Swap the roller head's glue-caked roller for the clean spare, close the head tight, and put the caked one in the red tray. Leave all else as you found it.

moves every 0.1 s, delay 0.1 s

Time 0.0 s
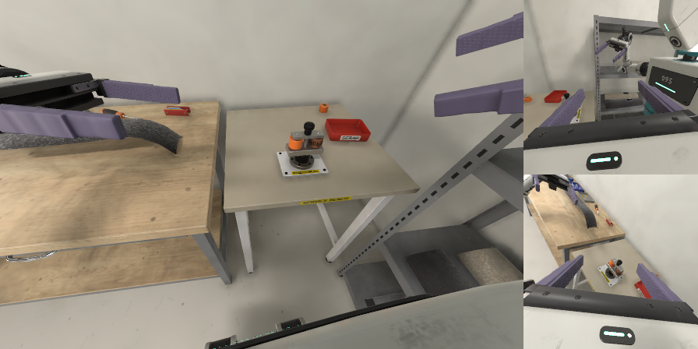C547 R560520310438550561557475578128e636552254 L466529306600507494495482402128e390575254 E488547

hold
R500497500 L500497500
R500490500e500490500 L500490500e500491500
R500483500e500483500 L500483500e500482500
R500479499e500479500 L500479500e500479500
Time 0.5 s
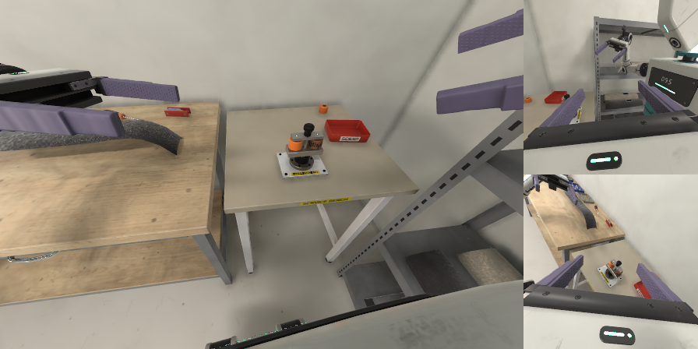C547 R561519310438550561557475578128e636552254 L466529306600507494495482402128e390576255 E488547

R500481500e500481500 L500481500e500481500
R500486500e499486500 L500486500e500485499
R500494500
hold
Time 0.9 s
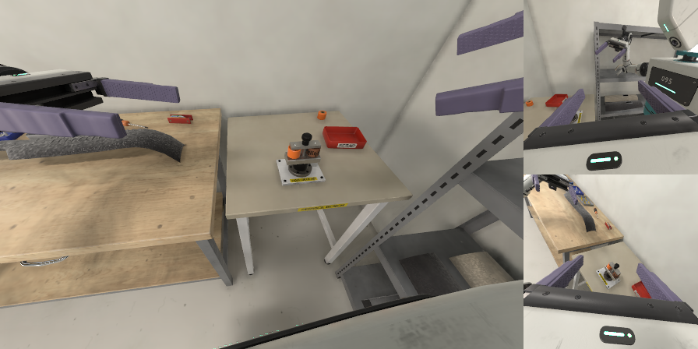C547 R561520310438550561557475578128e636552254 L466529306600507494495482402128e390575255 E488547

hold
hold
L500499500
B500500501
B503500510
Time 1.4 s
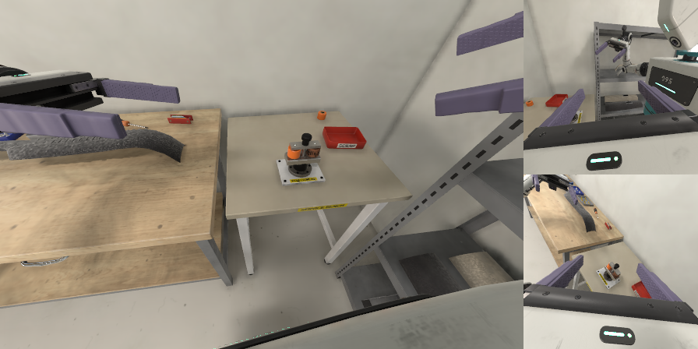C547 R561520310438550561557475578128e636552254 L466529306600507494495482402128e390575255 E488547

B507500524
B512500540
R498500502 L498501501 B515501552
B518501562
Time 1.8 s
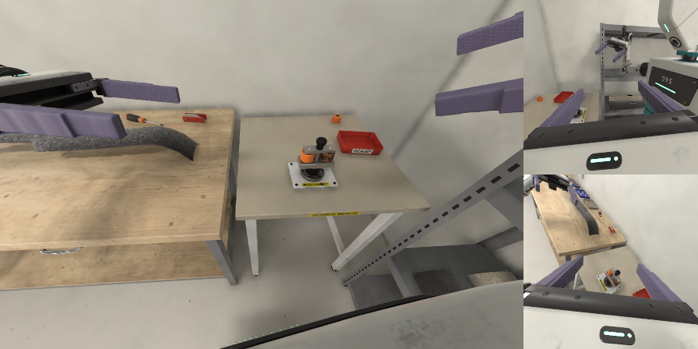C547 R560520310438550561557475578128e637552250 L466529306600507494495482402128e391575256 E488547

B520501567
B520501569
L500500500 B519501566
R499500499 B517501559
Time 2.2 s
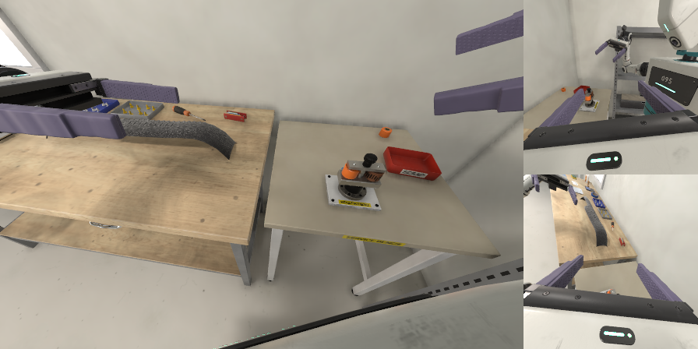C547 R560520311438550561557475578128e637551249 L465529306600507494495482402128e392575256 E488547

B514501548
B510501535
R502500499 B506500520
L501499499
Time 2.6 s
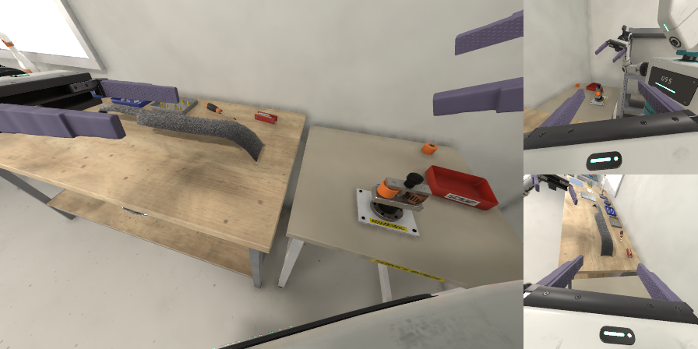C547 R560520311438550561557475578128e636551252 L465529306600507494495482402128e391575255 E488547

L502499500
hold
hold
hold
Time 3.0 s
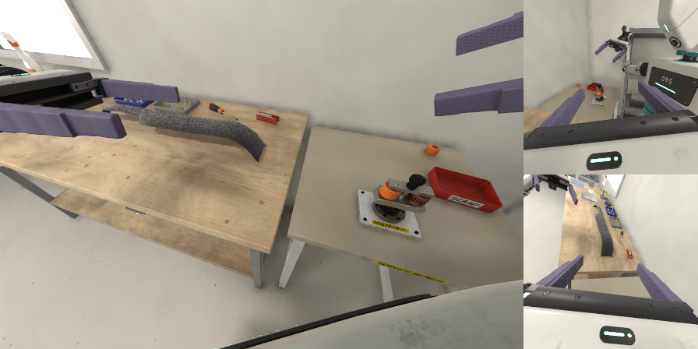C547 R560520311438550561557475578128e636552254 L466529306600507494495482402128e390575255 E488547

hold
hold
E493497
E471489
E439477
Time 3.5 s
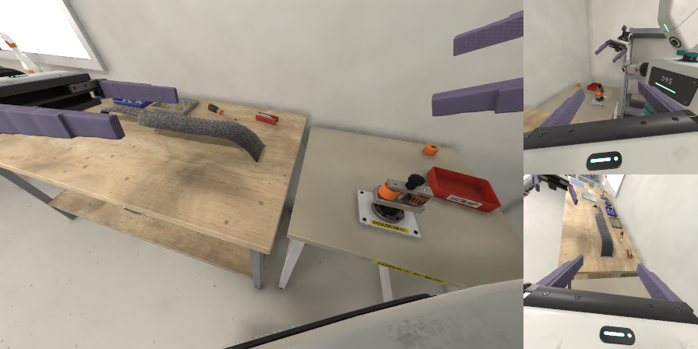C547 R559520311437550560556475579128e635552256 L464529305600507495497482402128e390575253 E487547

E407465
E387457
E385456
E401462
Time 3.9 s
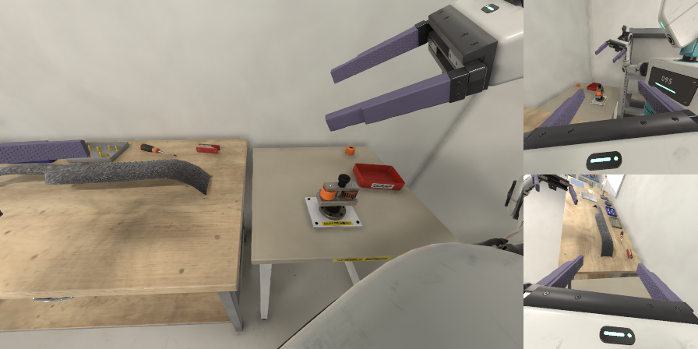C538 R523523326419550531521475594128e615555304 L438532284594507534535482408128e389578207 E465538

E433474
hold
hold
hold
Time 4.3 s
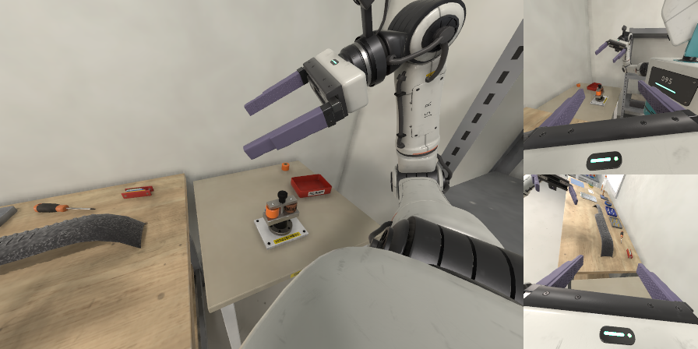C532 R494526327414550507493475597128e588558332 L424535262580507559560482422128e400581175 E448532

hold
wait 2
R502504503499503497500
R503509506499506493500
R506515510498508490500
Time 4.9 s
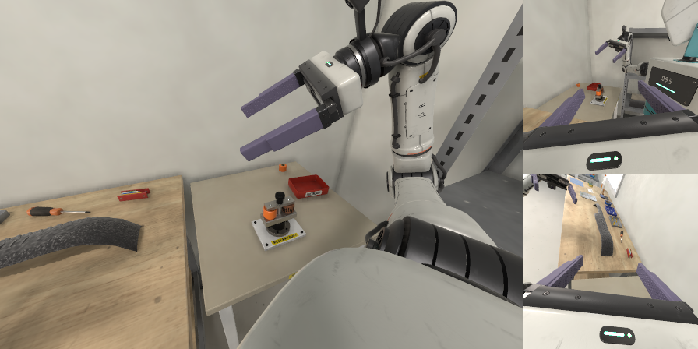C531 R493527328414551507494476597128e587557333 L424535262580507560560482422128e400581174 E448531

R509522514497510487500
R510526517496511486500
R511527519495512486500
R512528519495513486500
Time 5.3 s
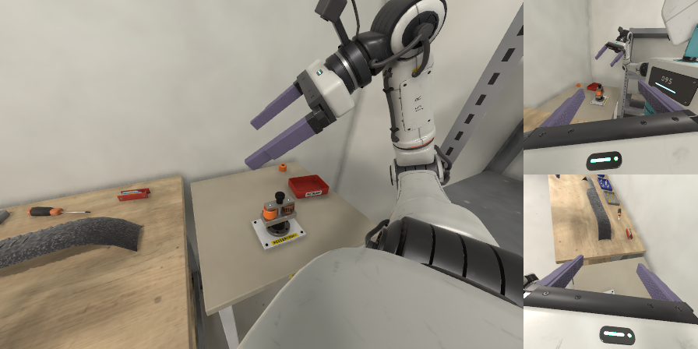C531 R497535333427566516504480598128e588552334 L424535262580507560560482422128e400581174 E448531

R512529518495513487500
R512528518494512487500
R512528518493512487500
R512528518493513487500
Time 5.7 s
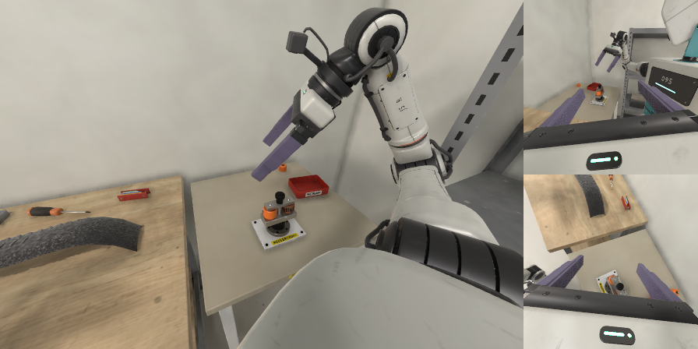C531 R502548342445581522519486597128e588550334 L424535262580507560560482422128e400581174 E448531

R512528517493513488500
R512527516493513489500
R512526516493512489500
R512526516492512489500
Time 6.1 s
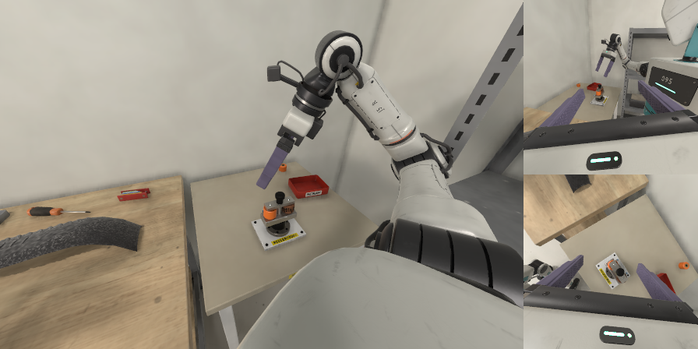C531 R507560349466592520535492593128e588547334 L424535262580507560560482422128e400581174 E448531

R511526515492513489500
R511524514492513490500
R510523513491513490500
R510521512491513491500
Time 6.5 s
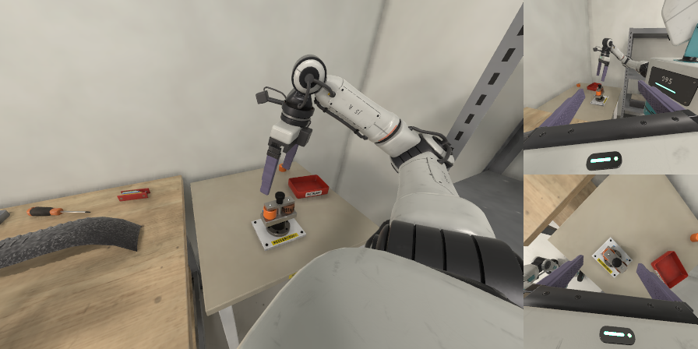C531 R512572356485598513552497585128e587543335 L424535262580507560560482422128e400581174 E448531

R508517510492512492500
R505511506494509494500
R503506502496506496500
R501503501498503498500
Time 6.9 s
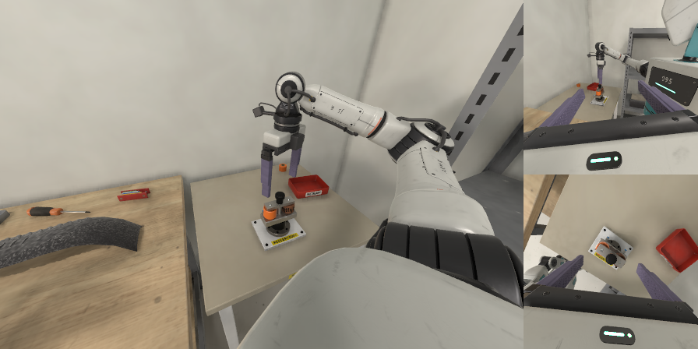C531 R516579360498600502566500575128e584537336 L424535262580507560560482422128e400581174 E448531

hold
R500500500
hold
R500501500500500500460
R500510499500500500460
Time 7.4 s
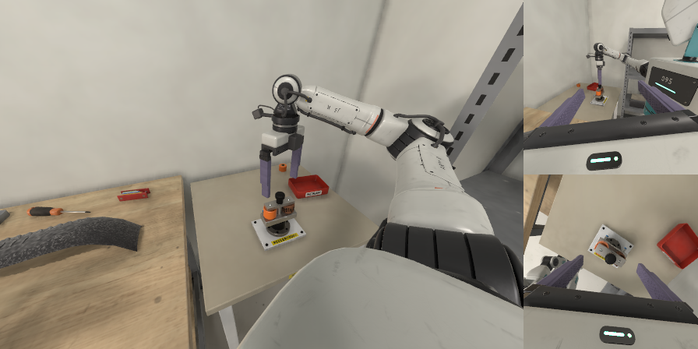C531 R516580360500600500568500573128e583536337 L424535262580507560560482422128e400581174 E448531

R500520499500500500460
R500523500
R500522500
R500518500500500500460
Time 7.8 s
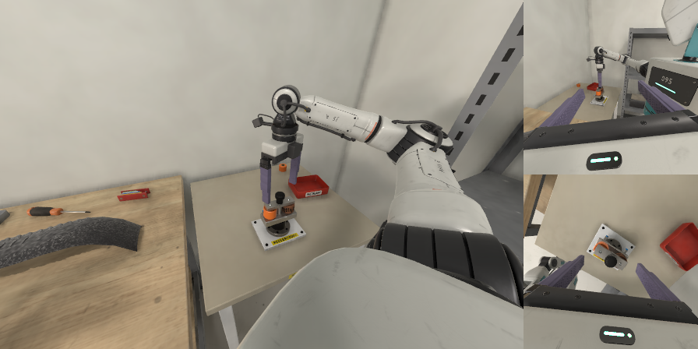C531 R516587360500600500568500573114e584539336 L424535262580507560560482422128e400581174 E448531

R500514500500500500460
R500508500500500501475
hold
hold
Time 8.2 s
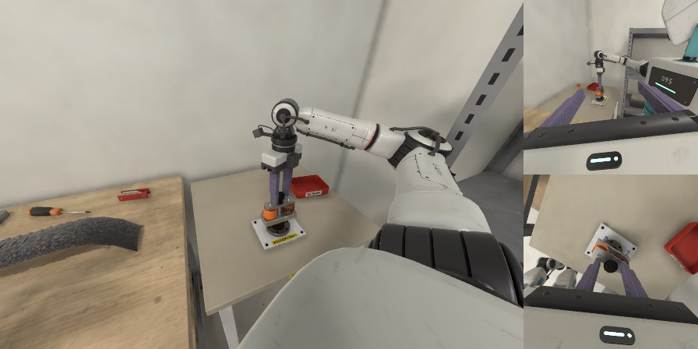C531 R516593360500600500568500573048e585542336 L424535262580507560560482422128e400581174 E448531

R500499500501500500460
R500500500500500500460
R500500501500500499469
hold
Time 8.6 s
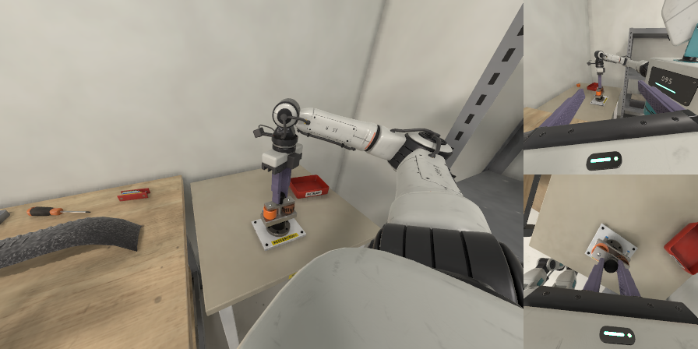C531 R516593360499600500568500573031e586542336 L424535262580507560560482422128e400581174 E448531

R500500500500500500500
hold
hold
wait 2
R500500501500489500500
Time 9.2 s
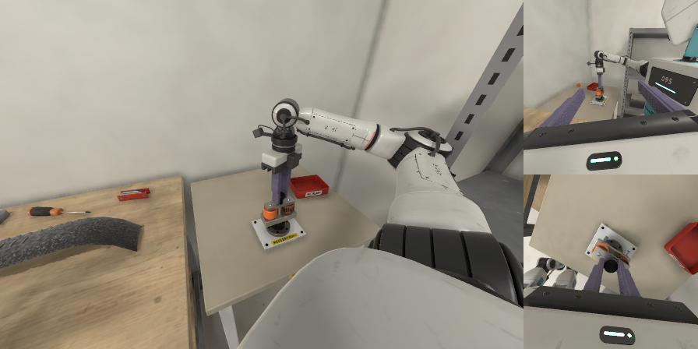C531 R516593360500600500568500573031e585542336 L424535262580507560560482422128e400581174 E448531

R500500501500476500500
R500500501500463500500
R500500501500453500500
R500499500500448500500
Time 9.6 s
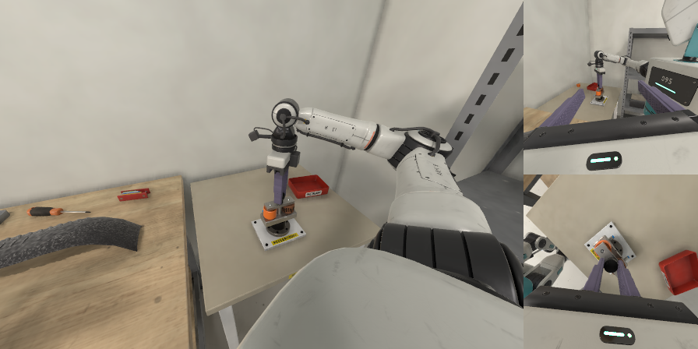C531 R516593360500600500531500595031e585542336 L424535262580507560560482422128e400581174 E448531

R500499500500447500500
R500499500500447500500
R500499500500447500500
R499499500500447500500
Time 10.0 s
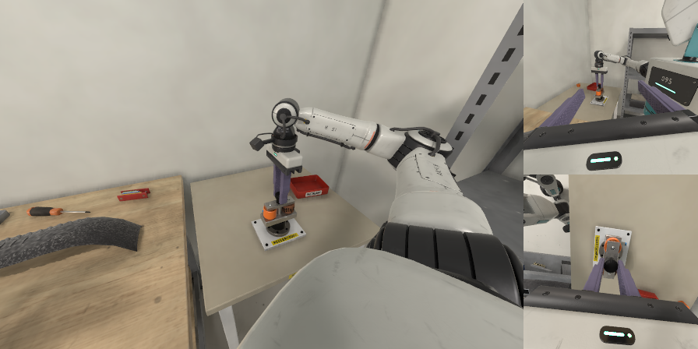C531 R516593360500600500453500589031e585542336 L424535262580507560560482422128e400581174 E448531

R499498500500447500500
R500498500500447500500
R500498499500447500500
R500498499500447500500
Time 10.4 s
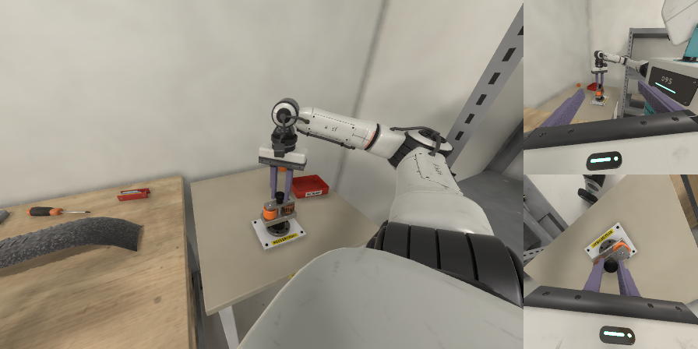C532 R516593360500600500404500528031e585541336 L424535262580507560560482422128e400581174 E448531

R500498499500447500500
R500497499500447500500
R500497499500448500500
R500497499500448500500
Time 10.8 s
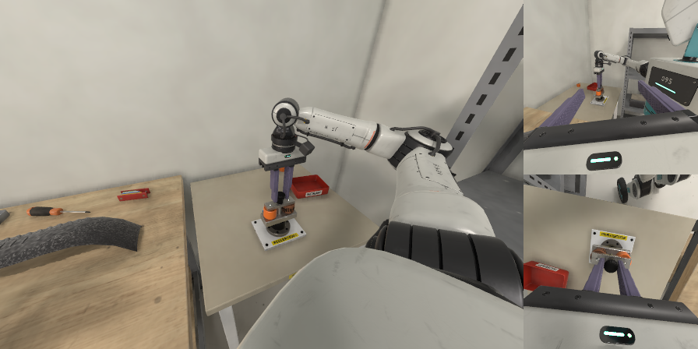C532 R516593360500600500413500450031e585541336 L424535262580507560560482422128e400581174 E448531

R500497499500451500500
R500497499500469500500
R501497499500489500500
hold
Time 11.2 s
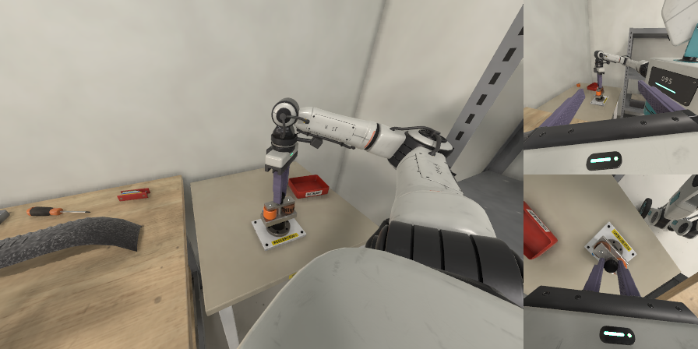C532 R516593360500600500454500411031e585541336 L424535262580507560560482422128e400581174 E448531

hold
R501497499500500500510
hold
hold
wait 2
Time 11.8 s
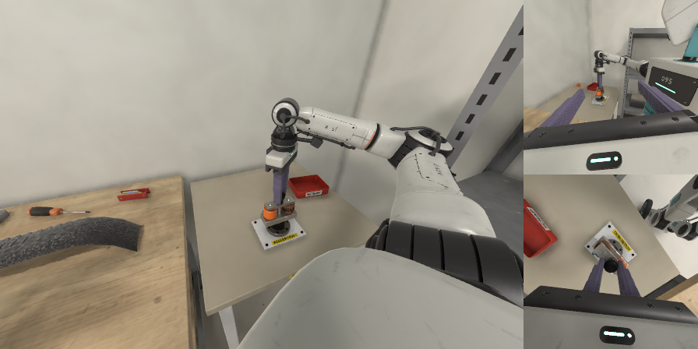C532 R516593360500600500454500411038e585541336 L424535262580507560560482422128e400581174 E448531

hold
R500501500499504500500
R500501500499524500500
R500500500500544500500
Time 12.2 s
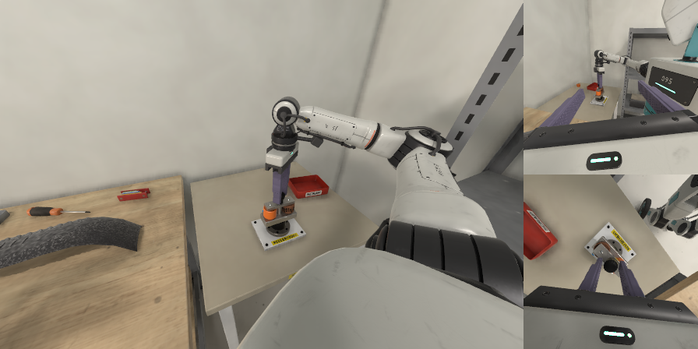C531 R516592360500600500448500414041e585541336 L424535262580507560560482422128e400581174 E448531

R500500500500553500500
R500500500500555500500
R500501500500555500500
R500501500500555500500
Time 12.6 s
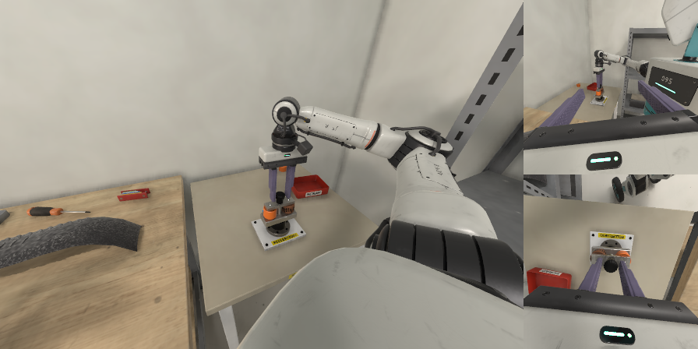C531 R516592360500600500403500478041e585541336 L424535262580507560560482422128e400581174 E448531

R500500500500555500500
R500500500500555500500
R500500500500555500500
R500500500500555500500
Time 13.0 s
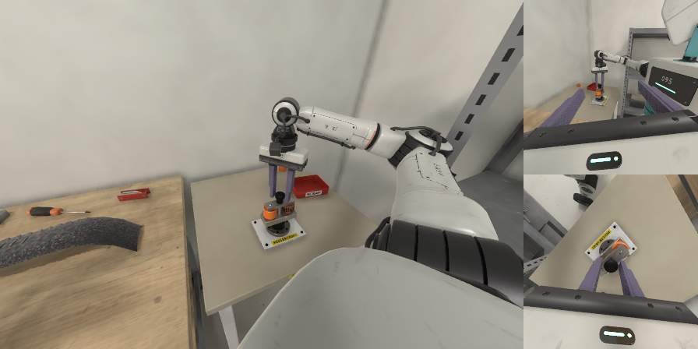C531 R516592360500600500418500557041e585541336 L424535262580507560560482422128e400581174 E448531

R500500500500555500500
R500500500500555501500
R500500500500555501500
R500501500500555500500
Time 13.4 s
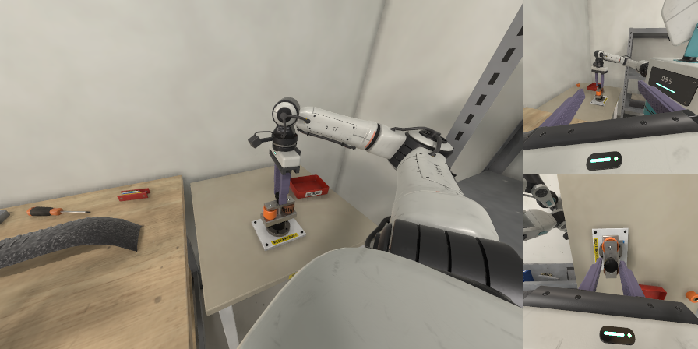C531 R516592360500600500488500599041e585542336 L424535262580507560560482422128e400581174 E448531

R500501500500555500500
R499500500500555500500
R500500500500555500500
R500500500500555500500
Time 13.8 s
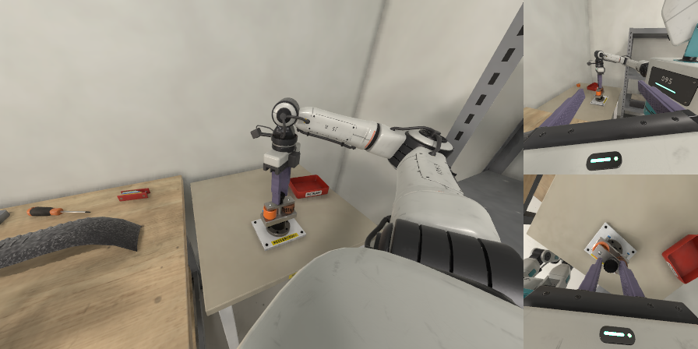C531 R516593360500600500565500576041e585541336 L424535262580507560560482422128e400581174 E448531

R500500500500555500500
R500500500500555500500
R500500500500555500500
R500500500500555500500
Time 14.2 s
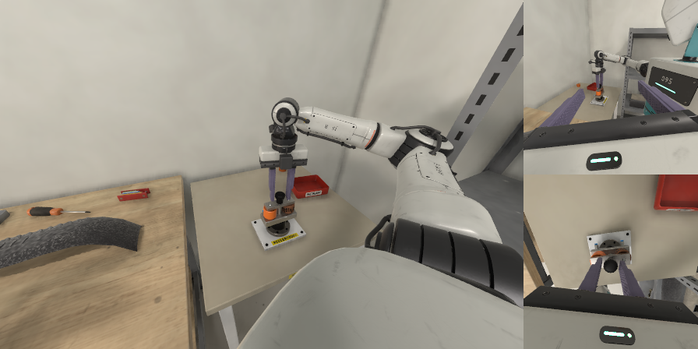C531 R516593360500600500600500502041e585541336 L424535262580507560560482422128e400581174 E448531

R500500500500555500500
R500500500500555500500
R500501500500555500500
R500501500500555500500
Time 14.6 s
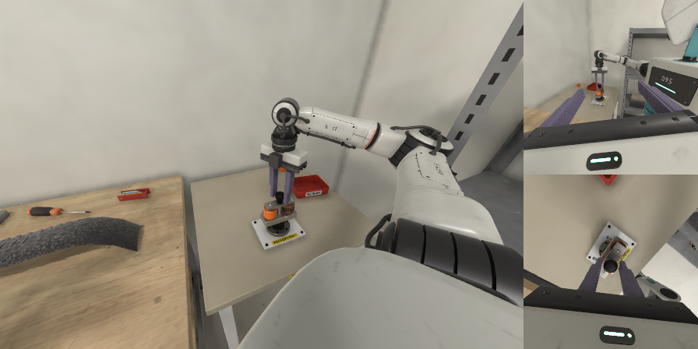C531 R516593360500600500568500427041e585541336 L424535262580507560560482422128e400581174 E448531

R500500500500555500500
R500500500500551500500
R500500500500532500500
hold
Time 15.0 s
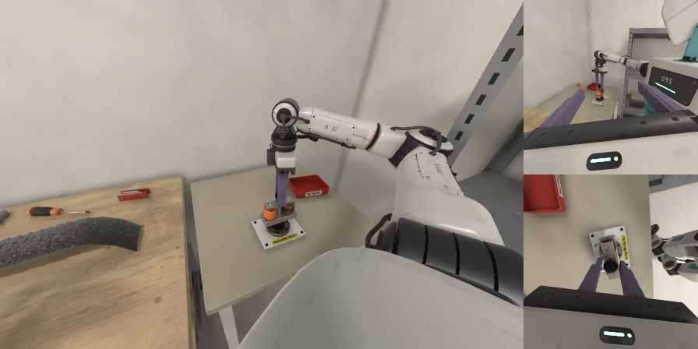C531 R516593360500600500499500400041e585541336 L424535262580507560560482422128e400581174 E448531

R500500500500502500500
R500500500500500500460
hold
hold
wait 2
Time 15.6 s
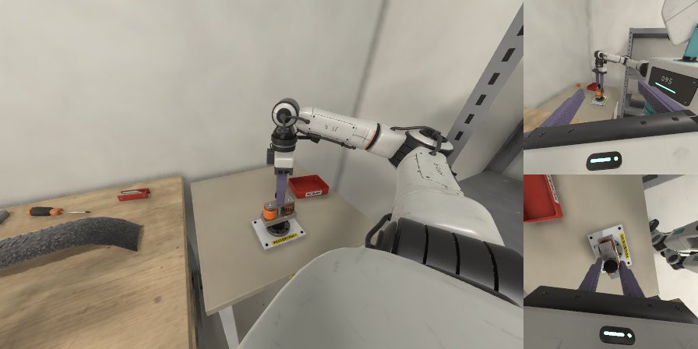C531 R516593360500600500494500400041e585541336 L424535262580507560560482422128e400581174 E448531

hold
hold
hold
R500500500500496500500
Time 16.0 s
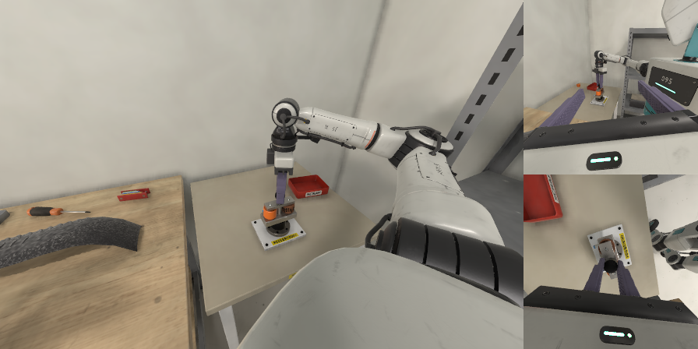C531 R516593360500600500495500400030e585541336 L424535262580507560560482422128e400581174 E448531

R500500500500477500500
R500500500500456500500
R500500500500447500500
R500500500500445500500
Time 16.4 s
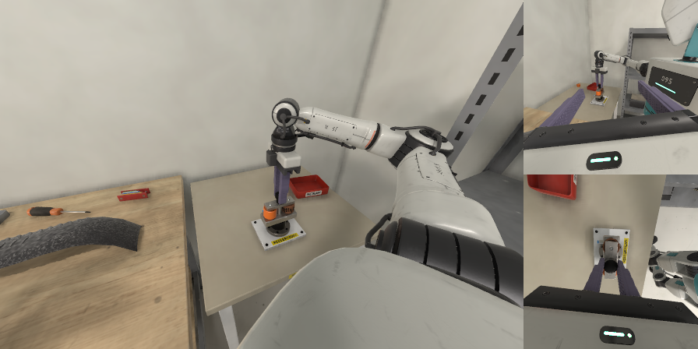C531 R516593360500600500538500408030e585541336 L424535262580507560560482422128e400581174 E448531

R500499500500445500500
R500499500500445500500
R500499500500445500500
R500499500500445500500
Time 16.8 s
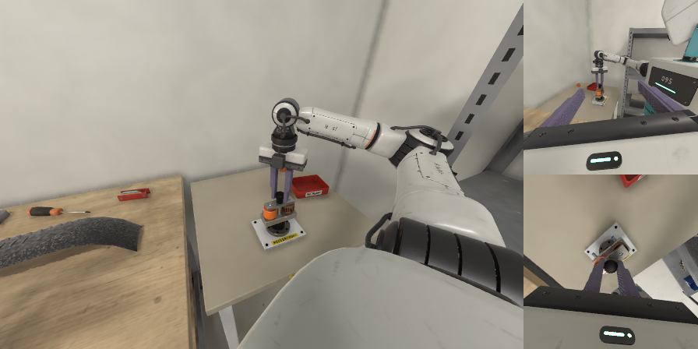C531 R516593360500600500594500467030e585541336 L424535262580507560560482422128e400581174 E448531

R500499500500445500500
R500499500500445500500
R500499500500445500500
R500499500500445500500
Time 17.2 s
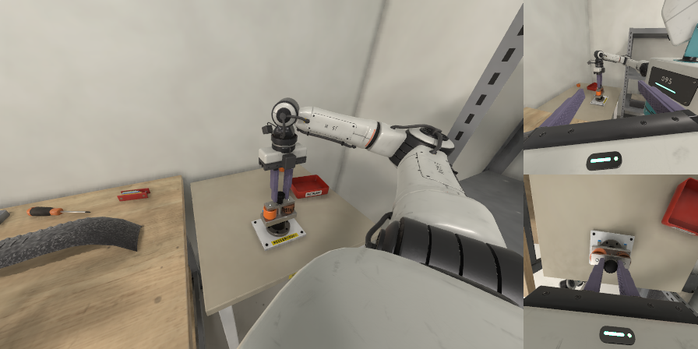C531 R516593360500600500588500547030e585540336 L424535262580507560560482422128e400581174 E448531

R500499500500445500500
R500498500500445500500
R500498500500445500500
R500498500500445500500e500507501 Le500499500
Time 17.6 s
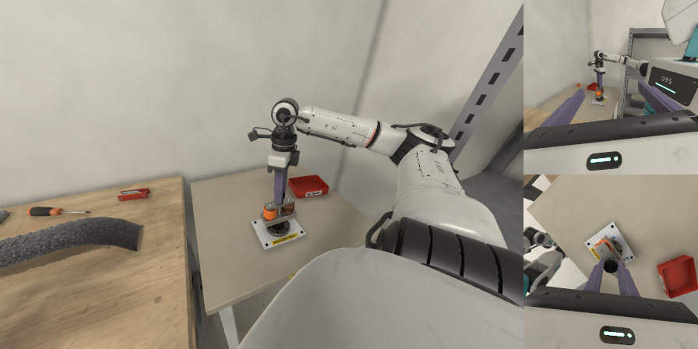C531 R516593360500600500524500597030e585540336 L424535262580507560560482422128e400581174 E448531

R500498500500445500500
R501498500500437501500
R501498500500441501500
R500498500500445500500
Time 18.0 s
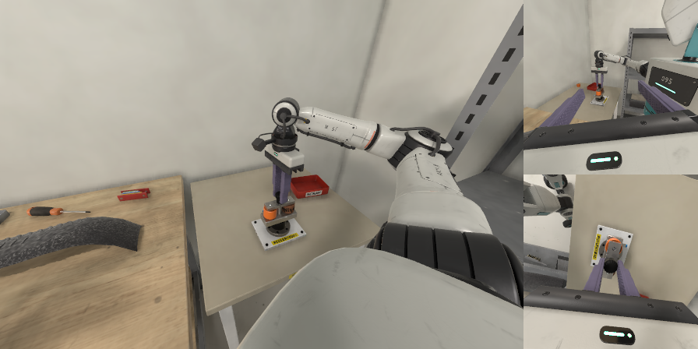C531 R516593360500600500444500583030e585542336 L424535262580507560560482422128e400581174 E448531

R500498500500445500500
R500498500500445500500
R501497500500445500500
R501497500501445500500
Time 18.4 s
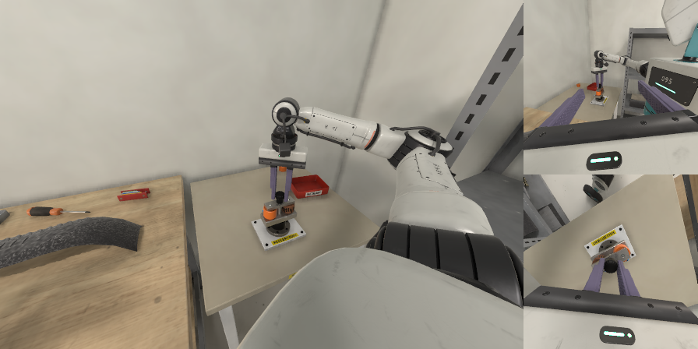C531 R516593360500600499401500514030e585541336 L424535262580507560560482422128e400581174 E448531

R500497500501445500500
R500497500500445500500
R500497500500445500500
R500497500500448500500
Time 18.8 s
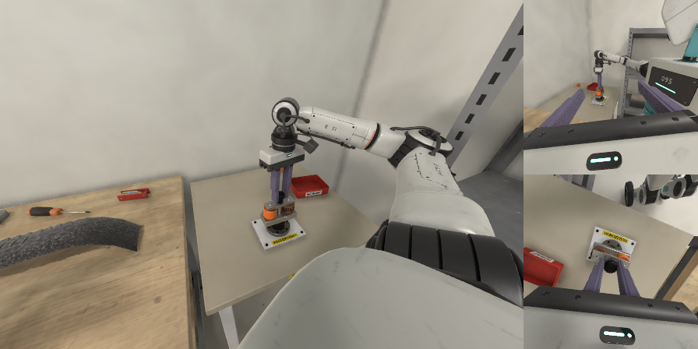C531 R516593360500600500423500436030e585541336 L424535262580507560560482422128e400581174 E448531

R500497500500468500500
R500497500500489500500
hold
hold
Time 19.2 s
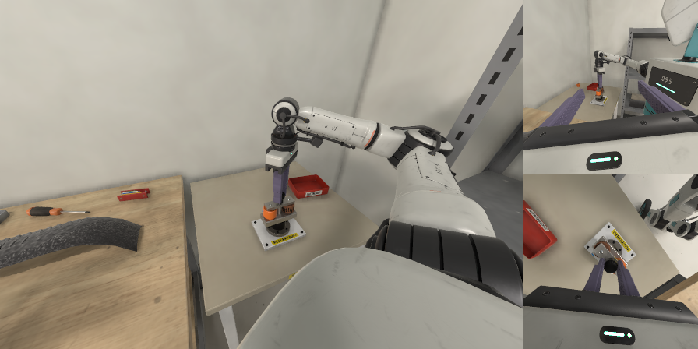C532 R516593360500600500454500411030e585541336 L424535262580507560560482422128e400581174 E448531

R500497500500500500512
hold
hold
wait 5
R501501499500504500500
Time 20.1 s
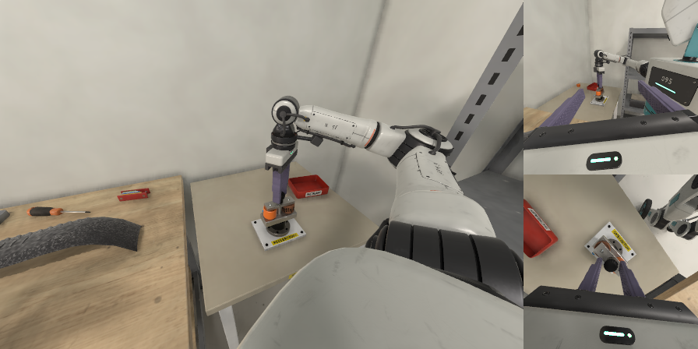C531 R516592360500600500454500411042e585541336 L424535262580507560560482422128e400581174 E448531

R501501499500523500500
R500501500500544500500
R500501500500553500500
R500501500500555500500
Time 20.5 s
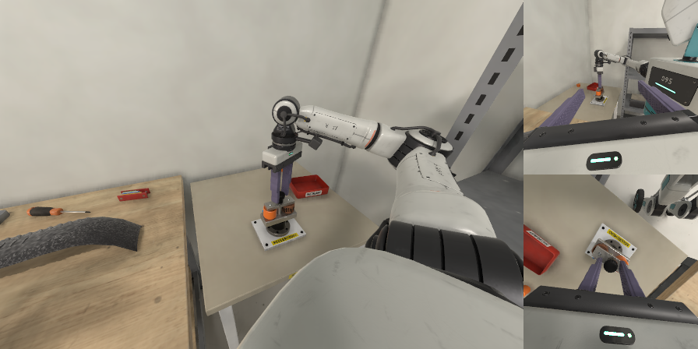C531 R516592360500600500427500432042e585541336 L424535262580507560560482422128e400581174 E448531

R500500500499555500500
R500500500499555500500
R500500500500555500500
R500500500500555500500
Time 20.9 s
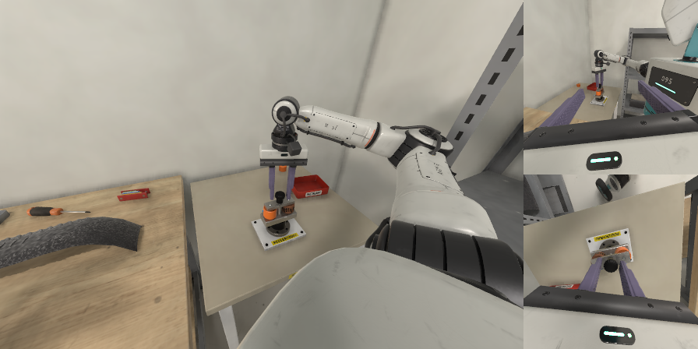C531 R516592360500600500400500509042e585541336 L424535262580507560560482422128e400581174 E448531

R500500500500555500500
R500501500500555500500
R500501500500555500500
R500500500500555500500
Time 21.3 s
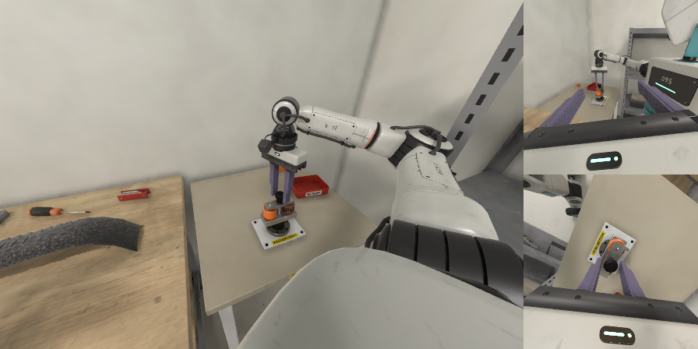C531 R516592360500600500440500580042e585541336 L424535262580507560560482422128e400581174 E448531

R500500500500555500500
R500500500500555500500
R500500500500555500500
R500500500500555500500
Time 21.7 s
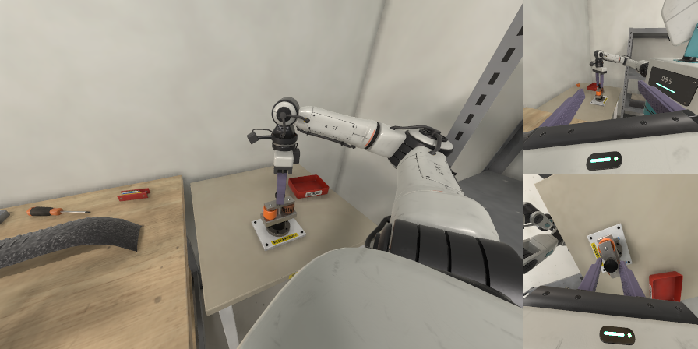C531 R516592360500600500519500598042e585541336 L424535262580507560560482422128e400581174 E448531

R500500500500555500500
R500500500500555500500
R500500500500555500500
R500500500500555500500
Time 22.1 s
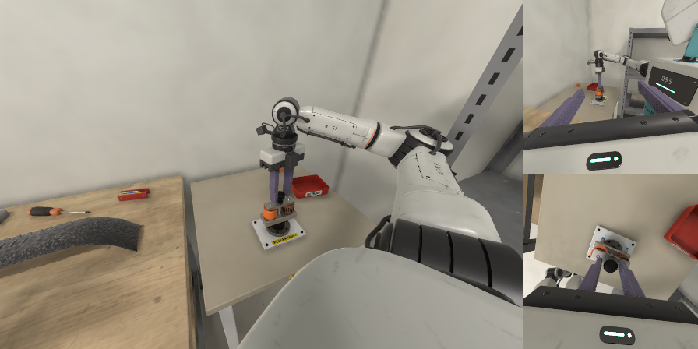C531 R516592360500600500586500552042e585541336 L424535262580507560560482422128e400581174 E448531

R500501500500555500500
R500501500500555500500
R500500500500555499500
R500500500500555499500
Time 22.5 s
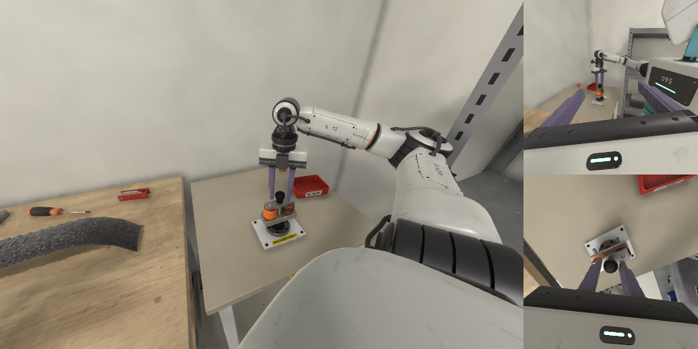C531 R516593360500600500596500471042e585542336 L424535262580507560560482422128e400581174 E448531

R500500500500555500500
R500500500500555500500
R500500500500555500500
R500500500500551500500
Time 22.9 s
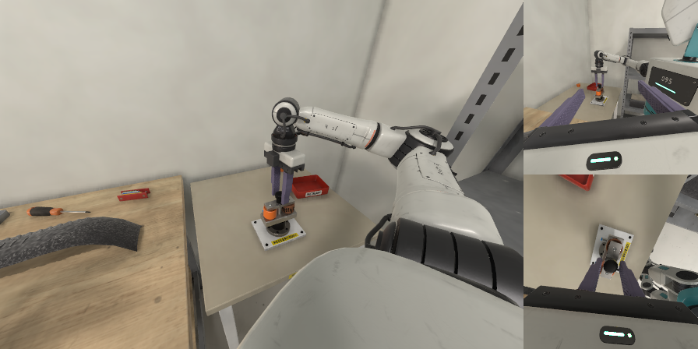C531 R516593360500600500542500409042e585541336 L424535262580507560560482422128e400581174 E448531

R500500499500532500500
R500500500
hold
R500500500500500500460
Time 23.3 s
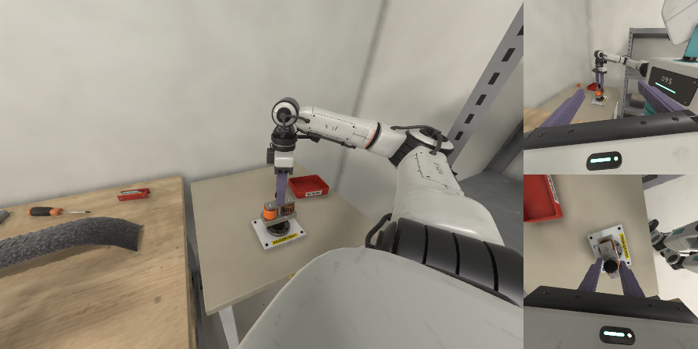C531 R516592360500600500494500400042e585541336 L424535262580507560560482422128e400581174 E448531

hold
hold
hold
hold
hold
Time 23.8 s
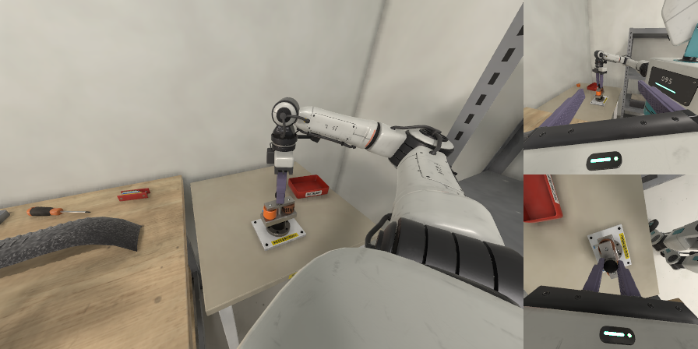C531 R516592360500600500494500400031e585541336 L424535262580507560560482422128e400581174 E448531

R500500500500496500500
R500500500500477500500
R500500500500456500500
R500500500500447500500
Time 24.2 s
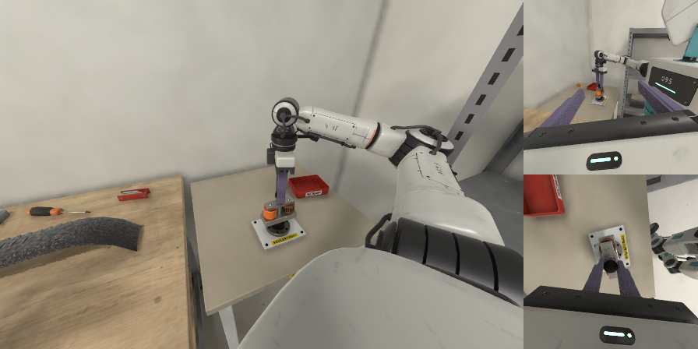C531 R516592360500600500509500400031e585541336 L424535262580507560560482422128e400581174 E448531

R500500500500445500500
R500500500500445500500
R500500500500445500500
R500500500500445500500
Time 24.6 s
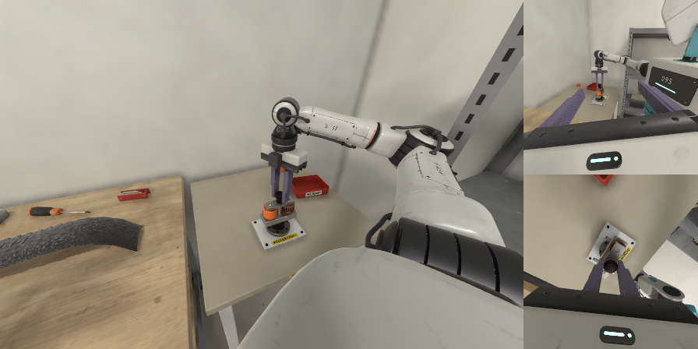C531 R516592360500600500579500439031e585541336 L424535262580507560560482422128e400581174 E448531

R500499500500445500500
R500499500500445500500
R500499499500444500500
R500499499500444500500
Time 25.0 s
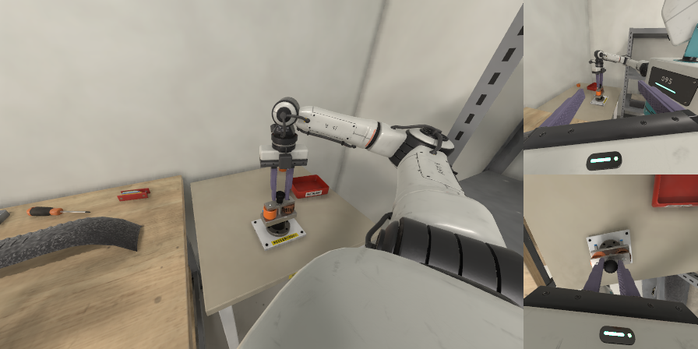C531 R516592360500600500598500518031e585540336 L424535262580507560560482422128e400581174 E448531

R500499499500445500500
R500499499500445500500
R500499499500445500500
R500499499500445500500e500503501
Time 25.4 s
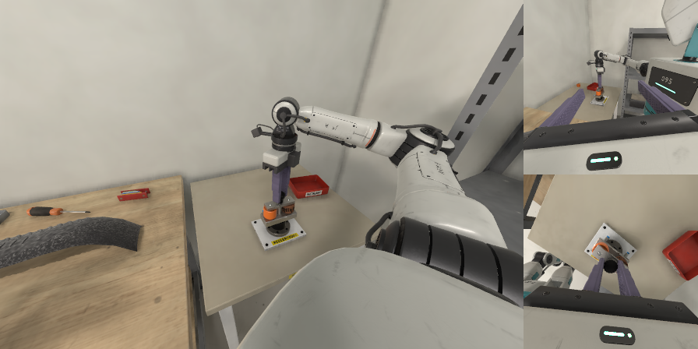C531 R516592360500600500552500585031e585540336 L424535262580507560560482422128e400581174 E448531

R500499499500445500500
R501498499500445500500
R501498499500445500500
R501498500500445500500
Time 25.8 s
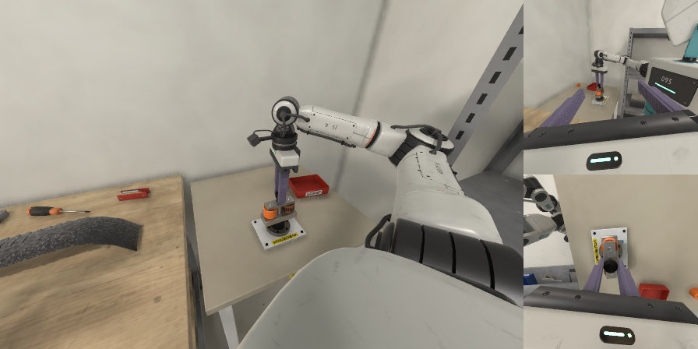C532 R516592360500600500472500596031e585540336 L424535262580507560560482422128e400580174 E448531

R501498500500445500500
R501498500500445500500
R501498500500445500500
R501498500500445500500
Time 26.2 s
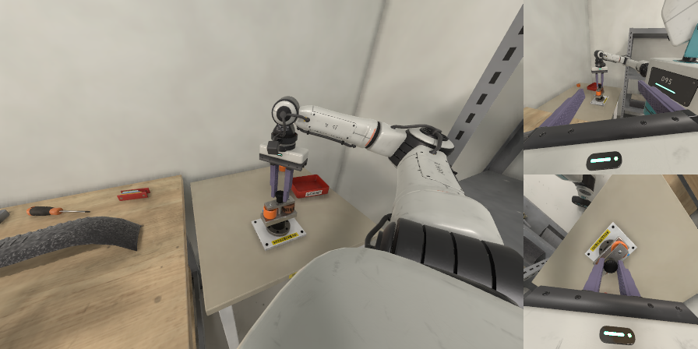C531 R516592360500600500410500544031e585540336 L424535262580507560560482422128e400580174 E448531

R501498500500445500500
R501498500500445500500
R501498500500444500500
R501497500500444500500
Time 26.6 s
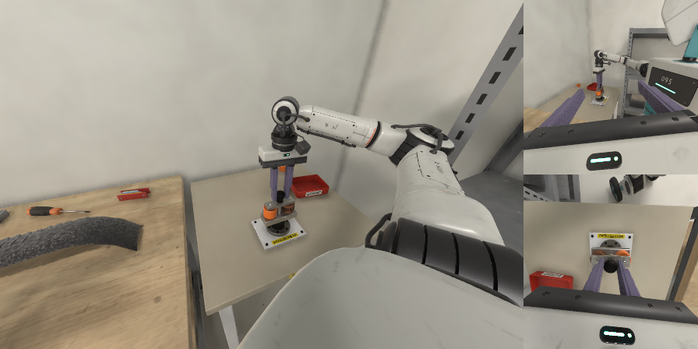C531 R516592360500600500407500463031e585540336 L424535262580507560560482422128e400580174 E448531

R500497500500449500500
R500497500500469500500
R500497500500489500500
hold
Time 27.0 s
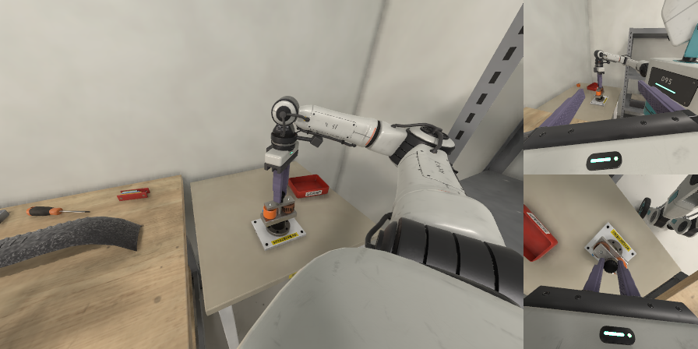C532 R516592360500600500452500412031e585540336 L424535262580507560560482422128e400580174 E448531

hold
R500497500500500500510
hold
hold
hold
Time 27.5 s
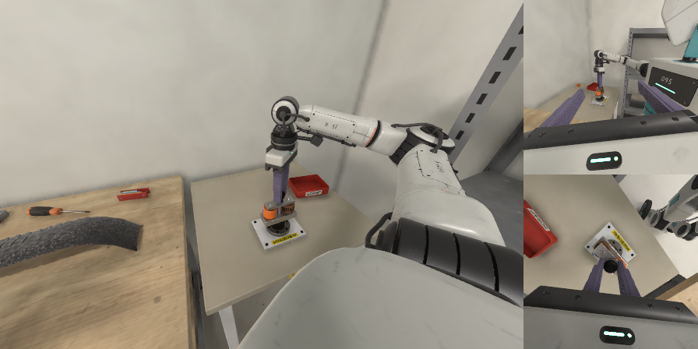C532 R516592360500600500454500411034e585539336 L424535262580507560560482422128e400580174 E448531

R501501500500504500500
R501502500500523500500
R500501499500544500500
R500500499500553500500
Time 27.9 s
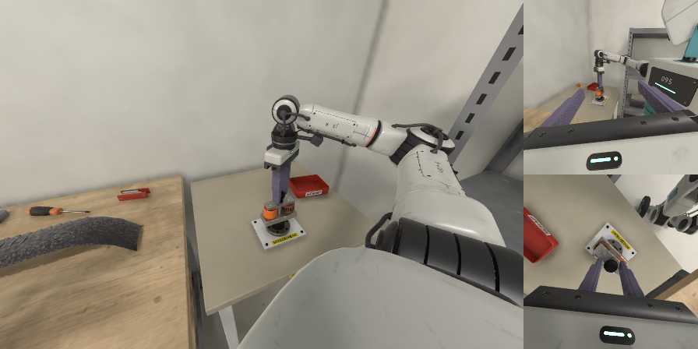C531 R516591360500600500441500419041e585540336 L424535262580507560560482422128e400580174 E448531

R500500500499555500500
R500501500499555500500
R500500500500555500500
R500500500500555500500
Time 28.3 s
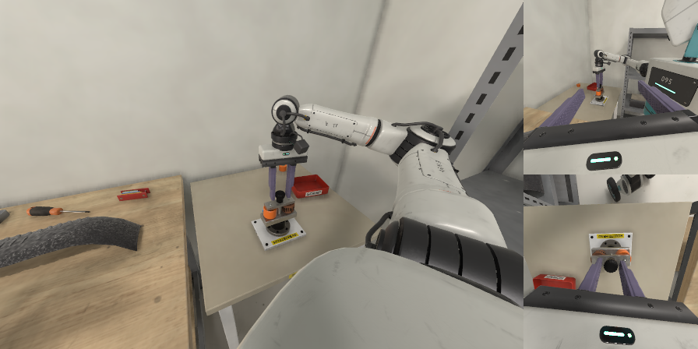C531 R516591360500600500401500488041e585539336 L424535262580507560560482422128e400580174 E448531

R500500500500555500500
R500500500500555500500
R500500500500555500500
R500501500500555500500
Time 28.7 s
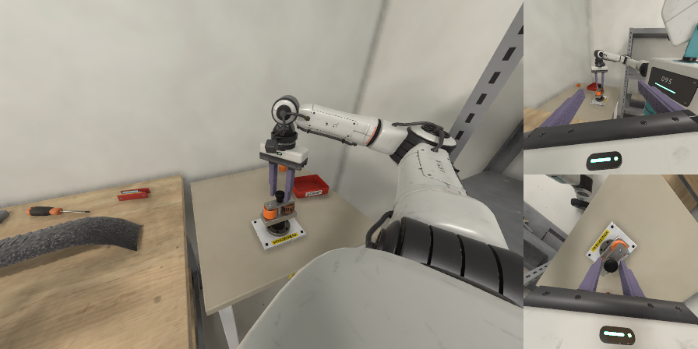C531 R516591360500600500424500566041e585539336 L424535262580507560560482422128e400580174 E448531

R499501500500555500500
R499500500501555500500
R500500500501555500500
R501500500500555500500
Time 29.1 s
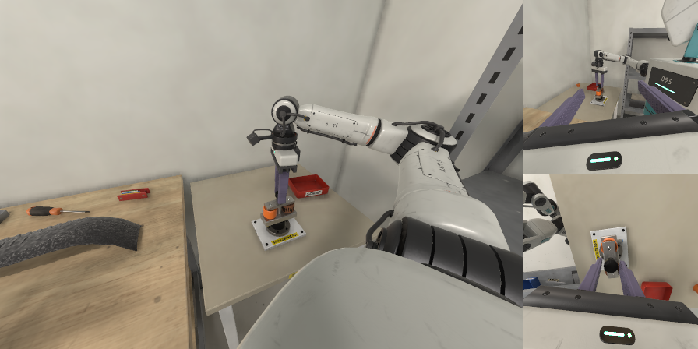C531 R516591360500600500498500600041e585538336 L424535262580507560560482422128e400580174 E448531

R500500500500555500500
R500500500500555500500e500505501
R500500500500555500500
R500501500500555500500
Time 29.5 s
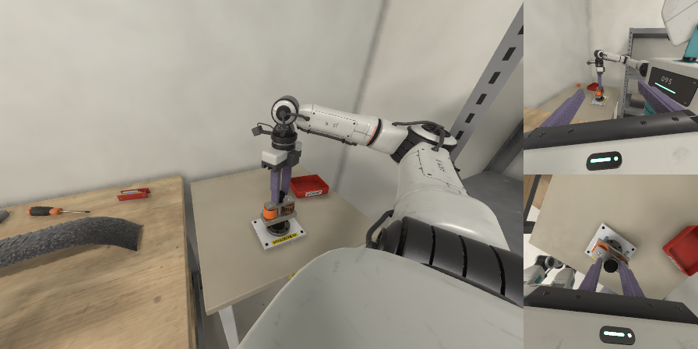C531 R516591360500600500573500568041e585540336 L424535262580507560560482422128e400580174 E448531

R500500501500555500500
R500500500500555500500
R500501500500555500500
R500500500500555500500
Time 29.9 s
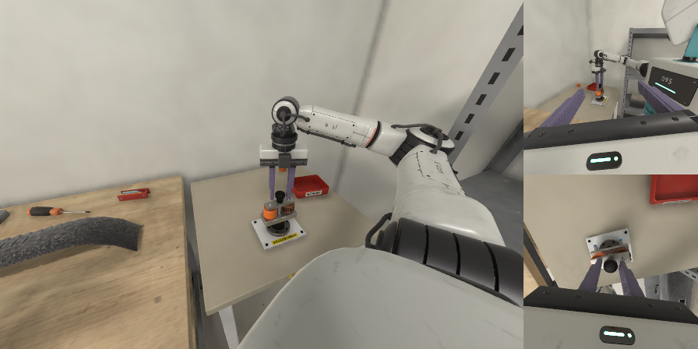C531 R516592360500600500600500492041e585540336 L424535262580507560560482422128e400581174 E448531

R500500500500555500500
R500500500500555500500
R500501500500555500500
R500501500500555500500
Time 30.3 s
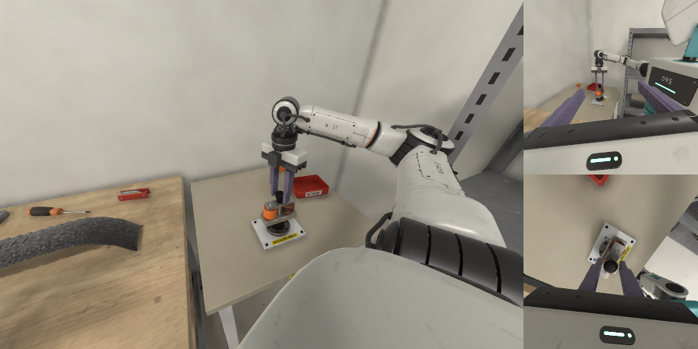C531 R516592360500600500560500420041e585540336 L424535262580507560560482422128e400581174 E448531

R500500500500551500500
R500500500500532500500
hold
hold
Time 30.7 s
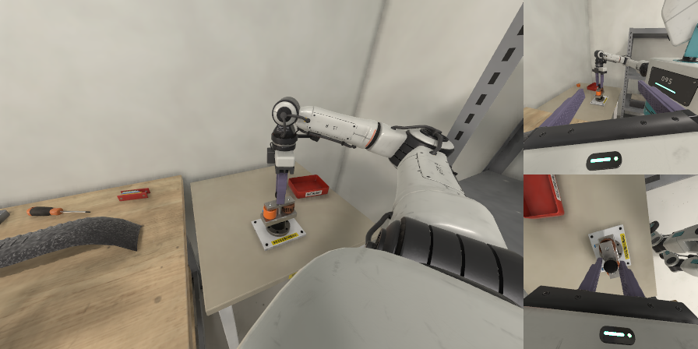C531 R516592360500600500496500400041e585541336 L424535262580507560560482422128e400581174 E448531

R500500500500500500460
hold
hold
hold
hold
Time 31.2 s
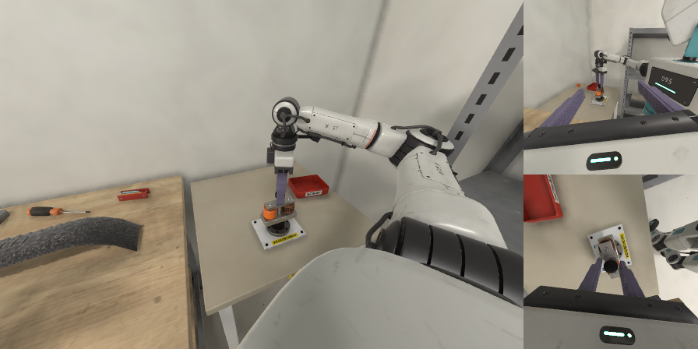C531 R516592360500600500494500400041e585541336 L424535262580507560560482422128e400581174 E448531

hold
R500500499500496499500
R500499499500477500500
R500499499500456500500
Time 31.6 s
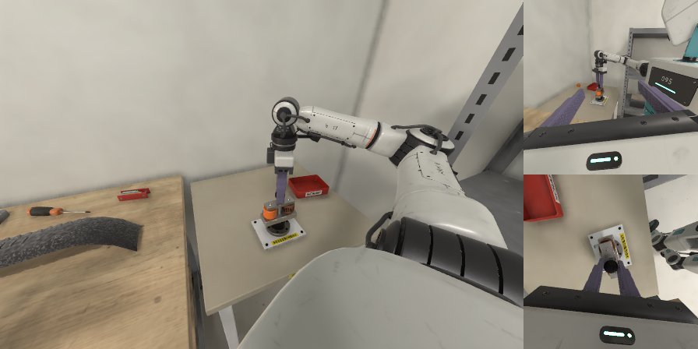C531 R516592360500600500497500400031e585540336 L424535262580507560560482422128e400581174 E448531

R500499499500446500500
R500499499500445500500
R500499499500445500500
R500499499500445500500
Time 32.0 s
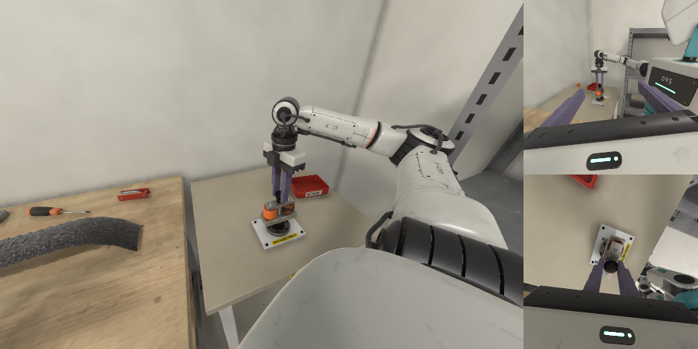C531 R516592360500600500565500424031e585540336 L424535262580507560560482422128e400581174 E448531

R501499499500444500500
R501499500500444500500
R501498500500445500500
R501498500500445500500
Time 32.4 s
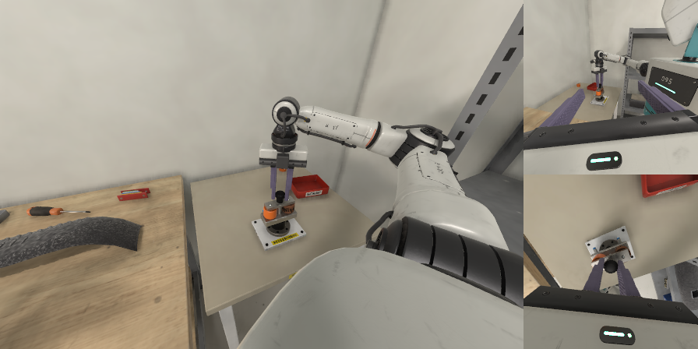C531 R516592360500600500600500497031e586540336 L424535262580507560560482422128e400581174 E448531

R501498500500444500500
R501498500500444500500
R501498500500445500500
R501498500500445500500
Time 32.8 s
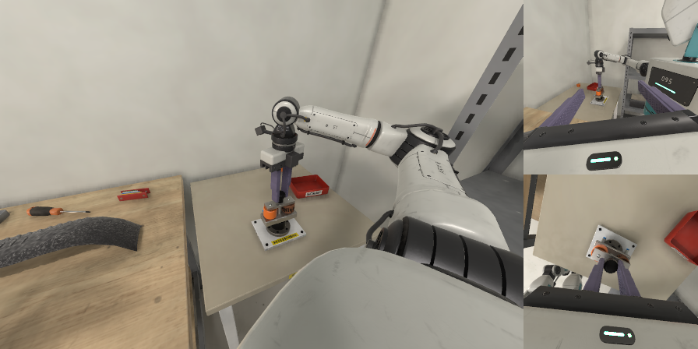C531 R516592360500600500569500572031e586540336 L424535262580507560560482422128e400581174 E448531

R501498500500445500500
R501498500500444500500
R501498500500444500500
R500498500500445500500e500504501
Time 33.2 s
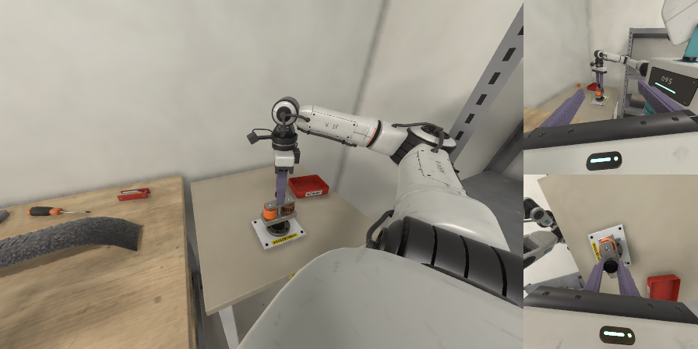C531 R516592360500600500493500600031e586539336 L424535262580507560560482422128e400581174 E448531

R500497500500445500500
R500497500500445500500
R500497500500445500500
R500497500500445500500
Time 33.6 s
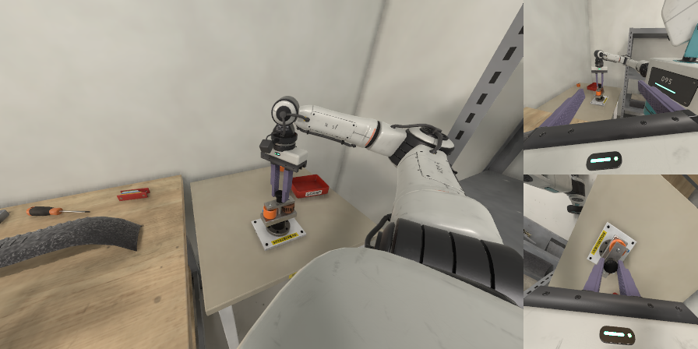C532 R516592360500600500421500561031e585540336 L424535262580507560560482422128e400580174 E448531

R500497500500445500500
R500497500500445500500
R500497500500445500500
R500497500500445500500
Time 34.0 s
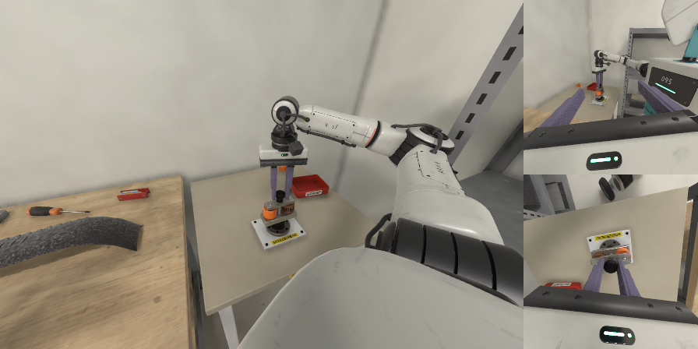C532 R516592360500600500402500482031e585540336 L424535262580507560560482422128e400580174 E448531

R500497500500445500500
R500496500500448500500
R500496500500468500500
R500497499500489500500
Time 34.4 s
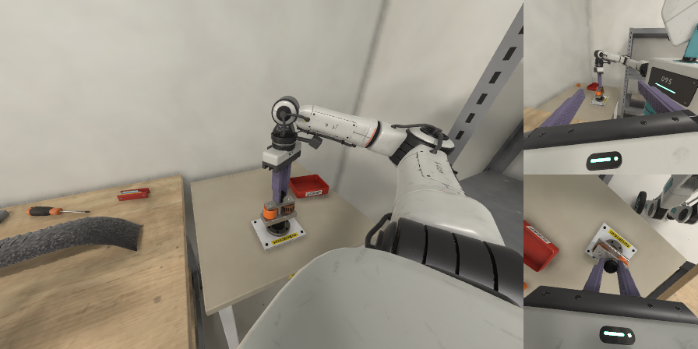C532 R516592360500600500445500416031e585540336 L424535262580507560560482422128e400580174 E448531

hold
hold
R500497499500500500510
hold
hold
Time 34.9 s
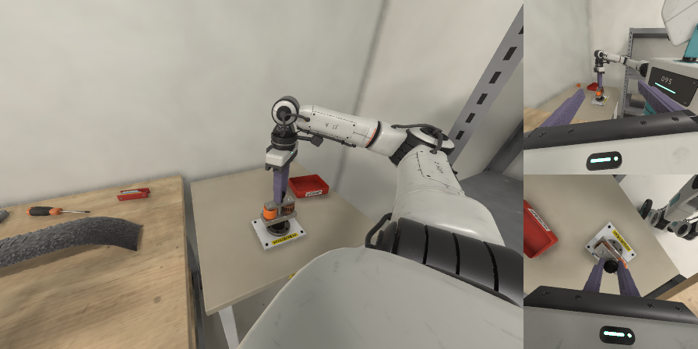C532 R516592360500600500454500411031e585540336 L424535262580507560560482422128e400580174 E448531

hold
hold
hold
R500500500499512500500
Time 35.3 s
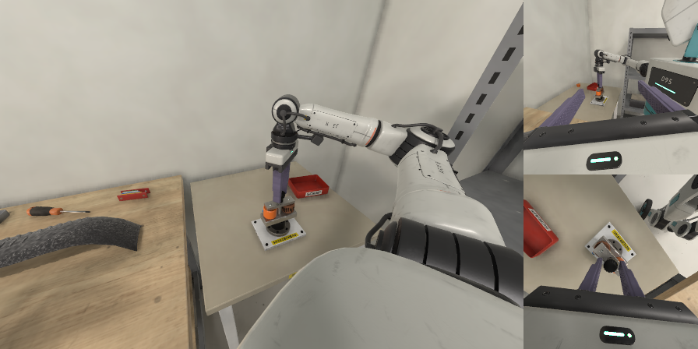C531 R516591360500600500454500411041e585540336 L424535262580507560560482422128e400580174 E448531

R500500500499534500500
R500501500500549500500
R500501500500553500500
R500500500500553500500
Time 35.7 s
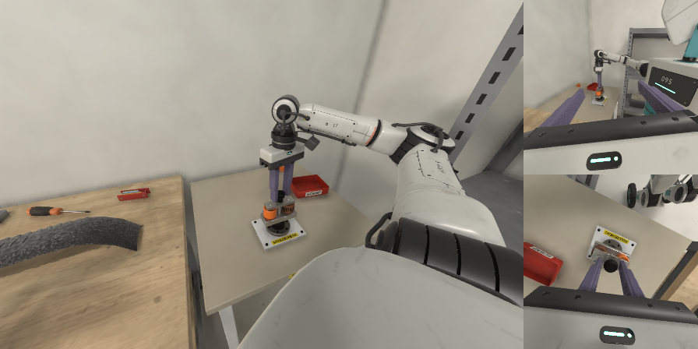C531 R516591360500600500415500448041e585539336 L424535262580507560560482422128e400580174 E448531

R500500500500554500500
R500500500500554500500
R500500500500553500500
R500500500500553500500
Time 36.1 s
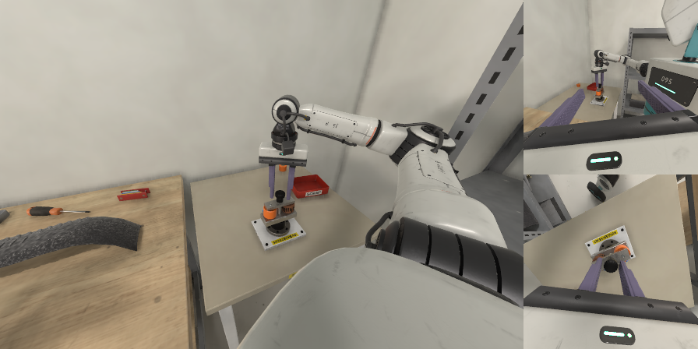C531 R516591360500600500403500526041e585539336 L424535262580507560560482422128e400580174 E448531

R500500500500554500500
R500500500500554500500
R500500500500554500500
R500500500500553500500
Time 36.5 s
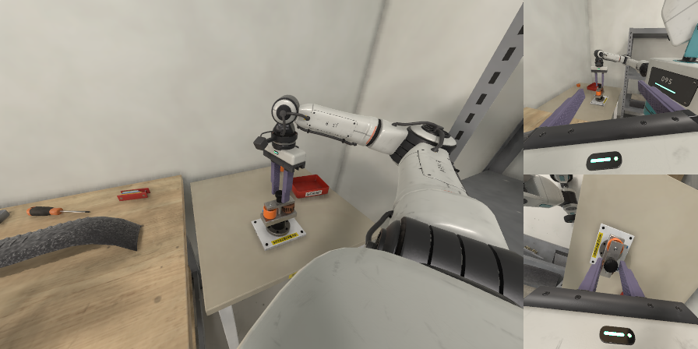C531 R516591360500600500453500588041e585539336 L424535262580507560560482422128e400580174 E448531

R500500500500553500500
R500500500500554501500
R500500500500554500500
R500501500500553500500
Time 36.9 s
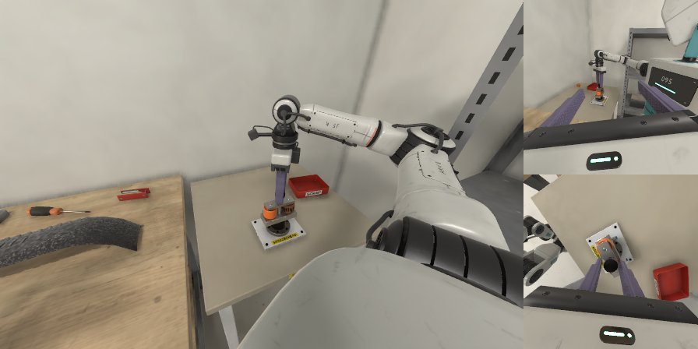C531 R516591360499600500532500595041e586540336 L424535262580507560560482422128e400580174 E448531

R500501500500553500500
R499500500500554500500e499502501
R500500500500554500500
R500501500500554500500
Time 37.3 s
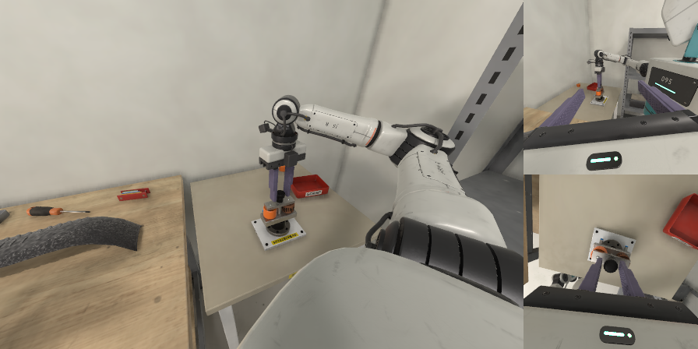C531 R516591360500600500591500542041e585540336 L424535262580507560560482422128e400580174 E448531

R500500500500554500500
R500500500500553499500
R500500500500553499500
R500500500500554500500
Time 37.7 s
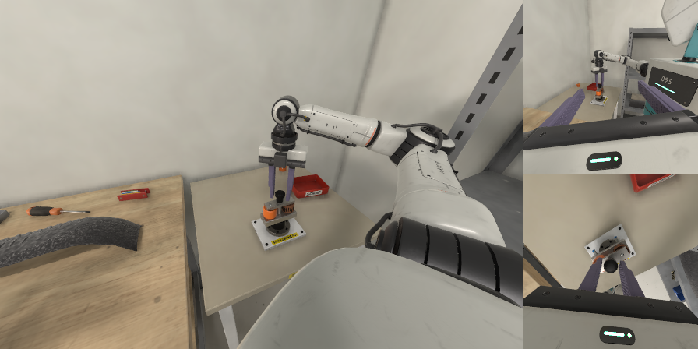C531 R516592360500600500593500463041e585540336 L424535262580507560560482422128e400580174 E448531

R500500500500554500500
R500501500500553500500
R500500500500553500500
R500500500500542500500
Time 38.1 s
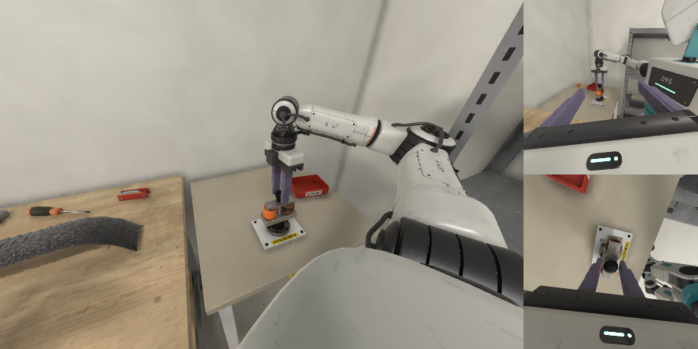C531 R516592360500600500537500407041e585539336 L424535262580507560560482422128e400580174 E448531

R500500500500520500500
hold
R500500500500500500500
R500500500500500500460
hold
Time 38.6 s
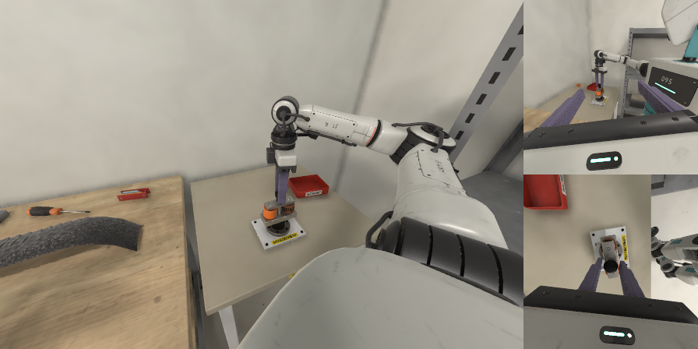C531 R516592360500600500509500400041e585539336 L424535262580507560560482422128e400580174 E448531

hold
hold
hold
hold
R500500500500487500500
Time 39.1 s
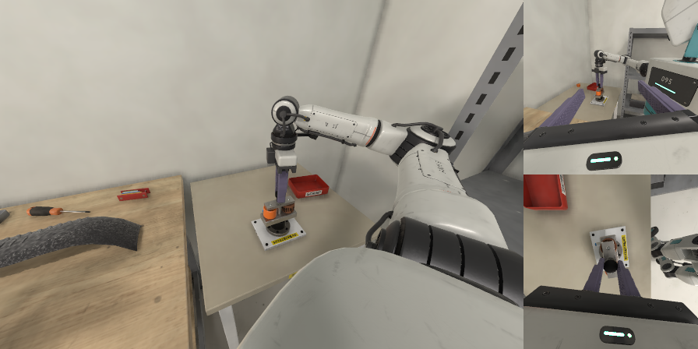C531 R516592360500600500509500400031e585539336 L424535262580507560560482422128e400580174 E448531

R500500500500465500500
R500500500500451500500
R500499500500447500500
R500499500500446500500
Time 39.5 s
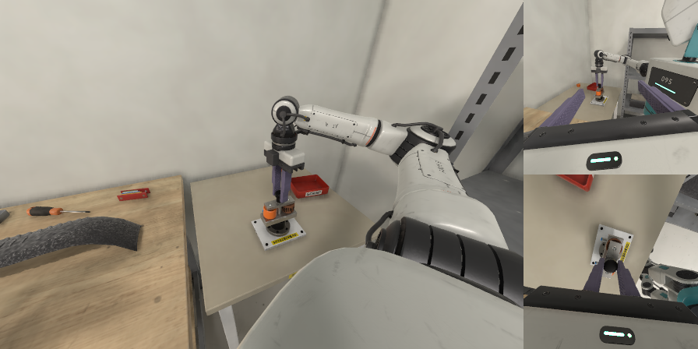C531 R516592360500600500560500420031e585539336 L424535262580507560560482422128e400580174 E448531

R500499500500445500500
R500499500500445500500
R500499500500446500500
R500499500500446500500
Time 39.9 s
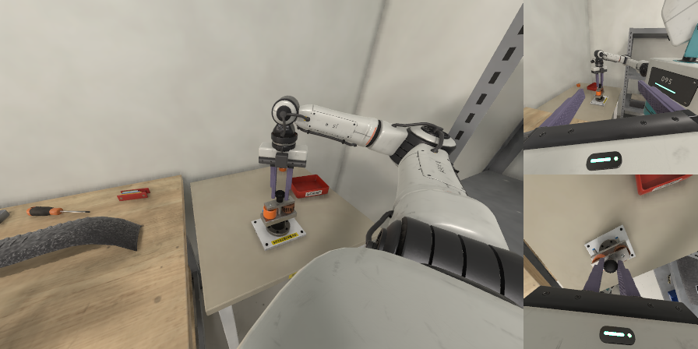C531 R516592360500600500599500490031e585539336 L424535262580507560560482422128e400580174 E448531

R500499500500445500500
R500499500500445500500
R500498500500446500500
R500498500500446500500
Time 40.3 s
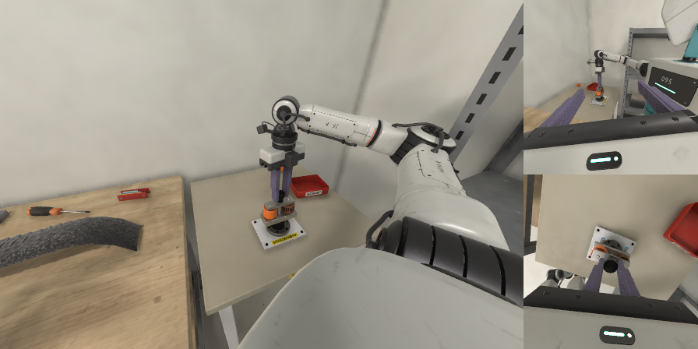C531 R516592360500600500575500566031e585539336 L424535262580507560560482422128e400580174 E448531

R500498500500445500500
R500498500500445500500
R500498499500446500500
R500498499500446500500
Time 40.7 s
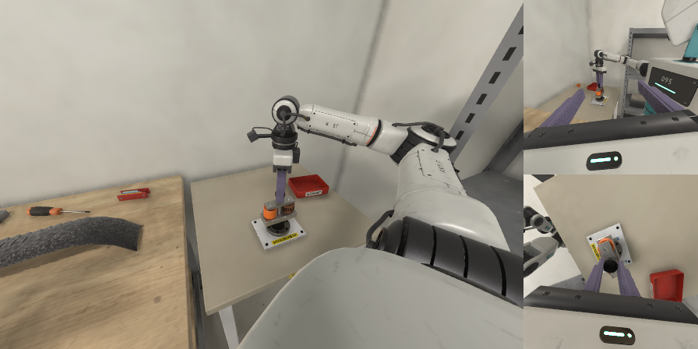C531 R516591360500600500502500600031e585539336 L424535262580507560560482422128e400580174 E448531

R500498499500445500500
R500498499500445500500e499503501
R500498499500446500500
R500497499500446500500
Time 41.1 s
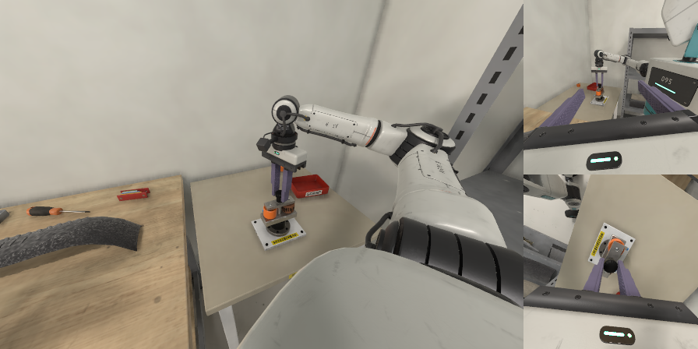C532 R516591360500600500428500569031e585539336 L424535262580507560560482422128e400580174 E448531

R500497499500446500500
R501497500500446500500
R501500500500445500500
R500501500500458500500
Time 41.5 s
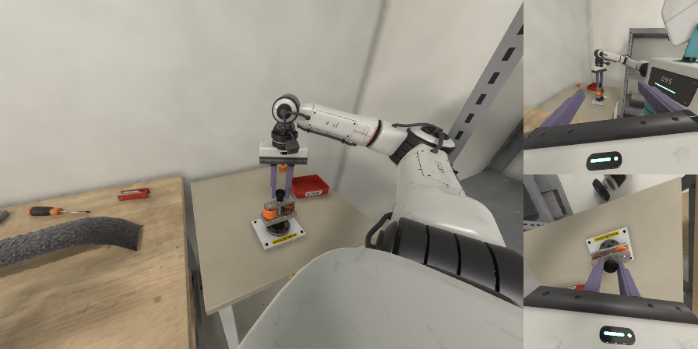C531 R516591360500600500400500494031e585540336 L424535262580507560560482422128e400580174 E448531

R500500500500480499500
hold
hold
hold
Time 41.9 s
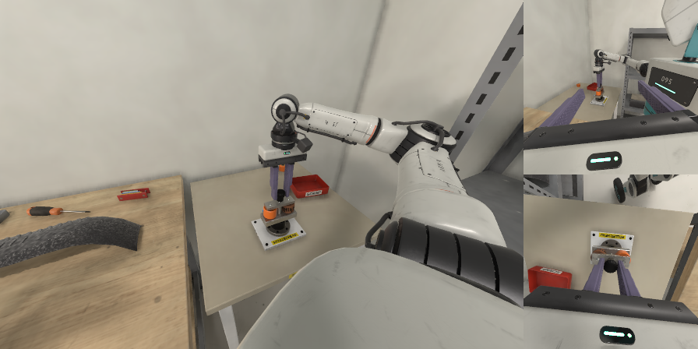C531 R516591360501600500406501466031e585538336 L424535262580507560560482422128e400580174 E448531

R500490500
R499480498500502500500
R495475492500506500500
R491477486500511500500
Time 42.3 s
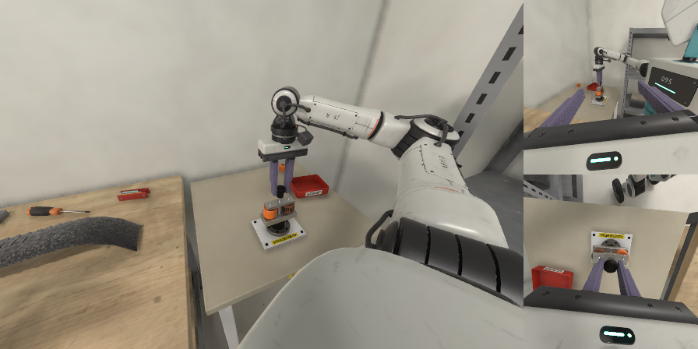C531 R516585359500600500405500469032e585535336 L424535262580507560560482422128e400580174 E448531

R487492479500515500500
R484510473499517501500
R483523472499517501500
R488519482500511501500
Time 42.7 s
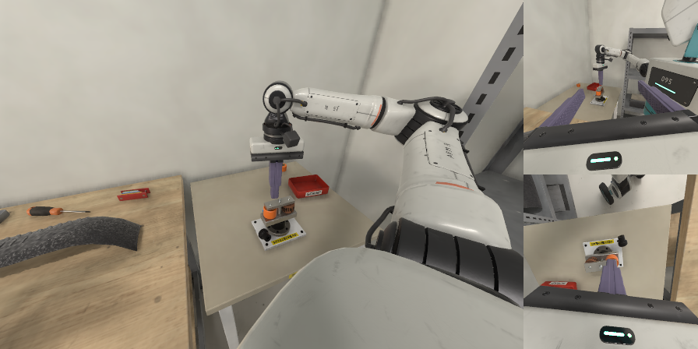C531 R510584350500600500400500491000e583526335 L424535262580507560560482422128e400580174 E448531

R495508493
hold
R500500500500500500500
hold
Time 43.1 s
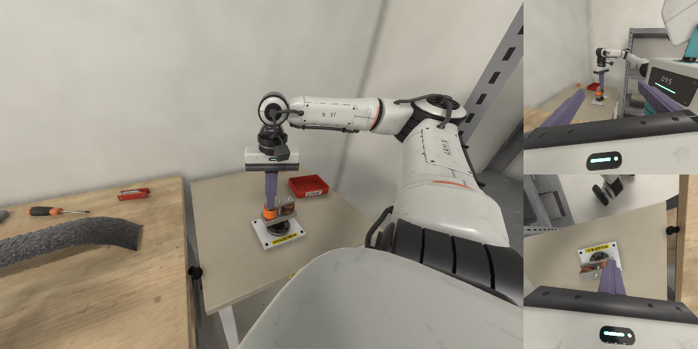C531 R507588346500600500400500498000e582525336 L424535262580507560560482422128e400580174 E448531

R500500500
R500501498499501500540
R501503493497504500540
R501507487494508501540
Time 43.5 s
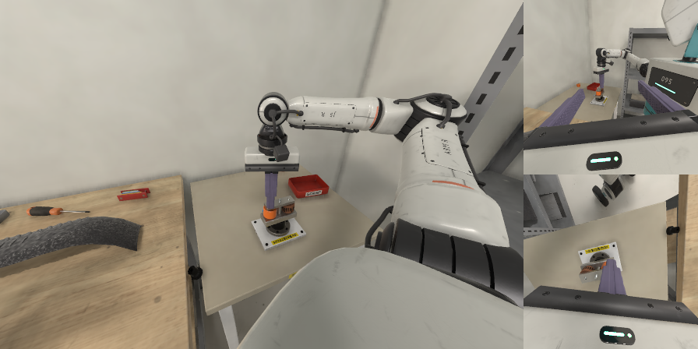C531 R508588346501600499400501499000e581525336 L424535262580507560560482422128e400580174 E448531

R501510481491512501540
R500512477490514501540
R498512477489515502533
R496512478489515503500
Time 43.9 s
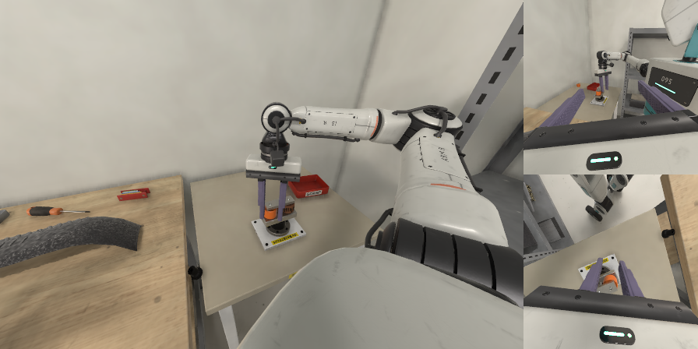C531 R508593337497599487402500518049e583530336 L424535262580507560560482422128e400580174 E448531

R493513480489515503500
R490514481489515503500
R487514483489515504500
R483514485489515505500
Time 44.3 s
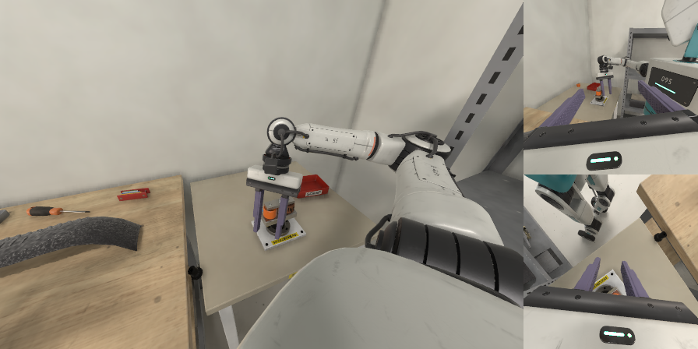C531 R504598328488595472408500540050e586543336 L424535262580507560560482422128e400580174 E448531

R480514487490515506500
R476514489491515506500
R472514491491515507500
R468515493492516507500
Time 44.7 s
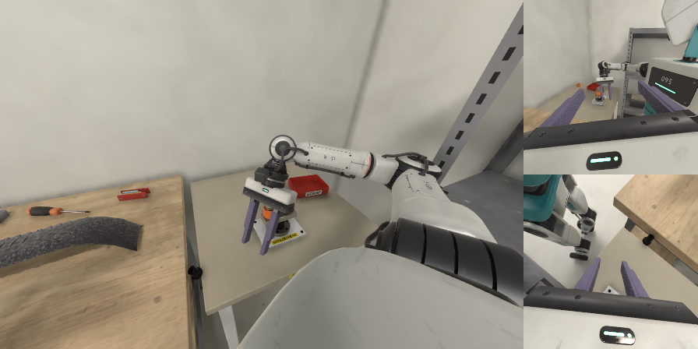C531 R495605323472588462420501560050e586555334 L424535262580507560560482422128e400580174 E448531

R464515495493516507500
R461515496494516508500
R457516498495517508500
R456516498495517507500
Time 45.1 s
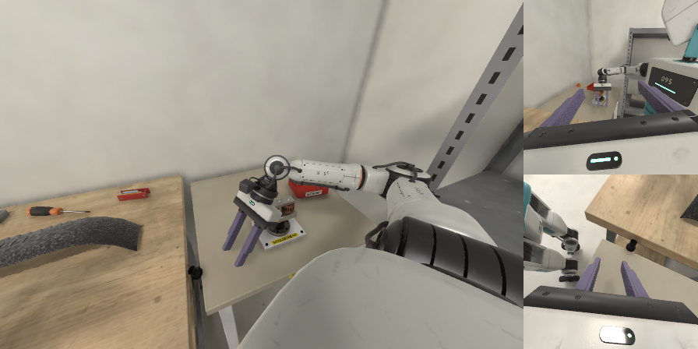C531 R479612320454580462437501578050e585561334 L424535262580507560560482422128e400580174 E448531

R456515500496517507500
R460513500498515506500
R468510500499512504500
R479507501500508503500
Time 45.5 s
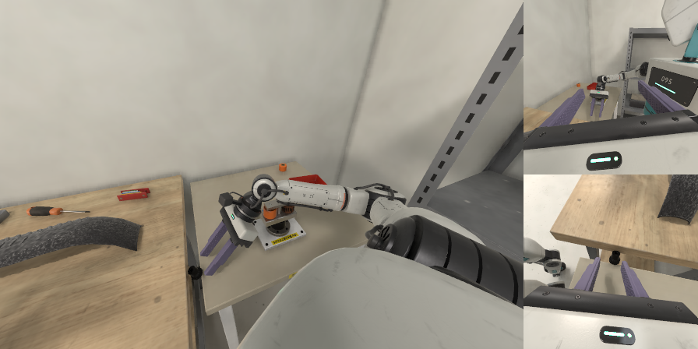C531 R461618319440574470456501590050e577576333 L424535262580507560560482422128e400580174 E448531

R490503502500504502500
hold
R500500500
hold
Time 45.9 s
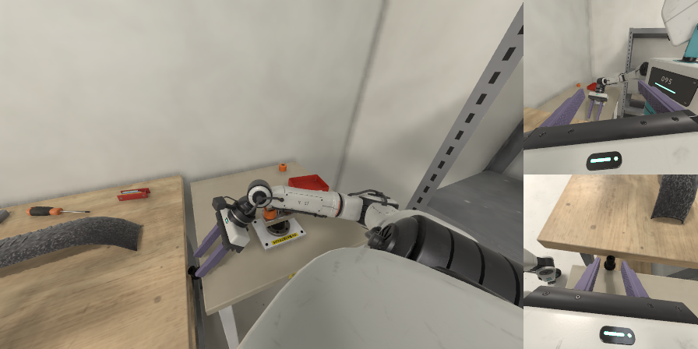C531 R457619320437572473461500592050e574581332 L424535262580507560560482422128e400580174 E448531

R499503500
R496510499
R493516497
R493515497
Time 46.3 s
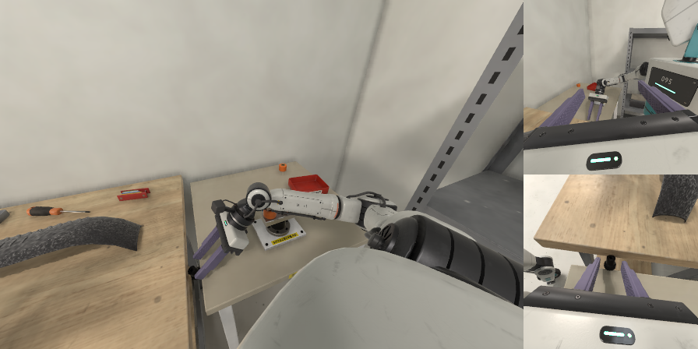C531 R456622319436572473461500592050e573582331 L424535262580507560560482422128e400580174 E448531

R495512498
R496510498
R496509498
hold
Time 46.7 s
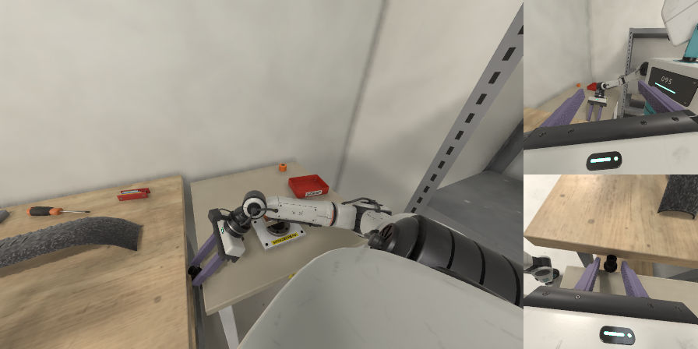C531 R453628318437572473461500592050e571586330 L424535262580507560560482422128e400580174 E448531

hold
R500500500501500500460
R500500500501500500460
R500500500500500500460
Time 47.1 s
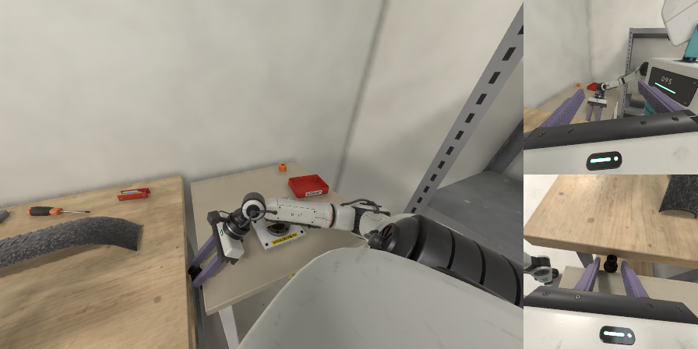C531 R453628318437573474461500592050e570586330 L424535262580507560560482422128e400580174 E448531

hold
R500500500500500500460
R500500500500500500490
R500500500500500500490
R500500500500500500490
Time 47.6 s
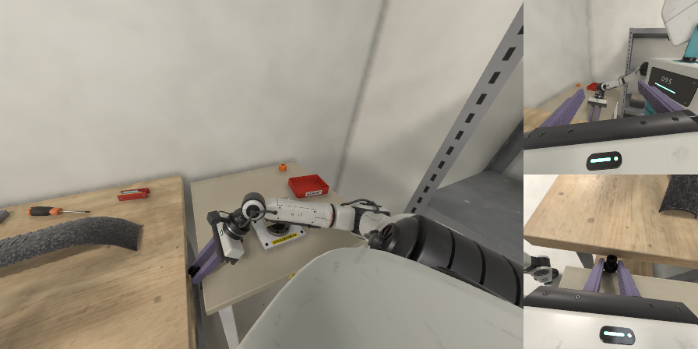C531 R453628318436573474461500592031e570586330 L424535262580507560560482422128e400580174 E448531

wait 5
R502493501
R504487502
R507487506501500497500
R510490511502501494500
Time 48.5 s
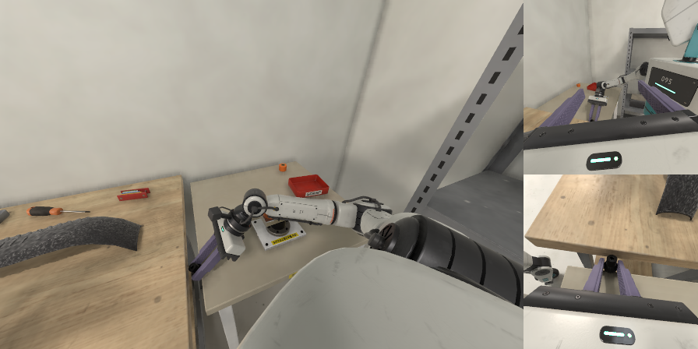C531 R454625319437573474461500592031e571585331 L424535262580507560560482422128e400580174 E448531

R513491521504501490500
R514493529506501486500
R513495535506501484500
R512496539506502483500
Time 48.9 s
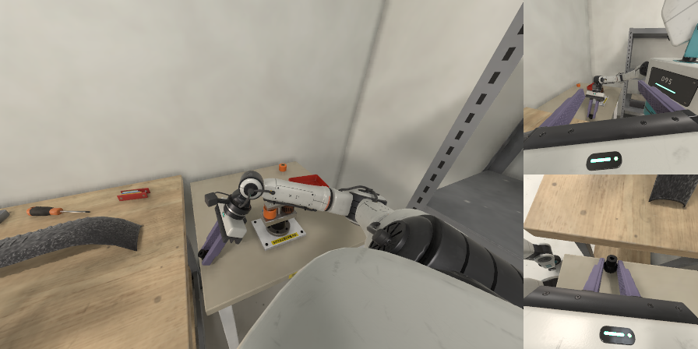C531 R460621329450584480463500593031e568580335 L424535262580507560560482422128e400580174 E448531

R511497540507502483500
R510497540507501483500
R510498541507501483500
R510499542507502483500
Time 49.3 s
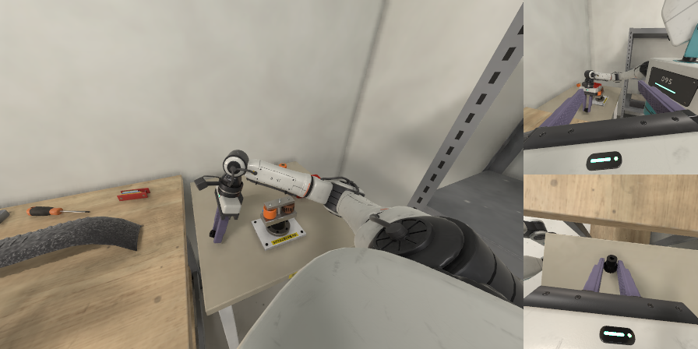C531 R465620347473596489464501593031e556577340 L424535262580507560560482422128e400580174 E448531

R511500542507502483500
R511500542507501483500
R513501543507501483500e472481507
R514502543507501483500e474476507
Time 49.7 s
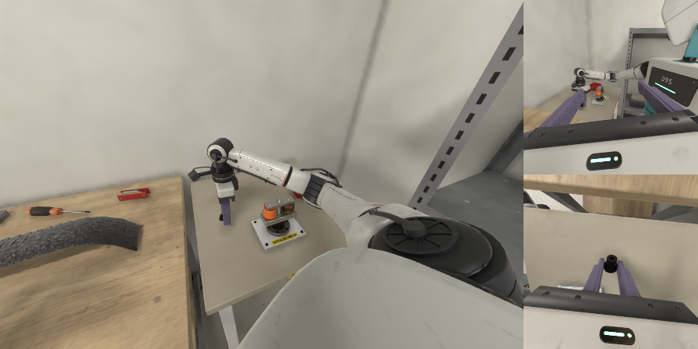C531 R469620365499600499467501594031e541572344 L424535262580507560560482422128e400580174 E448531

R517503544507501483500e474479504
R520505544507501484500e472487501
R524507542507501484500
R528509537506501485500
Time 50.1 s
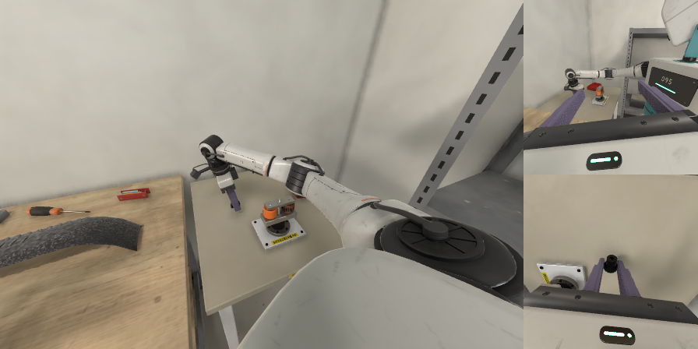C531 R478621384524597507469501595031e529564345 L424535262580507560560482422128e400580174 E448531

R527509528505501488500
R523509519504500492500
R514511510502499496500
R506511504501500498500
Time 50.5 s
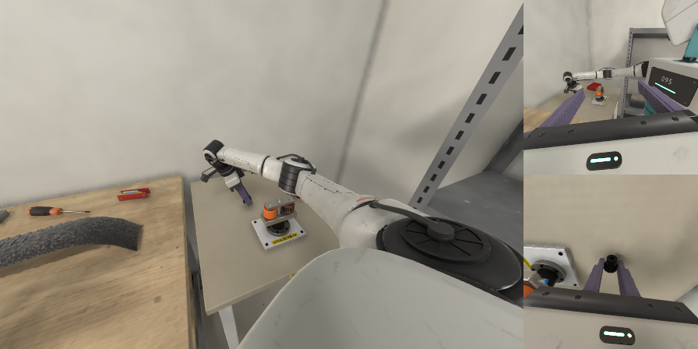C531 R488625395540591512470500595031e524562345 L424535262580507560560482422128e400580174 E448531

R501507500
R500503499
hold
hold
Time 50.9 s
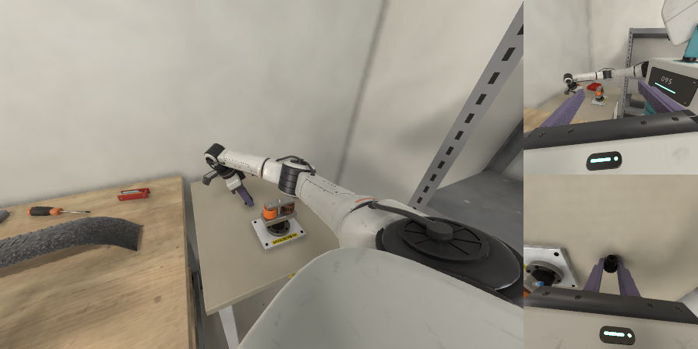C531 R489627396541590513470499596031e524563344 L424535262580507560560482422128e400580174 E448531

R500503500499500501523
hold
hold
hold
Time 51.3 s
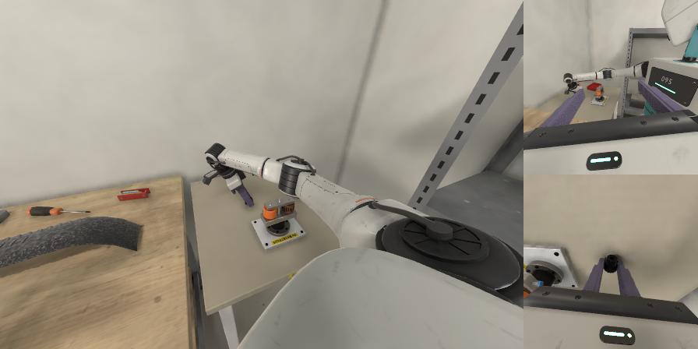C531 R489627396540591513470500596037e524563345 L424535262580507560560482422128e400580174 E448531

hold
hold
R500495500500500501500
R500487500499500503500
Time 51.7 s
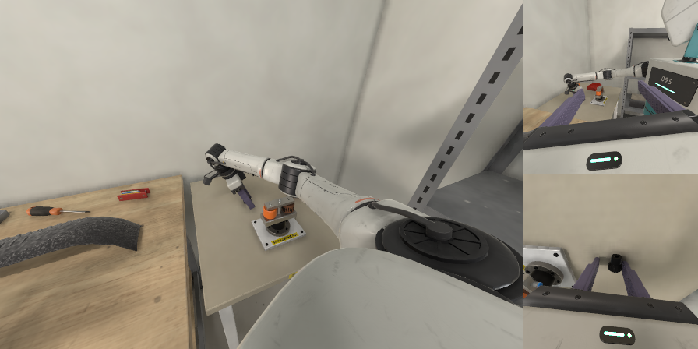C531 R489627395540591513470500596054e524563344 L424535262580507560560482422128e400580174 E448531

R500484500498500507500
R500487499496500513500
R500491500494500516500
R499493500494500517500
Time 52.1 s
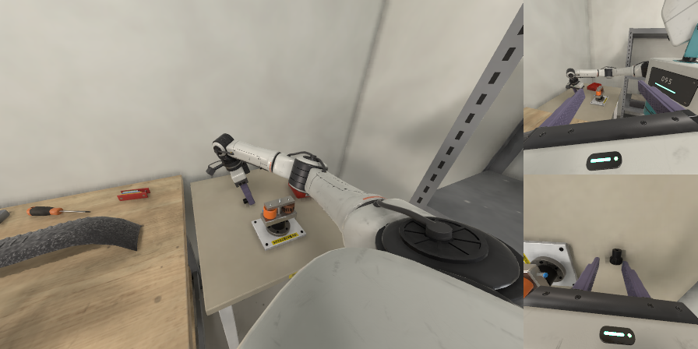C531 R489621395527596509470500595054e531561346 L424535262580507560560482422128e400580174 E448531

R499495500494500518500
R499497500494500518500
R499498500495500518500
R499498499495500518500
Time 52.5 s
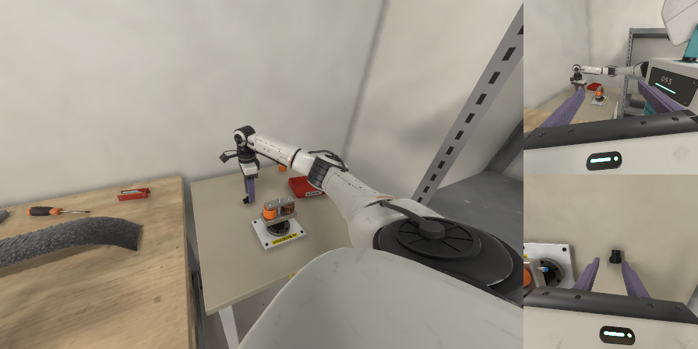C531 R488619395500600500470500595054e544561347 L424535262580507560560482422128e400580174 E448531

R500499500494500518500
R500499500494500518500
R499500500494500518500
R499500500494500518500
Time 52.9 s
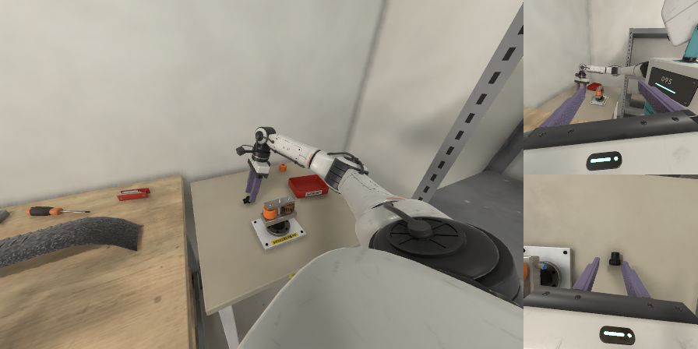C531 R488619395473596492470500595054e556562346 L424535262580507560560482422128e400580174 E448531

R499500500494500518500
R499501500495500518500
R500501500495500518500
R500501500494500518500
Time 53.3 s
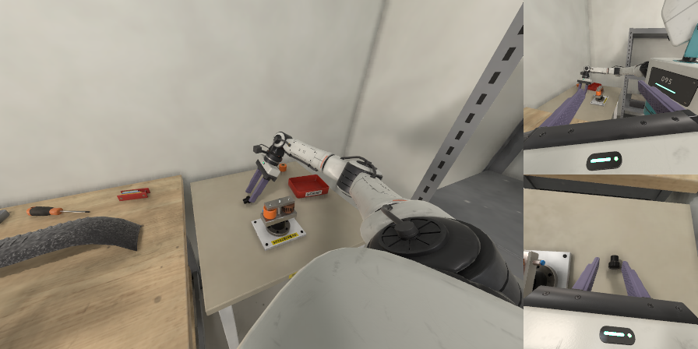C531 R488619395448584484470500595054e563563343 L424535262580507560560482422128e400580174 E448531

R500501500494500518500
R499502500495500517500
R499502500496500514500
R499501500497500510500
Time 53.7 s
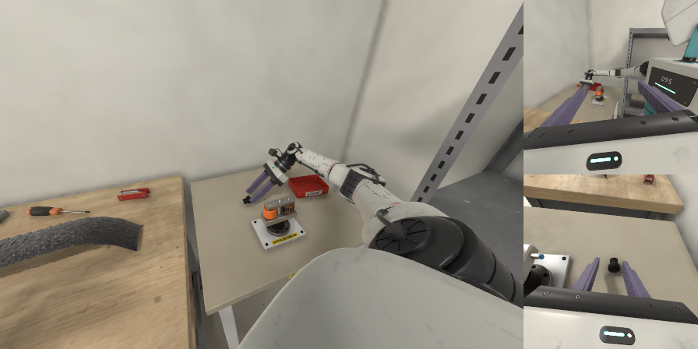C531 R488620395428566478470500595054e566567341 L424535262580507560560482422128e400580174 E448531

R500500500498500506500
hold
hold
hold
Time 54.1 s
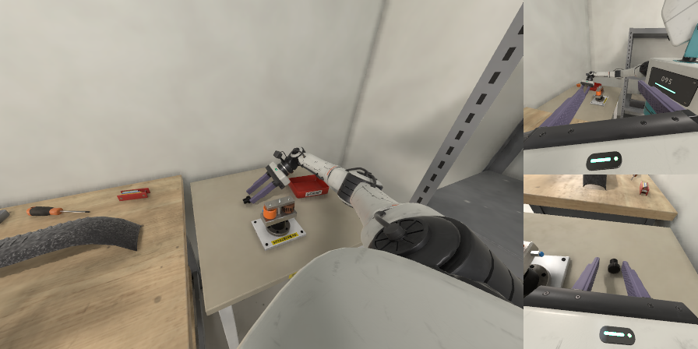C531 R488620395424560476470500595054e565570341 L424535262580507560560482422128e400580174 E448531

R499503504500498499500
R496506506501495498500
R494509505501494498500
R496510504500496498500
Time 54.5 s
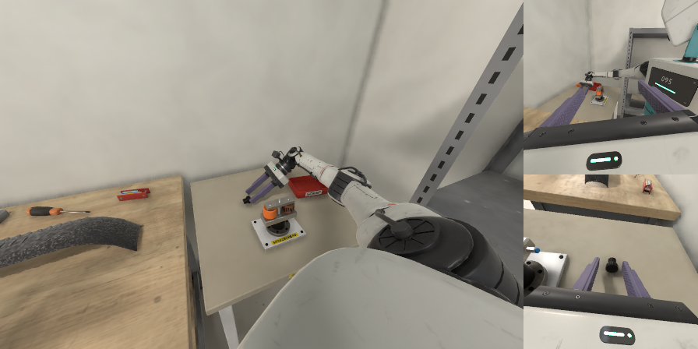C531 R487621397426561473466500594054e558570343 L424535262580507560560482422128e400580174 E448531

R498510501500498499500
R500510500
R501508500
hold
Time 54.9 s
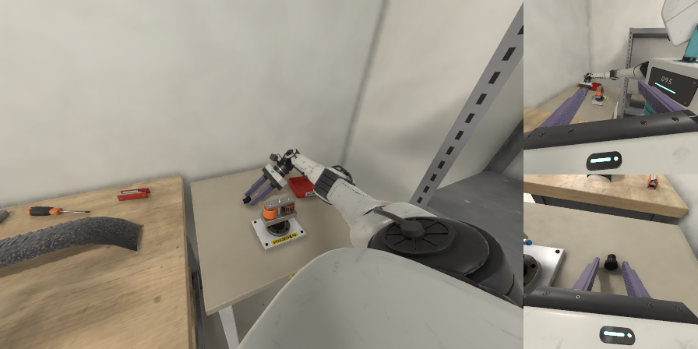C531 R486626397427562471463500593054e549569344 L424535262580507560560482422128e400580174 E448531

hold
R500499501500500500460
R500500501500500500460
R500500500500500500460
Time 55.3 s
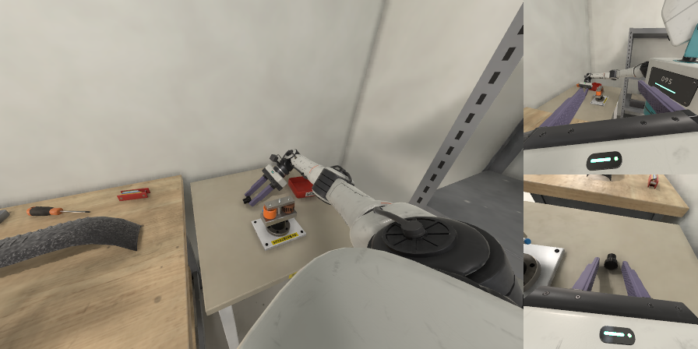C531 R486626397427562471463500593054e548569344 L424535262580507560560482422128e400580174 E448531

hold
R500500500
R500500500500500500461
hold
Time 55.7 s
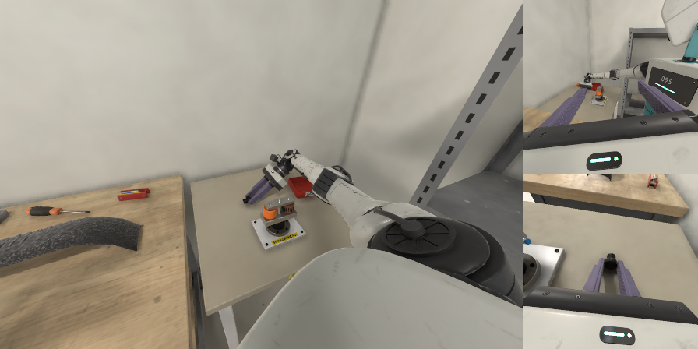C531 R486626397427562471463500593031e548569344 L424535262580507560560482422128e400580174 E448531

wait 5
R500495500501499498500
R500490500502499495500
R502489501504498491500
R505492501505496488500
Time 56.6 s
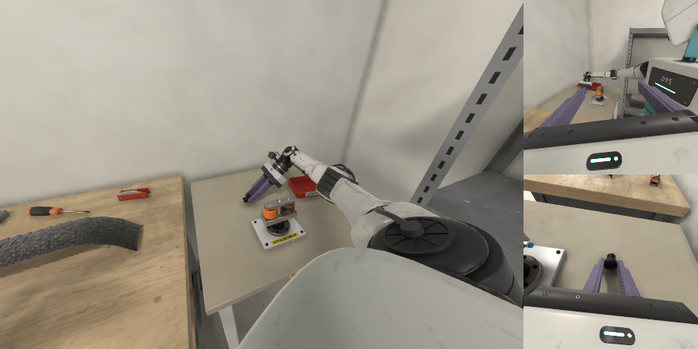C531 R486624397431567472462500592031e551568344 L424535262580507560560482422128e400580174 E448531

R508494501507496485500
R511495501508496484500
R514495502508495484500
R516496503508495484500
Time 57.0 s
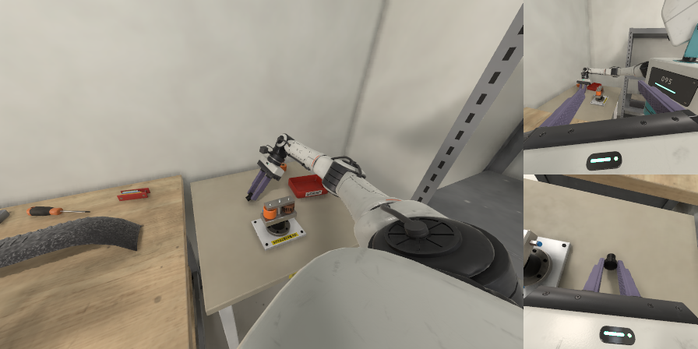C531 R490621398450583476456499590031e554564345 L424535262580507560560482422128e400580174 E448531

R517497502508496483500
R518497503508496484500
R519497503509495484500
R520499503509495484500
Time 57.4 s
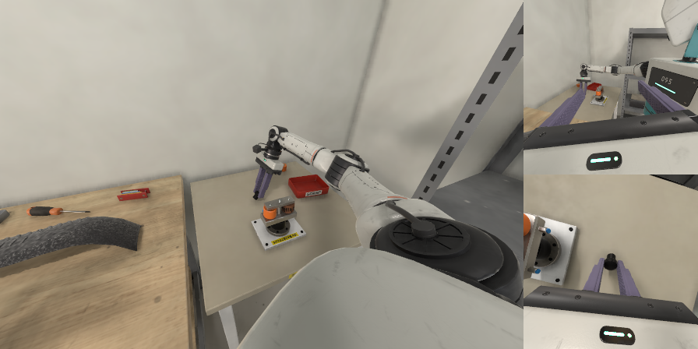C531 R498620399474595485450500586031e556560346 L424535262580507560560482422128e400580174 E448531

R520500503510496484500
R520500503510496485500
R518500502510495485500
R517501503510496485500
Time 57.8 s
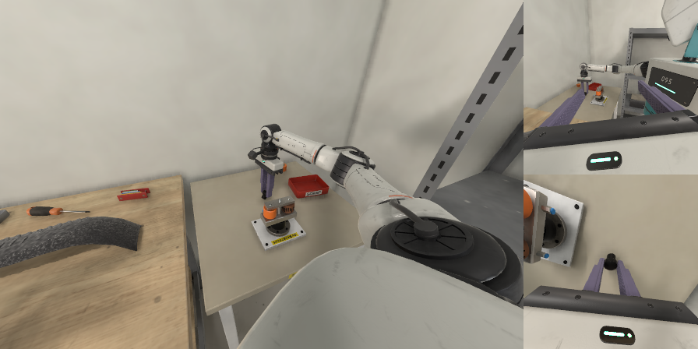C531 R507619401498600500444499583031e559558346 L424535262580507560560482422128e400580174 E448531

R515502502510496485500
R514502502510496485500
R511503502511496485500
R508503502510496487500
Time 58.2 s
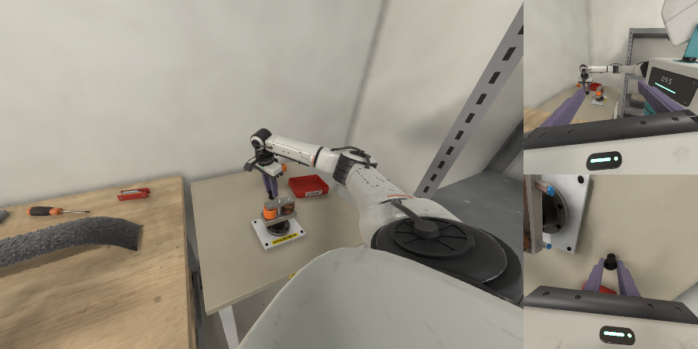C531 R513620402520597516439500579031e560557346 L424535262580507560560482422128e400580174 E448531

R504503501508496489500
R502503500506497492500
R501506500504499496500
R501508500
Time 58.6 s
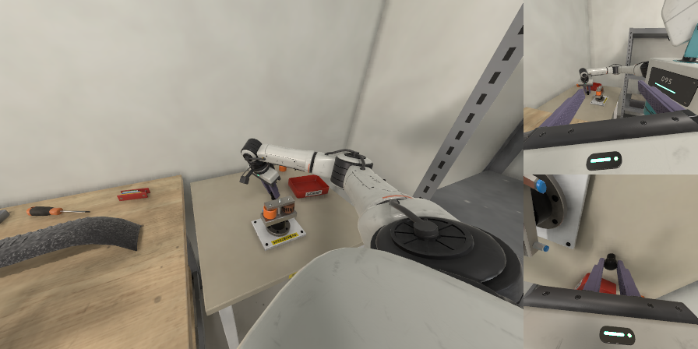C531 R515622402533590528435500576031e558559346 L424535262580507560560482422128e400580174 E448531

R500506500500500500500
hold
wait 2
R499501500500500500518
hold
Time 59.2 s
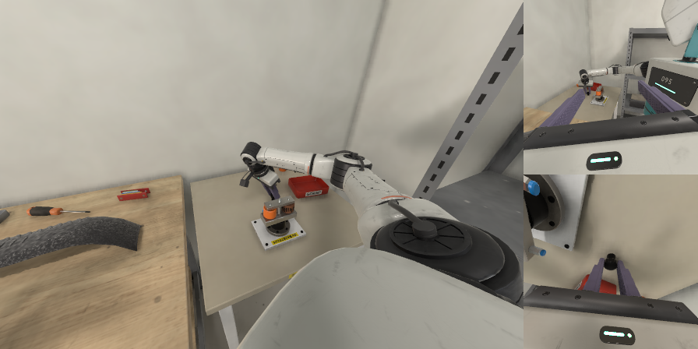C531 R515624402534590529435500576031e558560346 L424535262580507560560482422128e400580174 E448531

hold
hold
hold
hold
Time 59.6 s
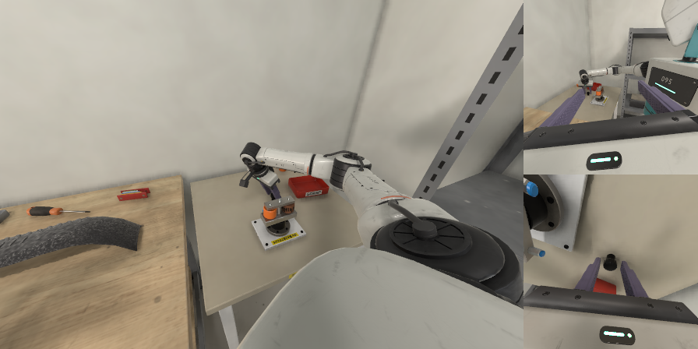C531 R515624402534590529435500576049e558560346 L424535262580507560560482422128e400580174 E448531

R500494500
R500483500
R500471497498500502500
R500461493495502506500
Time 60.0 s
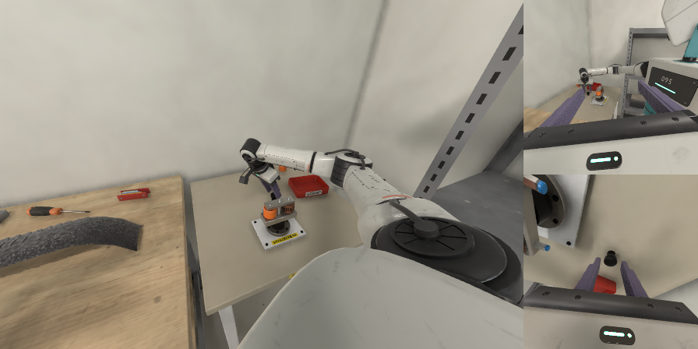C531 R515619402533590529435500576049e558559346 L424535262580507560560482422128e400580174 E448531

R500456486493504509500
R499456478492505509500
R500460469492506509500
R501466461493508509500
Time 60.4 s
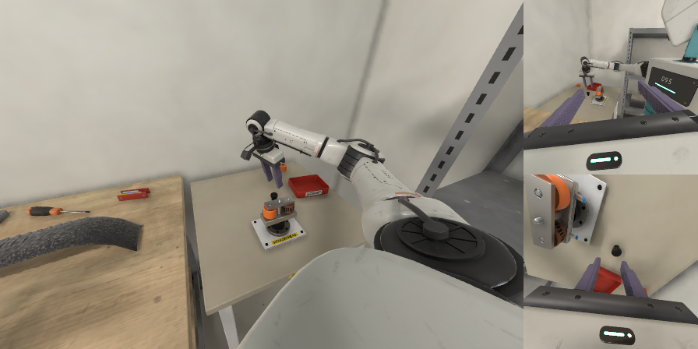C531 R515600395522596518439499580049e562553346 L424535262580507560560482422128e400580174 E448531

R502472456493509509500
R502478452493510509500
R502488450493510509500
R502500450494510509500
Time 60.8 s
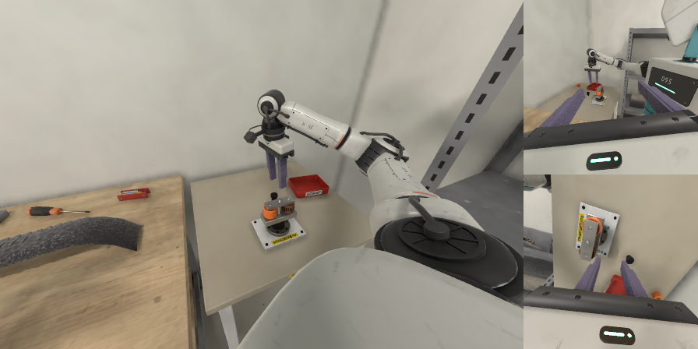C531 R516588375510599507451499587049e572548343 L424535262580507560560482422128e400580174 E448531

R501511459495509508500
R500520475496507506500
R500523489497504503500
R500519496
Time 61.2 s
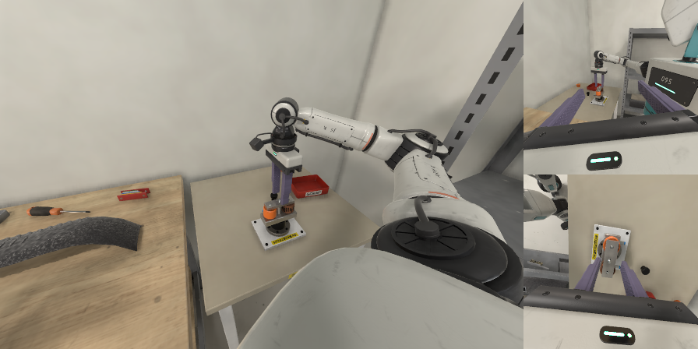C531 R516594361501600501461499592049e585543337 L424535262580507560560482422128e400580174 E448531

R500512499
R500505500
hold
hold
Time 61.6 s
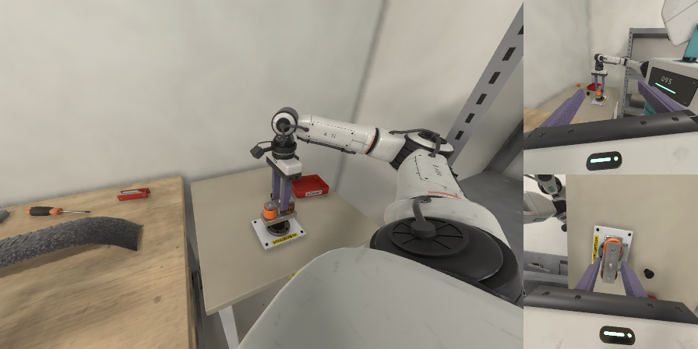C531 R516598360500600500461500592049e586542335 L424535262580507560560482422128e400580174 E448531

R500500500500500500460
R500500500500500500460
R500500500500500500460
hold
R500500500500500500471
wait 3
R500492500
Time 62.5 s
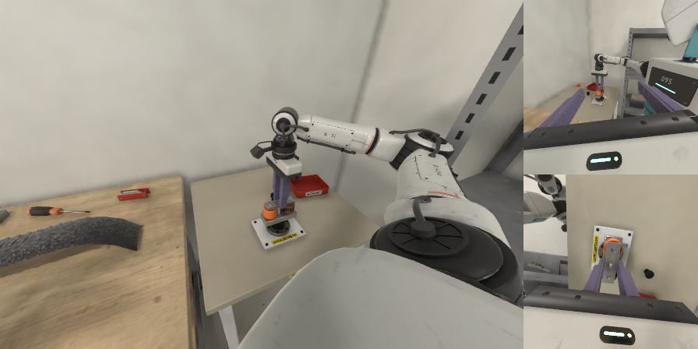C531 R516598360500600500461500592030e586542335 L424535262580507560560482422128e400580174 E448531

R500483500
R502476501500502500500
R507475504500504500500
R522482511500509500500
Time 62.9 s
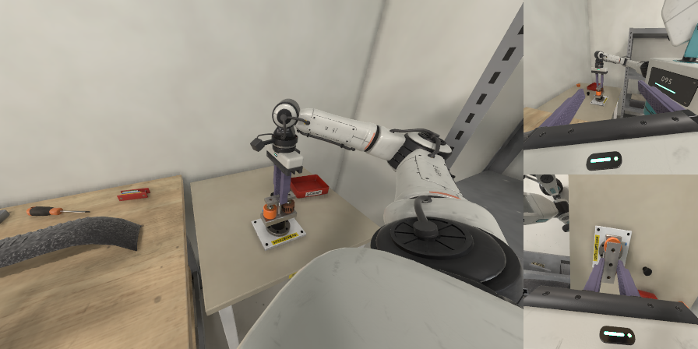C531 R517592360500600500462500593030e585543336 L424535262580507560560482422128e400580174 E448531

R537491518500514500500
R545504521500515500500
R545516521500514500500
R543525521501514499500
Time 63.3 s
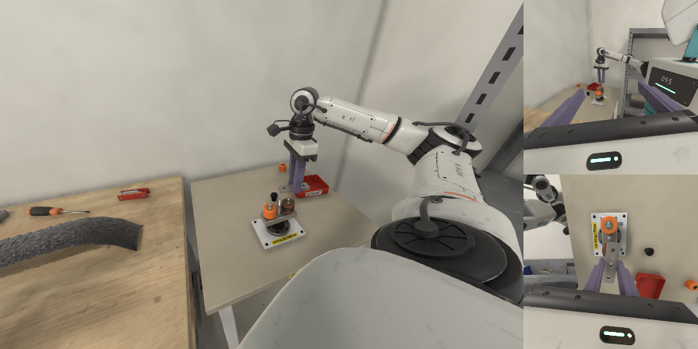C531 R530588367500600500479500598030e593537329 L424535262580507560560482422128e400580174 E448531

R539531519501513500500
R534537516501511500500
R529542514500510500500
R523546511500508499500e501501499
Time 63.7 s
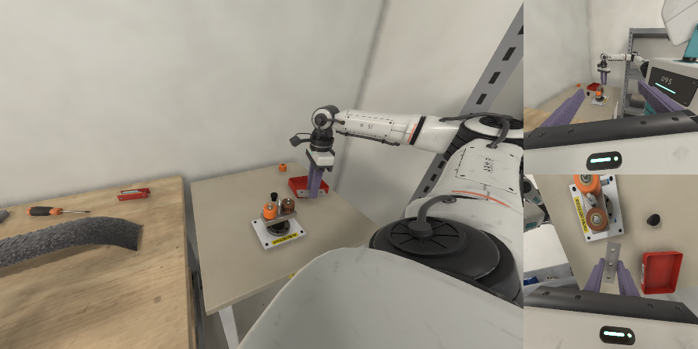C531 R548602375500600500499500600030e600531321 L424535262580507560560482422128e400580174 E448531

R517547508501506499500e499504502
R509541505501504500500e497506505
R504532502501503500500
R501523501
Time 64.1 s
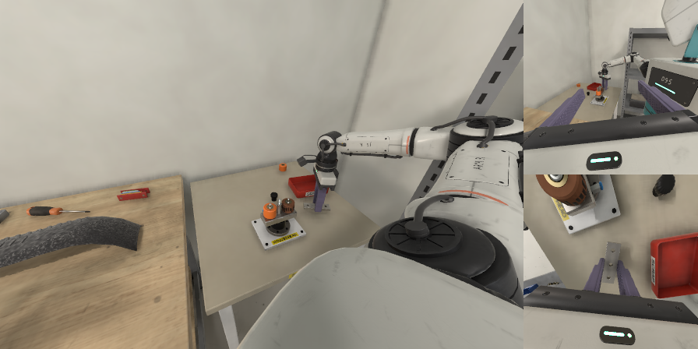C531 R555621379500600500509500600030e599532322 L424535262580507560560482422128e400580174 E448531

R500516500
R499508500
hold
hold
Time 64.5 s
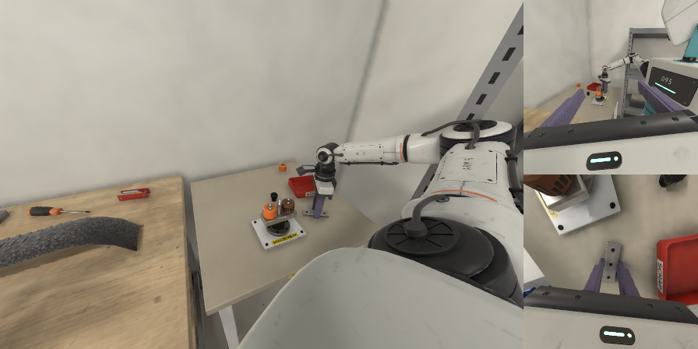C531 R556629379501600501510499599030e598533324 L424535262580507560560482422128e400580174 E448531

hold
R500501500500500500517
hold
hold
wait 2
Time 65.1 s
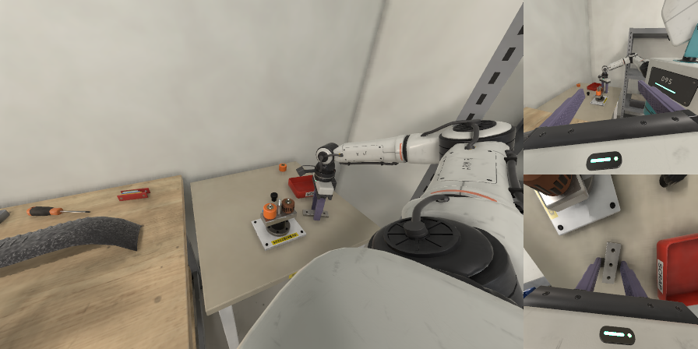C531 R556629379501600501510499599047e598533324 L424535262580507560560482422128e400580174 E448531

hold
R499494499500500501511
R498483499500501503500
R493471497501502507500
R484462492501503512500
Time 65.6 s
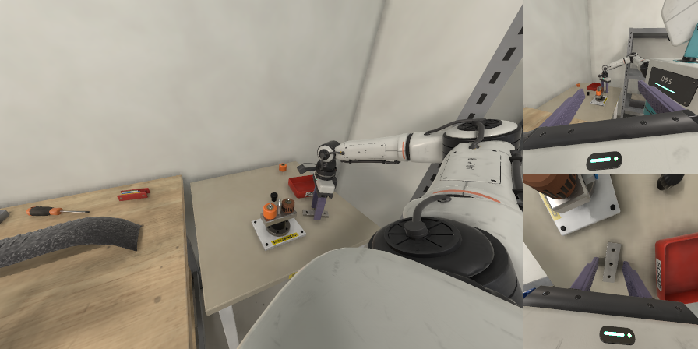C531 R555626379499600501511499599058e599532323 L424535262580507560560482422128e400580174 E448531

R477458489502504516500
R474459487502505517500e517494474
R473462487503505518500e516498474
R472465487503505518500e515500474
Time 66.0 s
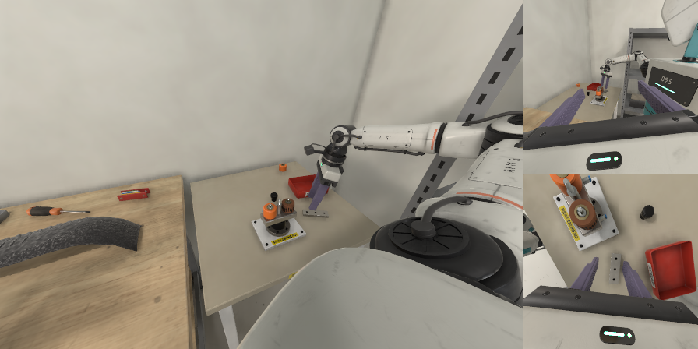C531 R546608375478597505517499599058e606528313 L424535262580507560560482422128e400580174 E448531

R472468487503505518500
R472471487503505518500
R473476487504505518500
R475482487504504517500
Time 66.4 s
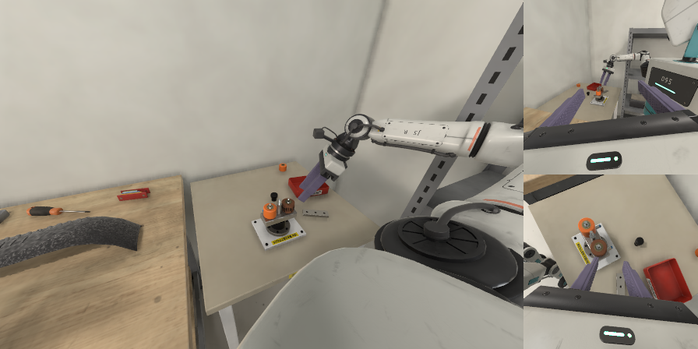C531 R534594369453587512525499597058e612528302 L424535262580507560560482422128e400580174 E448531

R478495489504504516500
R482511492504504515500
R488521495503503511500
R495526498502501505500
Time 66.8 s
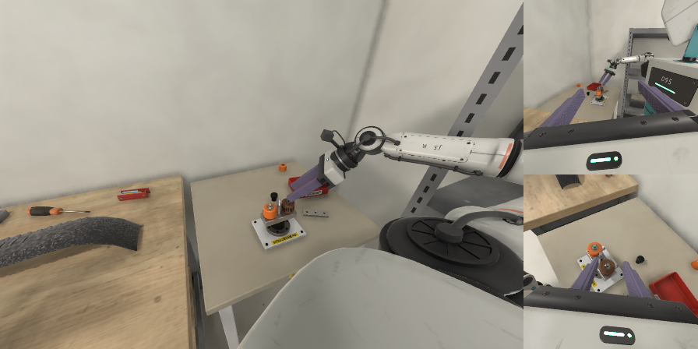C531 R524592364435573522531500595058e616532292 L424535262580507560560482422128e400580174 E448531

R499525499
R500519500500500500500e500507503
R501512500
R501505500
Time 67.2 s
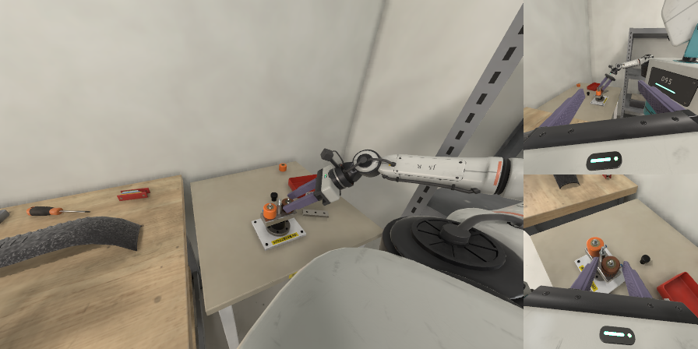C531 R523601364432569523532500595058e617536292 L424535262580507560560482422128e400580174 E448531

R500501500
hold
R500500500500500500460
R500500500500500500460
R500500500500500500460
hold
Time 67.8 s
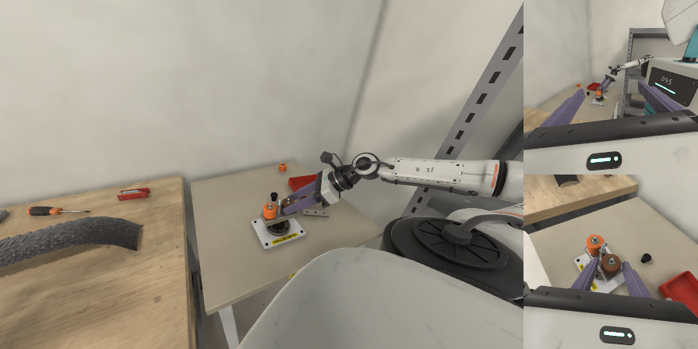C531 R523603364432569523532500595058e616537293 L424534262580507560560482422128e400580174 E448531

hold
R500500500500500500460
R500500500500500500490
R500500500500500500490
R500500500500500500490
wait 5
R500489500
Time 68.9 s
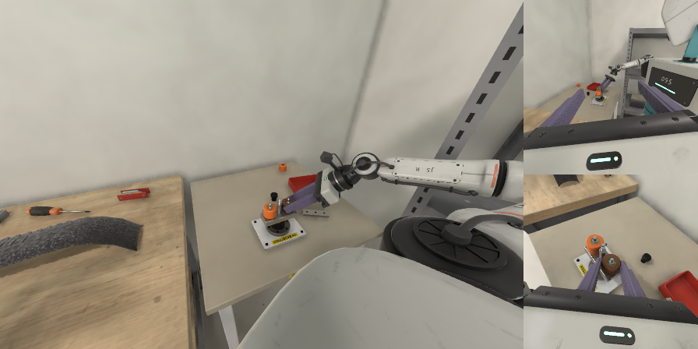C531 R523603364432569524532500595043e616536293 L424535262580507560560482422128e400580174 E448531

R500478500
R500471500
R501470502500502500500
R506478513500508500500
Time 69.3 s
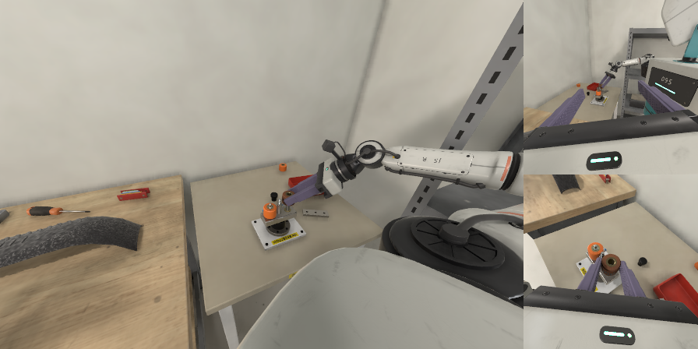C531 R523593364432570524533500594043e617534291 L424534262580507560560482422128e400580174 E448531

R511488525500514501500
R516499535500517501500e498492504
R519507540500518500500
R521511543501519500500
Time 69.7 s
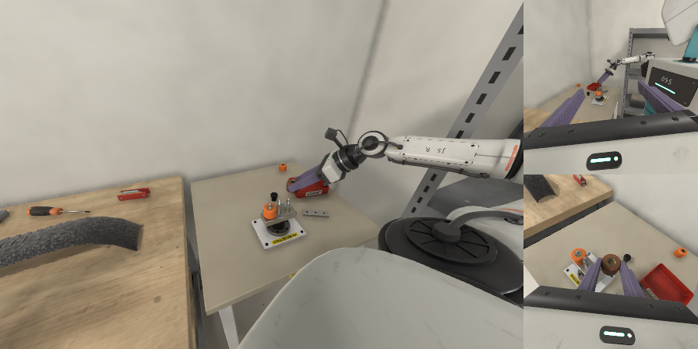C531 R529590376438569537552500585043e616530291 L424535262580507560560482422128e400580174 E448531

R522513544501519500500
R523515545500519500500
R523516545500519500500e486489526
R524517545501519499500
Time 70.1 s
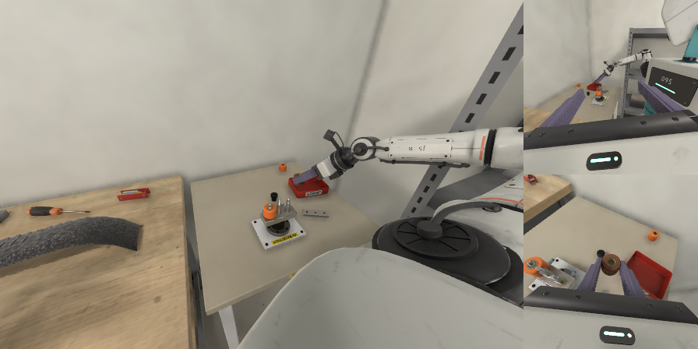C531 R538596395451570553574501568043e612524300 L424535262580507560560482422128e400580174 E448531

R524517544501519499500
R523518543500519500500
R523517542501519500500e487512526
R522516539501518500500
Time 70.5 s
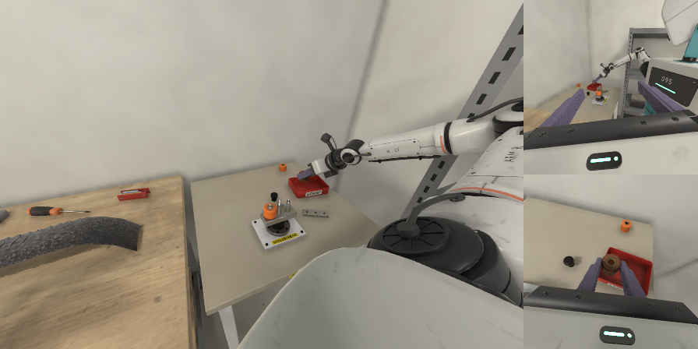C531 R548604414468570564590500544043e604521312 L424535262580507560560482422128e400580174 E448531

R520513533501517500500
R514509523500513500500
R508505513500509499500
R504502506501505499500
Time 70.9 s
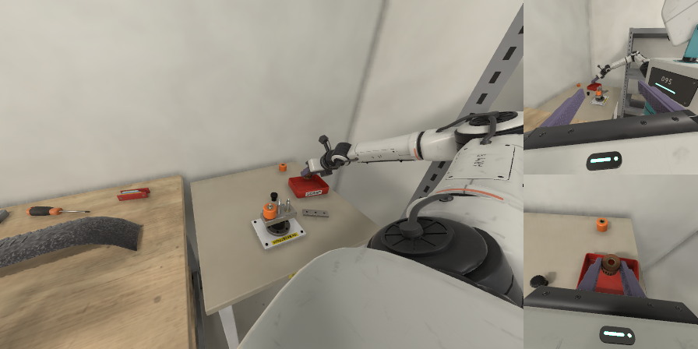C531 R555609426483570570597501524043e601529320 L424535262580507560560482422128e400580174 E448531

R501500502501502500500
hold
hold
R500510498
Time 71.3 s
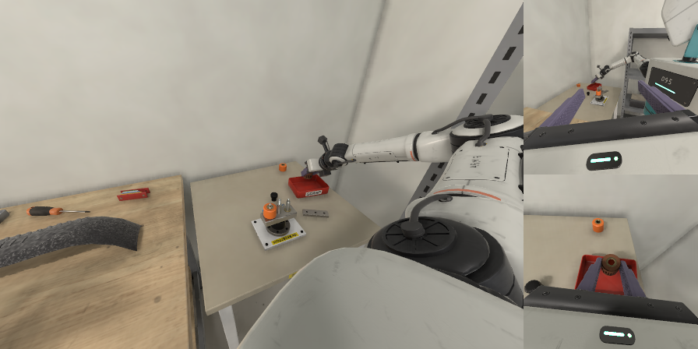C531 R556609427485569571598500521043e600530321 L424535262580507560560482422128e400580174 E448531

R500520498
R500524499
R500524499
R500520499
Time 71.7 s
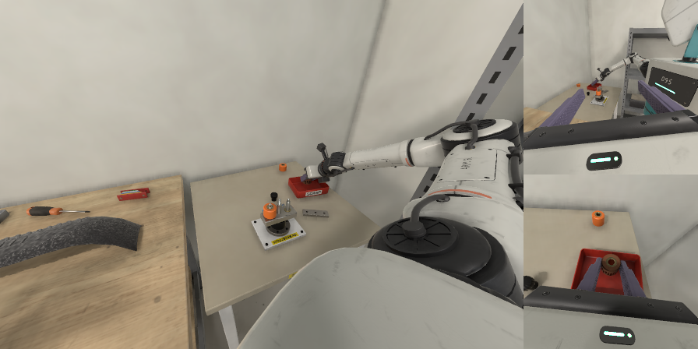C531 R556618427485569571598500521043e599533323 L424535262580507560560482422128e400580174 E448531

R500515500
R500508500
hold
hold
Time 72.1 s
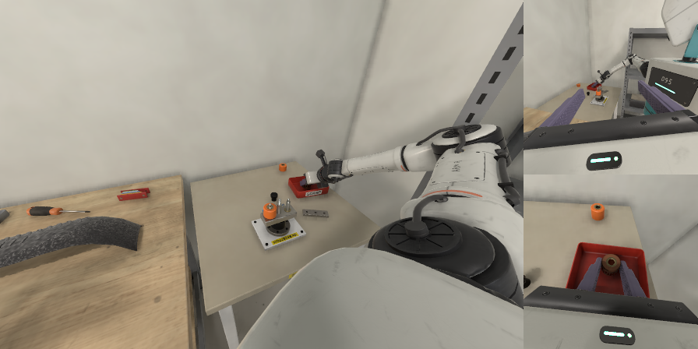C531 R556623427485569571598500521043e598536325 L424535262580507560560482422128e400580174 E448531

hold
R500501500500500500515
hold
hold
hold
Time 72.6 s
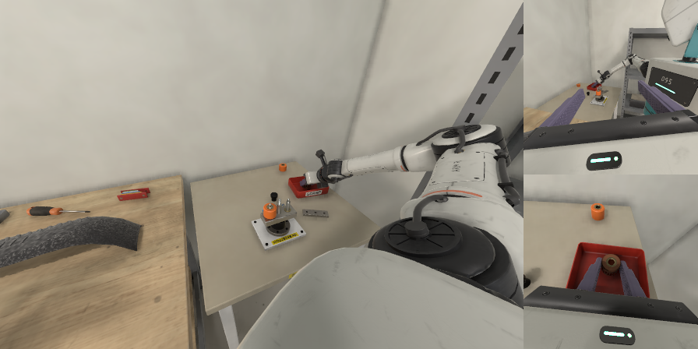C531 R556623427485569571598500521043e598536325 L424535262580507560560482422128e400580174 E448531

hold
hold
R500493500
R500482500
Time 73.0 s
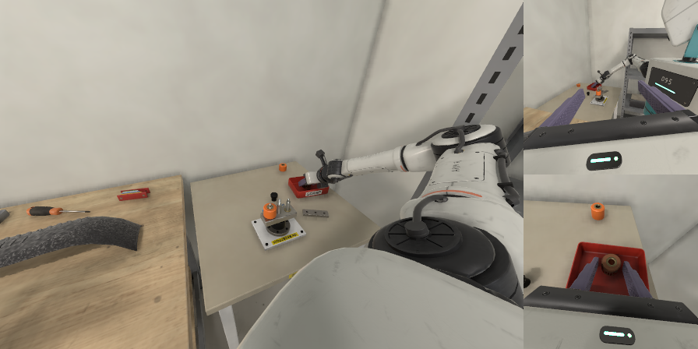C531 R556623427485569571598500521058e598536325 L424535262580507560560482422128e400580174 E448531

R496474507500500500504
R488472521501500500500
R480478534502500501500
R475489543503500501500
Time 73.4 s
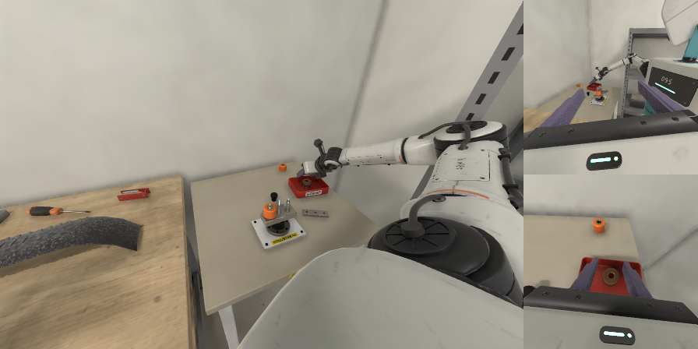C531 R552612433485568572598500521059e598534325 L424535262580507560560482422128e400580174 E448531

R473496548503500500500
R473500549504501500500
R473502548504501501500
R474502546504501501500
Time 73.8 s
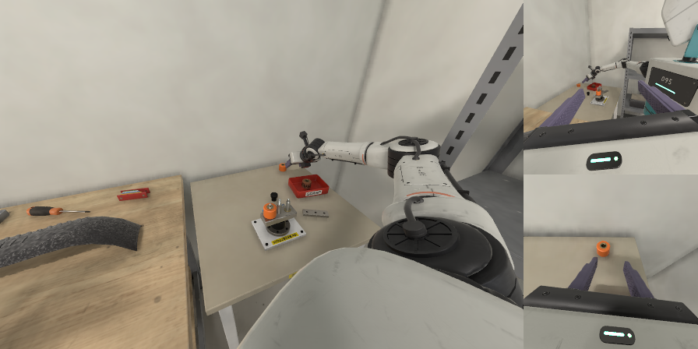C531 R540611453484565574598500520062e585546336 L424535262580507560560482422128e400580174 E448531

R478503539
R484503530503501500500
R491501519
hold
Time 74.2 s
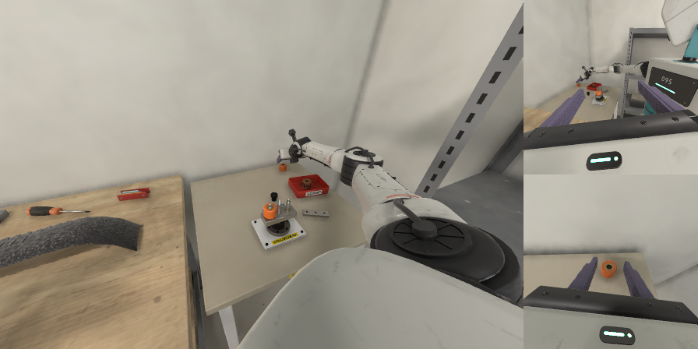C531 R532613468484563576598501520062e564557345 L424535262580507560560482422128e400580174 E448531

R500499503
hold
R500500500501500500500
R500500500
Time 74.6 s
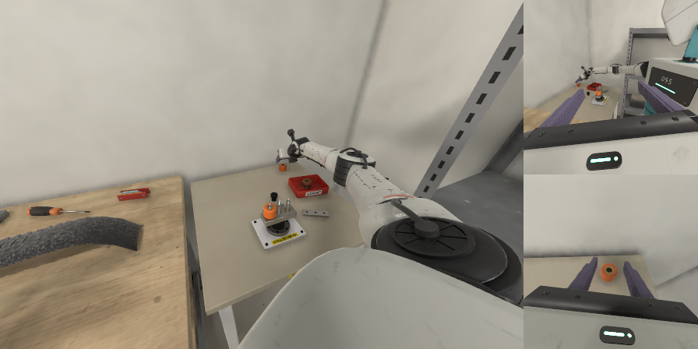C531 R531612469485562577598500519062e560558346 L424535262580507560560482422128e400580174 E448531

hold
R500505500
R500513500
R500519501
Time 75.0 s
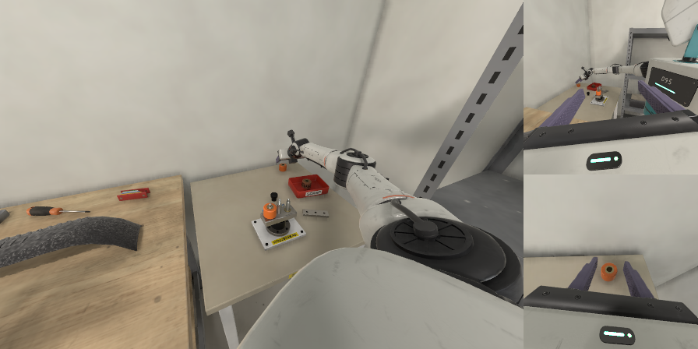C531 R531614469484562577598500520062e560558346 L424535262580507560560482422128e400580174 E448531

R500520501
R500518500
R500515500
R500509500
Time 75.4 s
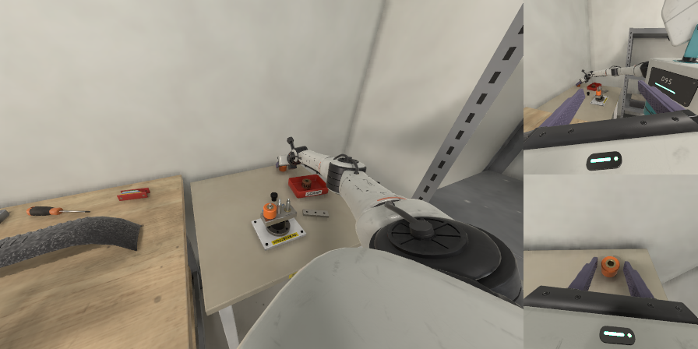C531 R531622469484562577598500520062e556562346 L424535262580507560560482422128e400580174 E448531

R500504500
hold
R500500500
R500500500500500500460
R500500500500500500460
R500500500500500500460
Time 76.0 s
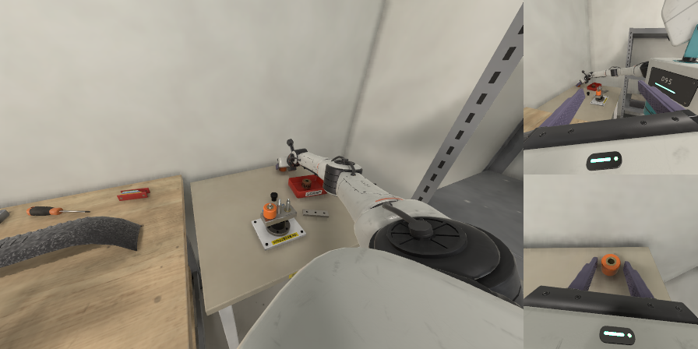C531 R531624470484562577598500520062e554564346 L424535262580507560560482422128e400580174 E448531

hold
R500500500500500500460
R500500500500500500490
R500500500500500500490
R500500500500500500490
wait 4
R499491496500497500500
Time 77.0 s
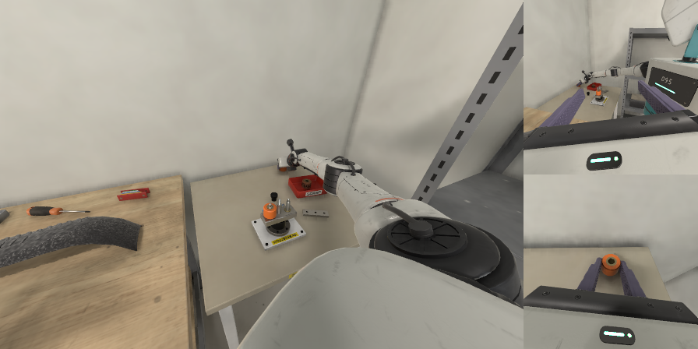C531 R531624470485562577598500520043e554564346 L424535262580507560560482422128e400580174 E448531

R498481490500494500500
R499476479500491500500
R497476469500488500500
R496477461500486500500
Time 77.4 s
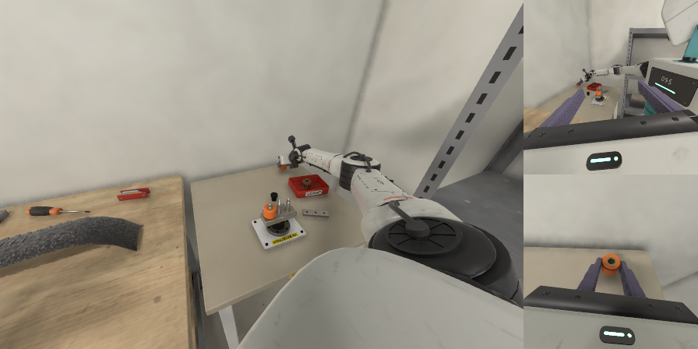C531 R531617465479562576596500527043e566559344 L424535262580507560560482422128e400580174 E448531

R495477454499485500500
R495478450499485500500
R495479448500485500500
R495480448500485501500e531469474
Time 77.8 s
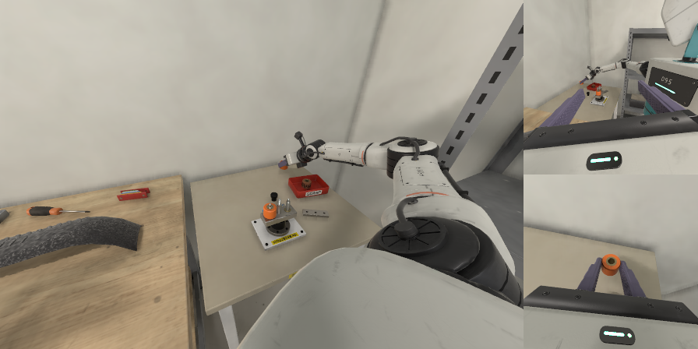C531 R529608446464562570589499546043e586544335 L424535262580507560560482422128e400580174 E448531

R495481447499485501500
R494481447499485500500
R495482447500485500500
R495483447500485500500
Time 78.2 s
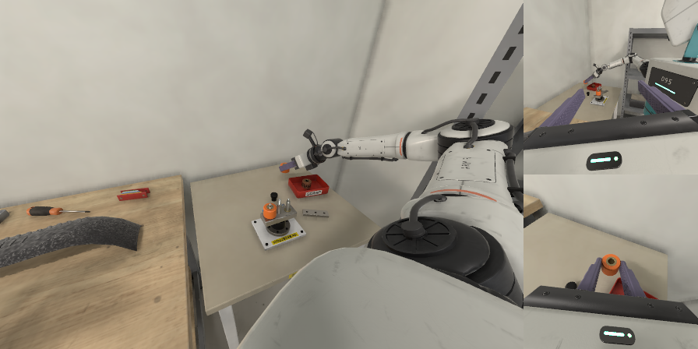C531 R527599423450562561577500564043e599532323 L424535262580507560560482422128e400580174 E448531

R495483447499484500500
R495484447499484500500
R495485446500484501500
R496486445500484501500
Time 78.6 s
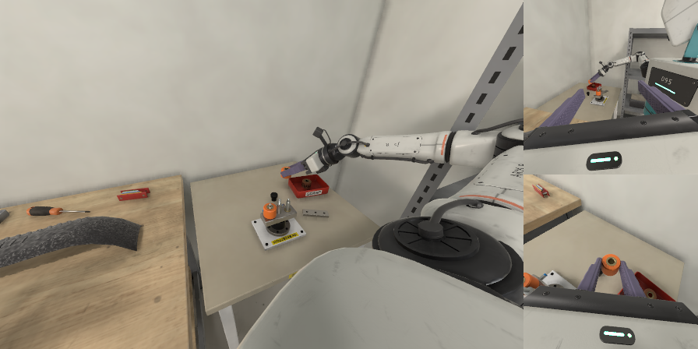C531 R526592400438562548561500580043e609530309 L424535262580507560560482422128e400580174 E448531

R496487445500484500500
R496490446500483500500e513512470
R496494449499483501500e511516474
R497499459499485501500
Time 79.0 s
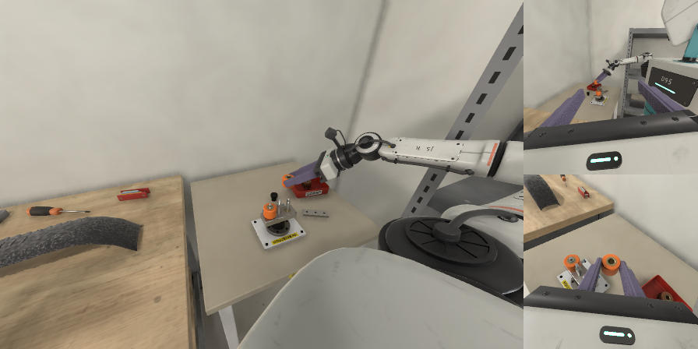C531 R524587377428562532540499591043e616533294 L424535262580507560560482422128e400580174 E448531

R498505474500489500500
R499506487500493500500
R499503495
hold
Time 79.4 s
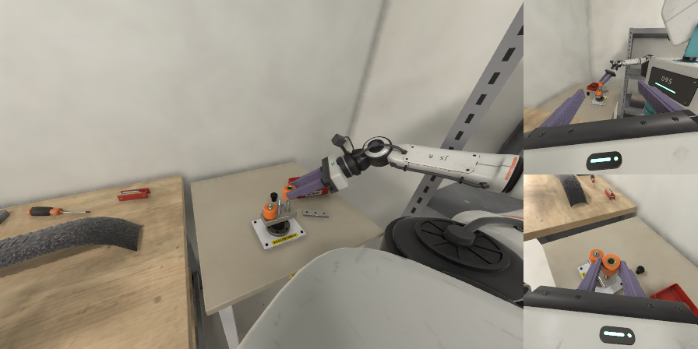C531 R523589364424562520525500597043e617537289 L424535262580507560560482422128e400581174 E448531

hold
hold
R501505500
R501511500
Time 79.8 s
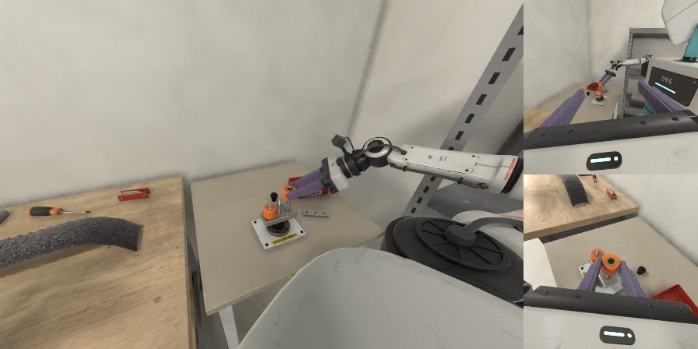C531 R523589364424562519524500597043e617537290 L424535262580507560560482422128e400581174 E448531

R500513500
R500514500
R501517500
R501520500
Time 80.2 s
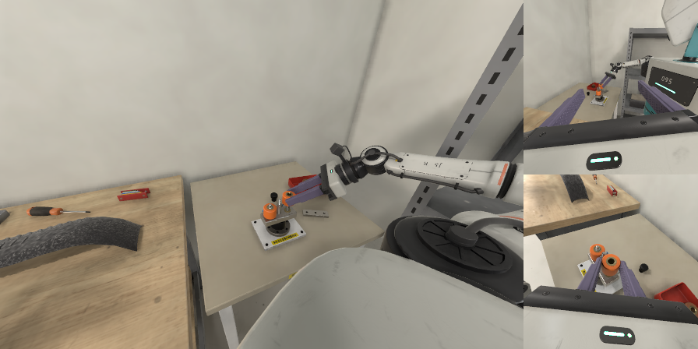C531 R523596364423562519524500597043e617539290 L424535262580507560560482422128e400581174 E448531

R500519500
R500514500
R500507500
hold
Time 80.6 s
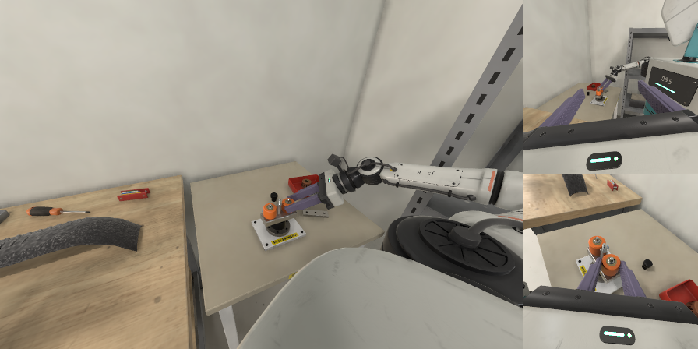C531 R523603364423561519524500597043e617541292 L424535262580507560560482422128e400581174 E448531

hold
R501501500500499500515
hold
hold
R500501500
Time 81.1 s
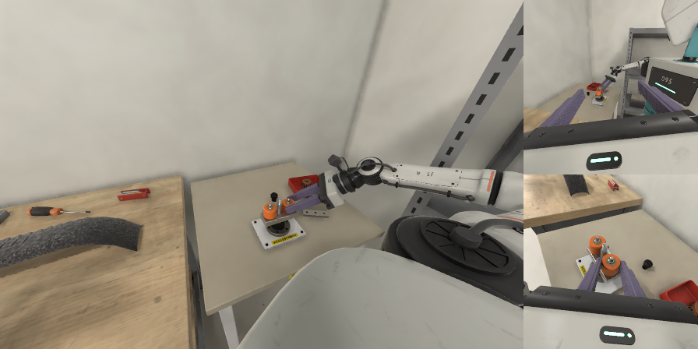C531 R523603364423561518523500597051e617541292 L424535262580507560560482422128e400581174 E448531

R500498500
R499489500
R500479500500500499489
R503473501499500496500
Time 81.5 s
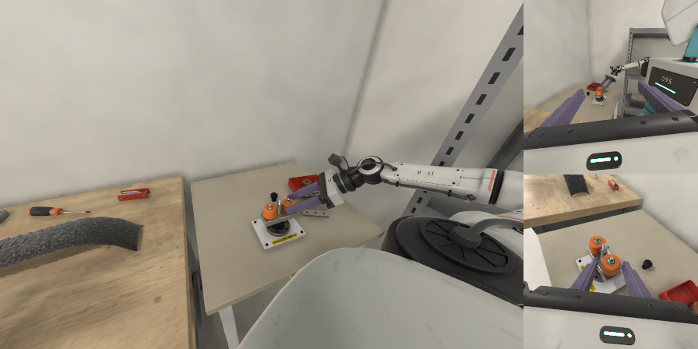C531 R523601364423561519523500597058e617541292 L424535262580507560560482422128e400581174 E448531

R507473503498499492500e497482504
R513484506497498488500e495483510
R518498510496498485500
R521508511496497483500
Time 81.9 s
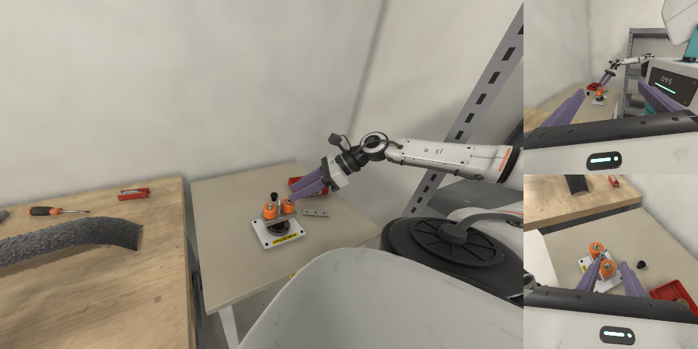C531 R527591365431571516522500598047e616533293 L424535262580507560560482422128e400580174 E448531

R522514511496497483500
R523518512497497483500
R523520512497497483500
R523522512498498483500
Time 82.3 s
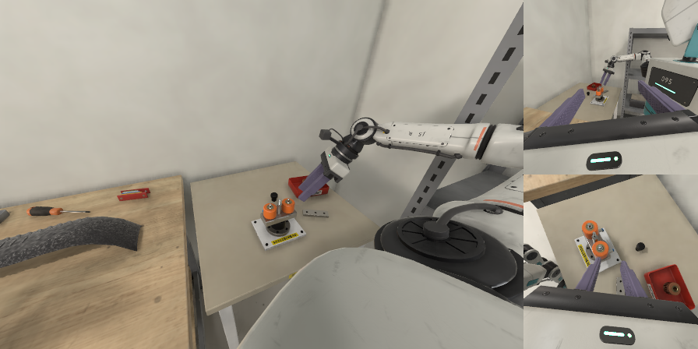C531 R537596370451587509518500598047e611527303 L424535262580507560560482422128e400581174 E448531

R524524512498498482500
R524525512498497482500
R523527512498497483500
R522528510498498484500
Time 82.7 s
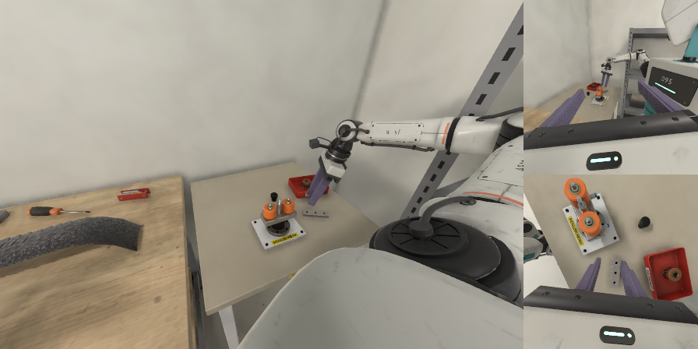C531 R547607375475597503513500599047e605525312 L424535262580507560560482422128e400580174 E448531

R519528509498498485500
R513524506499498488500
R507519503500499492500
R503510501500500496500
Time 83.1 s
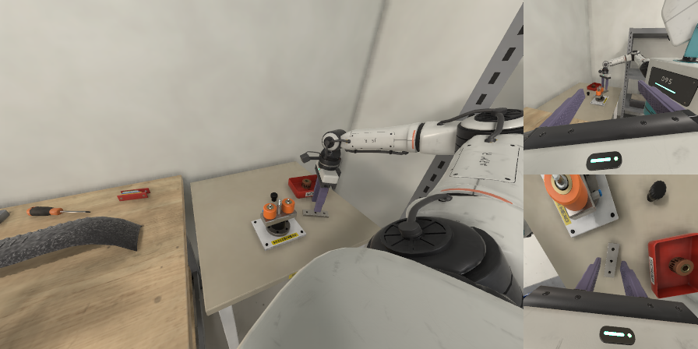C531 R555619379496600500510501599047e600528321 L424535262580507560560482422128e400580174 E448531

R501503500500500498500
R500500500
hold
R500502500
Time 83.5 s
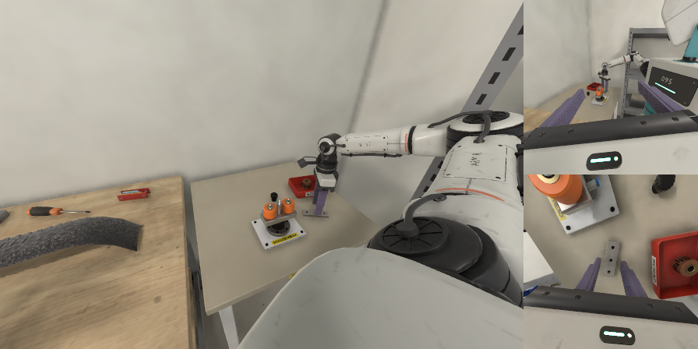C531 R556621379500600500510500599047e598529323 L424535262580507560560482422128e400580174 E448531

R500509500
R500516500
R500517500
R500514500
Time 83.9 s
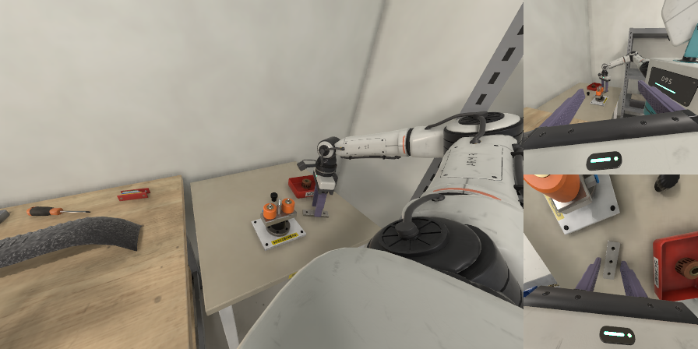C531 R556625379500600500510500600047e598530324 L424535262580507560560482422128e400580174 E448531

R500508500
hold
hold
R500500500501500500460
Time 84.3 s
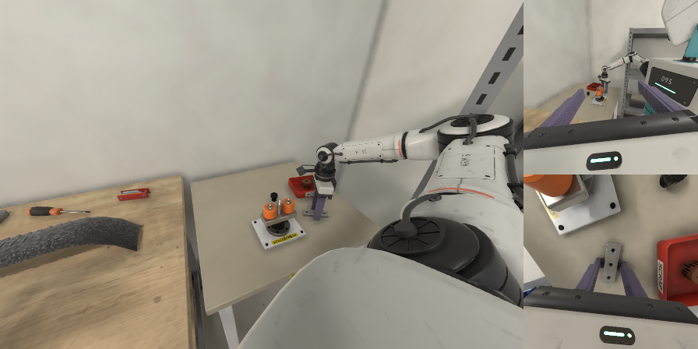C531 R556629379500600500510500600047e597531325 L424535262580507560560482422128e400580174 E448531

R500500500500500500460
R500500500500500500460
hold
R500499500500500500465
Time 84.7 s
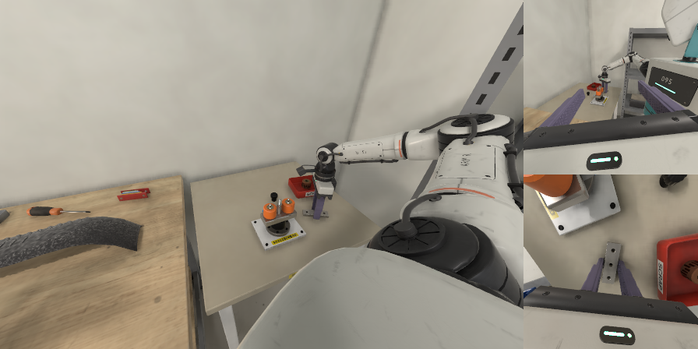C531 R556629379500600500510500600030e597531325 L424535262580507560560482422128e400580174 E448531

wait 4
R500500500
hold
hold
R499488500e504501496
R498475499500499500500
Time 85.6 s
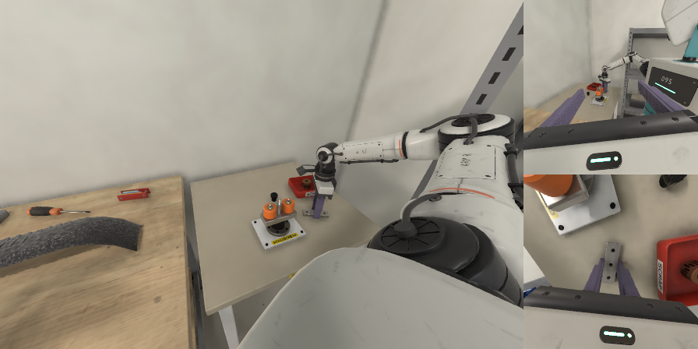C531 R556629379500600500510500600030e597531325 L424535262580507560560482422128e400580174 E448531

R495463497500497500500
R491455495500496500500
R484452492500494500500
R479454490499492500500
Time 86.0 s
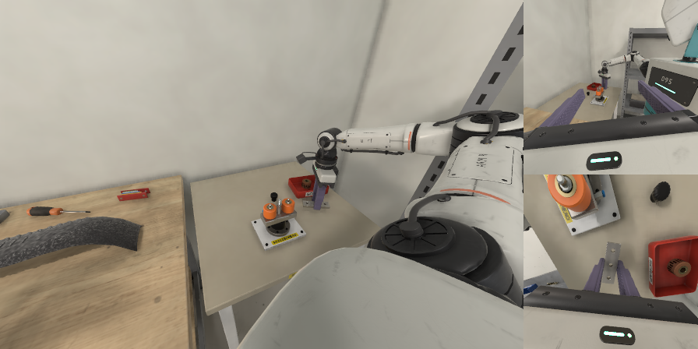C531 R553614378500600501506499600030e600529321 L424535262580507560560482422128e400580174 E448531

R473458487499490500500
R468462485499489500500
R464467483500489500500
R461472481500488500500
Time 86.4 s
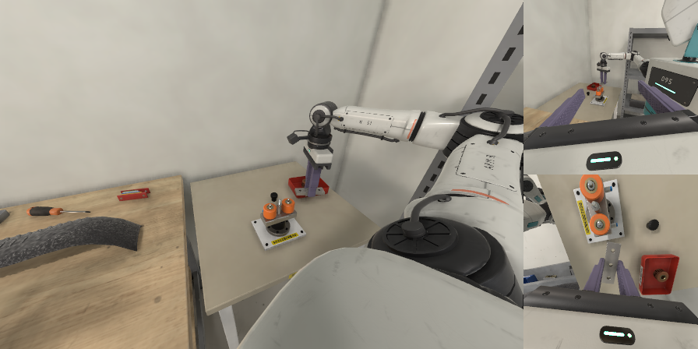C531 R542595373500600501492499600030e598530323 L424535262580507560560482422128e400580174 E448531

R458479479499486500500
R457487479499485500500
R462500482500487500500
R472512487500489500500
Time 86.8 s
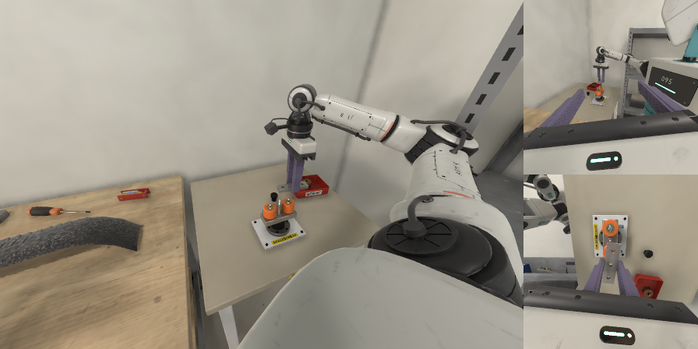C531 R524585364500600500471500596030e589539333 L424535262580507560560482422128e400580174 E448531

R485517493499493500500
R495516497
R499509499500499501500
hold
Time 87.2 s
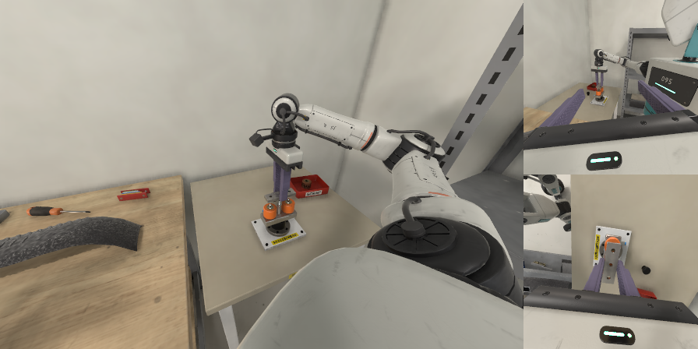C531 R516591360501600500461500592030e584544337 L424535262580507560560482422128e400580174 E448531

hold
hold
R500504501
R500508501
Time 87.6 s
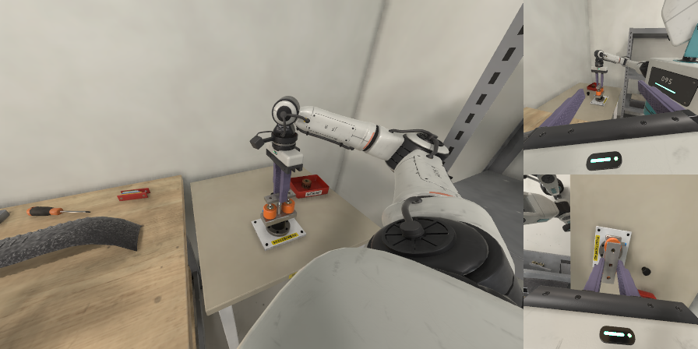C531 R516592360500600500461500592030e585543336 L424535262580507560560482422128e400580174 E448531

R500506500
hold
hold
R500503500
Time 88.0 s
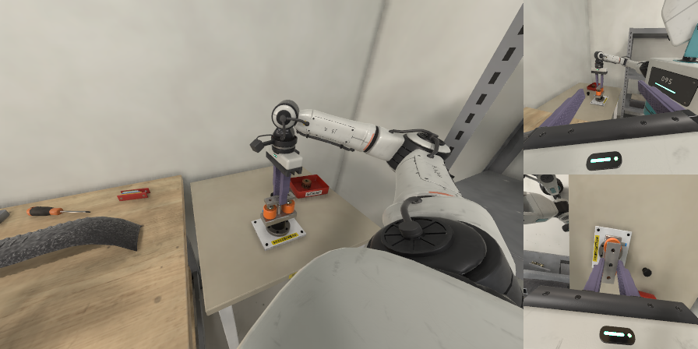C531 R516594360500600500461500592030e585543336 L424535262580507560560482422128e400580174 E448531

R500505500
R500506500
R500505500
R500503500
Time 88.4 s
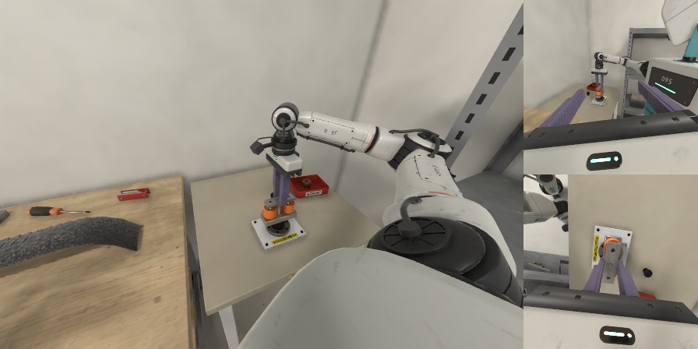C531 R516596360500600500461500592030e586543336 L424535262580507560560482422128e400580174 E448531

hold
hold
R500504500
R500507500
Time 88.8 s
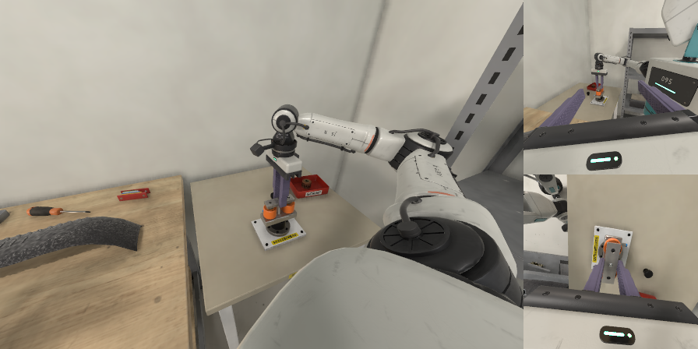C531 R516597360500600500461500592030e586542336 L424535262580507560560482422128e400580174 E448531

hold
R500501500
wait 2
R500501500500500500517
hold
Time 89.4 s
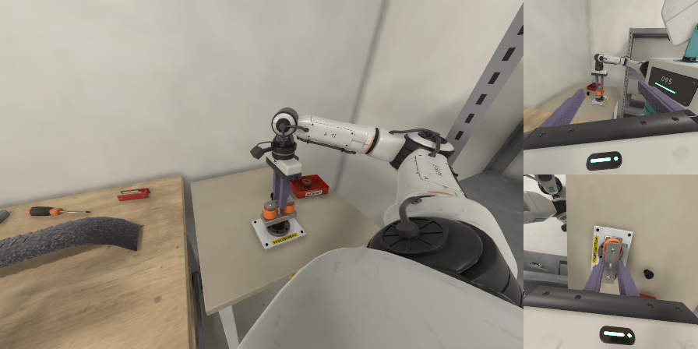C531 R516598360500600500461500592030e586542335 L424535262580507560560482422128e400580174 E448531

hold
hold
hold
hold
R500493500
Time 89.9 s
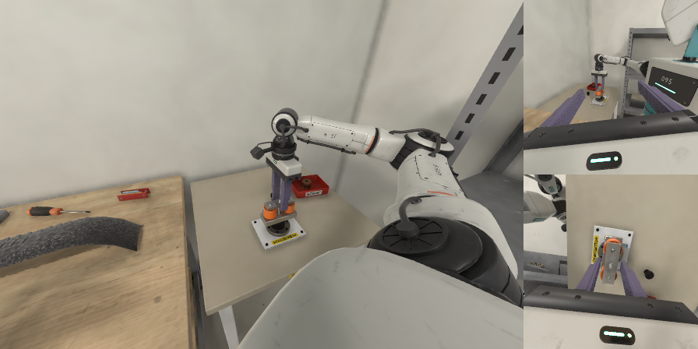C531 R516599360500600500461500592047e586542335 L424535262580507560560482422128e400580174 E448531

R500481501500499500500
R500475506500494500500
R499478513500486500500
R499487521500482500500
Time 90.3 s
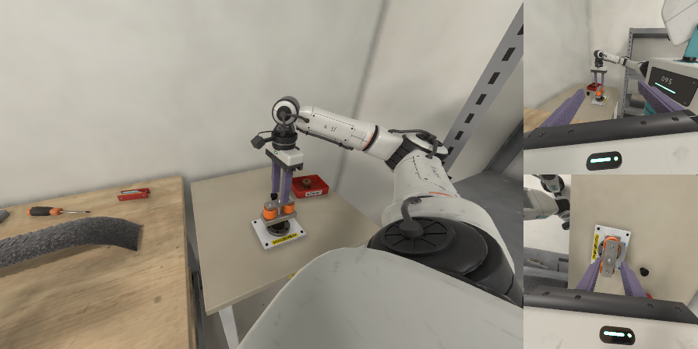C531 R516591362500600500455500589047e585543336 L424535262580507560560482422128e400580174 E448531

R499498525500481500500
R499507527500481499500
R500512527501481499500
R499516528501481500500
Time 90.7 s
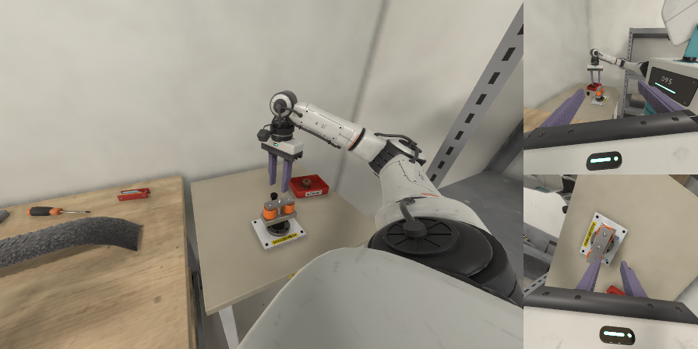C531 R515591373500600499431500572047e579548340 L424535262580507560560482422128e400580174 E448531

R499518529501481500500
R499520529501481500500
R499522529501481500500e489507504
R500524528501480500500e487507505
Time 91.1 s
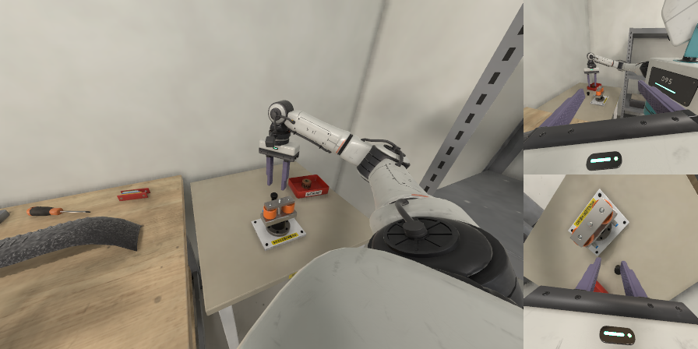C531 R515599385500600500413500549047e574552342 L424535262580507560560482422128e400580174 E448531

R499524528501480500500e487507504
R499525526501481500500
R499524524501482500500
R499521519501485500500
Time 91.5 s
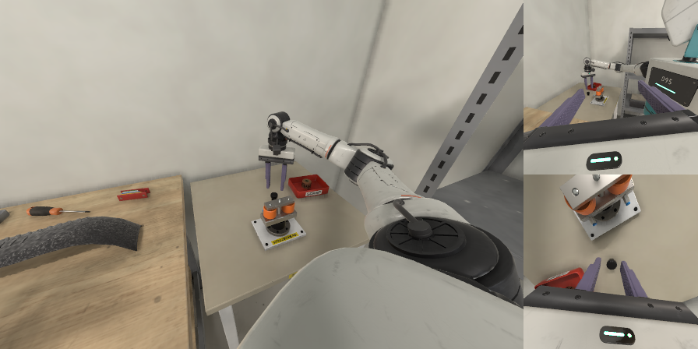C531 R515610397500600499402500522047e567555344 L424535262580507560560482422128e400580174 E448531

R500516512501489500500
R500510506501493500500
R500504503
hold
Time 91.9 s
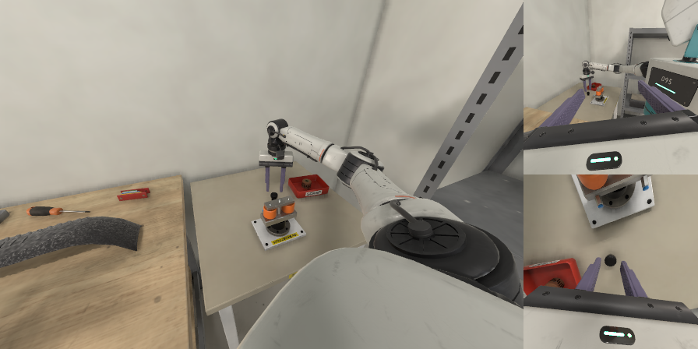C531 R515616402500600500400500507047e563558345 L424535262580507560560482422128e400580174 E448531

hold
R500508500
R500515500
R500518500
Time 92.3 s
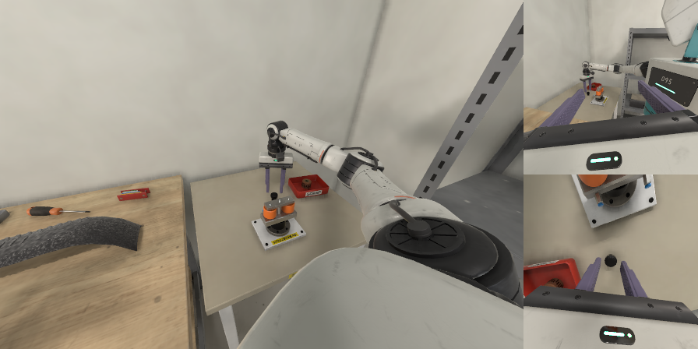C531 R515618402500600500400500507047e563558345 L424535262580507560560482422128e400580174 E448531

R500516500
R500514500
R500511500
R500506500
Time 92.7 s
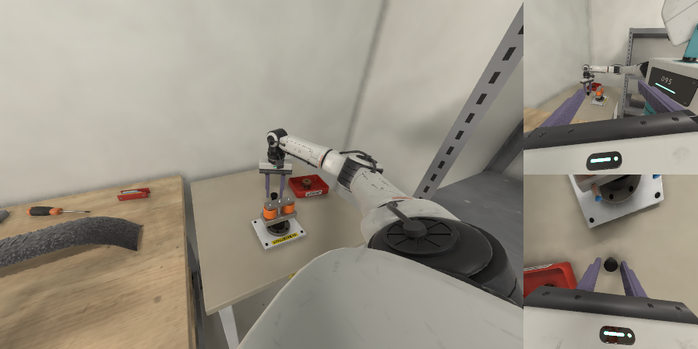C531 R515625402500600500400500507047e563560344 L424535262580507560560482422128e400580174 E448531

R500502500
hold
R500500500500500500460
R500500500500500500460
R500500500500500500460
hold
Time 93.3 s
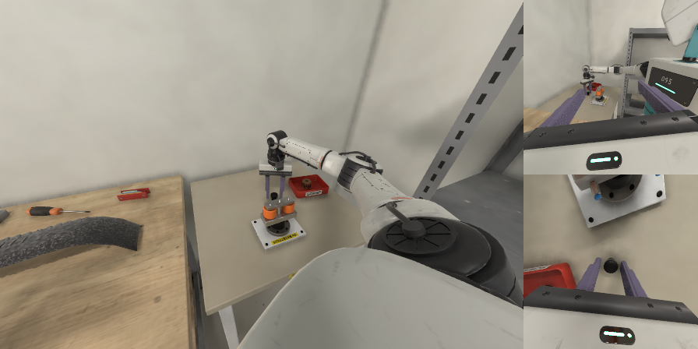C531 R515626402500600500400500507047e563560344 L424535262580507560560482422128e400580174 E448531

R500500500500500500460
hold
hold
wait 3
R500489499500497500500
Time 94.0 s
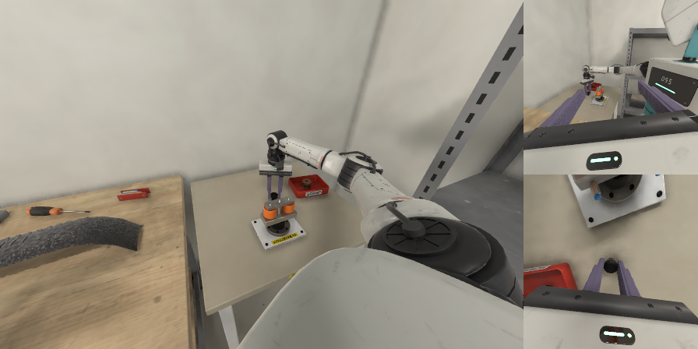C531 R515626402500600500400500507031e563560344 L424535262580507560560482422128e400580174 E448531

R500478495500494500500
R500469487500489500500
R501466480500485500500
R501465475500483500500
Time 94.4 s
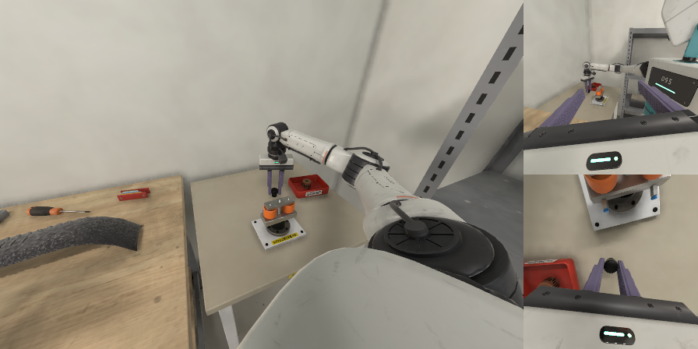C531 R515616398500600501400500495031e566558344 L424535262580507560560482422128e400580174 E448531

R501466472499482500500
R501468470499482500500
R501469470499482500500
R501471470499482500500
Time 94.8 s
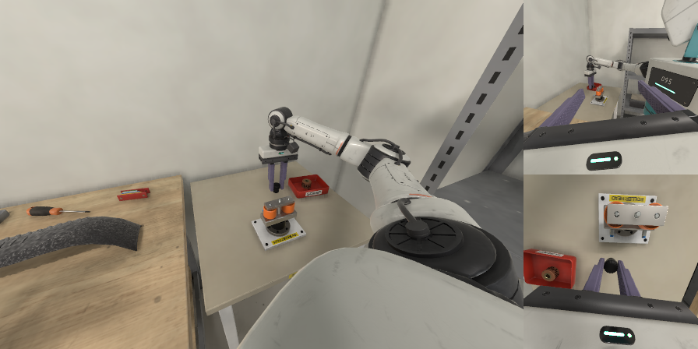C531 R515601386500600501405500468031e574552342 L424535262580507560560482422128e400580174 E448531

R500473470499482500500
R500476470499482500500
R501478471499482500500
R501482471499482500500
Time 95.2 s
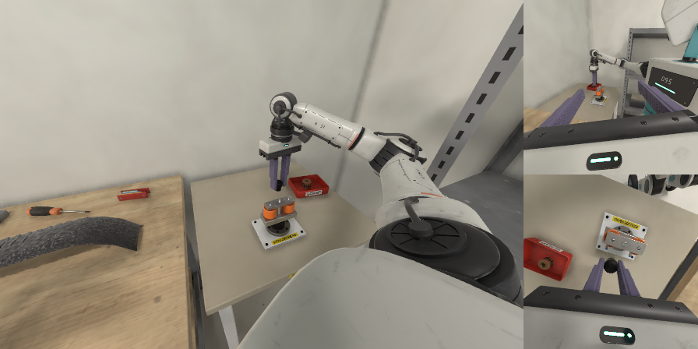C531 R516590373500600501417500444031e579547340 L424535262580507560560482422128e400580174 E448531

R500486473499482500500
R500495477499484500500
R500504483499487500500
R500510490499491500500
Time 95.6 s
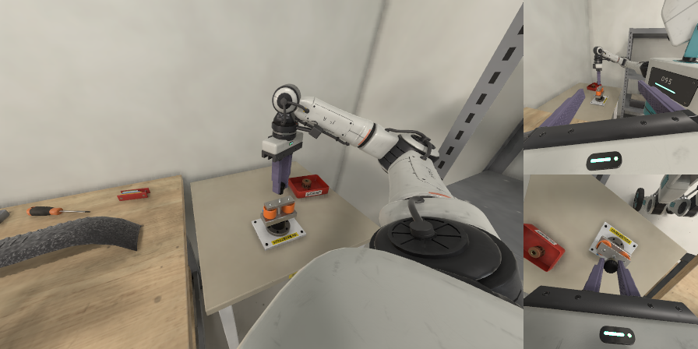C531 R516586362500600501434500425031e582545338 L424535262580507560560482422128e400580174 E448531

R500513496499495500500
R500513499
R500510500
R500506500
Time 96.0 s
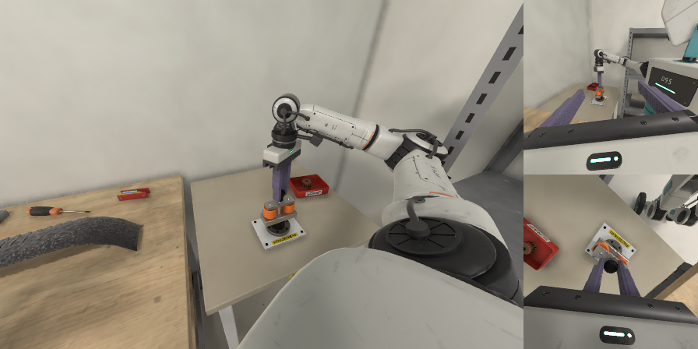C531 R516591360500600500440499420031e584543336 L424535262580507560560482422128e400580174 E448531

hold
hold
R500502500500523500500
R500502500500545500500
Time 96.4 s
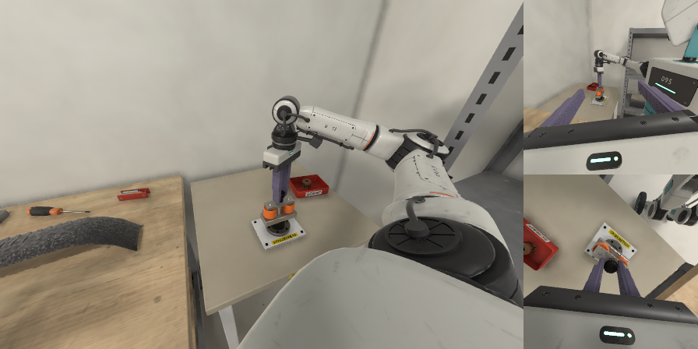C531 R516592360500600500436500423031e585543336 L424535262580507560560482422128e400580174 E448531

R500502500500553500500
R500502500500554500500
R500502500500554500500
R500502500500554500500
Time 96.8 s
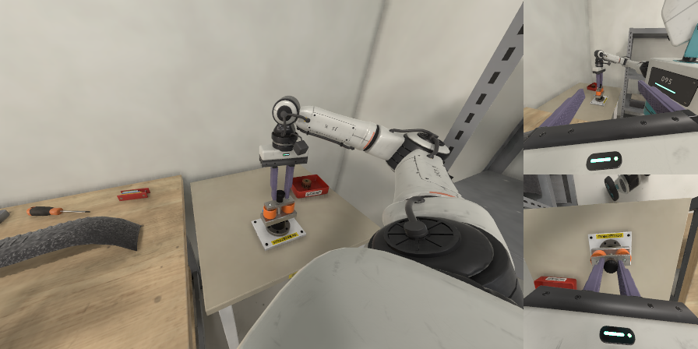C531 R516592360500600500400500491031e585543336 L424535262580507560560482422128e400580174 E448531

R500502500500555500500
R500502500500555500500
R500502500500554500500
R500502500499554500500
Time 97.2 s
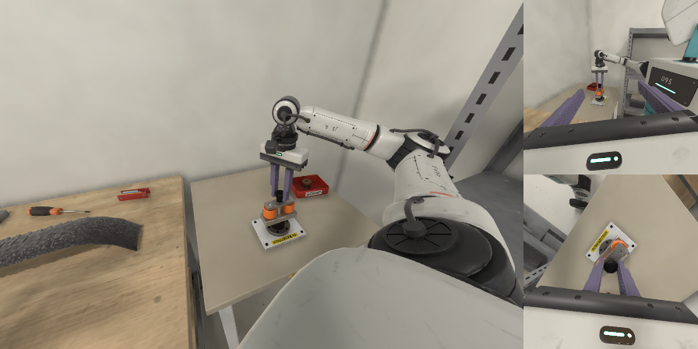C531 R516592360500600500425499566031e585543336 L424535262580507560560482422128e400580174 E448531

R500502500499554500500
R500502500500555500500
R501502500500555500500
R501502500499554500500
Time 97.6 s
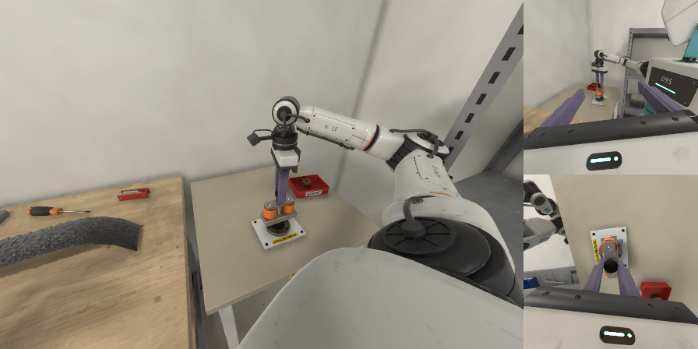C531 R516592360500600501497499600031e585543336 L424535262580507560560482422128e400580174 E448531

R501502500499554500500
R501502500500554500500
R501502500499554500500
R501502500499555500500
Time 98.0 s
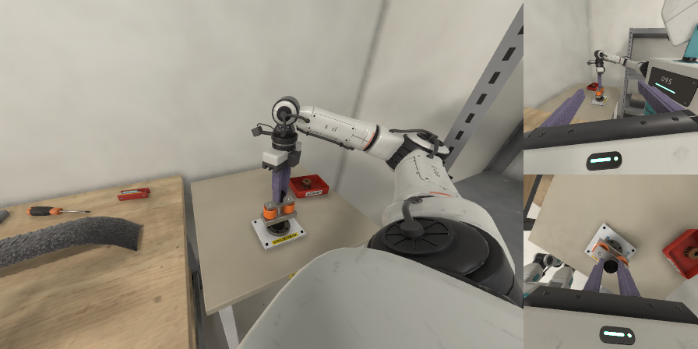C531 R516592360500600501570500571031e585543336 L424535262580507560560482422128e400580174 E448531

R501502500499555500500
R501502500499554500500
R501502500500554500500
R501502500500555500500
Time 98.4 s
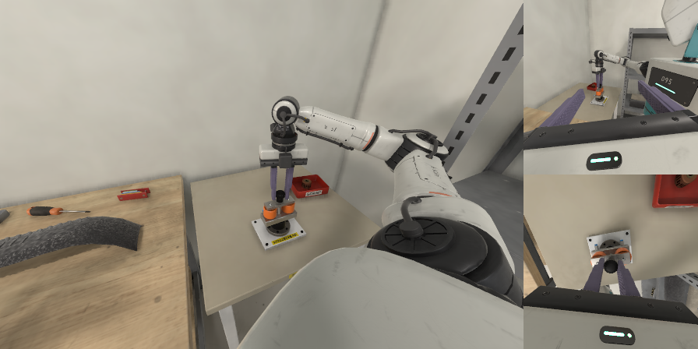C531 R516592360500600500600500498031e585543336 L424535262580507560560482422128e400580174 E448531

R501502500499555500500
R501502499499554500500
R501502499500554500500
R501502499500554500500
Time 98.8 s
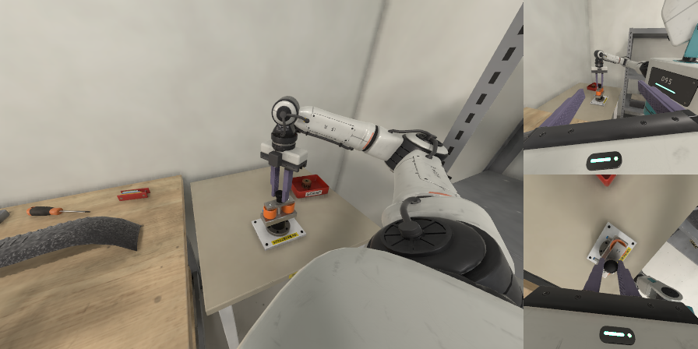C531 R516592360500600500567500426031e585543336 L424535262580507560560482422128e400580174 E448531

R501502499500554500500
R501501499500551500500
R501501499500532500500
R501501499500512500500
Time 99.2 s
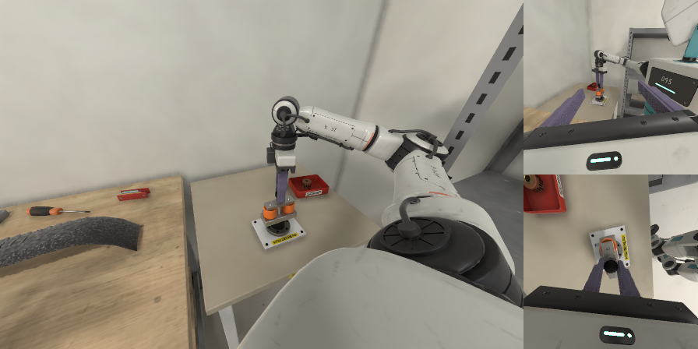C531 R516592360500600500499500400031e585543336 L424535262580507560560482422128e400580174 E448531

hold
hold
R500502499500500500511
hold
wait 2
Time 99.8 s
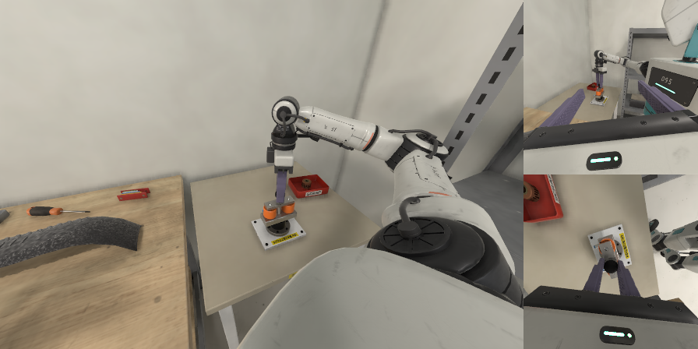C531 R516592360500600500494500400031e585543336 L424535262580507560560482422128e400580174 E448531

R501500500500497500500
R501499500500477500500
R500499501500456500500
R500500501500447500500
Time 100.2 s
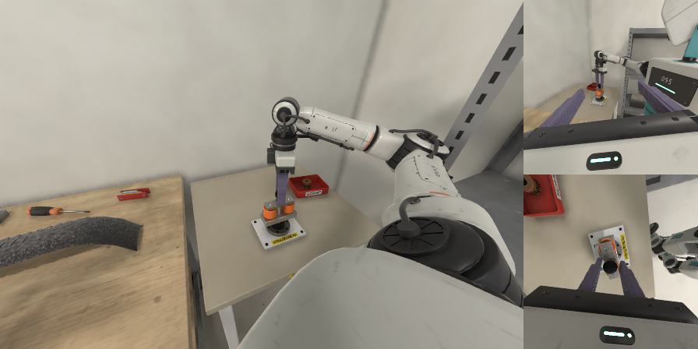C531 R516592360500600500509500400042e585543336 L424535262580507560560482422128e400580174 E448531

R500500500500445500500
R500500500500445500500
R500500500500445500500
R500500500500445500500
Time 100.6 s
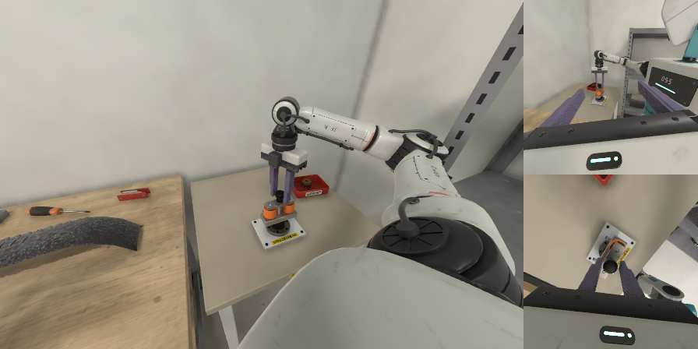C531 R516592360500600500579500439042e585543336 L424535262580507560560482422128e400580174 E448531

R500500500500445500500
R499500500500445500500
R499499500500445501500
R500500500500445501500
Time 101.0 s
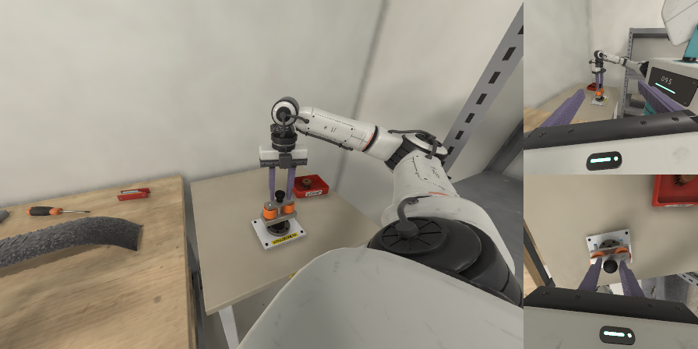C531 R516592360501600500598499518042e584544337 L424535262580507560560482422128e400580174 E448531

R501500500500445500500
R500500500500445500500
R500500501500445500500
R500500500500445500500
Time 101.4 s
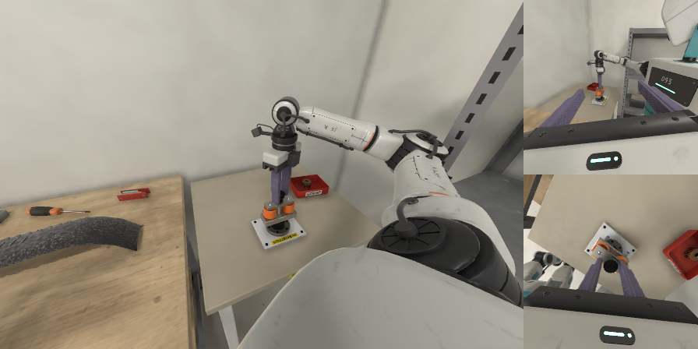C531 R516592360500600500553500585042e585543336 L424535262580507560560482422128e400580174 E448531

R500499500500445500500
R500500500500445500500
R500500500500445500500
R500500500500445500500
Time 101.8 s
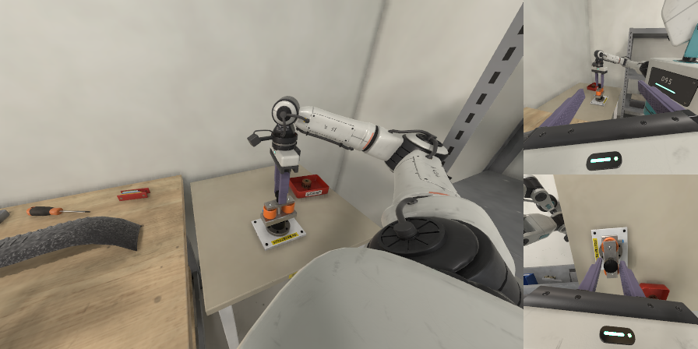C531 R516592360500600500472500596042e585543336 L424535262580507560560482422128e400580174 E448531

R500500500500445500500
R500500500500445500500
R500500500500445500500
R500500500500445500500
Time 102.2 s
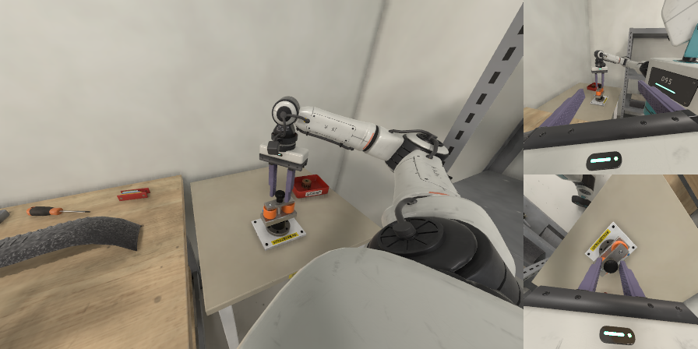C531 R516592360500600500410500544042e585543336 L424535262580507560560482422128e400580174 E448531

R500499500500445500500
R500499500500445500500
R500500500500445500500
R500500500500445500500
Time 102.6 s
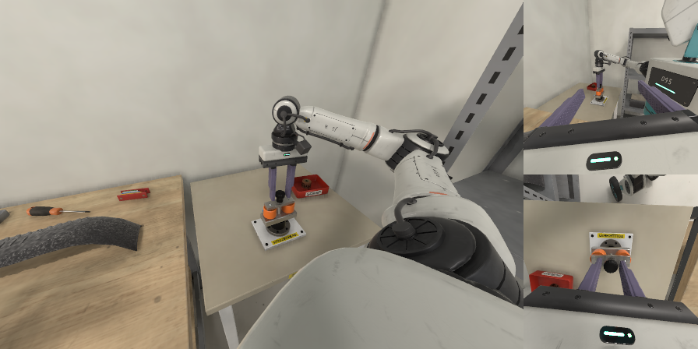C531 R516592360500600500407500462042e585543336 L424535262580507560560482422128e400580174 E448531

R500500500500449500500
R500500500500468500500
hold
hold
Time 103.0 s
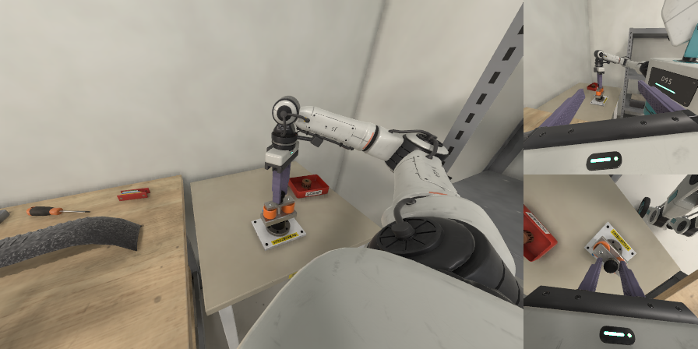C531 R516592360500600499453499412042e585543336 L424535262580507560560482422128e400580174 E448531

R500500500501500500460
hold
hold
hold
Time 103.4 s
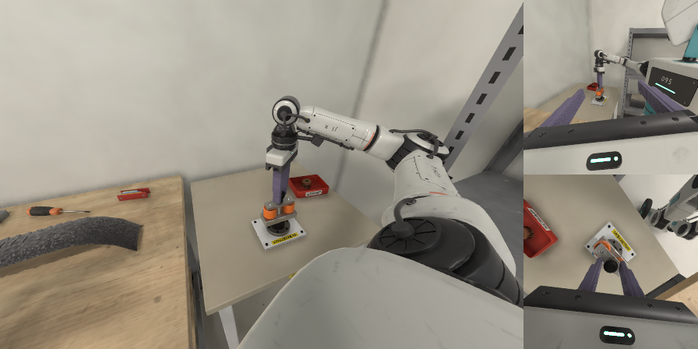C531 R516592360500600500454500411042e585543336 L424535262580507560560482422128e400580174 E448531

hold
hold
R500500500499504500500
R500500500499523500500
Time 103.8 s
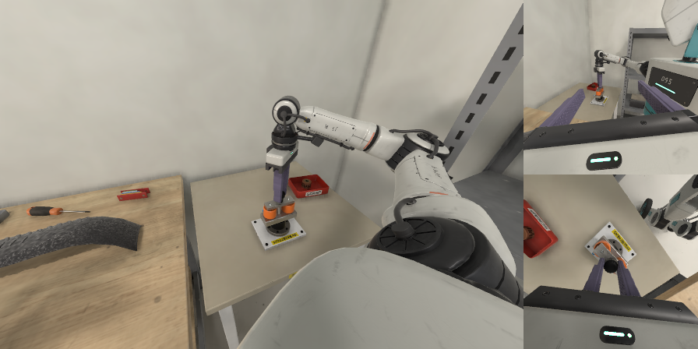C531 R516592360500600500454500411031e585543336 L424535262580507560560482422128e400580174 E448531

R500500500500544500500
R500500500500553500500
R500500500500555500500
R500500500500555500500
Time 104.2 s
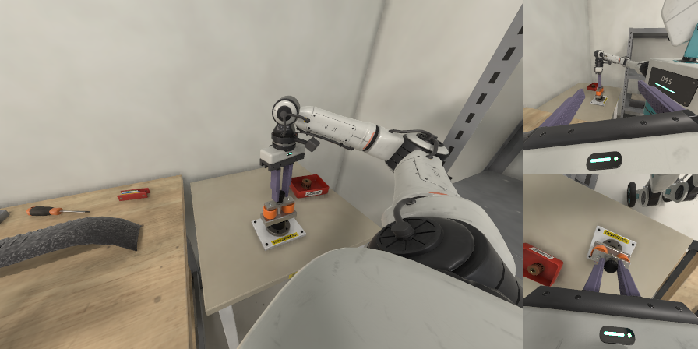C531 R516592360500600500414500449031e585543336 L424535262580507560560482422128e400580174 E448531

R500500500500555500500
R500500500500555500500
R500500500500555500500
R500500500500555500500
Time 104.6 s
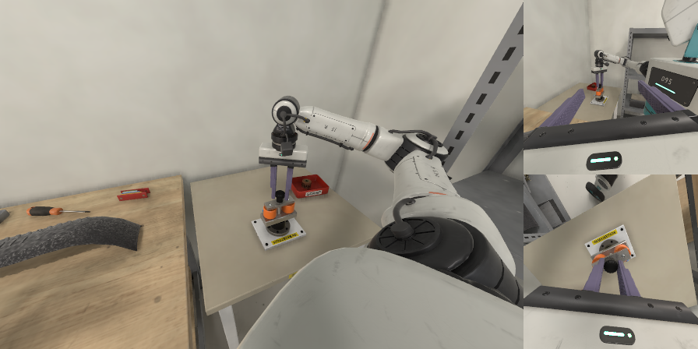C531 R516592360500600500404500529031e585544336 L424535262580507560560482422128e400580174 E448531

R500500500500555500500
R500500500500556500500
R500500500500556500500
R500500501500555500500
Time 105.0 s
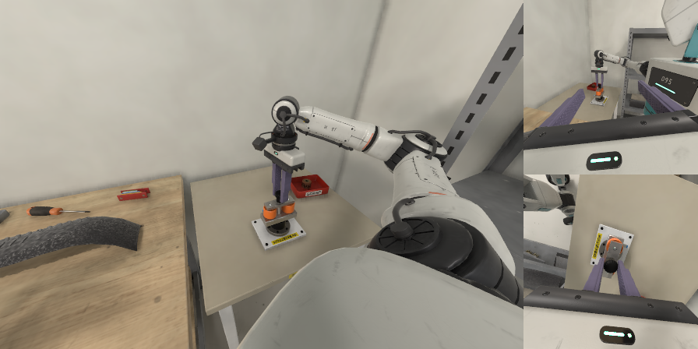C531 R516592360500600500458500591031e584544336 L424535262580507560560482422128e400580174 E448531

R500500501500555500500
R500500501500555500500
R500500500500555500500
R501500500500555500500
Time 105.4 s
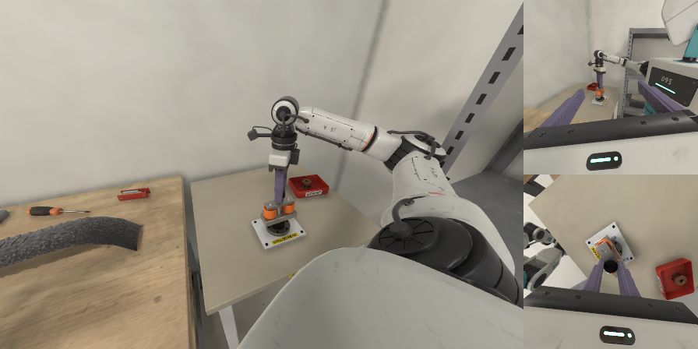C531 R516592360500600500539500592031e584544337 L424535262580507560560482422128e400580174 E448531

R501500500500555500500
R501500500500555500500
R501500500500555500500
R501500500500555500500
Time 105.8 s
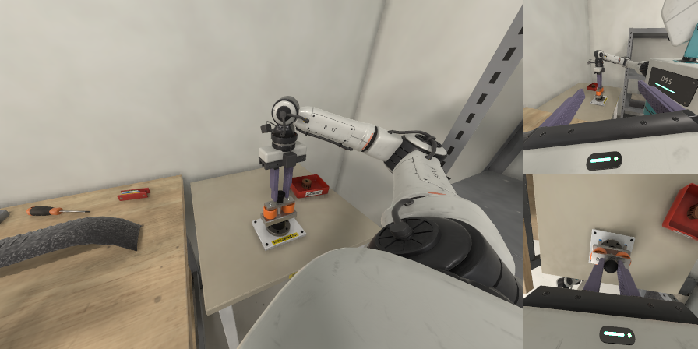C531 R516592360500600500594500533031e585544337 L424535262580507560560482422128e400580174 E448531

R501500500500556500500
R501500500500556500500
R501500500500555500500
R501500500500555500500
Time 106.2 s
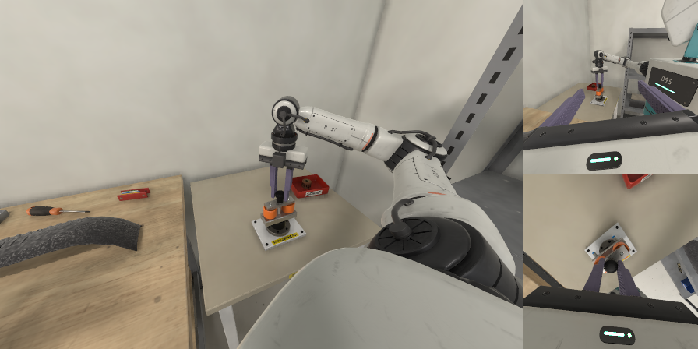C531 R516592360500600500587500451031e585544336 L424535262580507560560482422128e400580174 E448531

R501500500500555500500
R500500500500555500500
R500500500500551500500
R500500500500532500500
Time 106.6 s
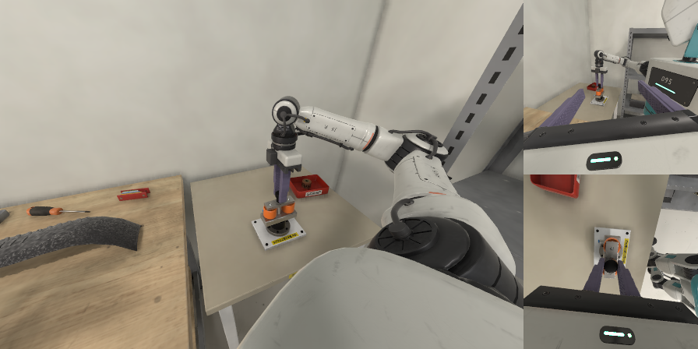C531 R516592360500600500523500403031e585544336 L424535262580507560560482422128e400580174 E448531

hold
R500500500500502500500
hold
hold
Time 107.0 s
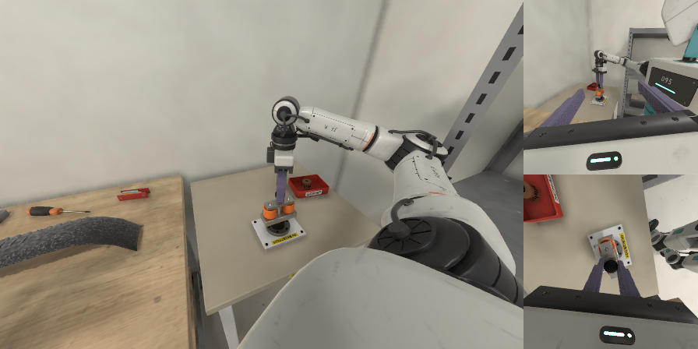C531 R516592360500600500494500400031e585544336 L424535262580507560560482422128e400580174 E448531

R500500500500500500510
hold
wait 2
R500500500500496500500
R500500500500476500500
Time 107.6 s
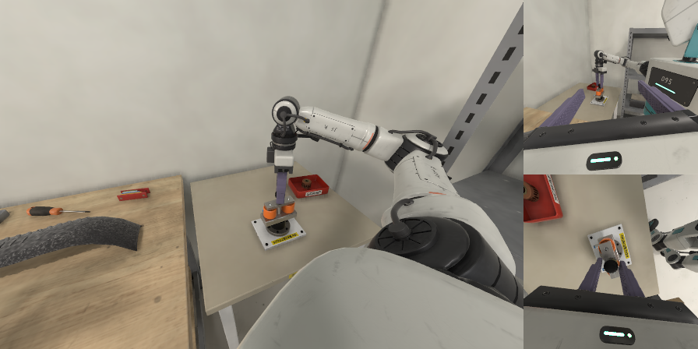C531 R516592360500600500494500400041e585544336 L424535262580507560560482422128e400580174 E448531

R500500500500456500500
R500500499500447500500
R500500500500445500500
R500500500500445500500
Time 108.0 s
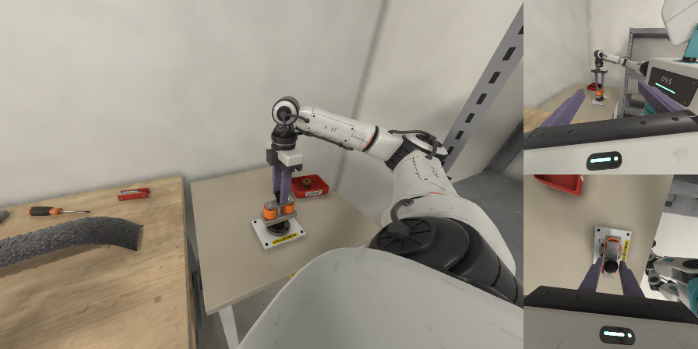C531 R516592360500600500547500412041e585544336 L424535262580507560560482422128e400580174 E448531

R500501500500445500500
R500500500500445500500
R500500500500445500500
R500500500501445501500
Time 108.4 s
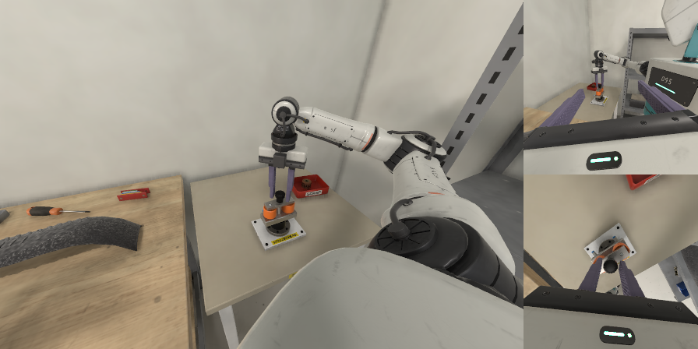C531 R516592360500600499597499476041e584544337 L424535262580507560560482422128e400580174 E448531

R500500500500445501500
R500500500500445500500
R500500500500445500500
R500500500500445500500
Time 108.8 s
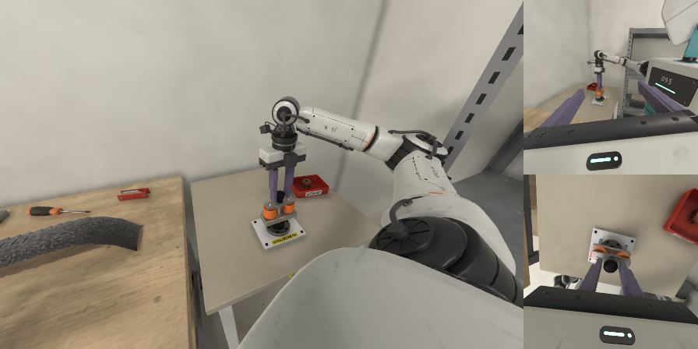C531 R516592360500600500583500556041e585544336 L424535262580507560560482422128e400580174 E448531

R500500500500445500500
R500500500500445500500
R500500500500445500500
R500500500500445500500
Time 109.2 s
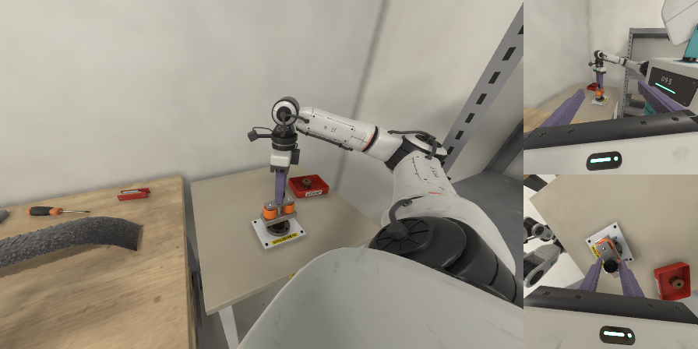C531 R516592360500600500513500599041e585544336 L424535262580507560560482422128e400580174 E448531

R500500500500445500500
R500500500500445500500
R500500500500445500500
R500500500500445500500
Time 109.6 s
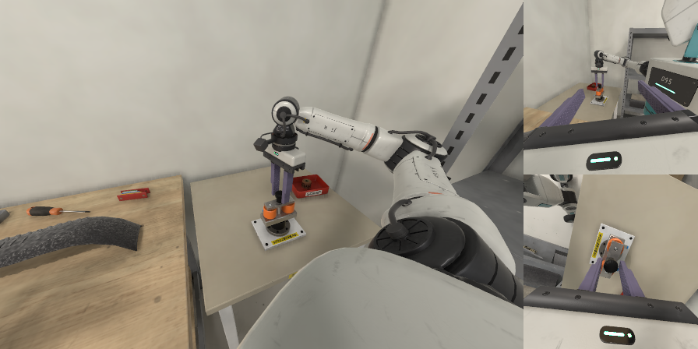C531 R516592360500600500435500576041e585544336 L424535262580507560560482422128e400580174 E448531

R500500500500445500500
R500500500500445500500
R500500500500445500500
R500500500500445500500
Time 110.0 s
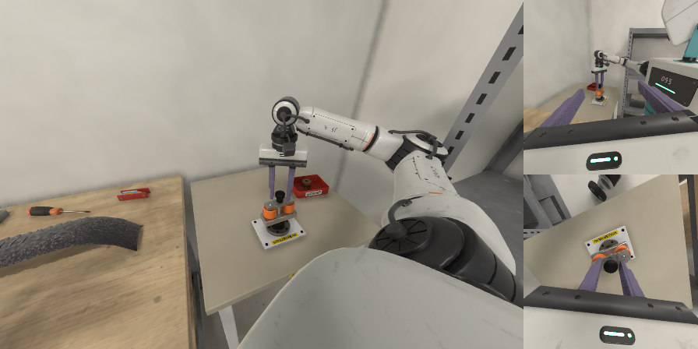C531 R516592360500600500400500503041e585544336 L424535262580507560560482422128e400580174 E448531

R500500500500445500500
R500500500500445500500
R500500500500449500500
R500500500500468500500
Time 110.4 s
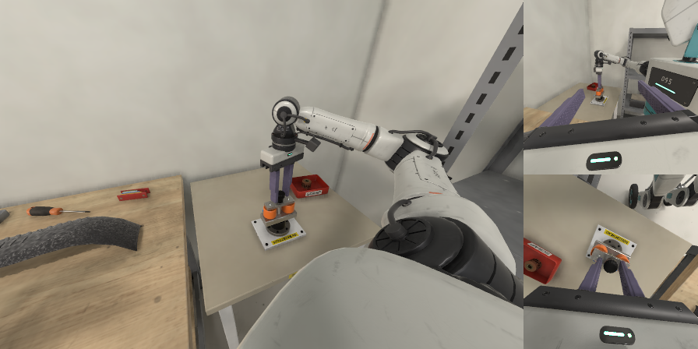C531 R516592360500600500431500428041e585544336 L424535262580507560560482422128e400580174 E448531

hold
hold
R500500500500500500460
hold
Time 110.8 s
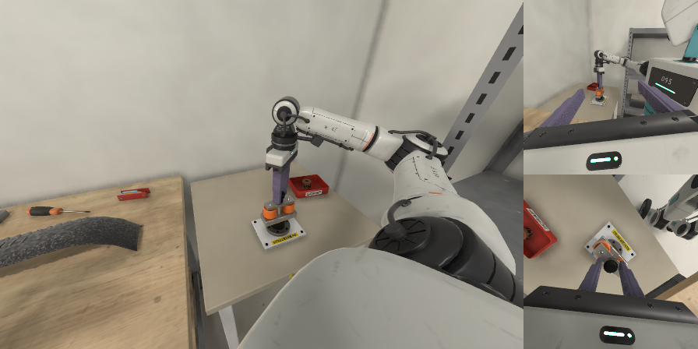C531 R516592360500600500454500411041e585544336 L424535262580507560560482422128e400580174 E448531

hold
hold
hold
hold
R501500500500504500500
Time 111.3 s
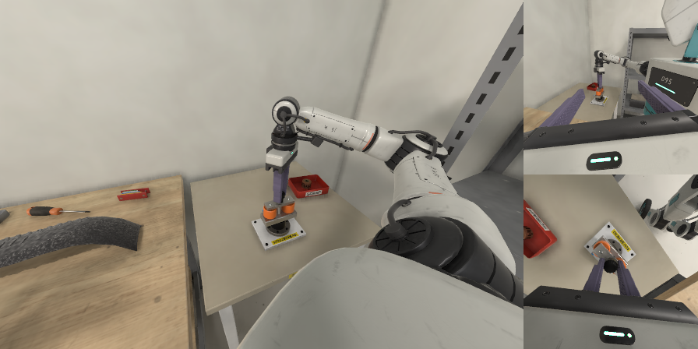C531 R516592360500600500454499411031e585544336 L424535262580507560560482422128e400580174 E448531

R501500500500523500500
R500500500500544499500
R500500500500554499500
R501500500500555500500
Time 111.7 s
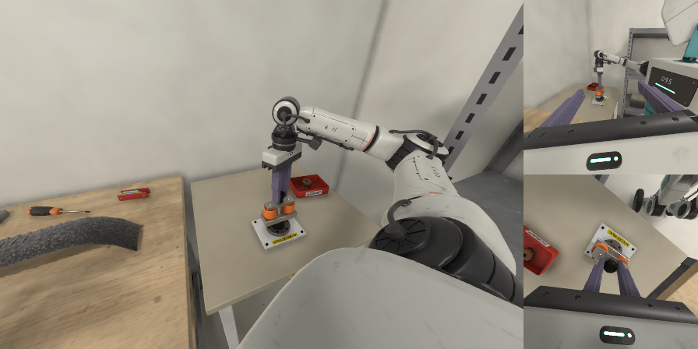C531 R516592360500600500427500432031e585544336 L424535262580507560560482422128e400580174 E448531

R501500500500555500500
R501500500500555499500
R501500500500555500500
R501500500500555500500
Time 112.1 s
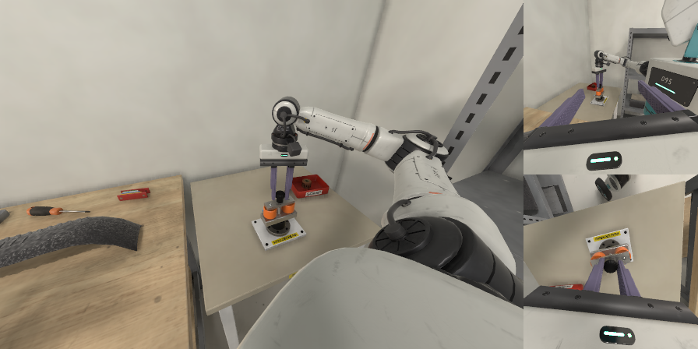C531 R516592360500600500400500509031e585544336 L424535262580507560560482422128e400580174 E448531

R501500500500555499500
R501500500500555500500
R501500500500555500500
R501500500500555500500
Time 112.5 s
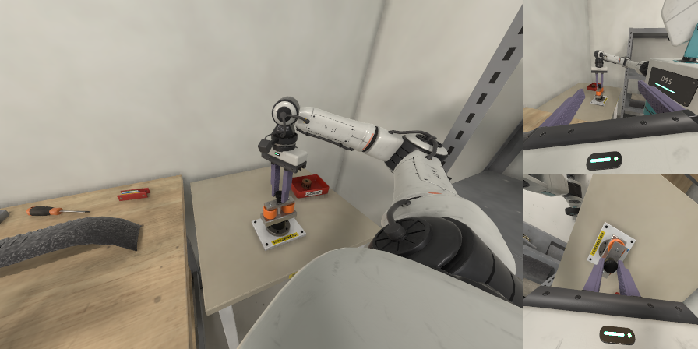C531 R516592360500600500440499580031e585544336 L424535262580507560560482422128e400580174 E448531

R500500500500555500500
R500500500499555500500
R500500500500555500500
R500500500500556500500
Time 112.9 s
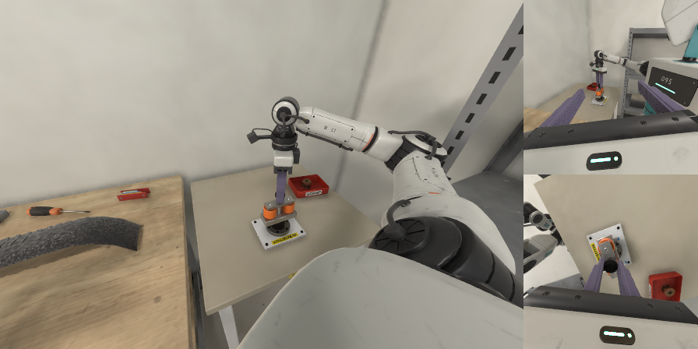C531 R516592360500600500519500598031e585544336 L424535262580507560560482422128e400580174 E448531

R500500500500556500500
R500500500500555500500
R500500500500555500500
R500500500500555500500
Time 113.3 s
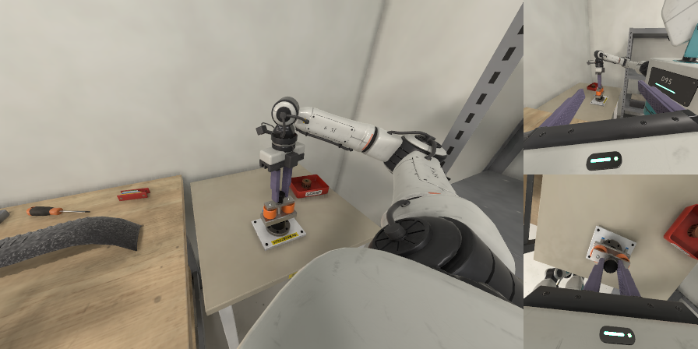C531 R516592360500600500586500551031e584544337 L424535262580507560560482422128e400580174 E448531

R500500500500555500500
R500500500500555500500
R500500500500555500500
R500500500500555500500
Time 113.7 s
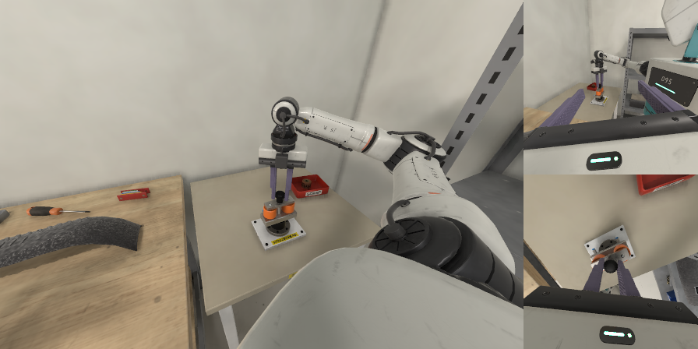C531 R516592360500600500596500471031e584544337 L424535262580507560560482422128e400580174 E448531

R500500500500555500500
R500500500500555500500
R500500500500555500500
R500500500500552500500
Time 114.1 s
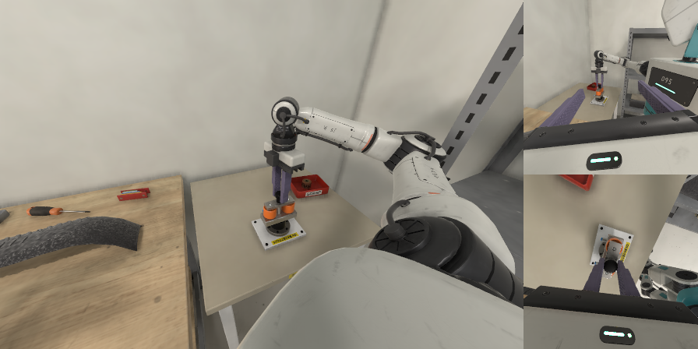C531 R516592360500600500543500410031e584544337 L424535262580507560560482422128e400580174 E448531

R500500501500532500500
R500500501500511500500
hold
hold
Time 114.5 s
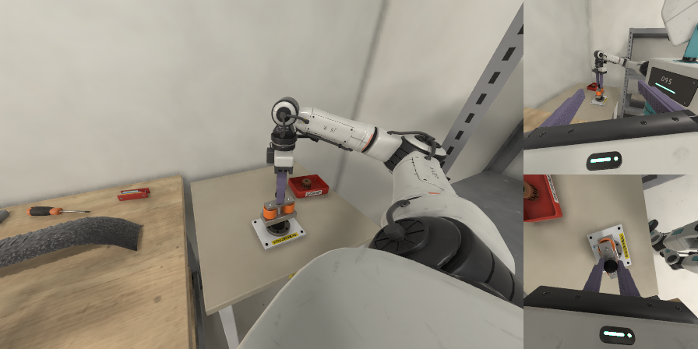C531 R516592360500600500494500400031e584544337 L424535262580507560560482422128e400580174 E448531

R500500500500500500510
hold
hold
hold
R500500500500496500500
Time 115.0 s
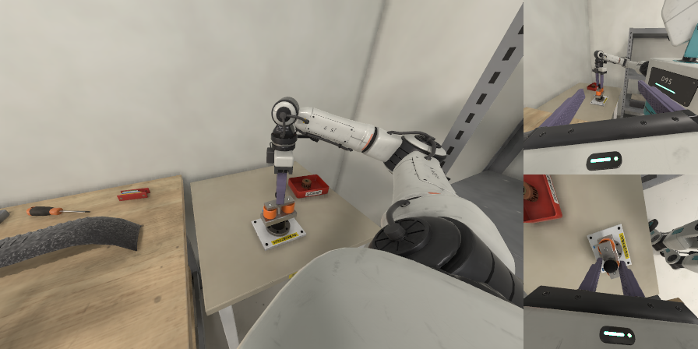C531 R516592360500600500494500400041e584544337 L424535262580507560560482422128e400580174 E448531

R500500500500477500500
R500500500500456500500
R500500500500446500500
R500500500500445500500
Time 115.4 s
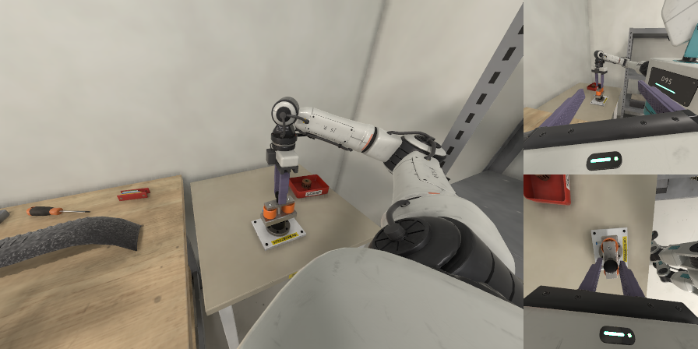C531 R516592360500600500528500404041e584544337 L424535262580507560560482422128e400580174 E448531

R500500500500445500500
R500500500500445500500
R500500500500445500500
R500500500500445500500
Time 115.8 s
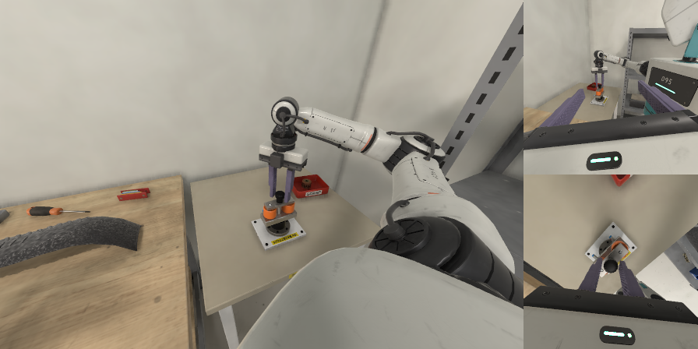C531 R516592360500600500590500457041e584545337 L424535262580507560560482422128e400580174 E448531

R500500500500445500500
R500500500500445500500
R500501500500445500500
R500500500500445500500
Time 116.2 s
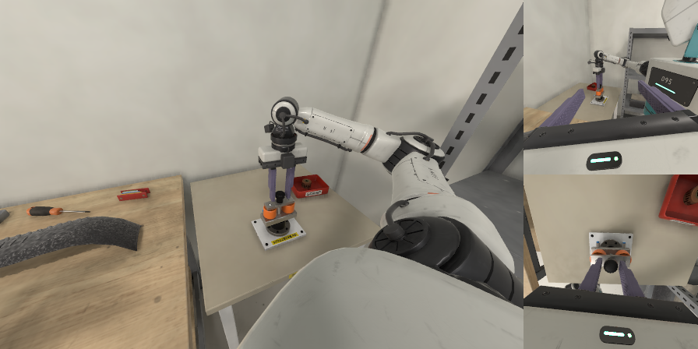C531 R516592360501600500593499538041e584545337 L424535262580507560560482422128e400580174 E448531

R500500500500445500500
R500500500500445500500
R500500500500445500500
R500500500499445500500
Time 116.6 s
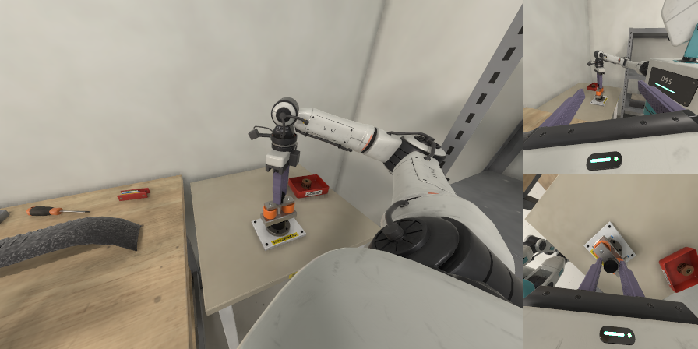C531 R516592360501600500534499594041e584545337 L424535262580507560560482422128e400580174 E448531

R500500500499445500500
R500500500500445500500
R500500500500445500500
R500500500500445500500
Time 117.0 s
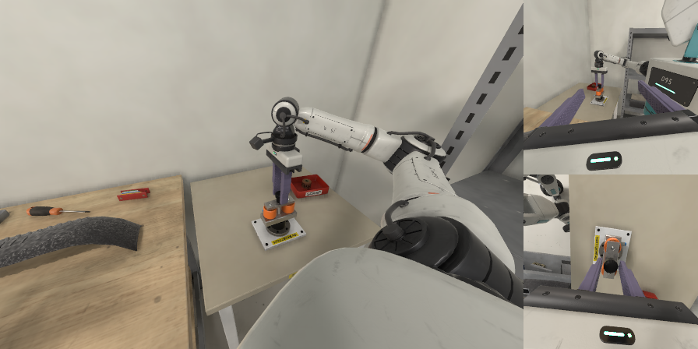C531 R516592360500600500453500588041e584544336 L424535262580507560560482422128e400580174 E448531

R500500500500445500500
R500500500500445500500
R500500500500445500500
R500500500500445500500
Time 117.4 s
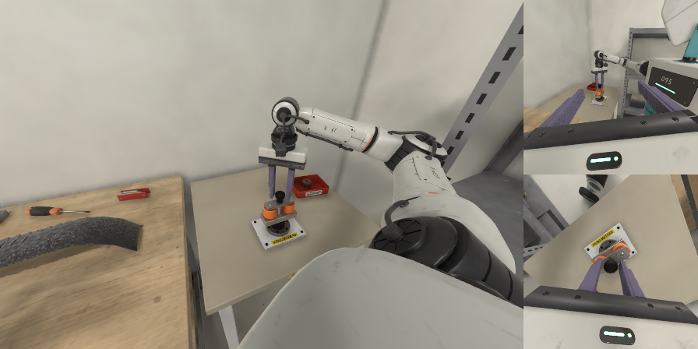C531 R516592360500600500403500524041e585544336 L424535262580507560560482422128e400580174 E448531

R500500500500445500500
R500500500500445500500
R501500500500445500500
R501500500500449500500
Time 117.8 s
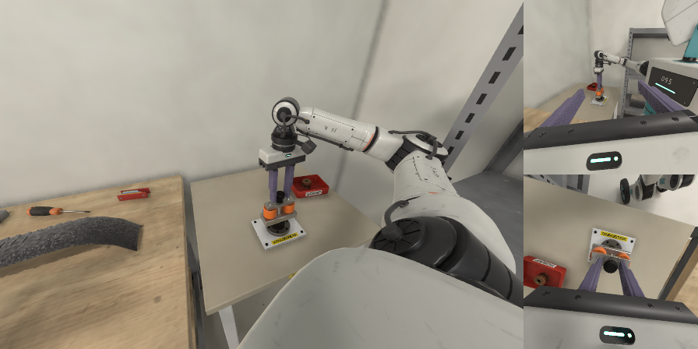C531 R516592360500600500417500444041e585544336 L424535262580507560560482422128e400580174 E448531

R500500500500468500500
hold
hold
R500500500500500500460
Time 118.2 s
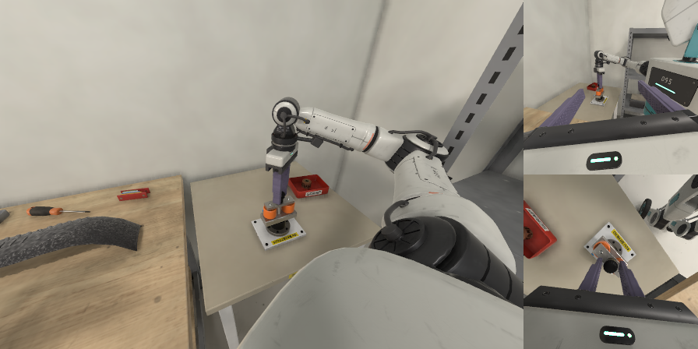C531 R516592360500600500454499411041e585544336 L424535262580507560560482422128e400580174 E448531

hold
hold
hold
hold
hold
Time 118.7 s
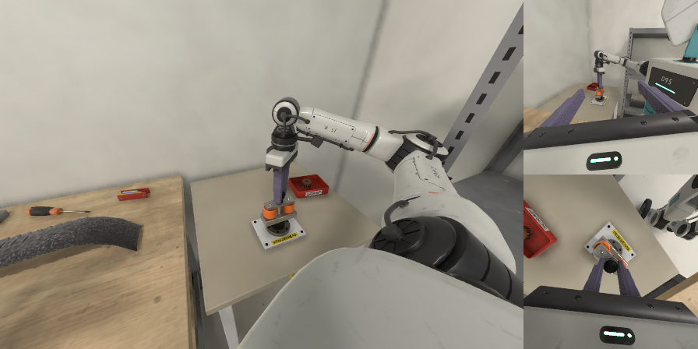C531 R516592360500600500454499411030e585544336 L424535262580507560560482422128e400580174 E448531

R500500500500504500500
R500500500500523500500
R500500500500544500500
R500500500500553499500
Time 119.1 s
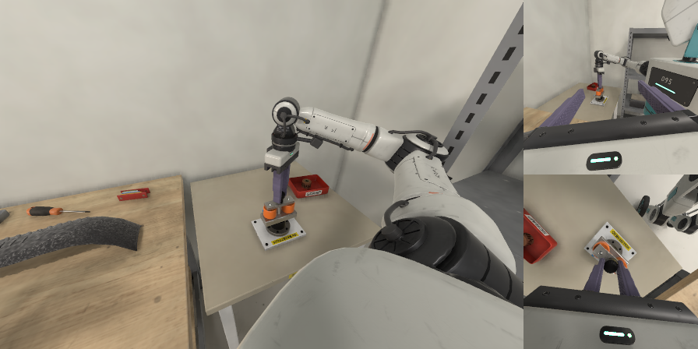C531 R516592360500600500441499419030e585544336 L424535262580507560560482422128e400580174 E448531

R500500500500555499500
R500500500500555500500
R500500500500555500500
R500500500500555500500
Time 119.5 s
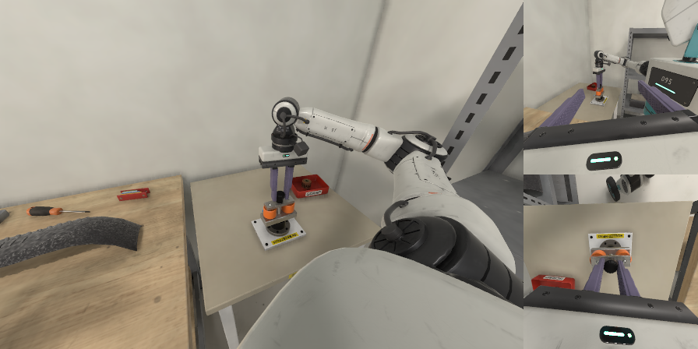C531 R516592360500600500401500488030e585544336 L424535262580507560560482422128e400580174 E448531

R500500500500555500500
R500500500500555500500
R500500500500555500500
R500500500500556500500
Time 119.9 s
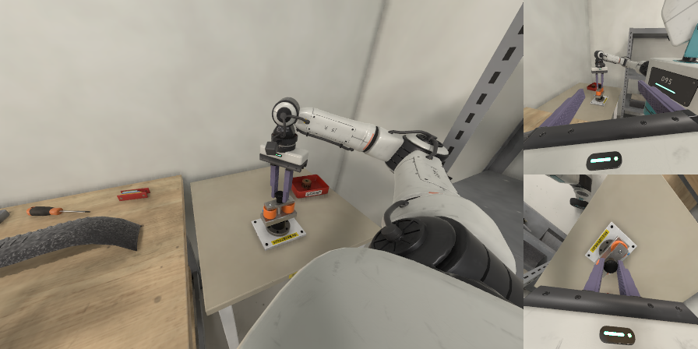C531 R516592360500600500424500565030e585544336 L424535262580507560560482422128e400580174 E448531

R500500500500556500500
R500500500500555500500
R500500500500555500500
R500500500500555500500
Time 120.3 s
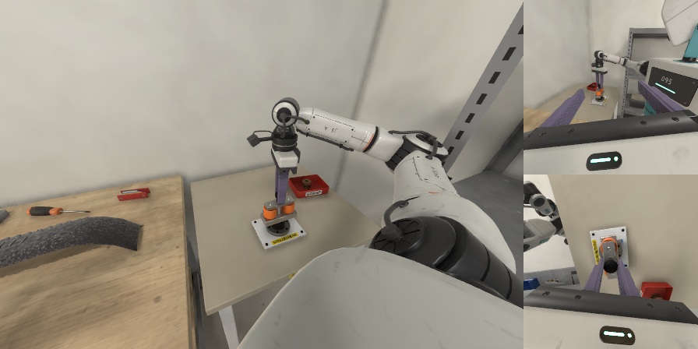C531 R516592360500600500498500600030e585544336 L424535262580507560560482422128e400580174 E448531

R500500500500555500500
R500500500500555500500
R500500500500555500500
R500500500500555500500
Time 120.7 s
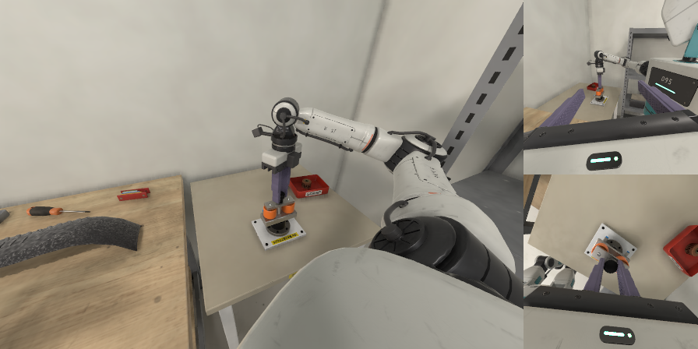C531 R516593360500600500573500568030e585544336 L424535262580507560560482422128e400580174 E448531

R500500500500555500500
R500500500500555500500
R500500500500555500500
R500500500500555500500
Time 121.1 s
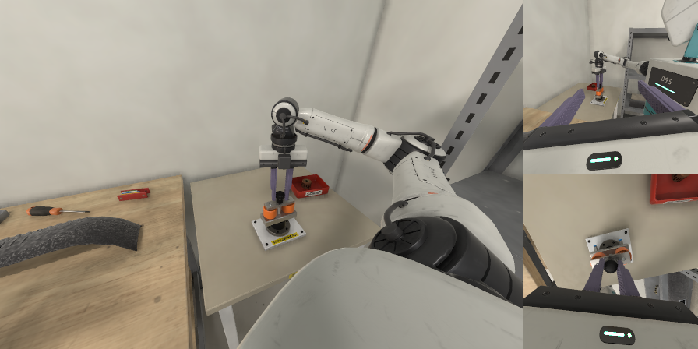C531 R516593360500600500600500492030e584545337 L424535262580507560560482422128e400580174 E448531

R500500500500555500500
R500500500500555500500
R500500500500556500500
R500500500500556500500
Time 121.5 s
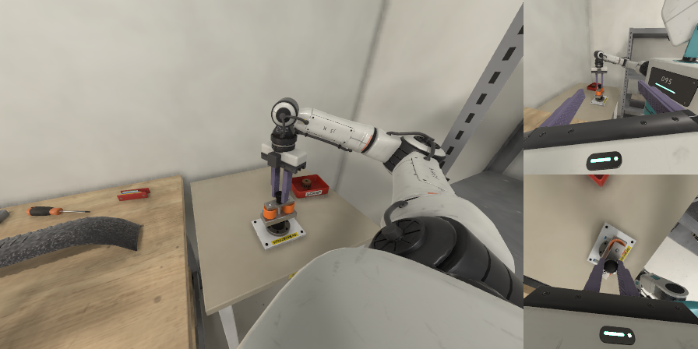C531 R516593360500600500561500420030e584545337 L424535262580507560560482422128e400580174 E448531

R500500500500551500500
R500500500500532500500
hold
hold
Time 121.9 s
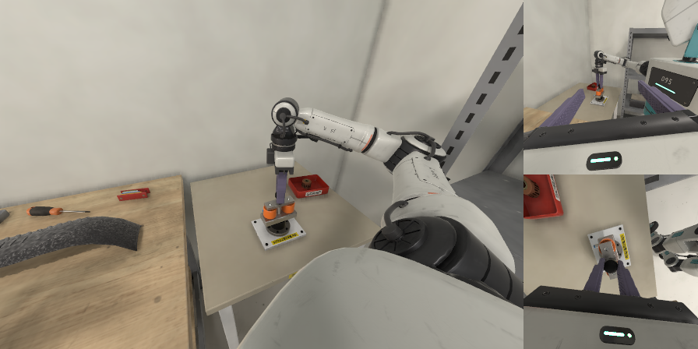C531 R516593360500600500496500400030e584545337 L424535262580507560560482422128e400580174 E448531

hold
R500500500500500500511
hold
hold
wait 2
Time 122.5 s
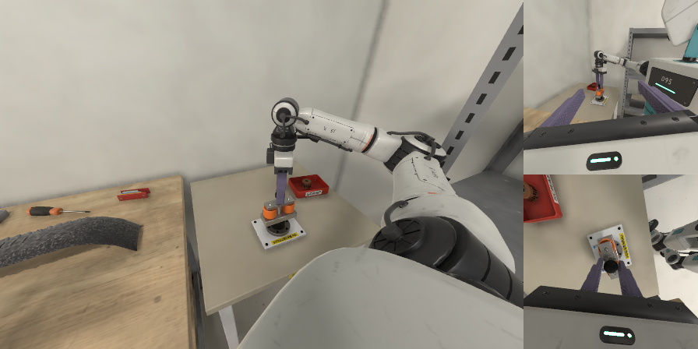C531 R516593360500600500494500400041e584545337 L424535262580507560560482422128e400580174 E448531

hold
R500500500500488500500
R500500500500466500500
R500500500500451500500
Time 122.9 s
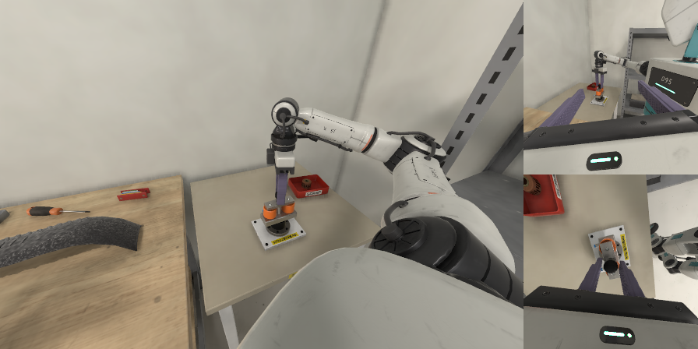C531 R516593360500600500509500400041e584545337 L424535262580507560560482422128e400580174 E448531

R500500500500446500500
R500500500500446500500
R500500500500446500500
R500500500500446500500
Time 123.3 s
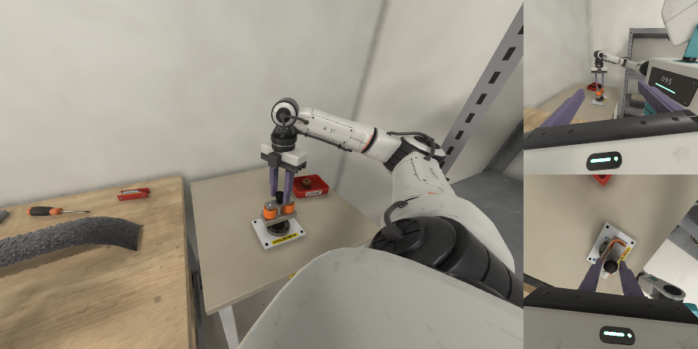C531 R516593360500600500578500437041e584545337 L424535262580507560560482422128e400580174 E448531

R500500500500446501500
R500500500500446501500
R500500500500446500500
R500500500500446500500
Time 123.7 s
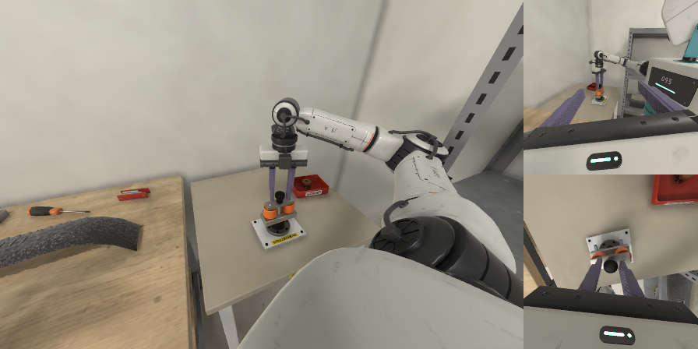C531 R516593360500600500599500515041e585544336 L424535262580507560560482422128e400580174 E448531

R500500500500446500500
R500499500500446500500
R500500500500446500500
R500500501500447500500
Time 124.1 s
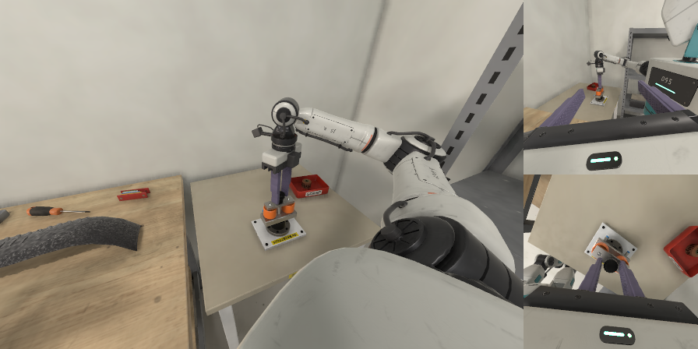C531 R516592360500600500557500582041e584545337 L424535262580507560560482422128e400580174 E448531

R500500500500446500500
R500500500500458501500
R500500500500480500500
hold
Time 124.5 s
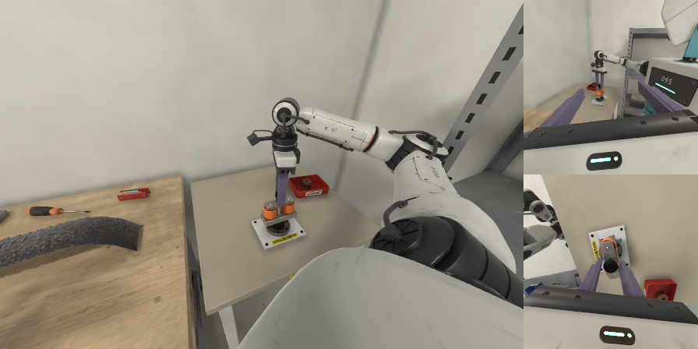C531 R516593360500600500493500600041e585544336 L424535262580507560560482422128e400580174 E448531

hold
R500500500500501500460
hold
hold
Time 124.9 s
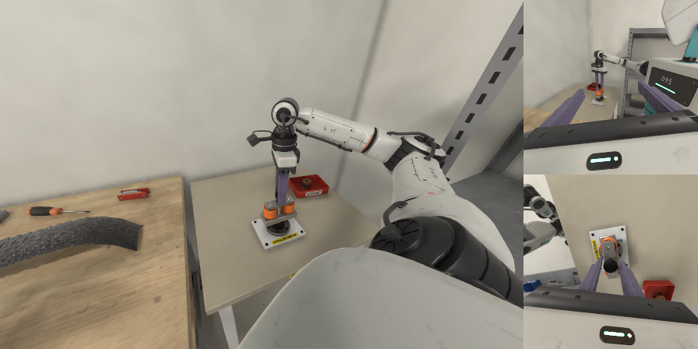C531 R516593360500600500492500600041e584545337 L424535262580507560560482422128e400580174 E448531

hold
hold
hold
R500500500500511500500
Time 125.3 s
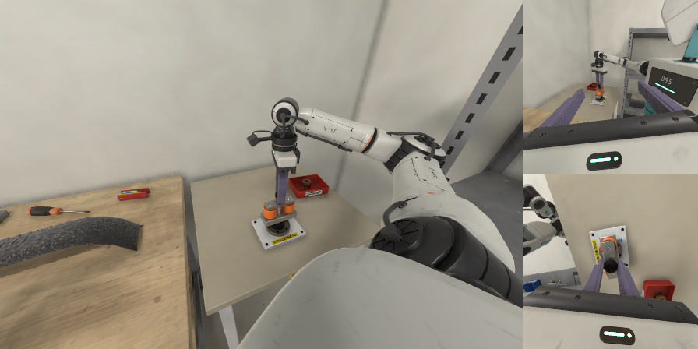C531 R516593360500600500492500600030e584545337 L424535262580507560560482422128e400580174 E448531

R500500500500530500500
R500500500500544500500
R500500500500548500500
R500500500500549500500
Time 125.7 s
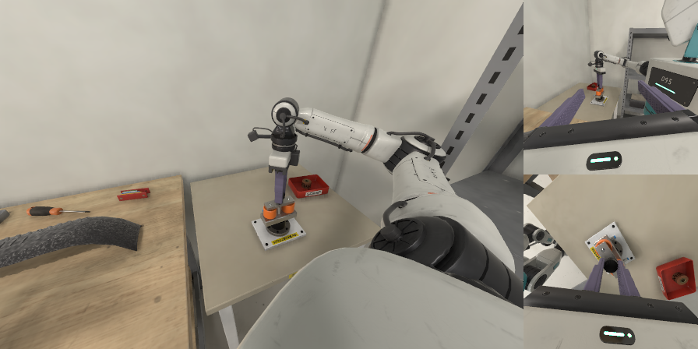C531 R516593360500600500539500592030e584545337 L424535262580507560560482422128e400580174 E448531

R500500500500549500500
R500500500500548500500
R500500500500548500500
R500500500500549500500
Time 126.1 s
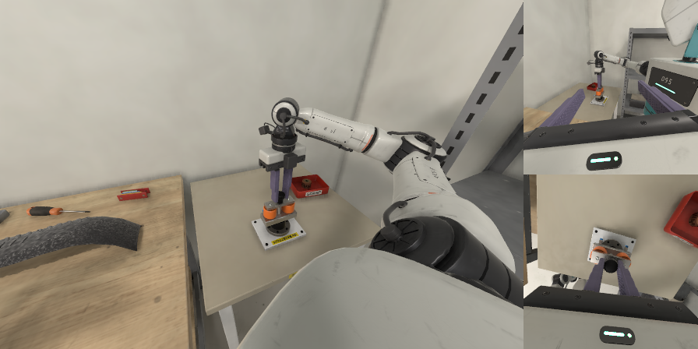C531 R516593360500600500591500542030e585544336 L424535262580507560560482422128e400580174 E448531

R500500500500549500500
R500500501500545500500
R500500500500540500500
R500500500500536500500
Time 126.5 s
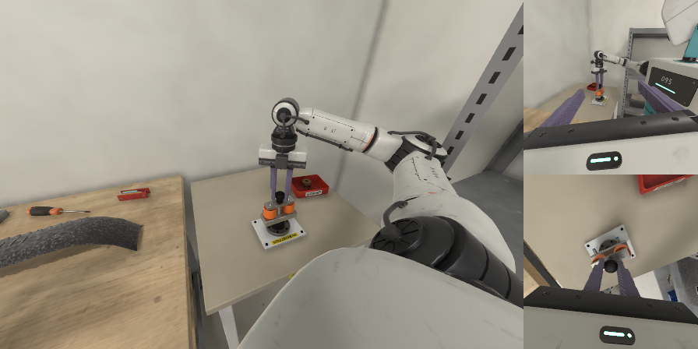C531 R516593360500600500596500473030e585544336 L424535262580507560560482422128e400580174 E448531

R500500500500534500500
R501500501500535500500
R501500501500535499500
R501500500500528499500
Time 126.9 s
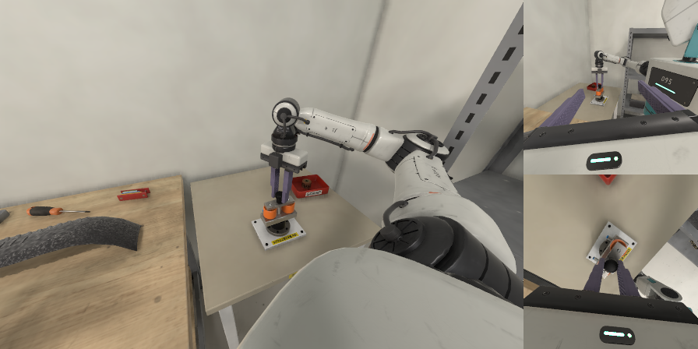C531 R516593360500600500571500430030e585544336 L424535262580507560560482422128e400580174 E448531

R500500500500515500500
R500500500
R500500500500502500500
hold
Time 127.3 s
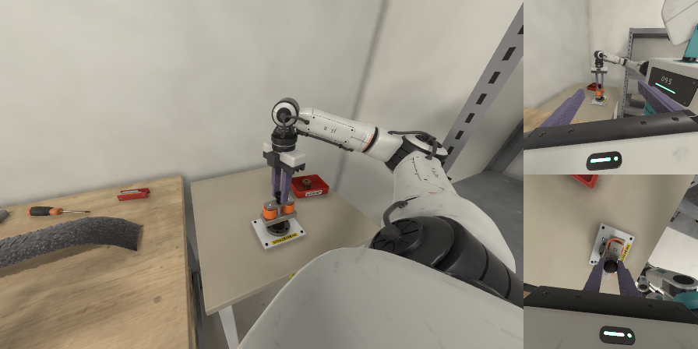C531 R516593360500600500557500418031e585544336 L424535262580507560560482422128e400580174 E448531

hold
R500500500500510500500
R500500500500518500500
R500500500500521500500
R500500500500520500500
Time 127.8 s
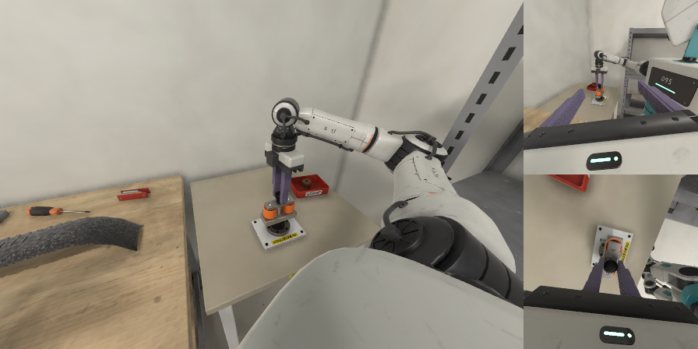C531 R516593360500600500543500410031e585544336 L424535262580507560560482422128e400580174 E448531

R500500500500513500500
hold
hold
R501500500500502500517
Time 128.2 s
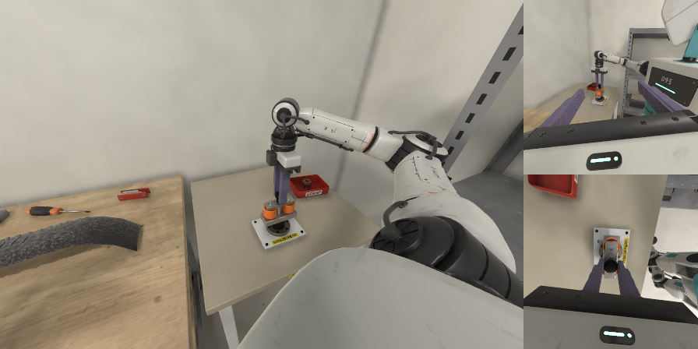C531 R516593360500600500530500405031e585544336 L424535262580507560560482422128e400580174 E448531

hold
hold
hold
R500500500
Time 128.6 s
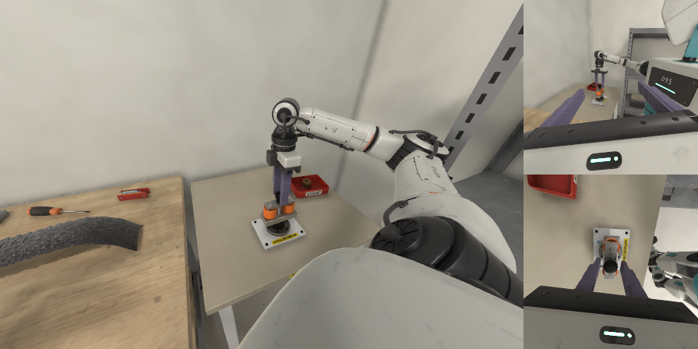C531 R516593360500600500529500404048e585544336 L424535262580507560560482422128e400580174 E448531

R499500500500500500500
R499498500500500500540
R500489500500500500540
R500480501501499500531
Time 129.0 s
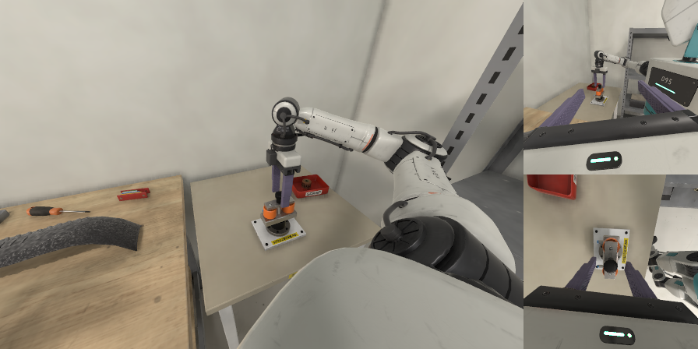C531 R516592360500600500529500404080e585544336 L424535262580507560560482422128e400580174 E448531

R500475502505496501500
R499473502509493502500
R499473503512492503500
R499475504514491503500
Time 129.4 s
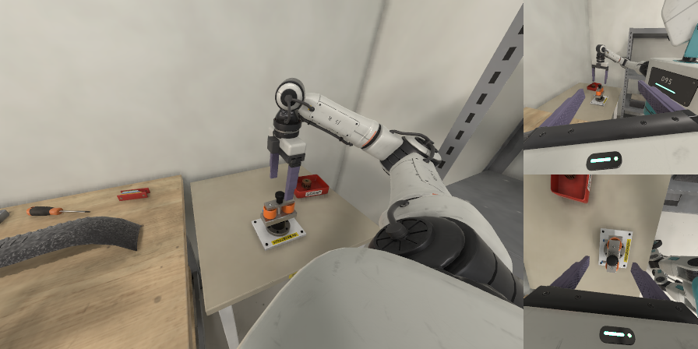C531 R516581361497600509536510407100e583546337 L424535262580507560560482422128e400580174 E448531

R499476504514491502500
R499476504514491502500
R499478504513491501500
R499481503512492501500
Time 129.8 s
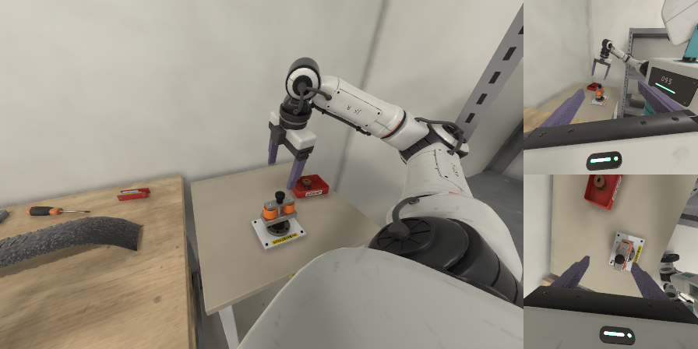C531 R515570363491595530547531417100e589537333 L424535262580507560560482422128e400580174 E448531

R498486502510494501500
R500491501507496500500
R500496501
hold
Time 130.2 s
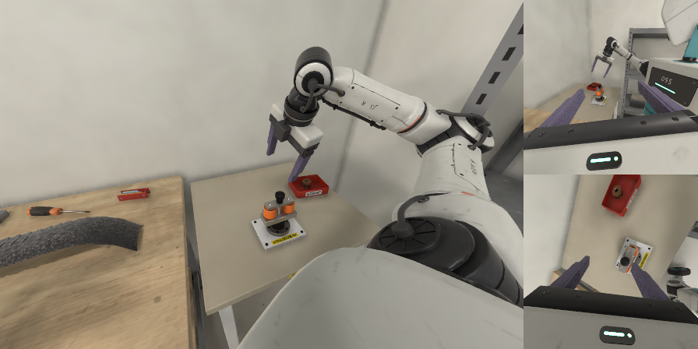C531 R515564364488590542554541426100e592532330 L424535262580507560560482422128e400580174 E448531

hold
R500500500
hold
hold
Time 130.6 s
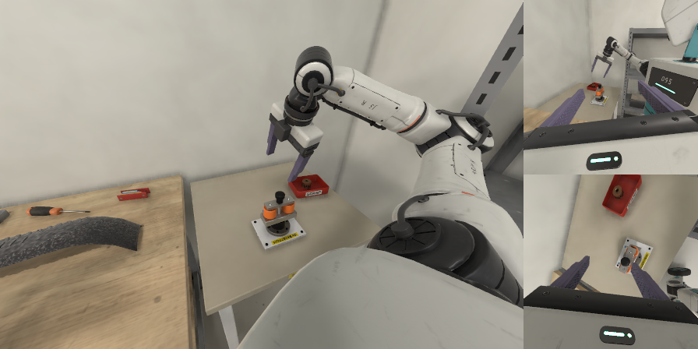C531 R515564364488590541554541426100e592532330 L424535262580507560560482422128e400580174 E448531

hold
hold
hold
hold
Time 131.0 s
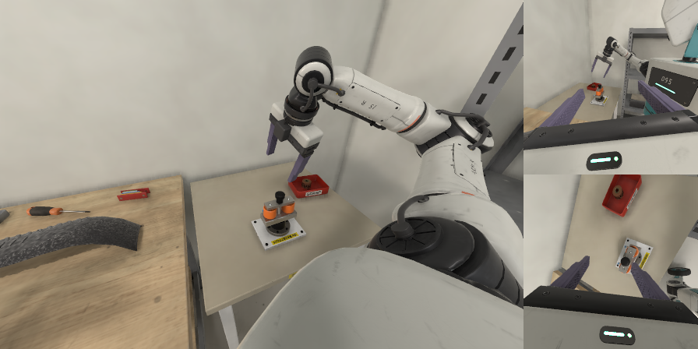C531 R515564364488590541554541426100e592532330 L424535262580507560560482422128e400580174 E448531

done
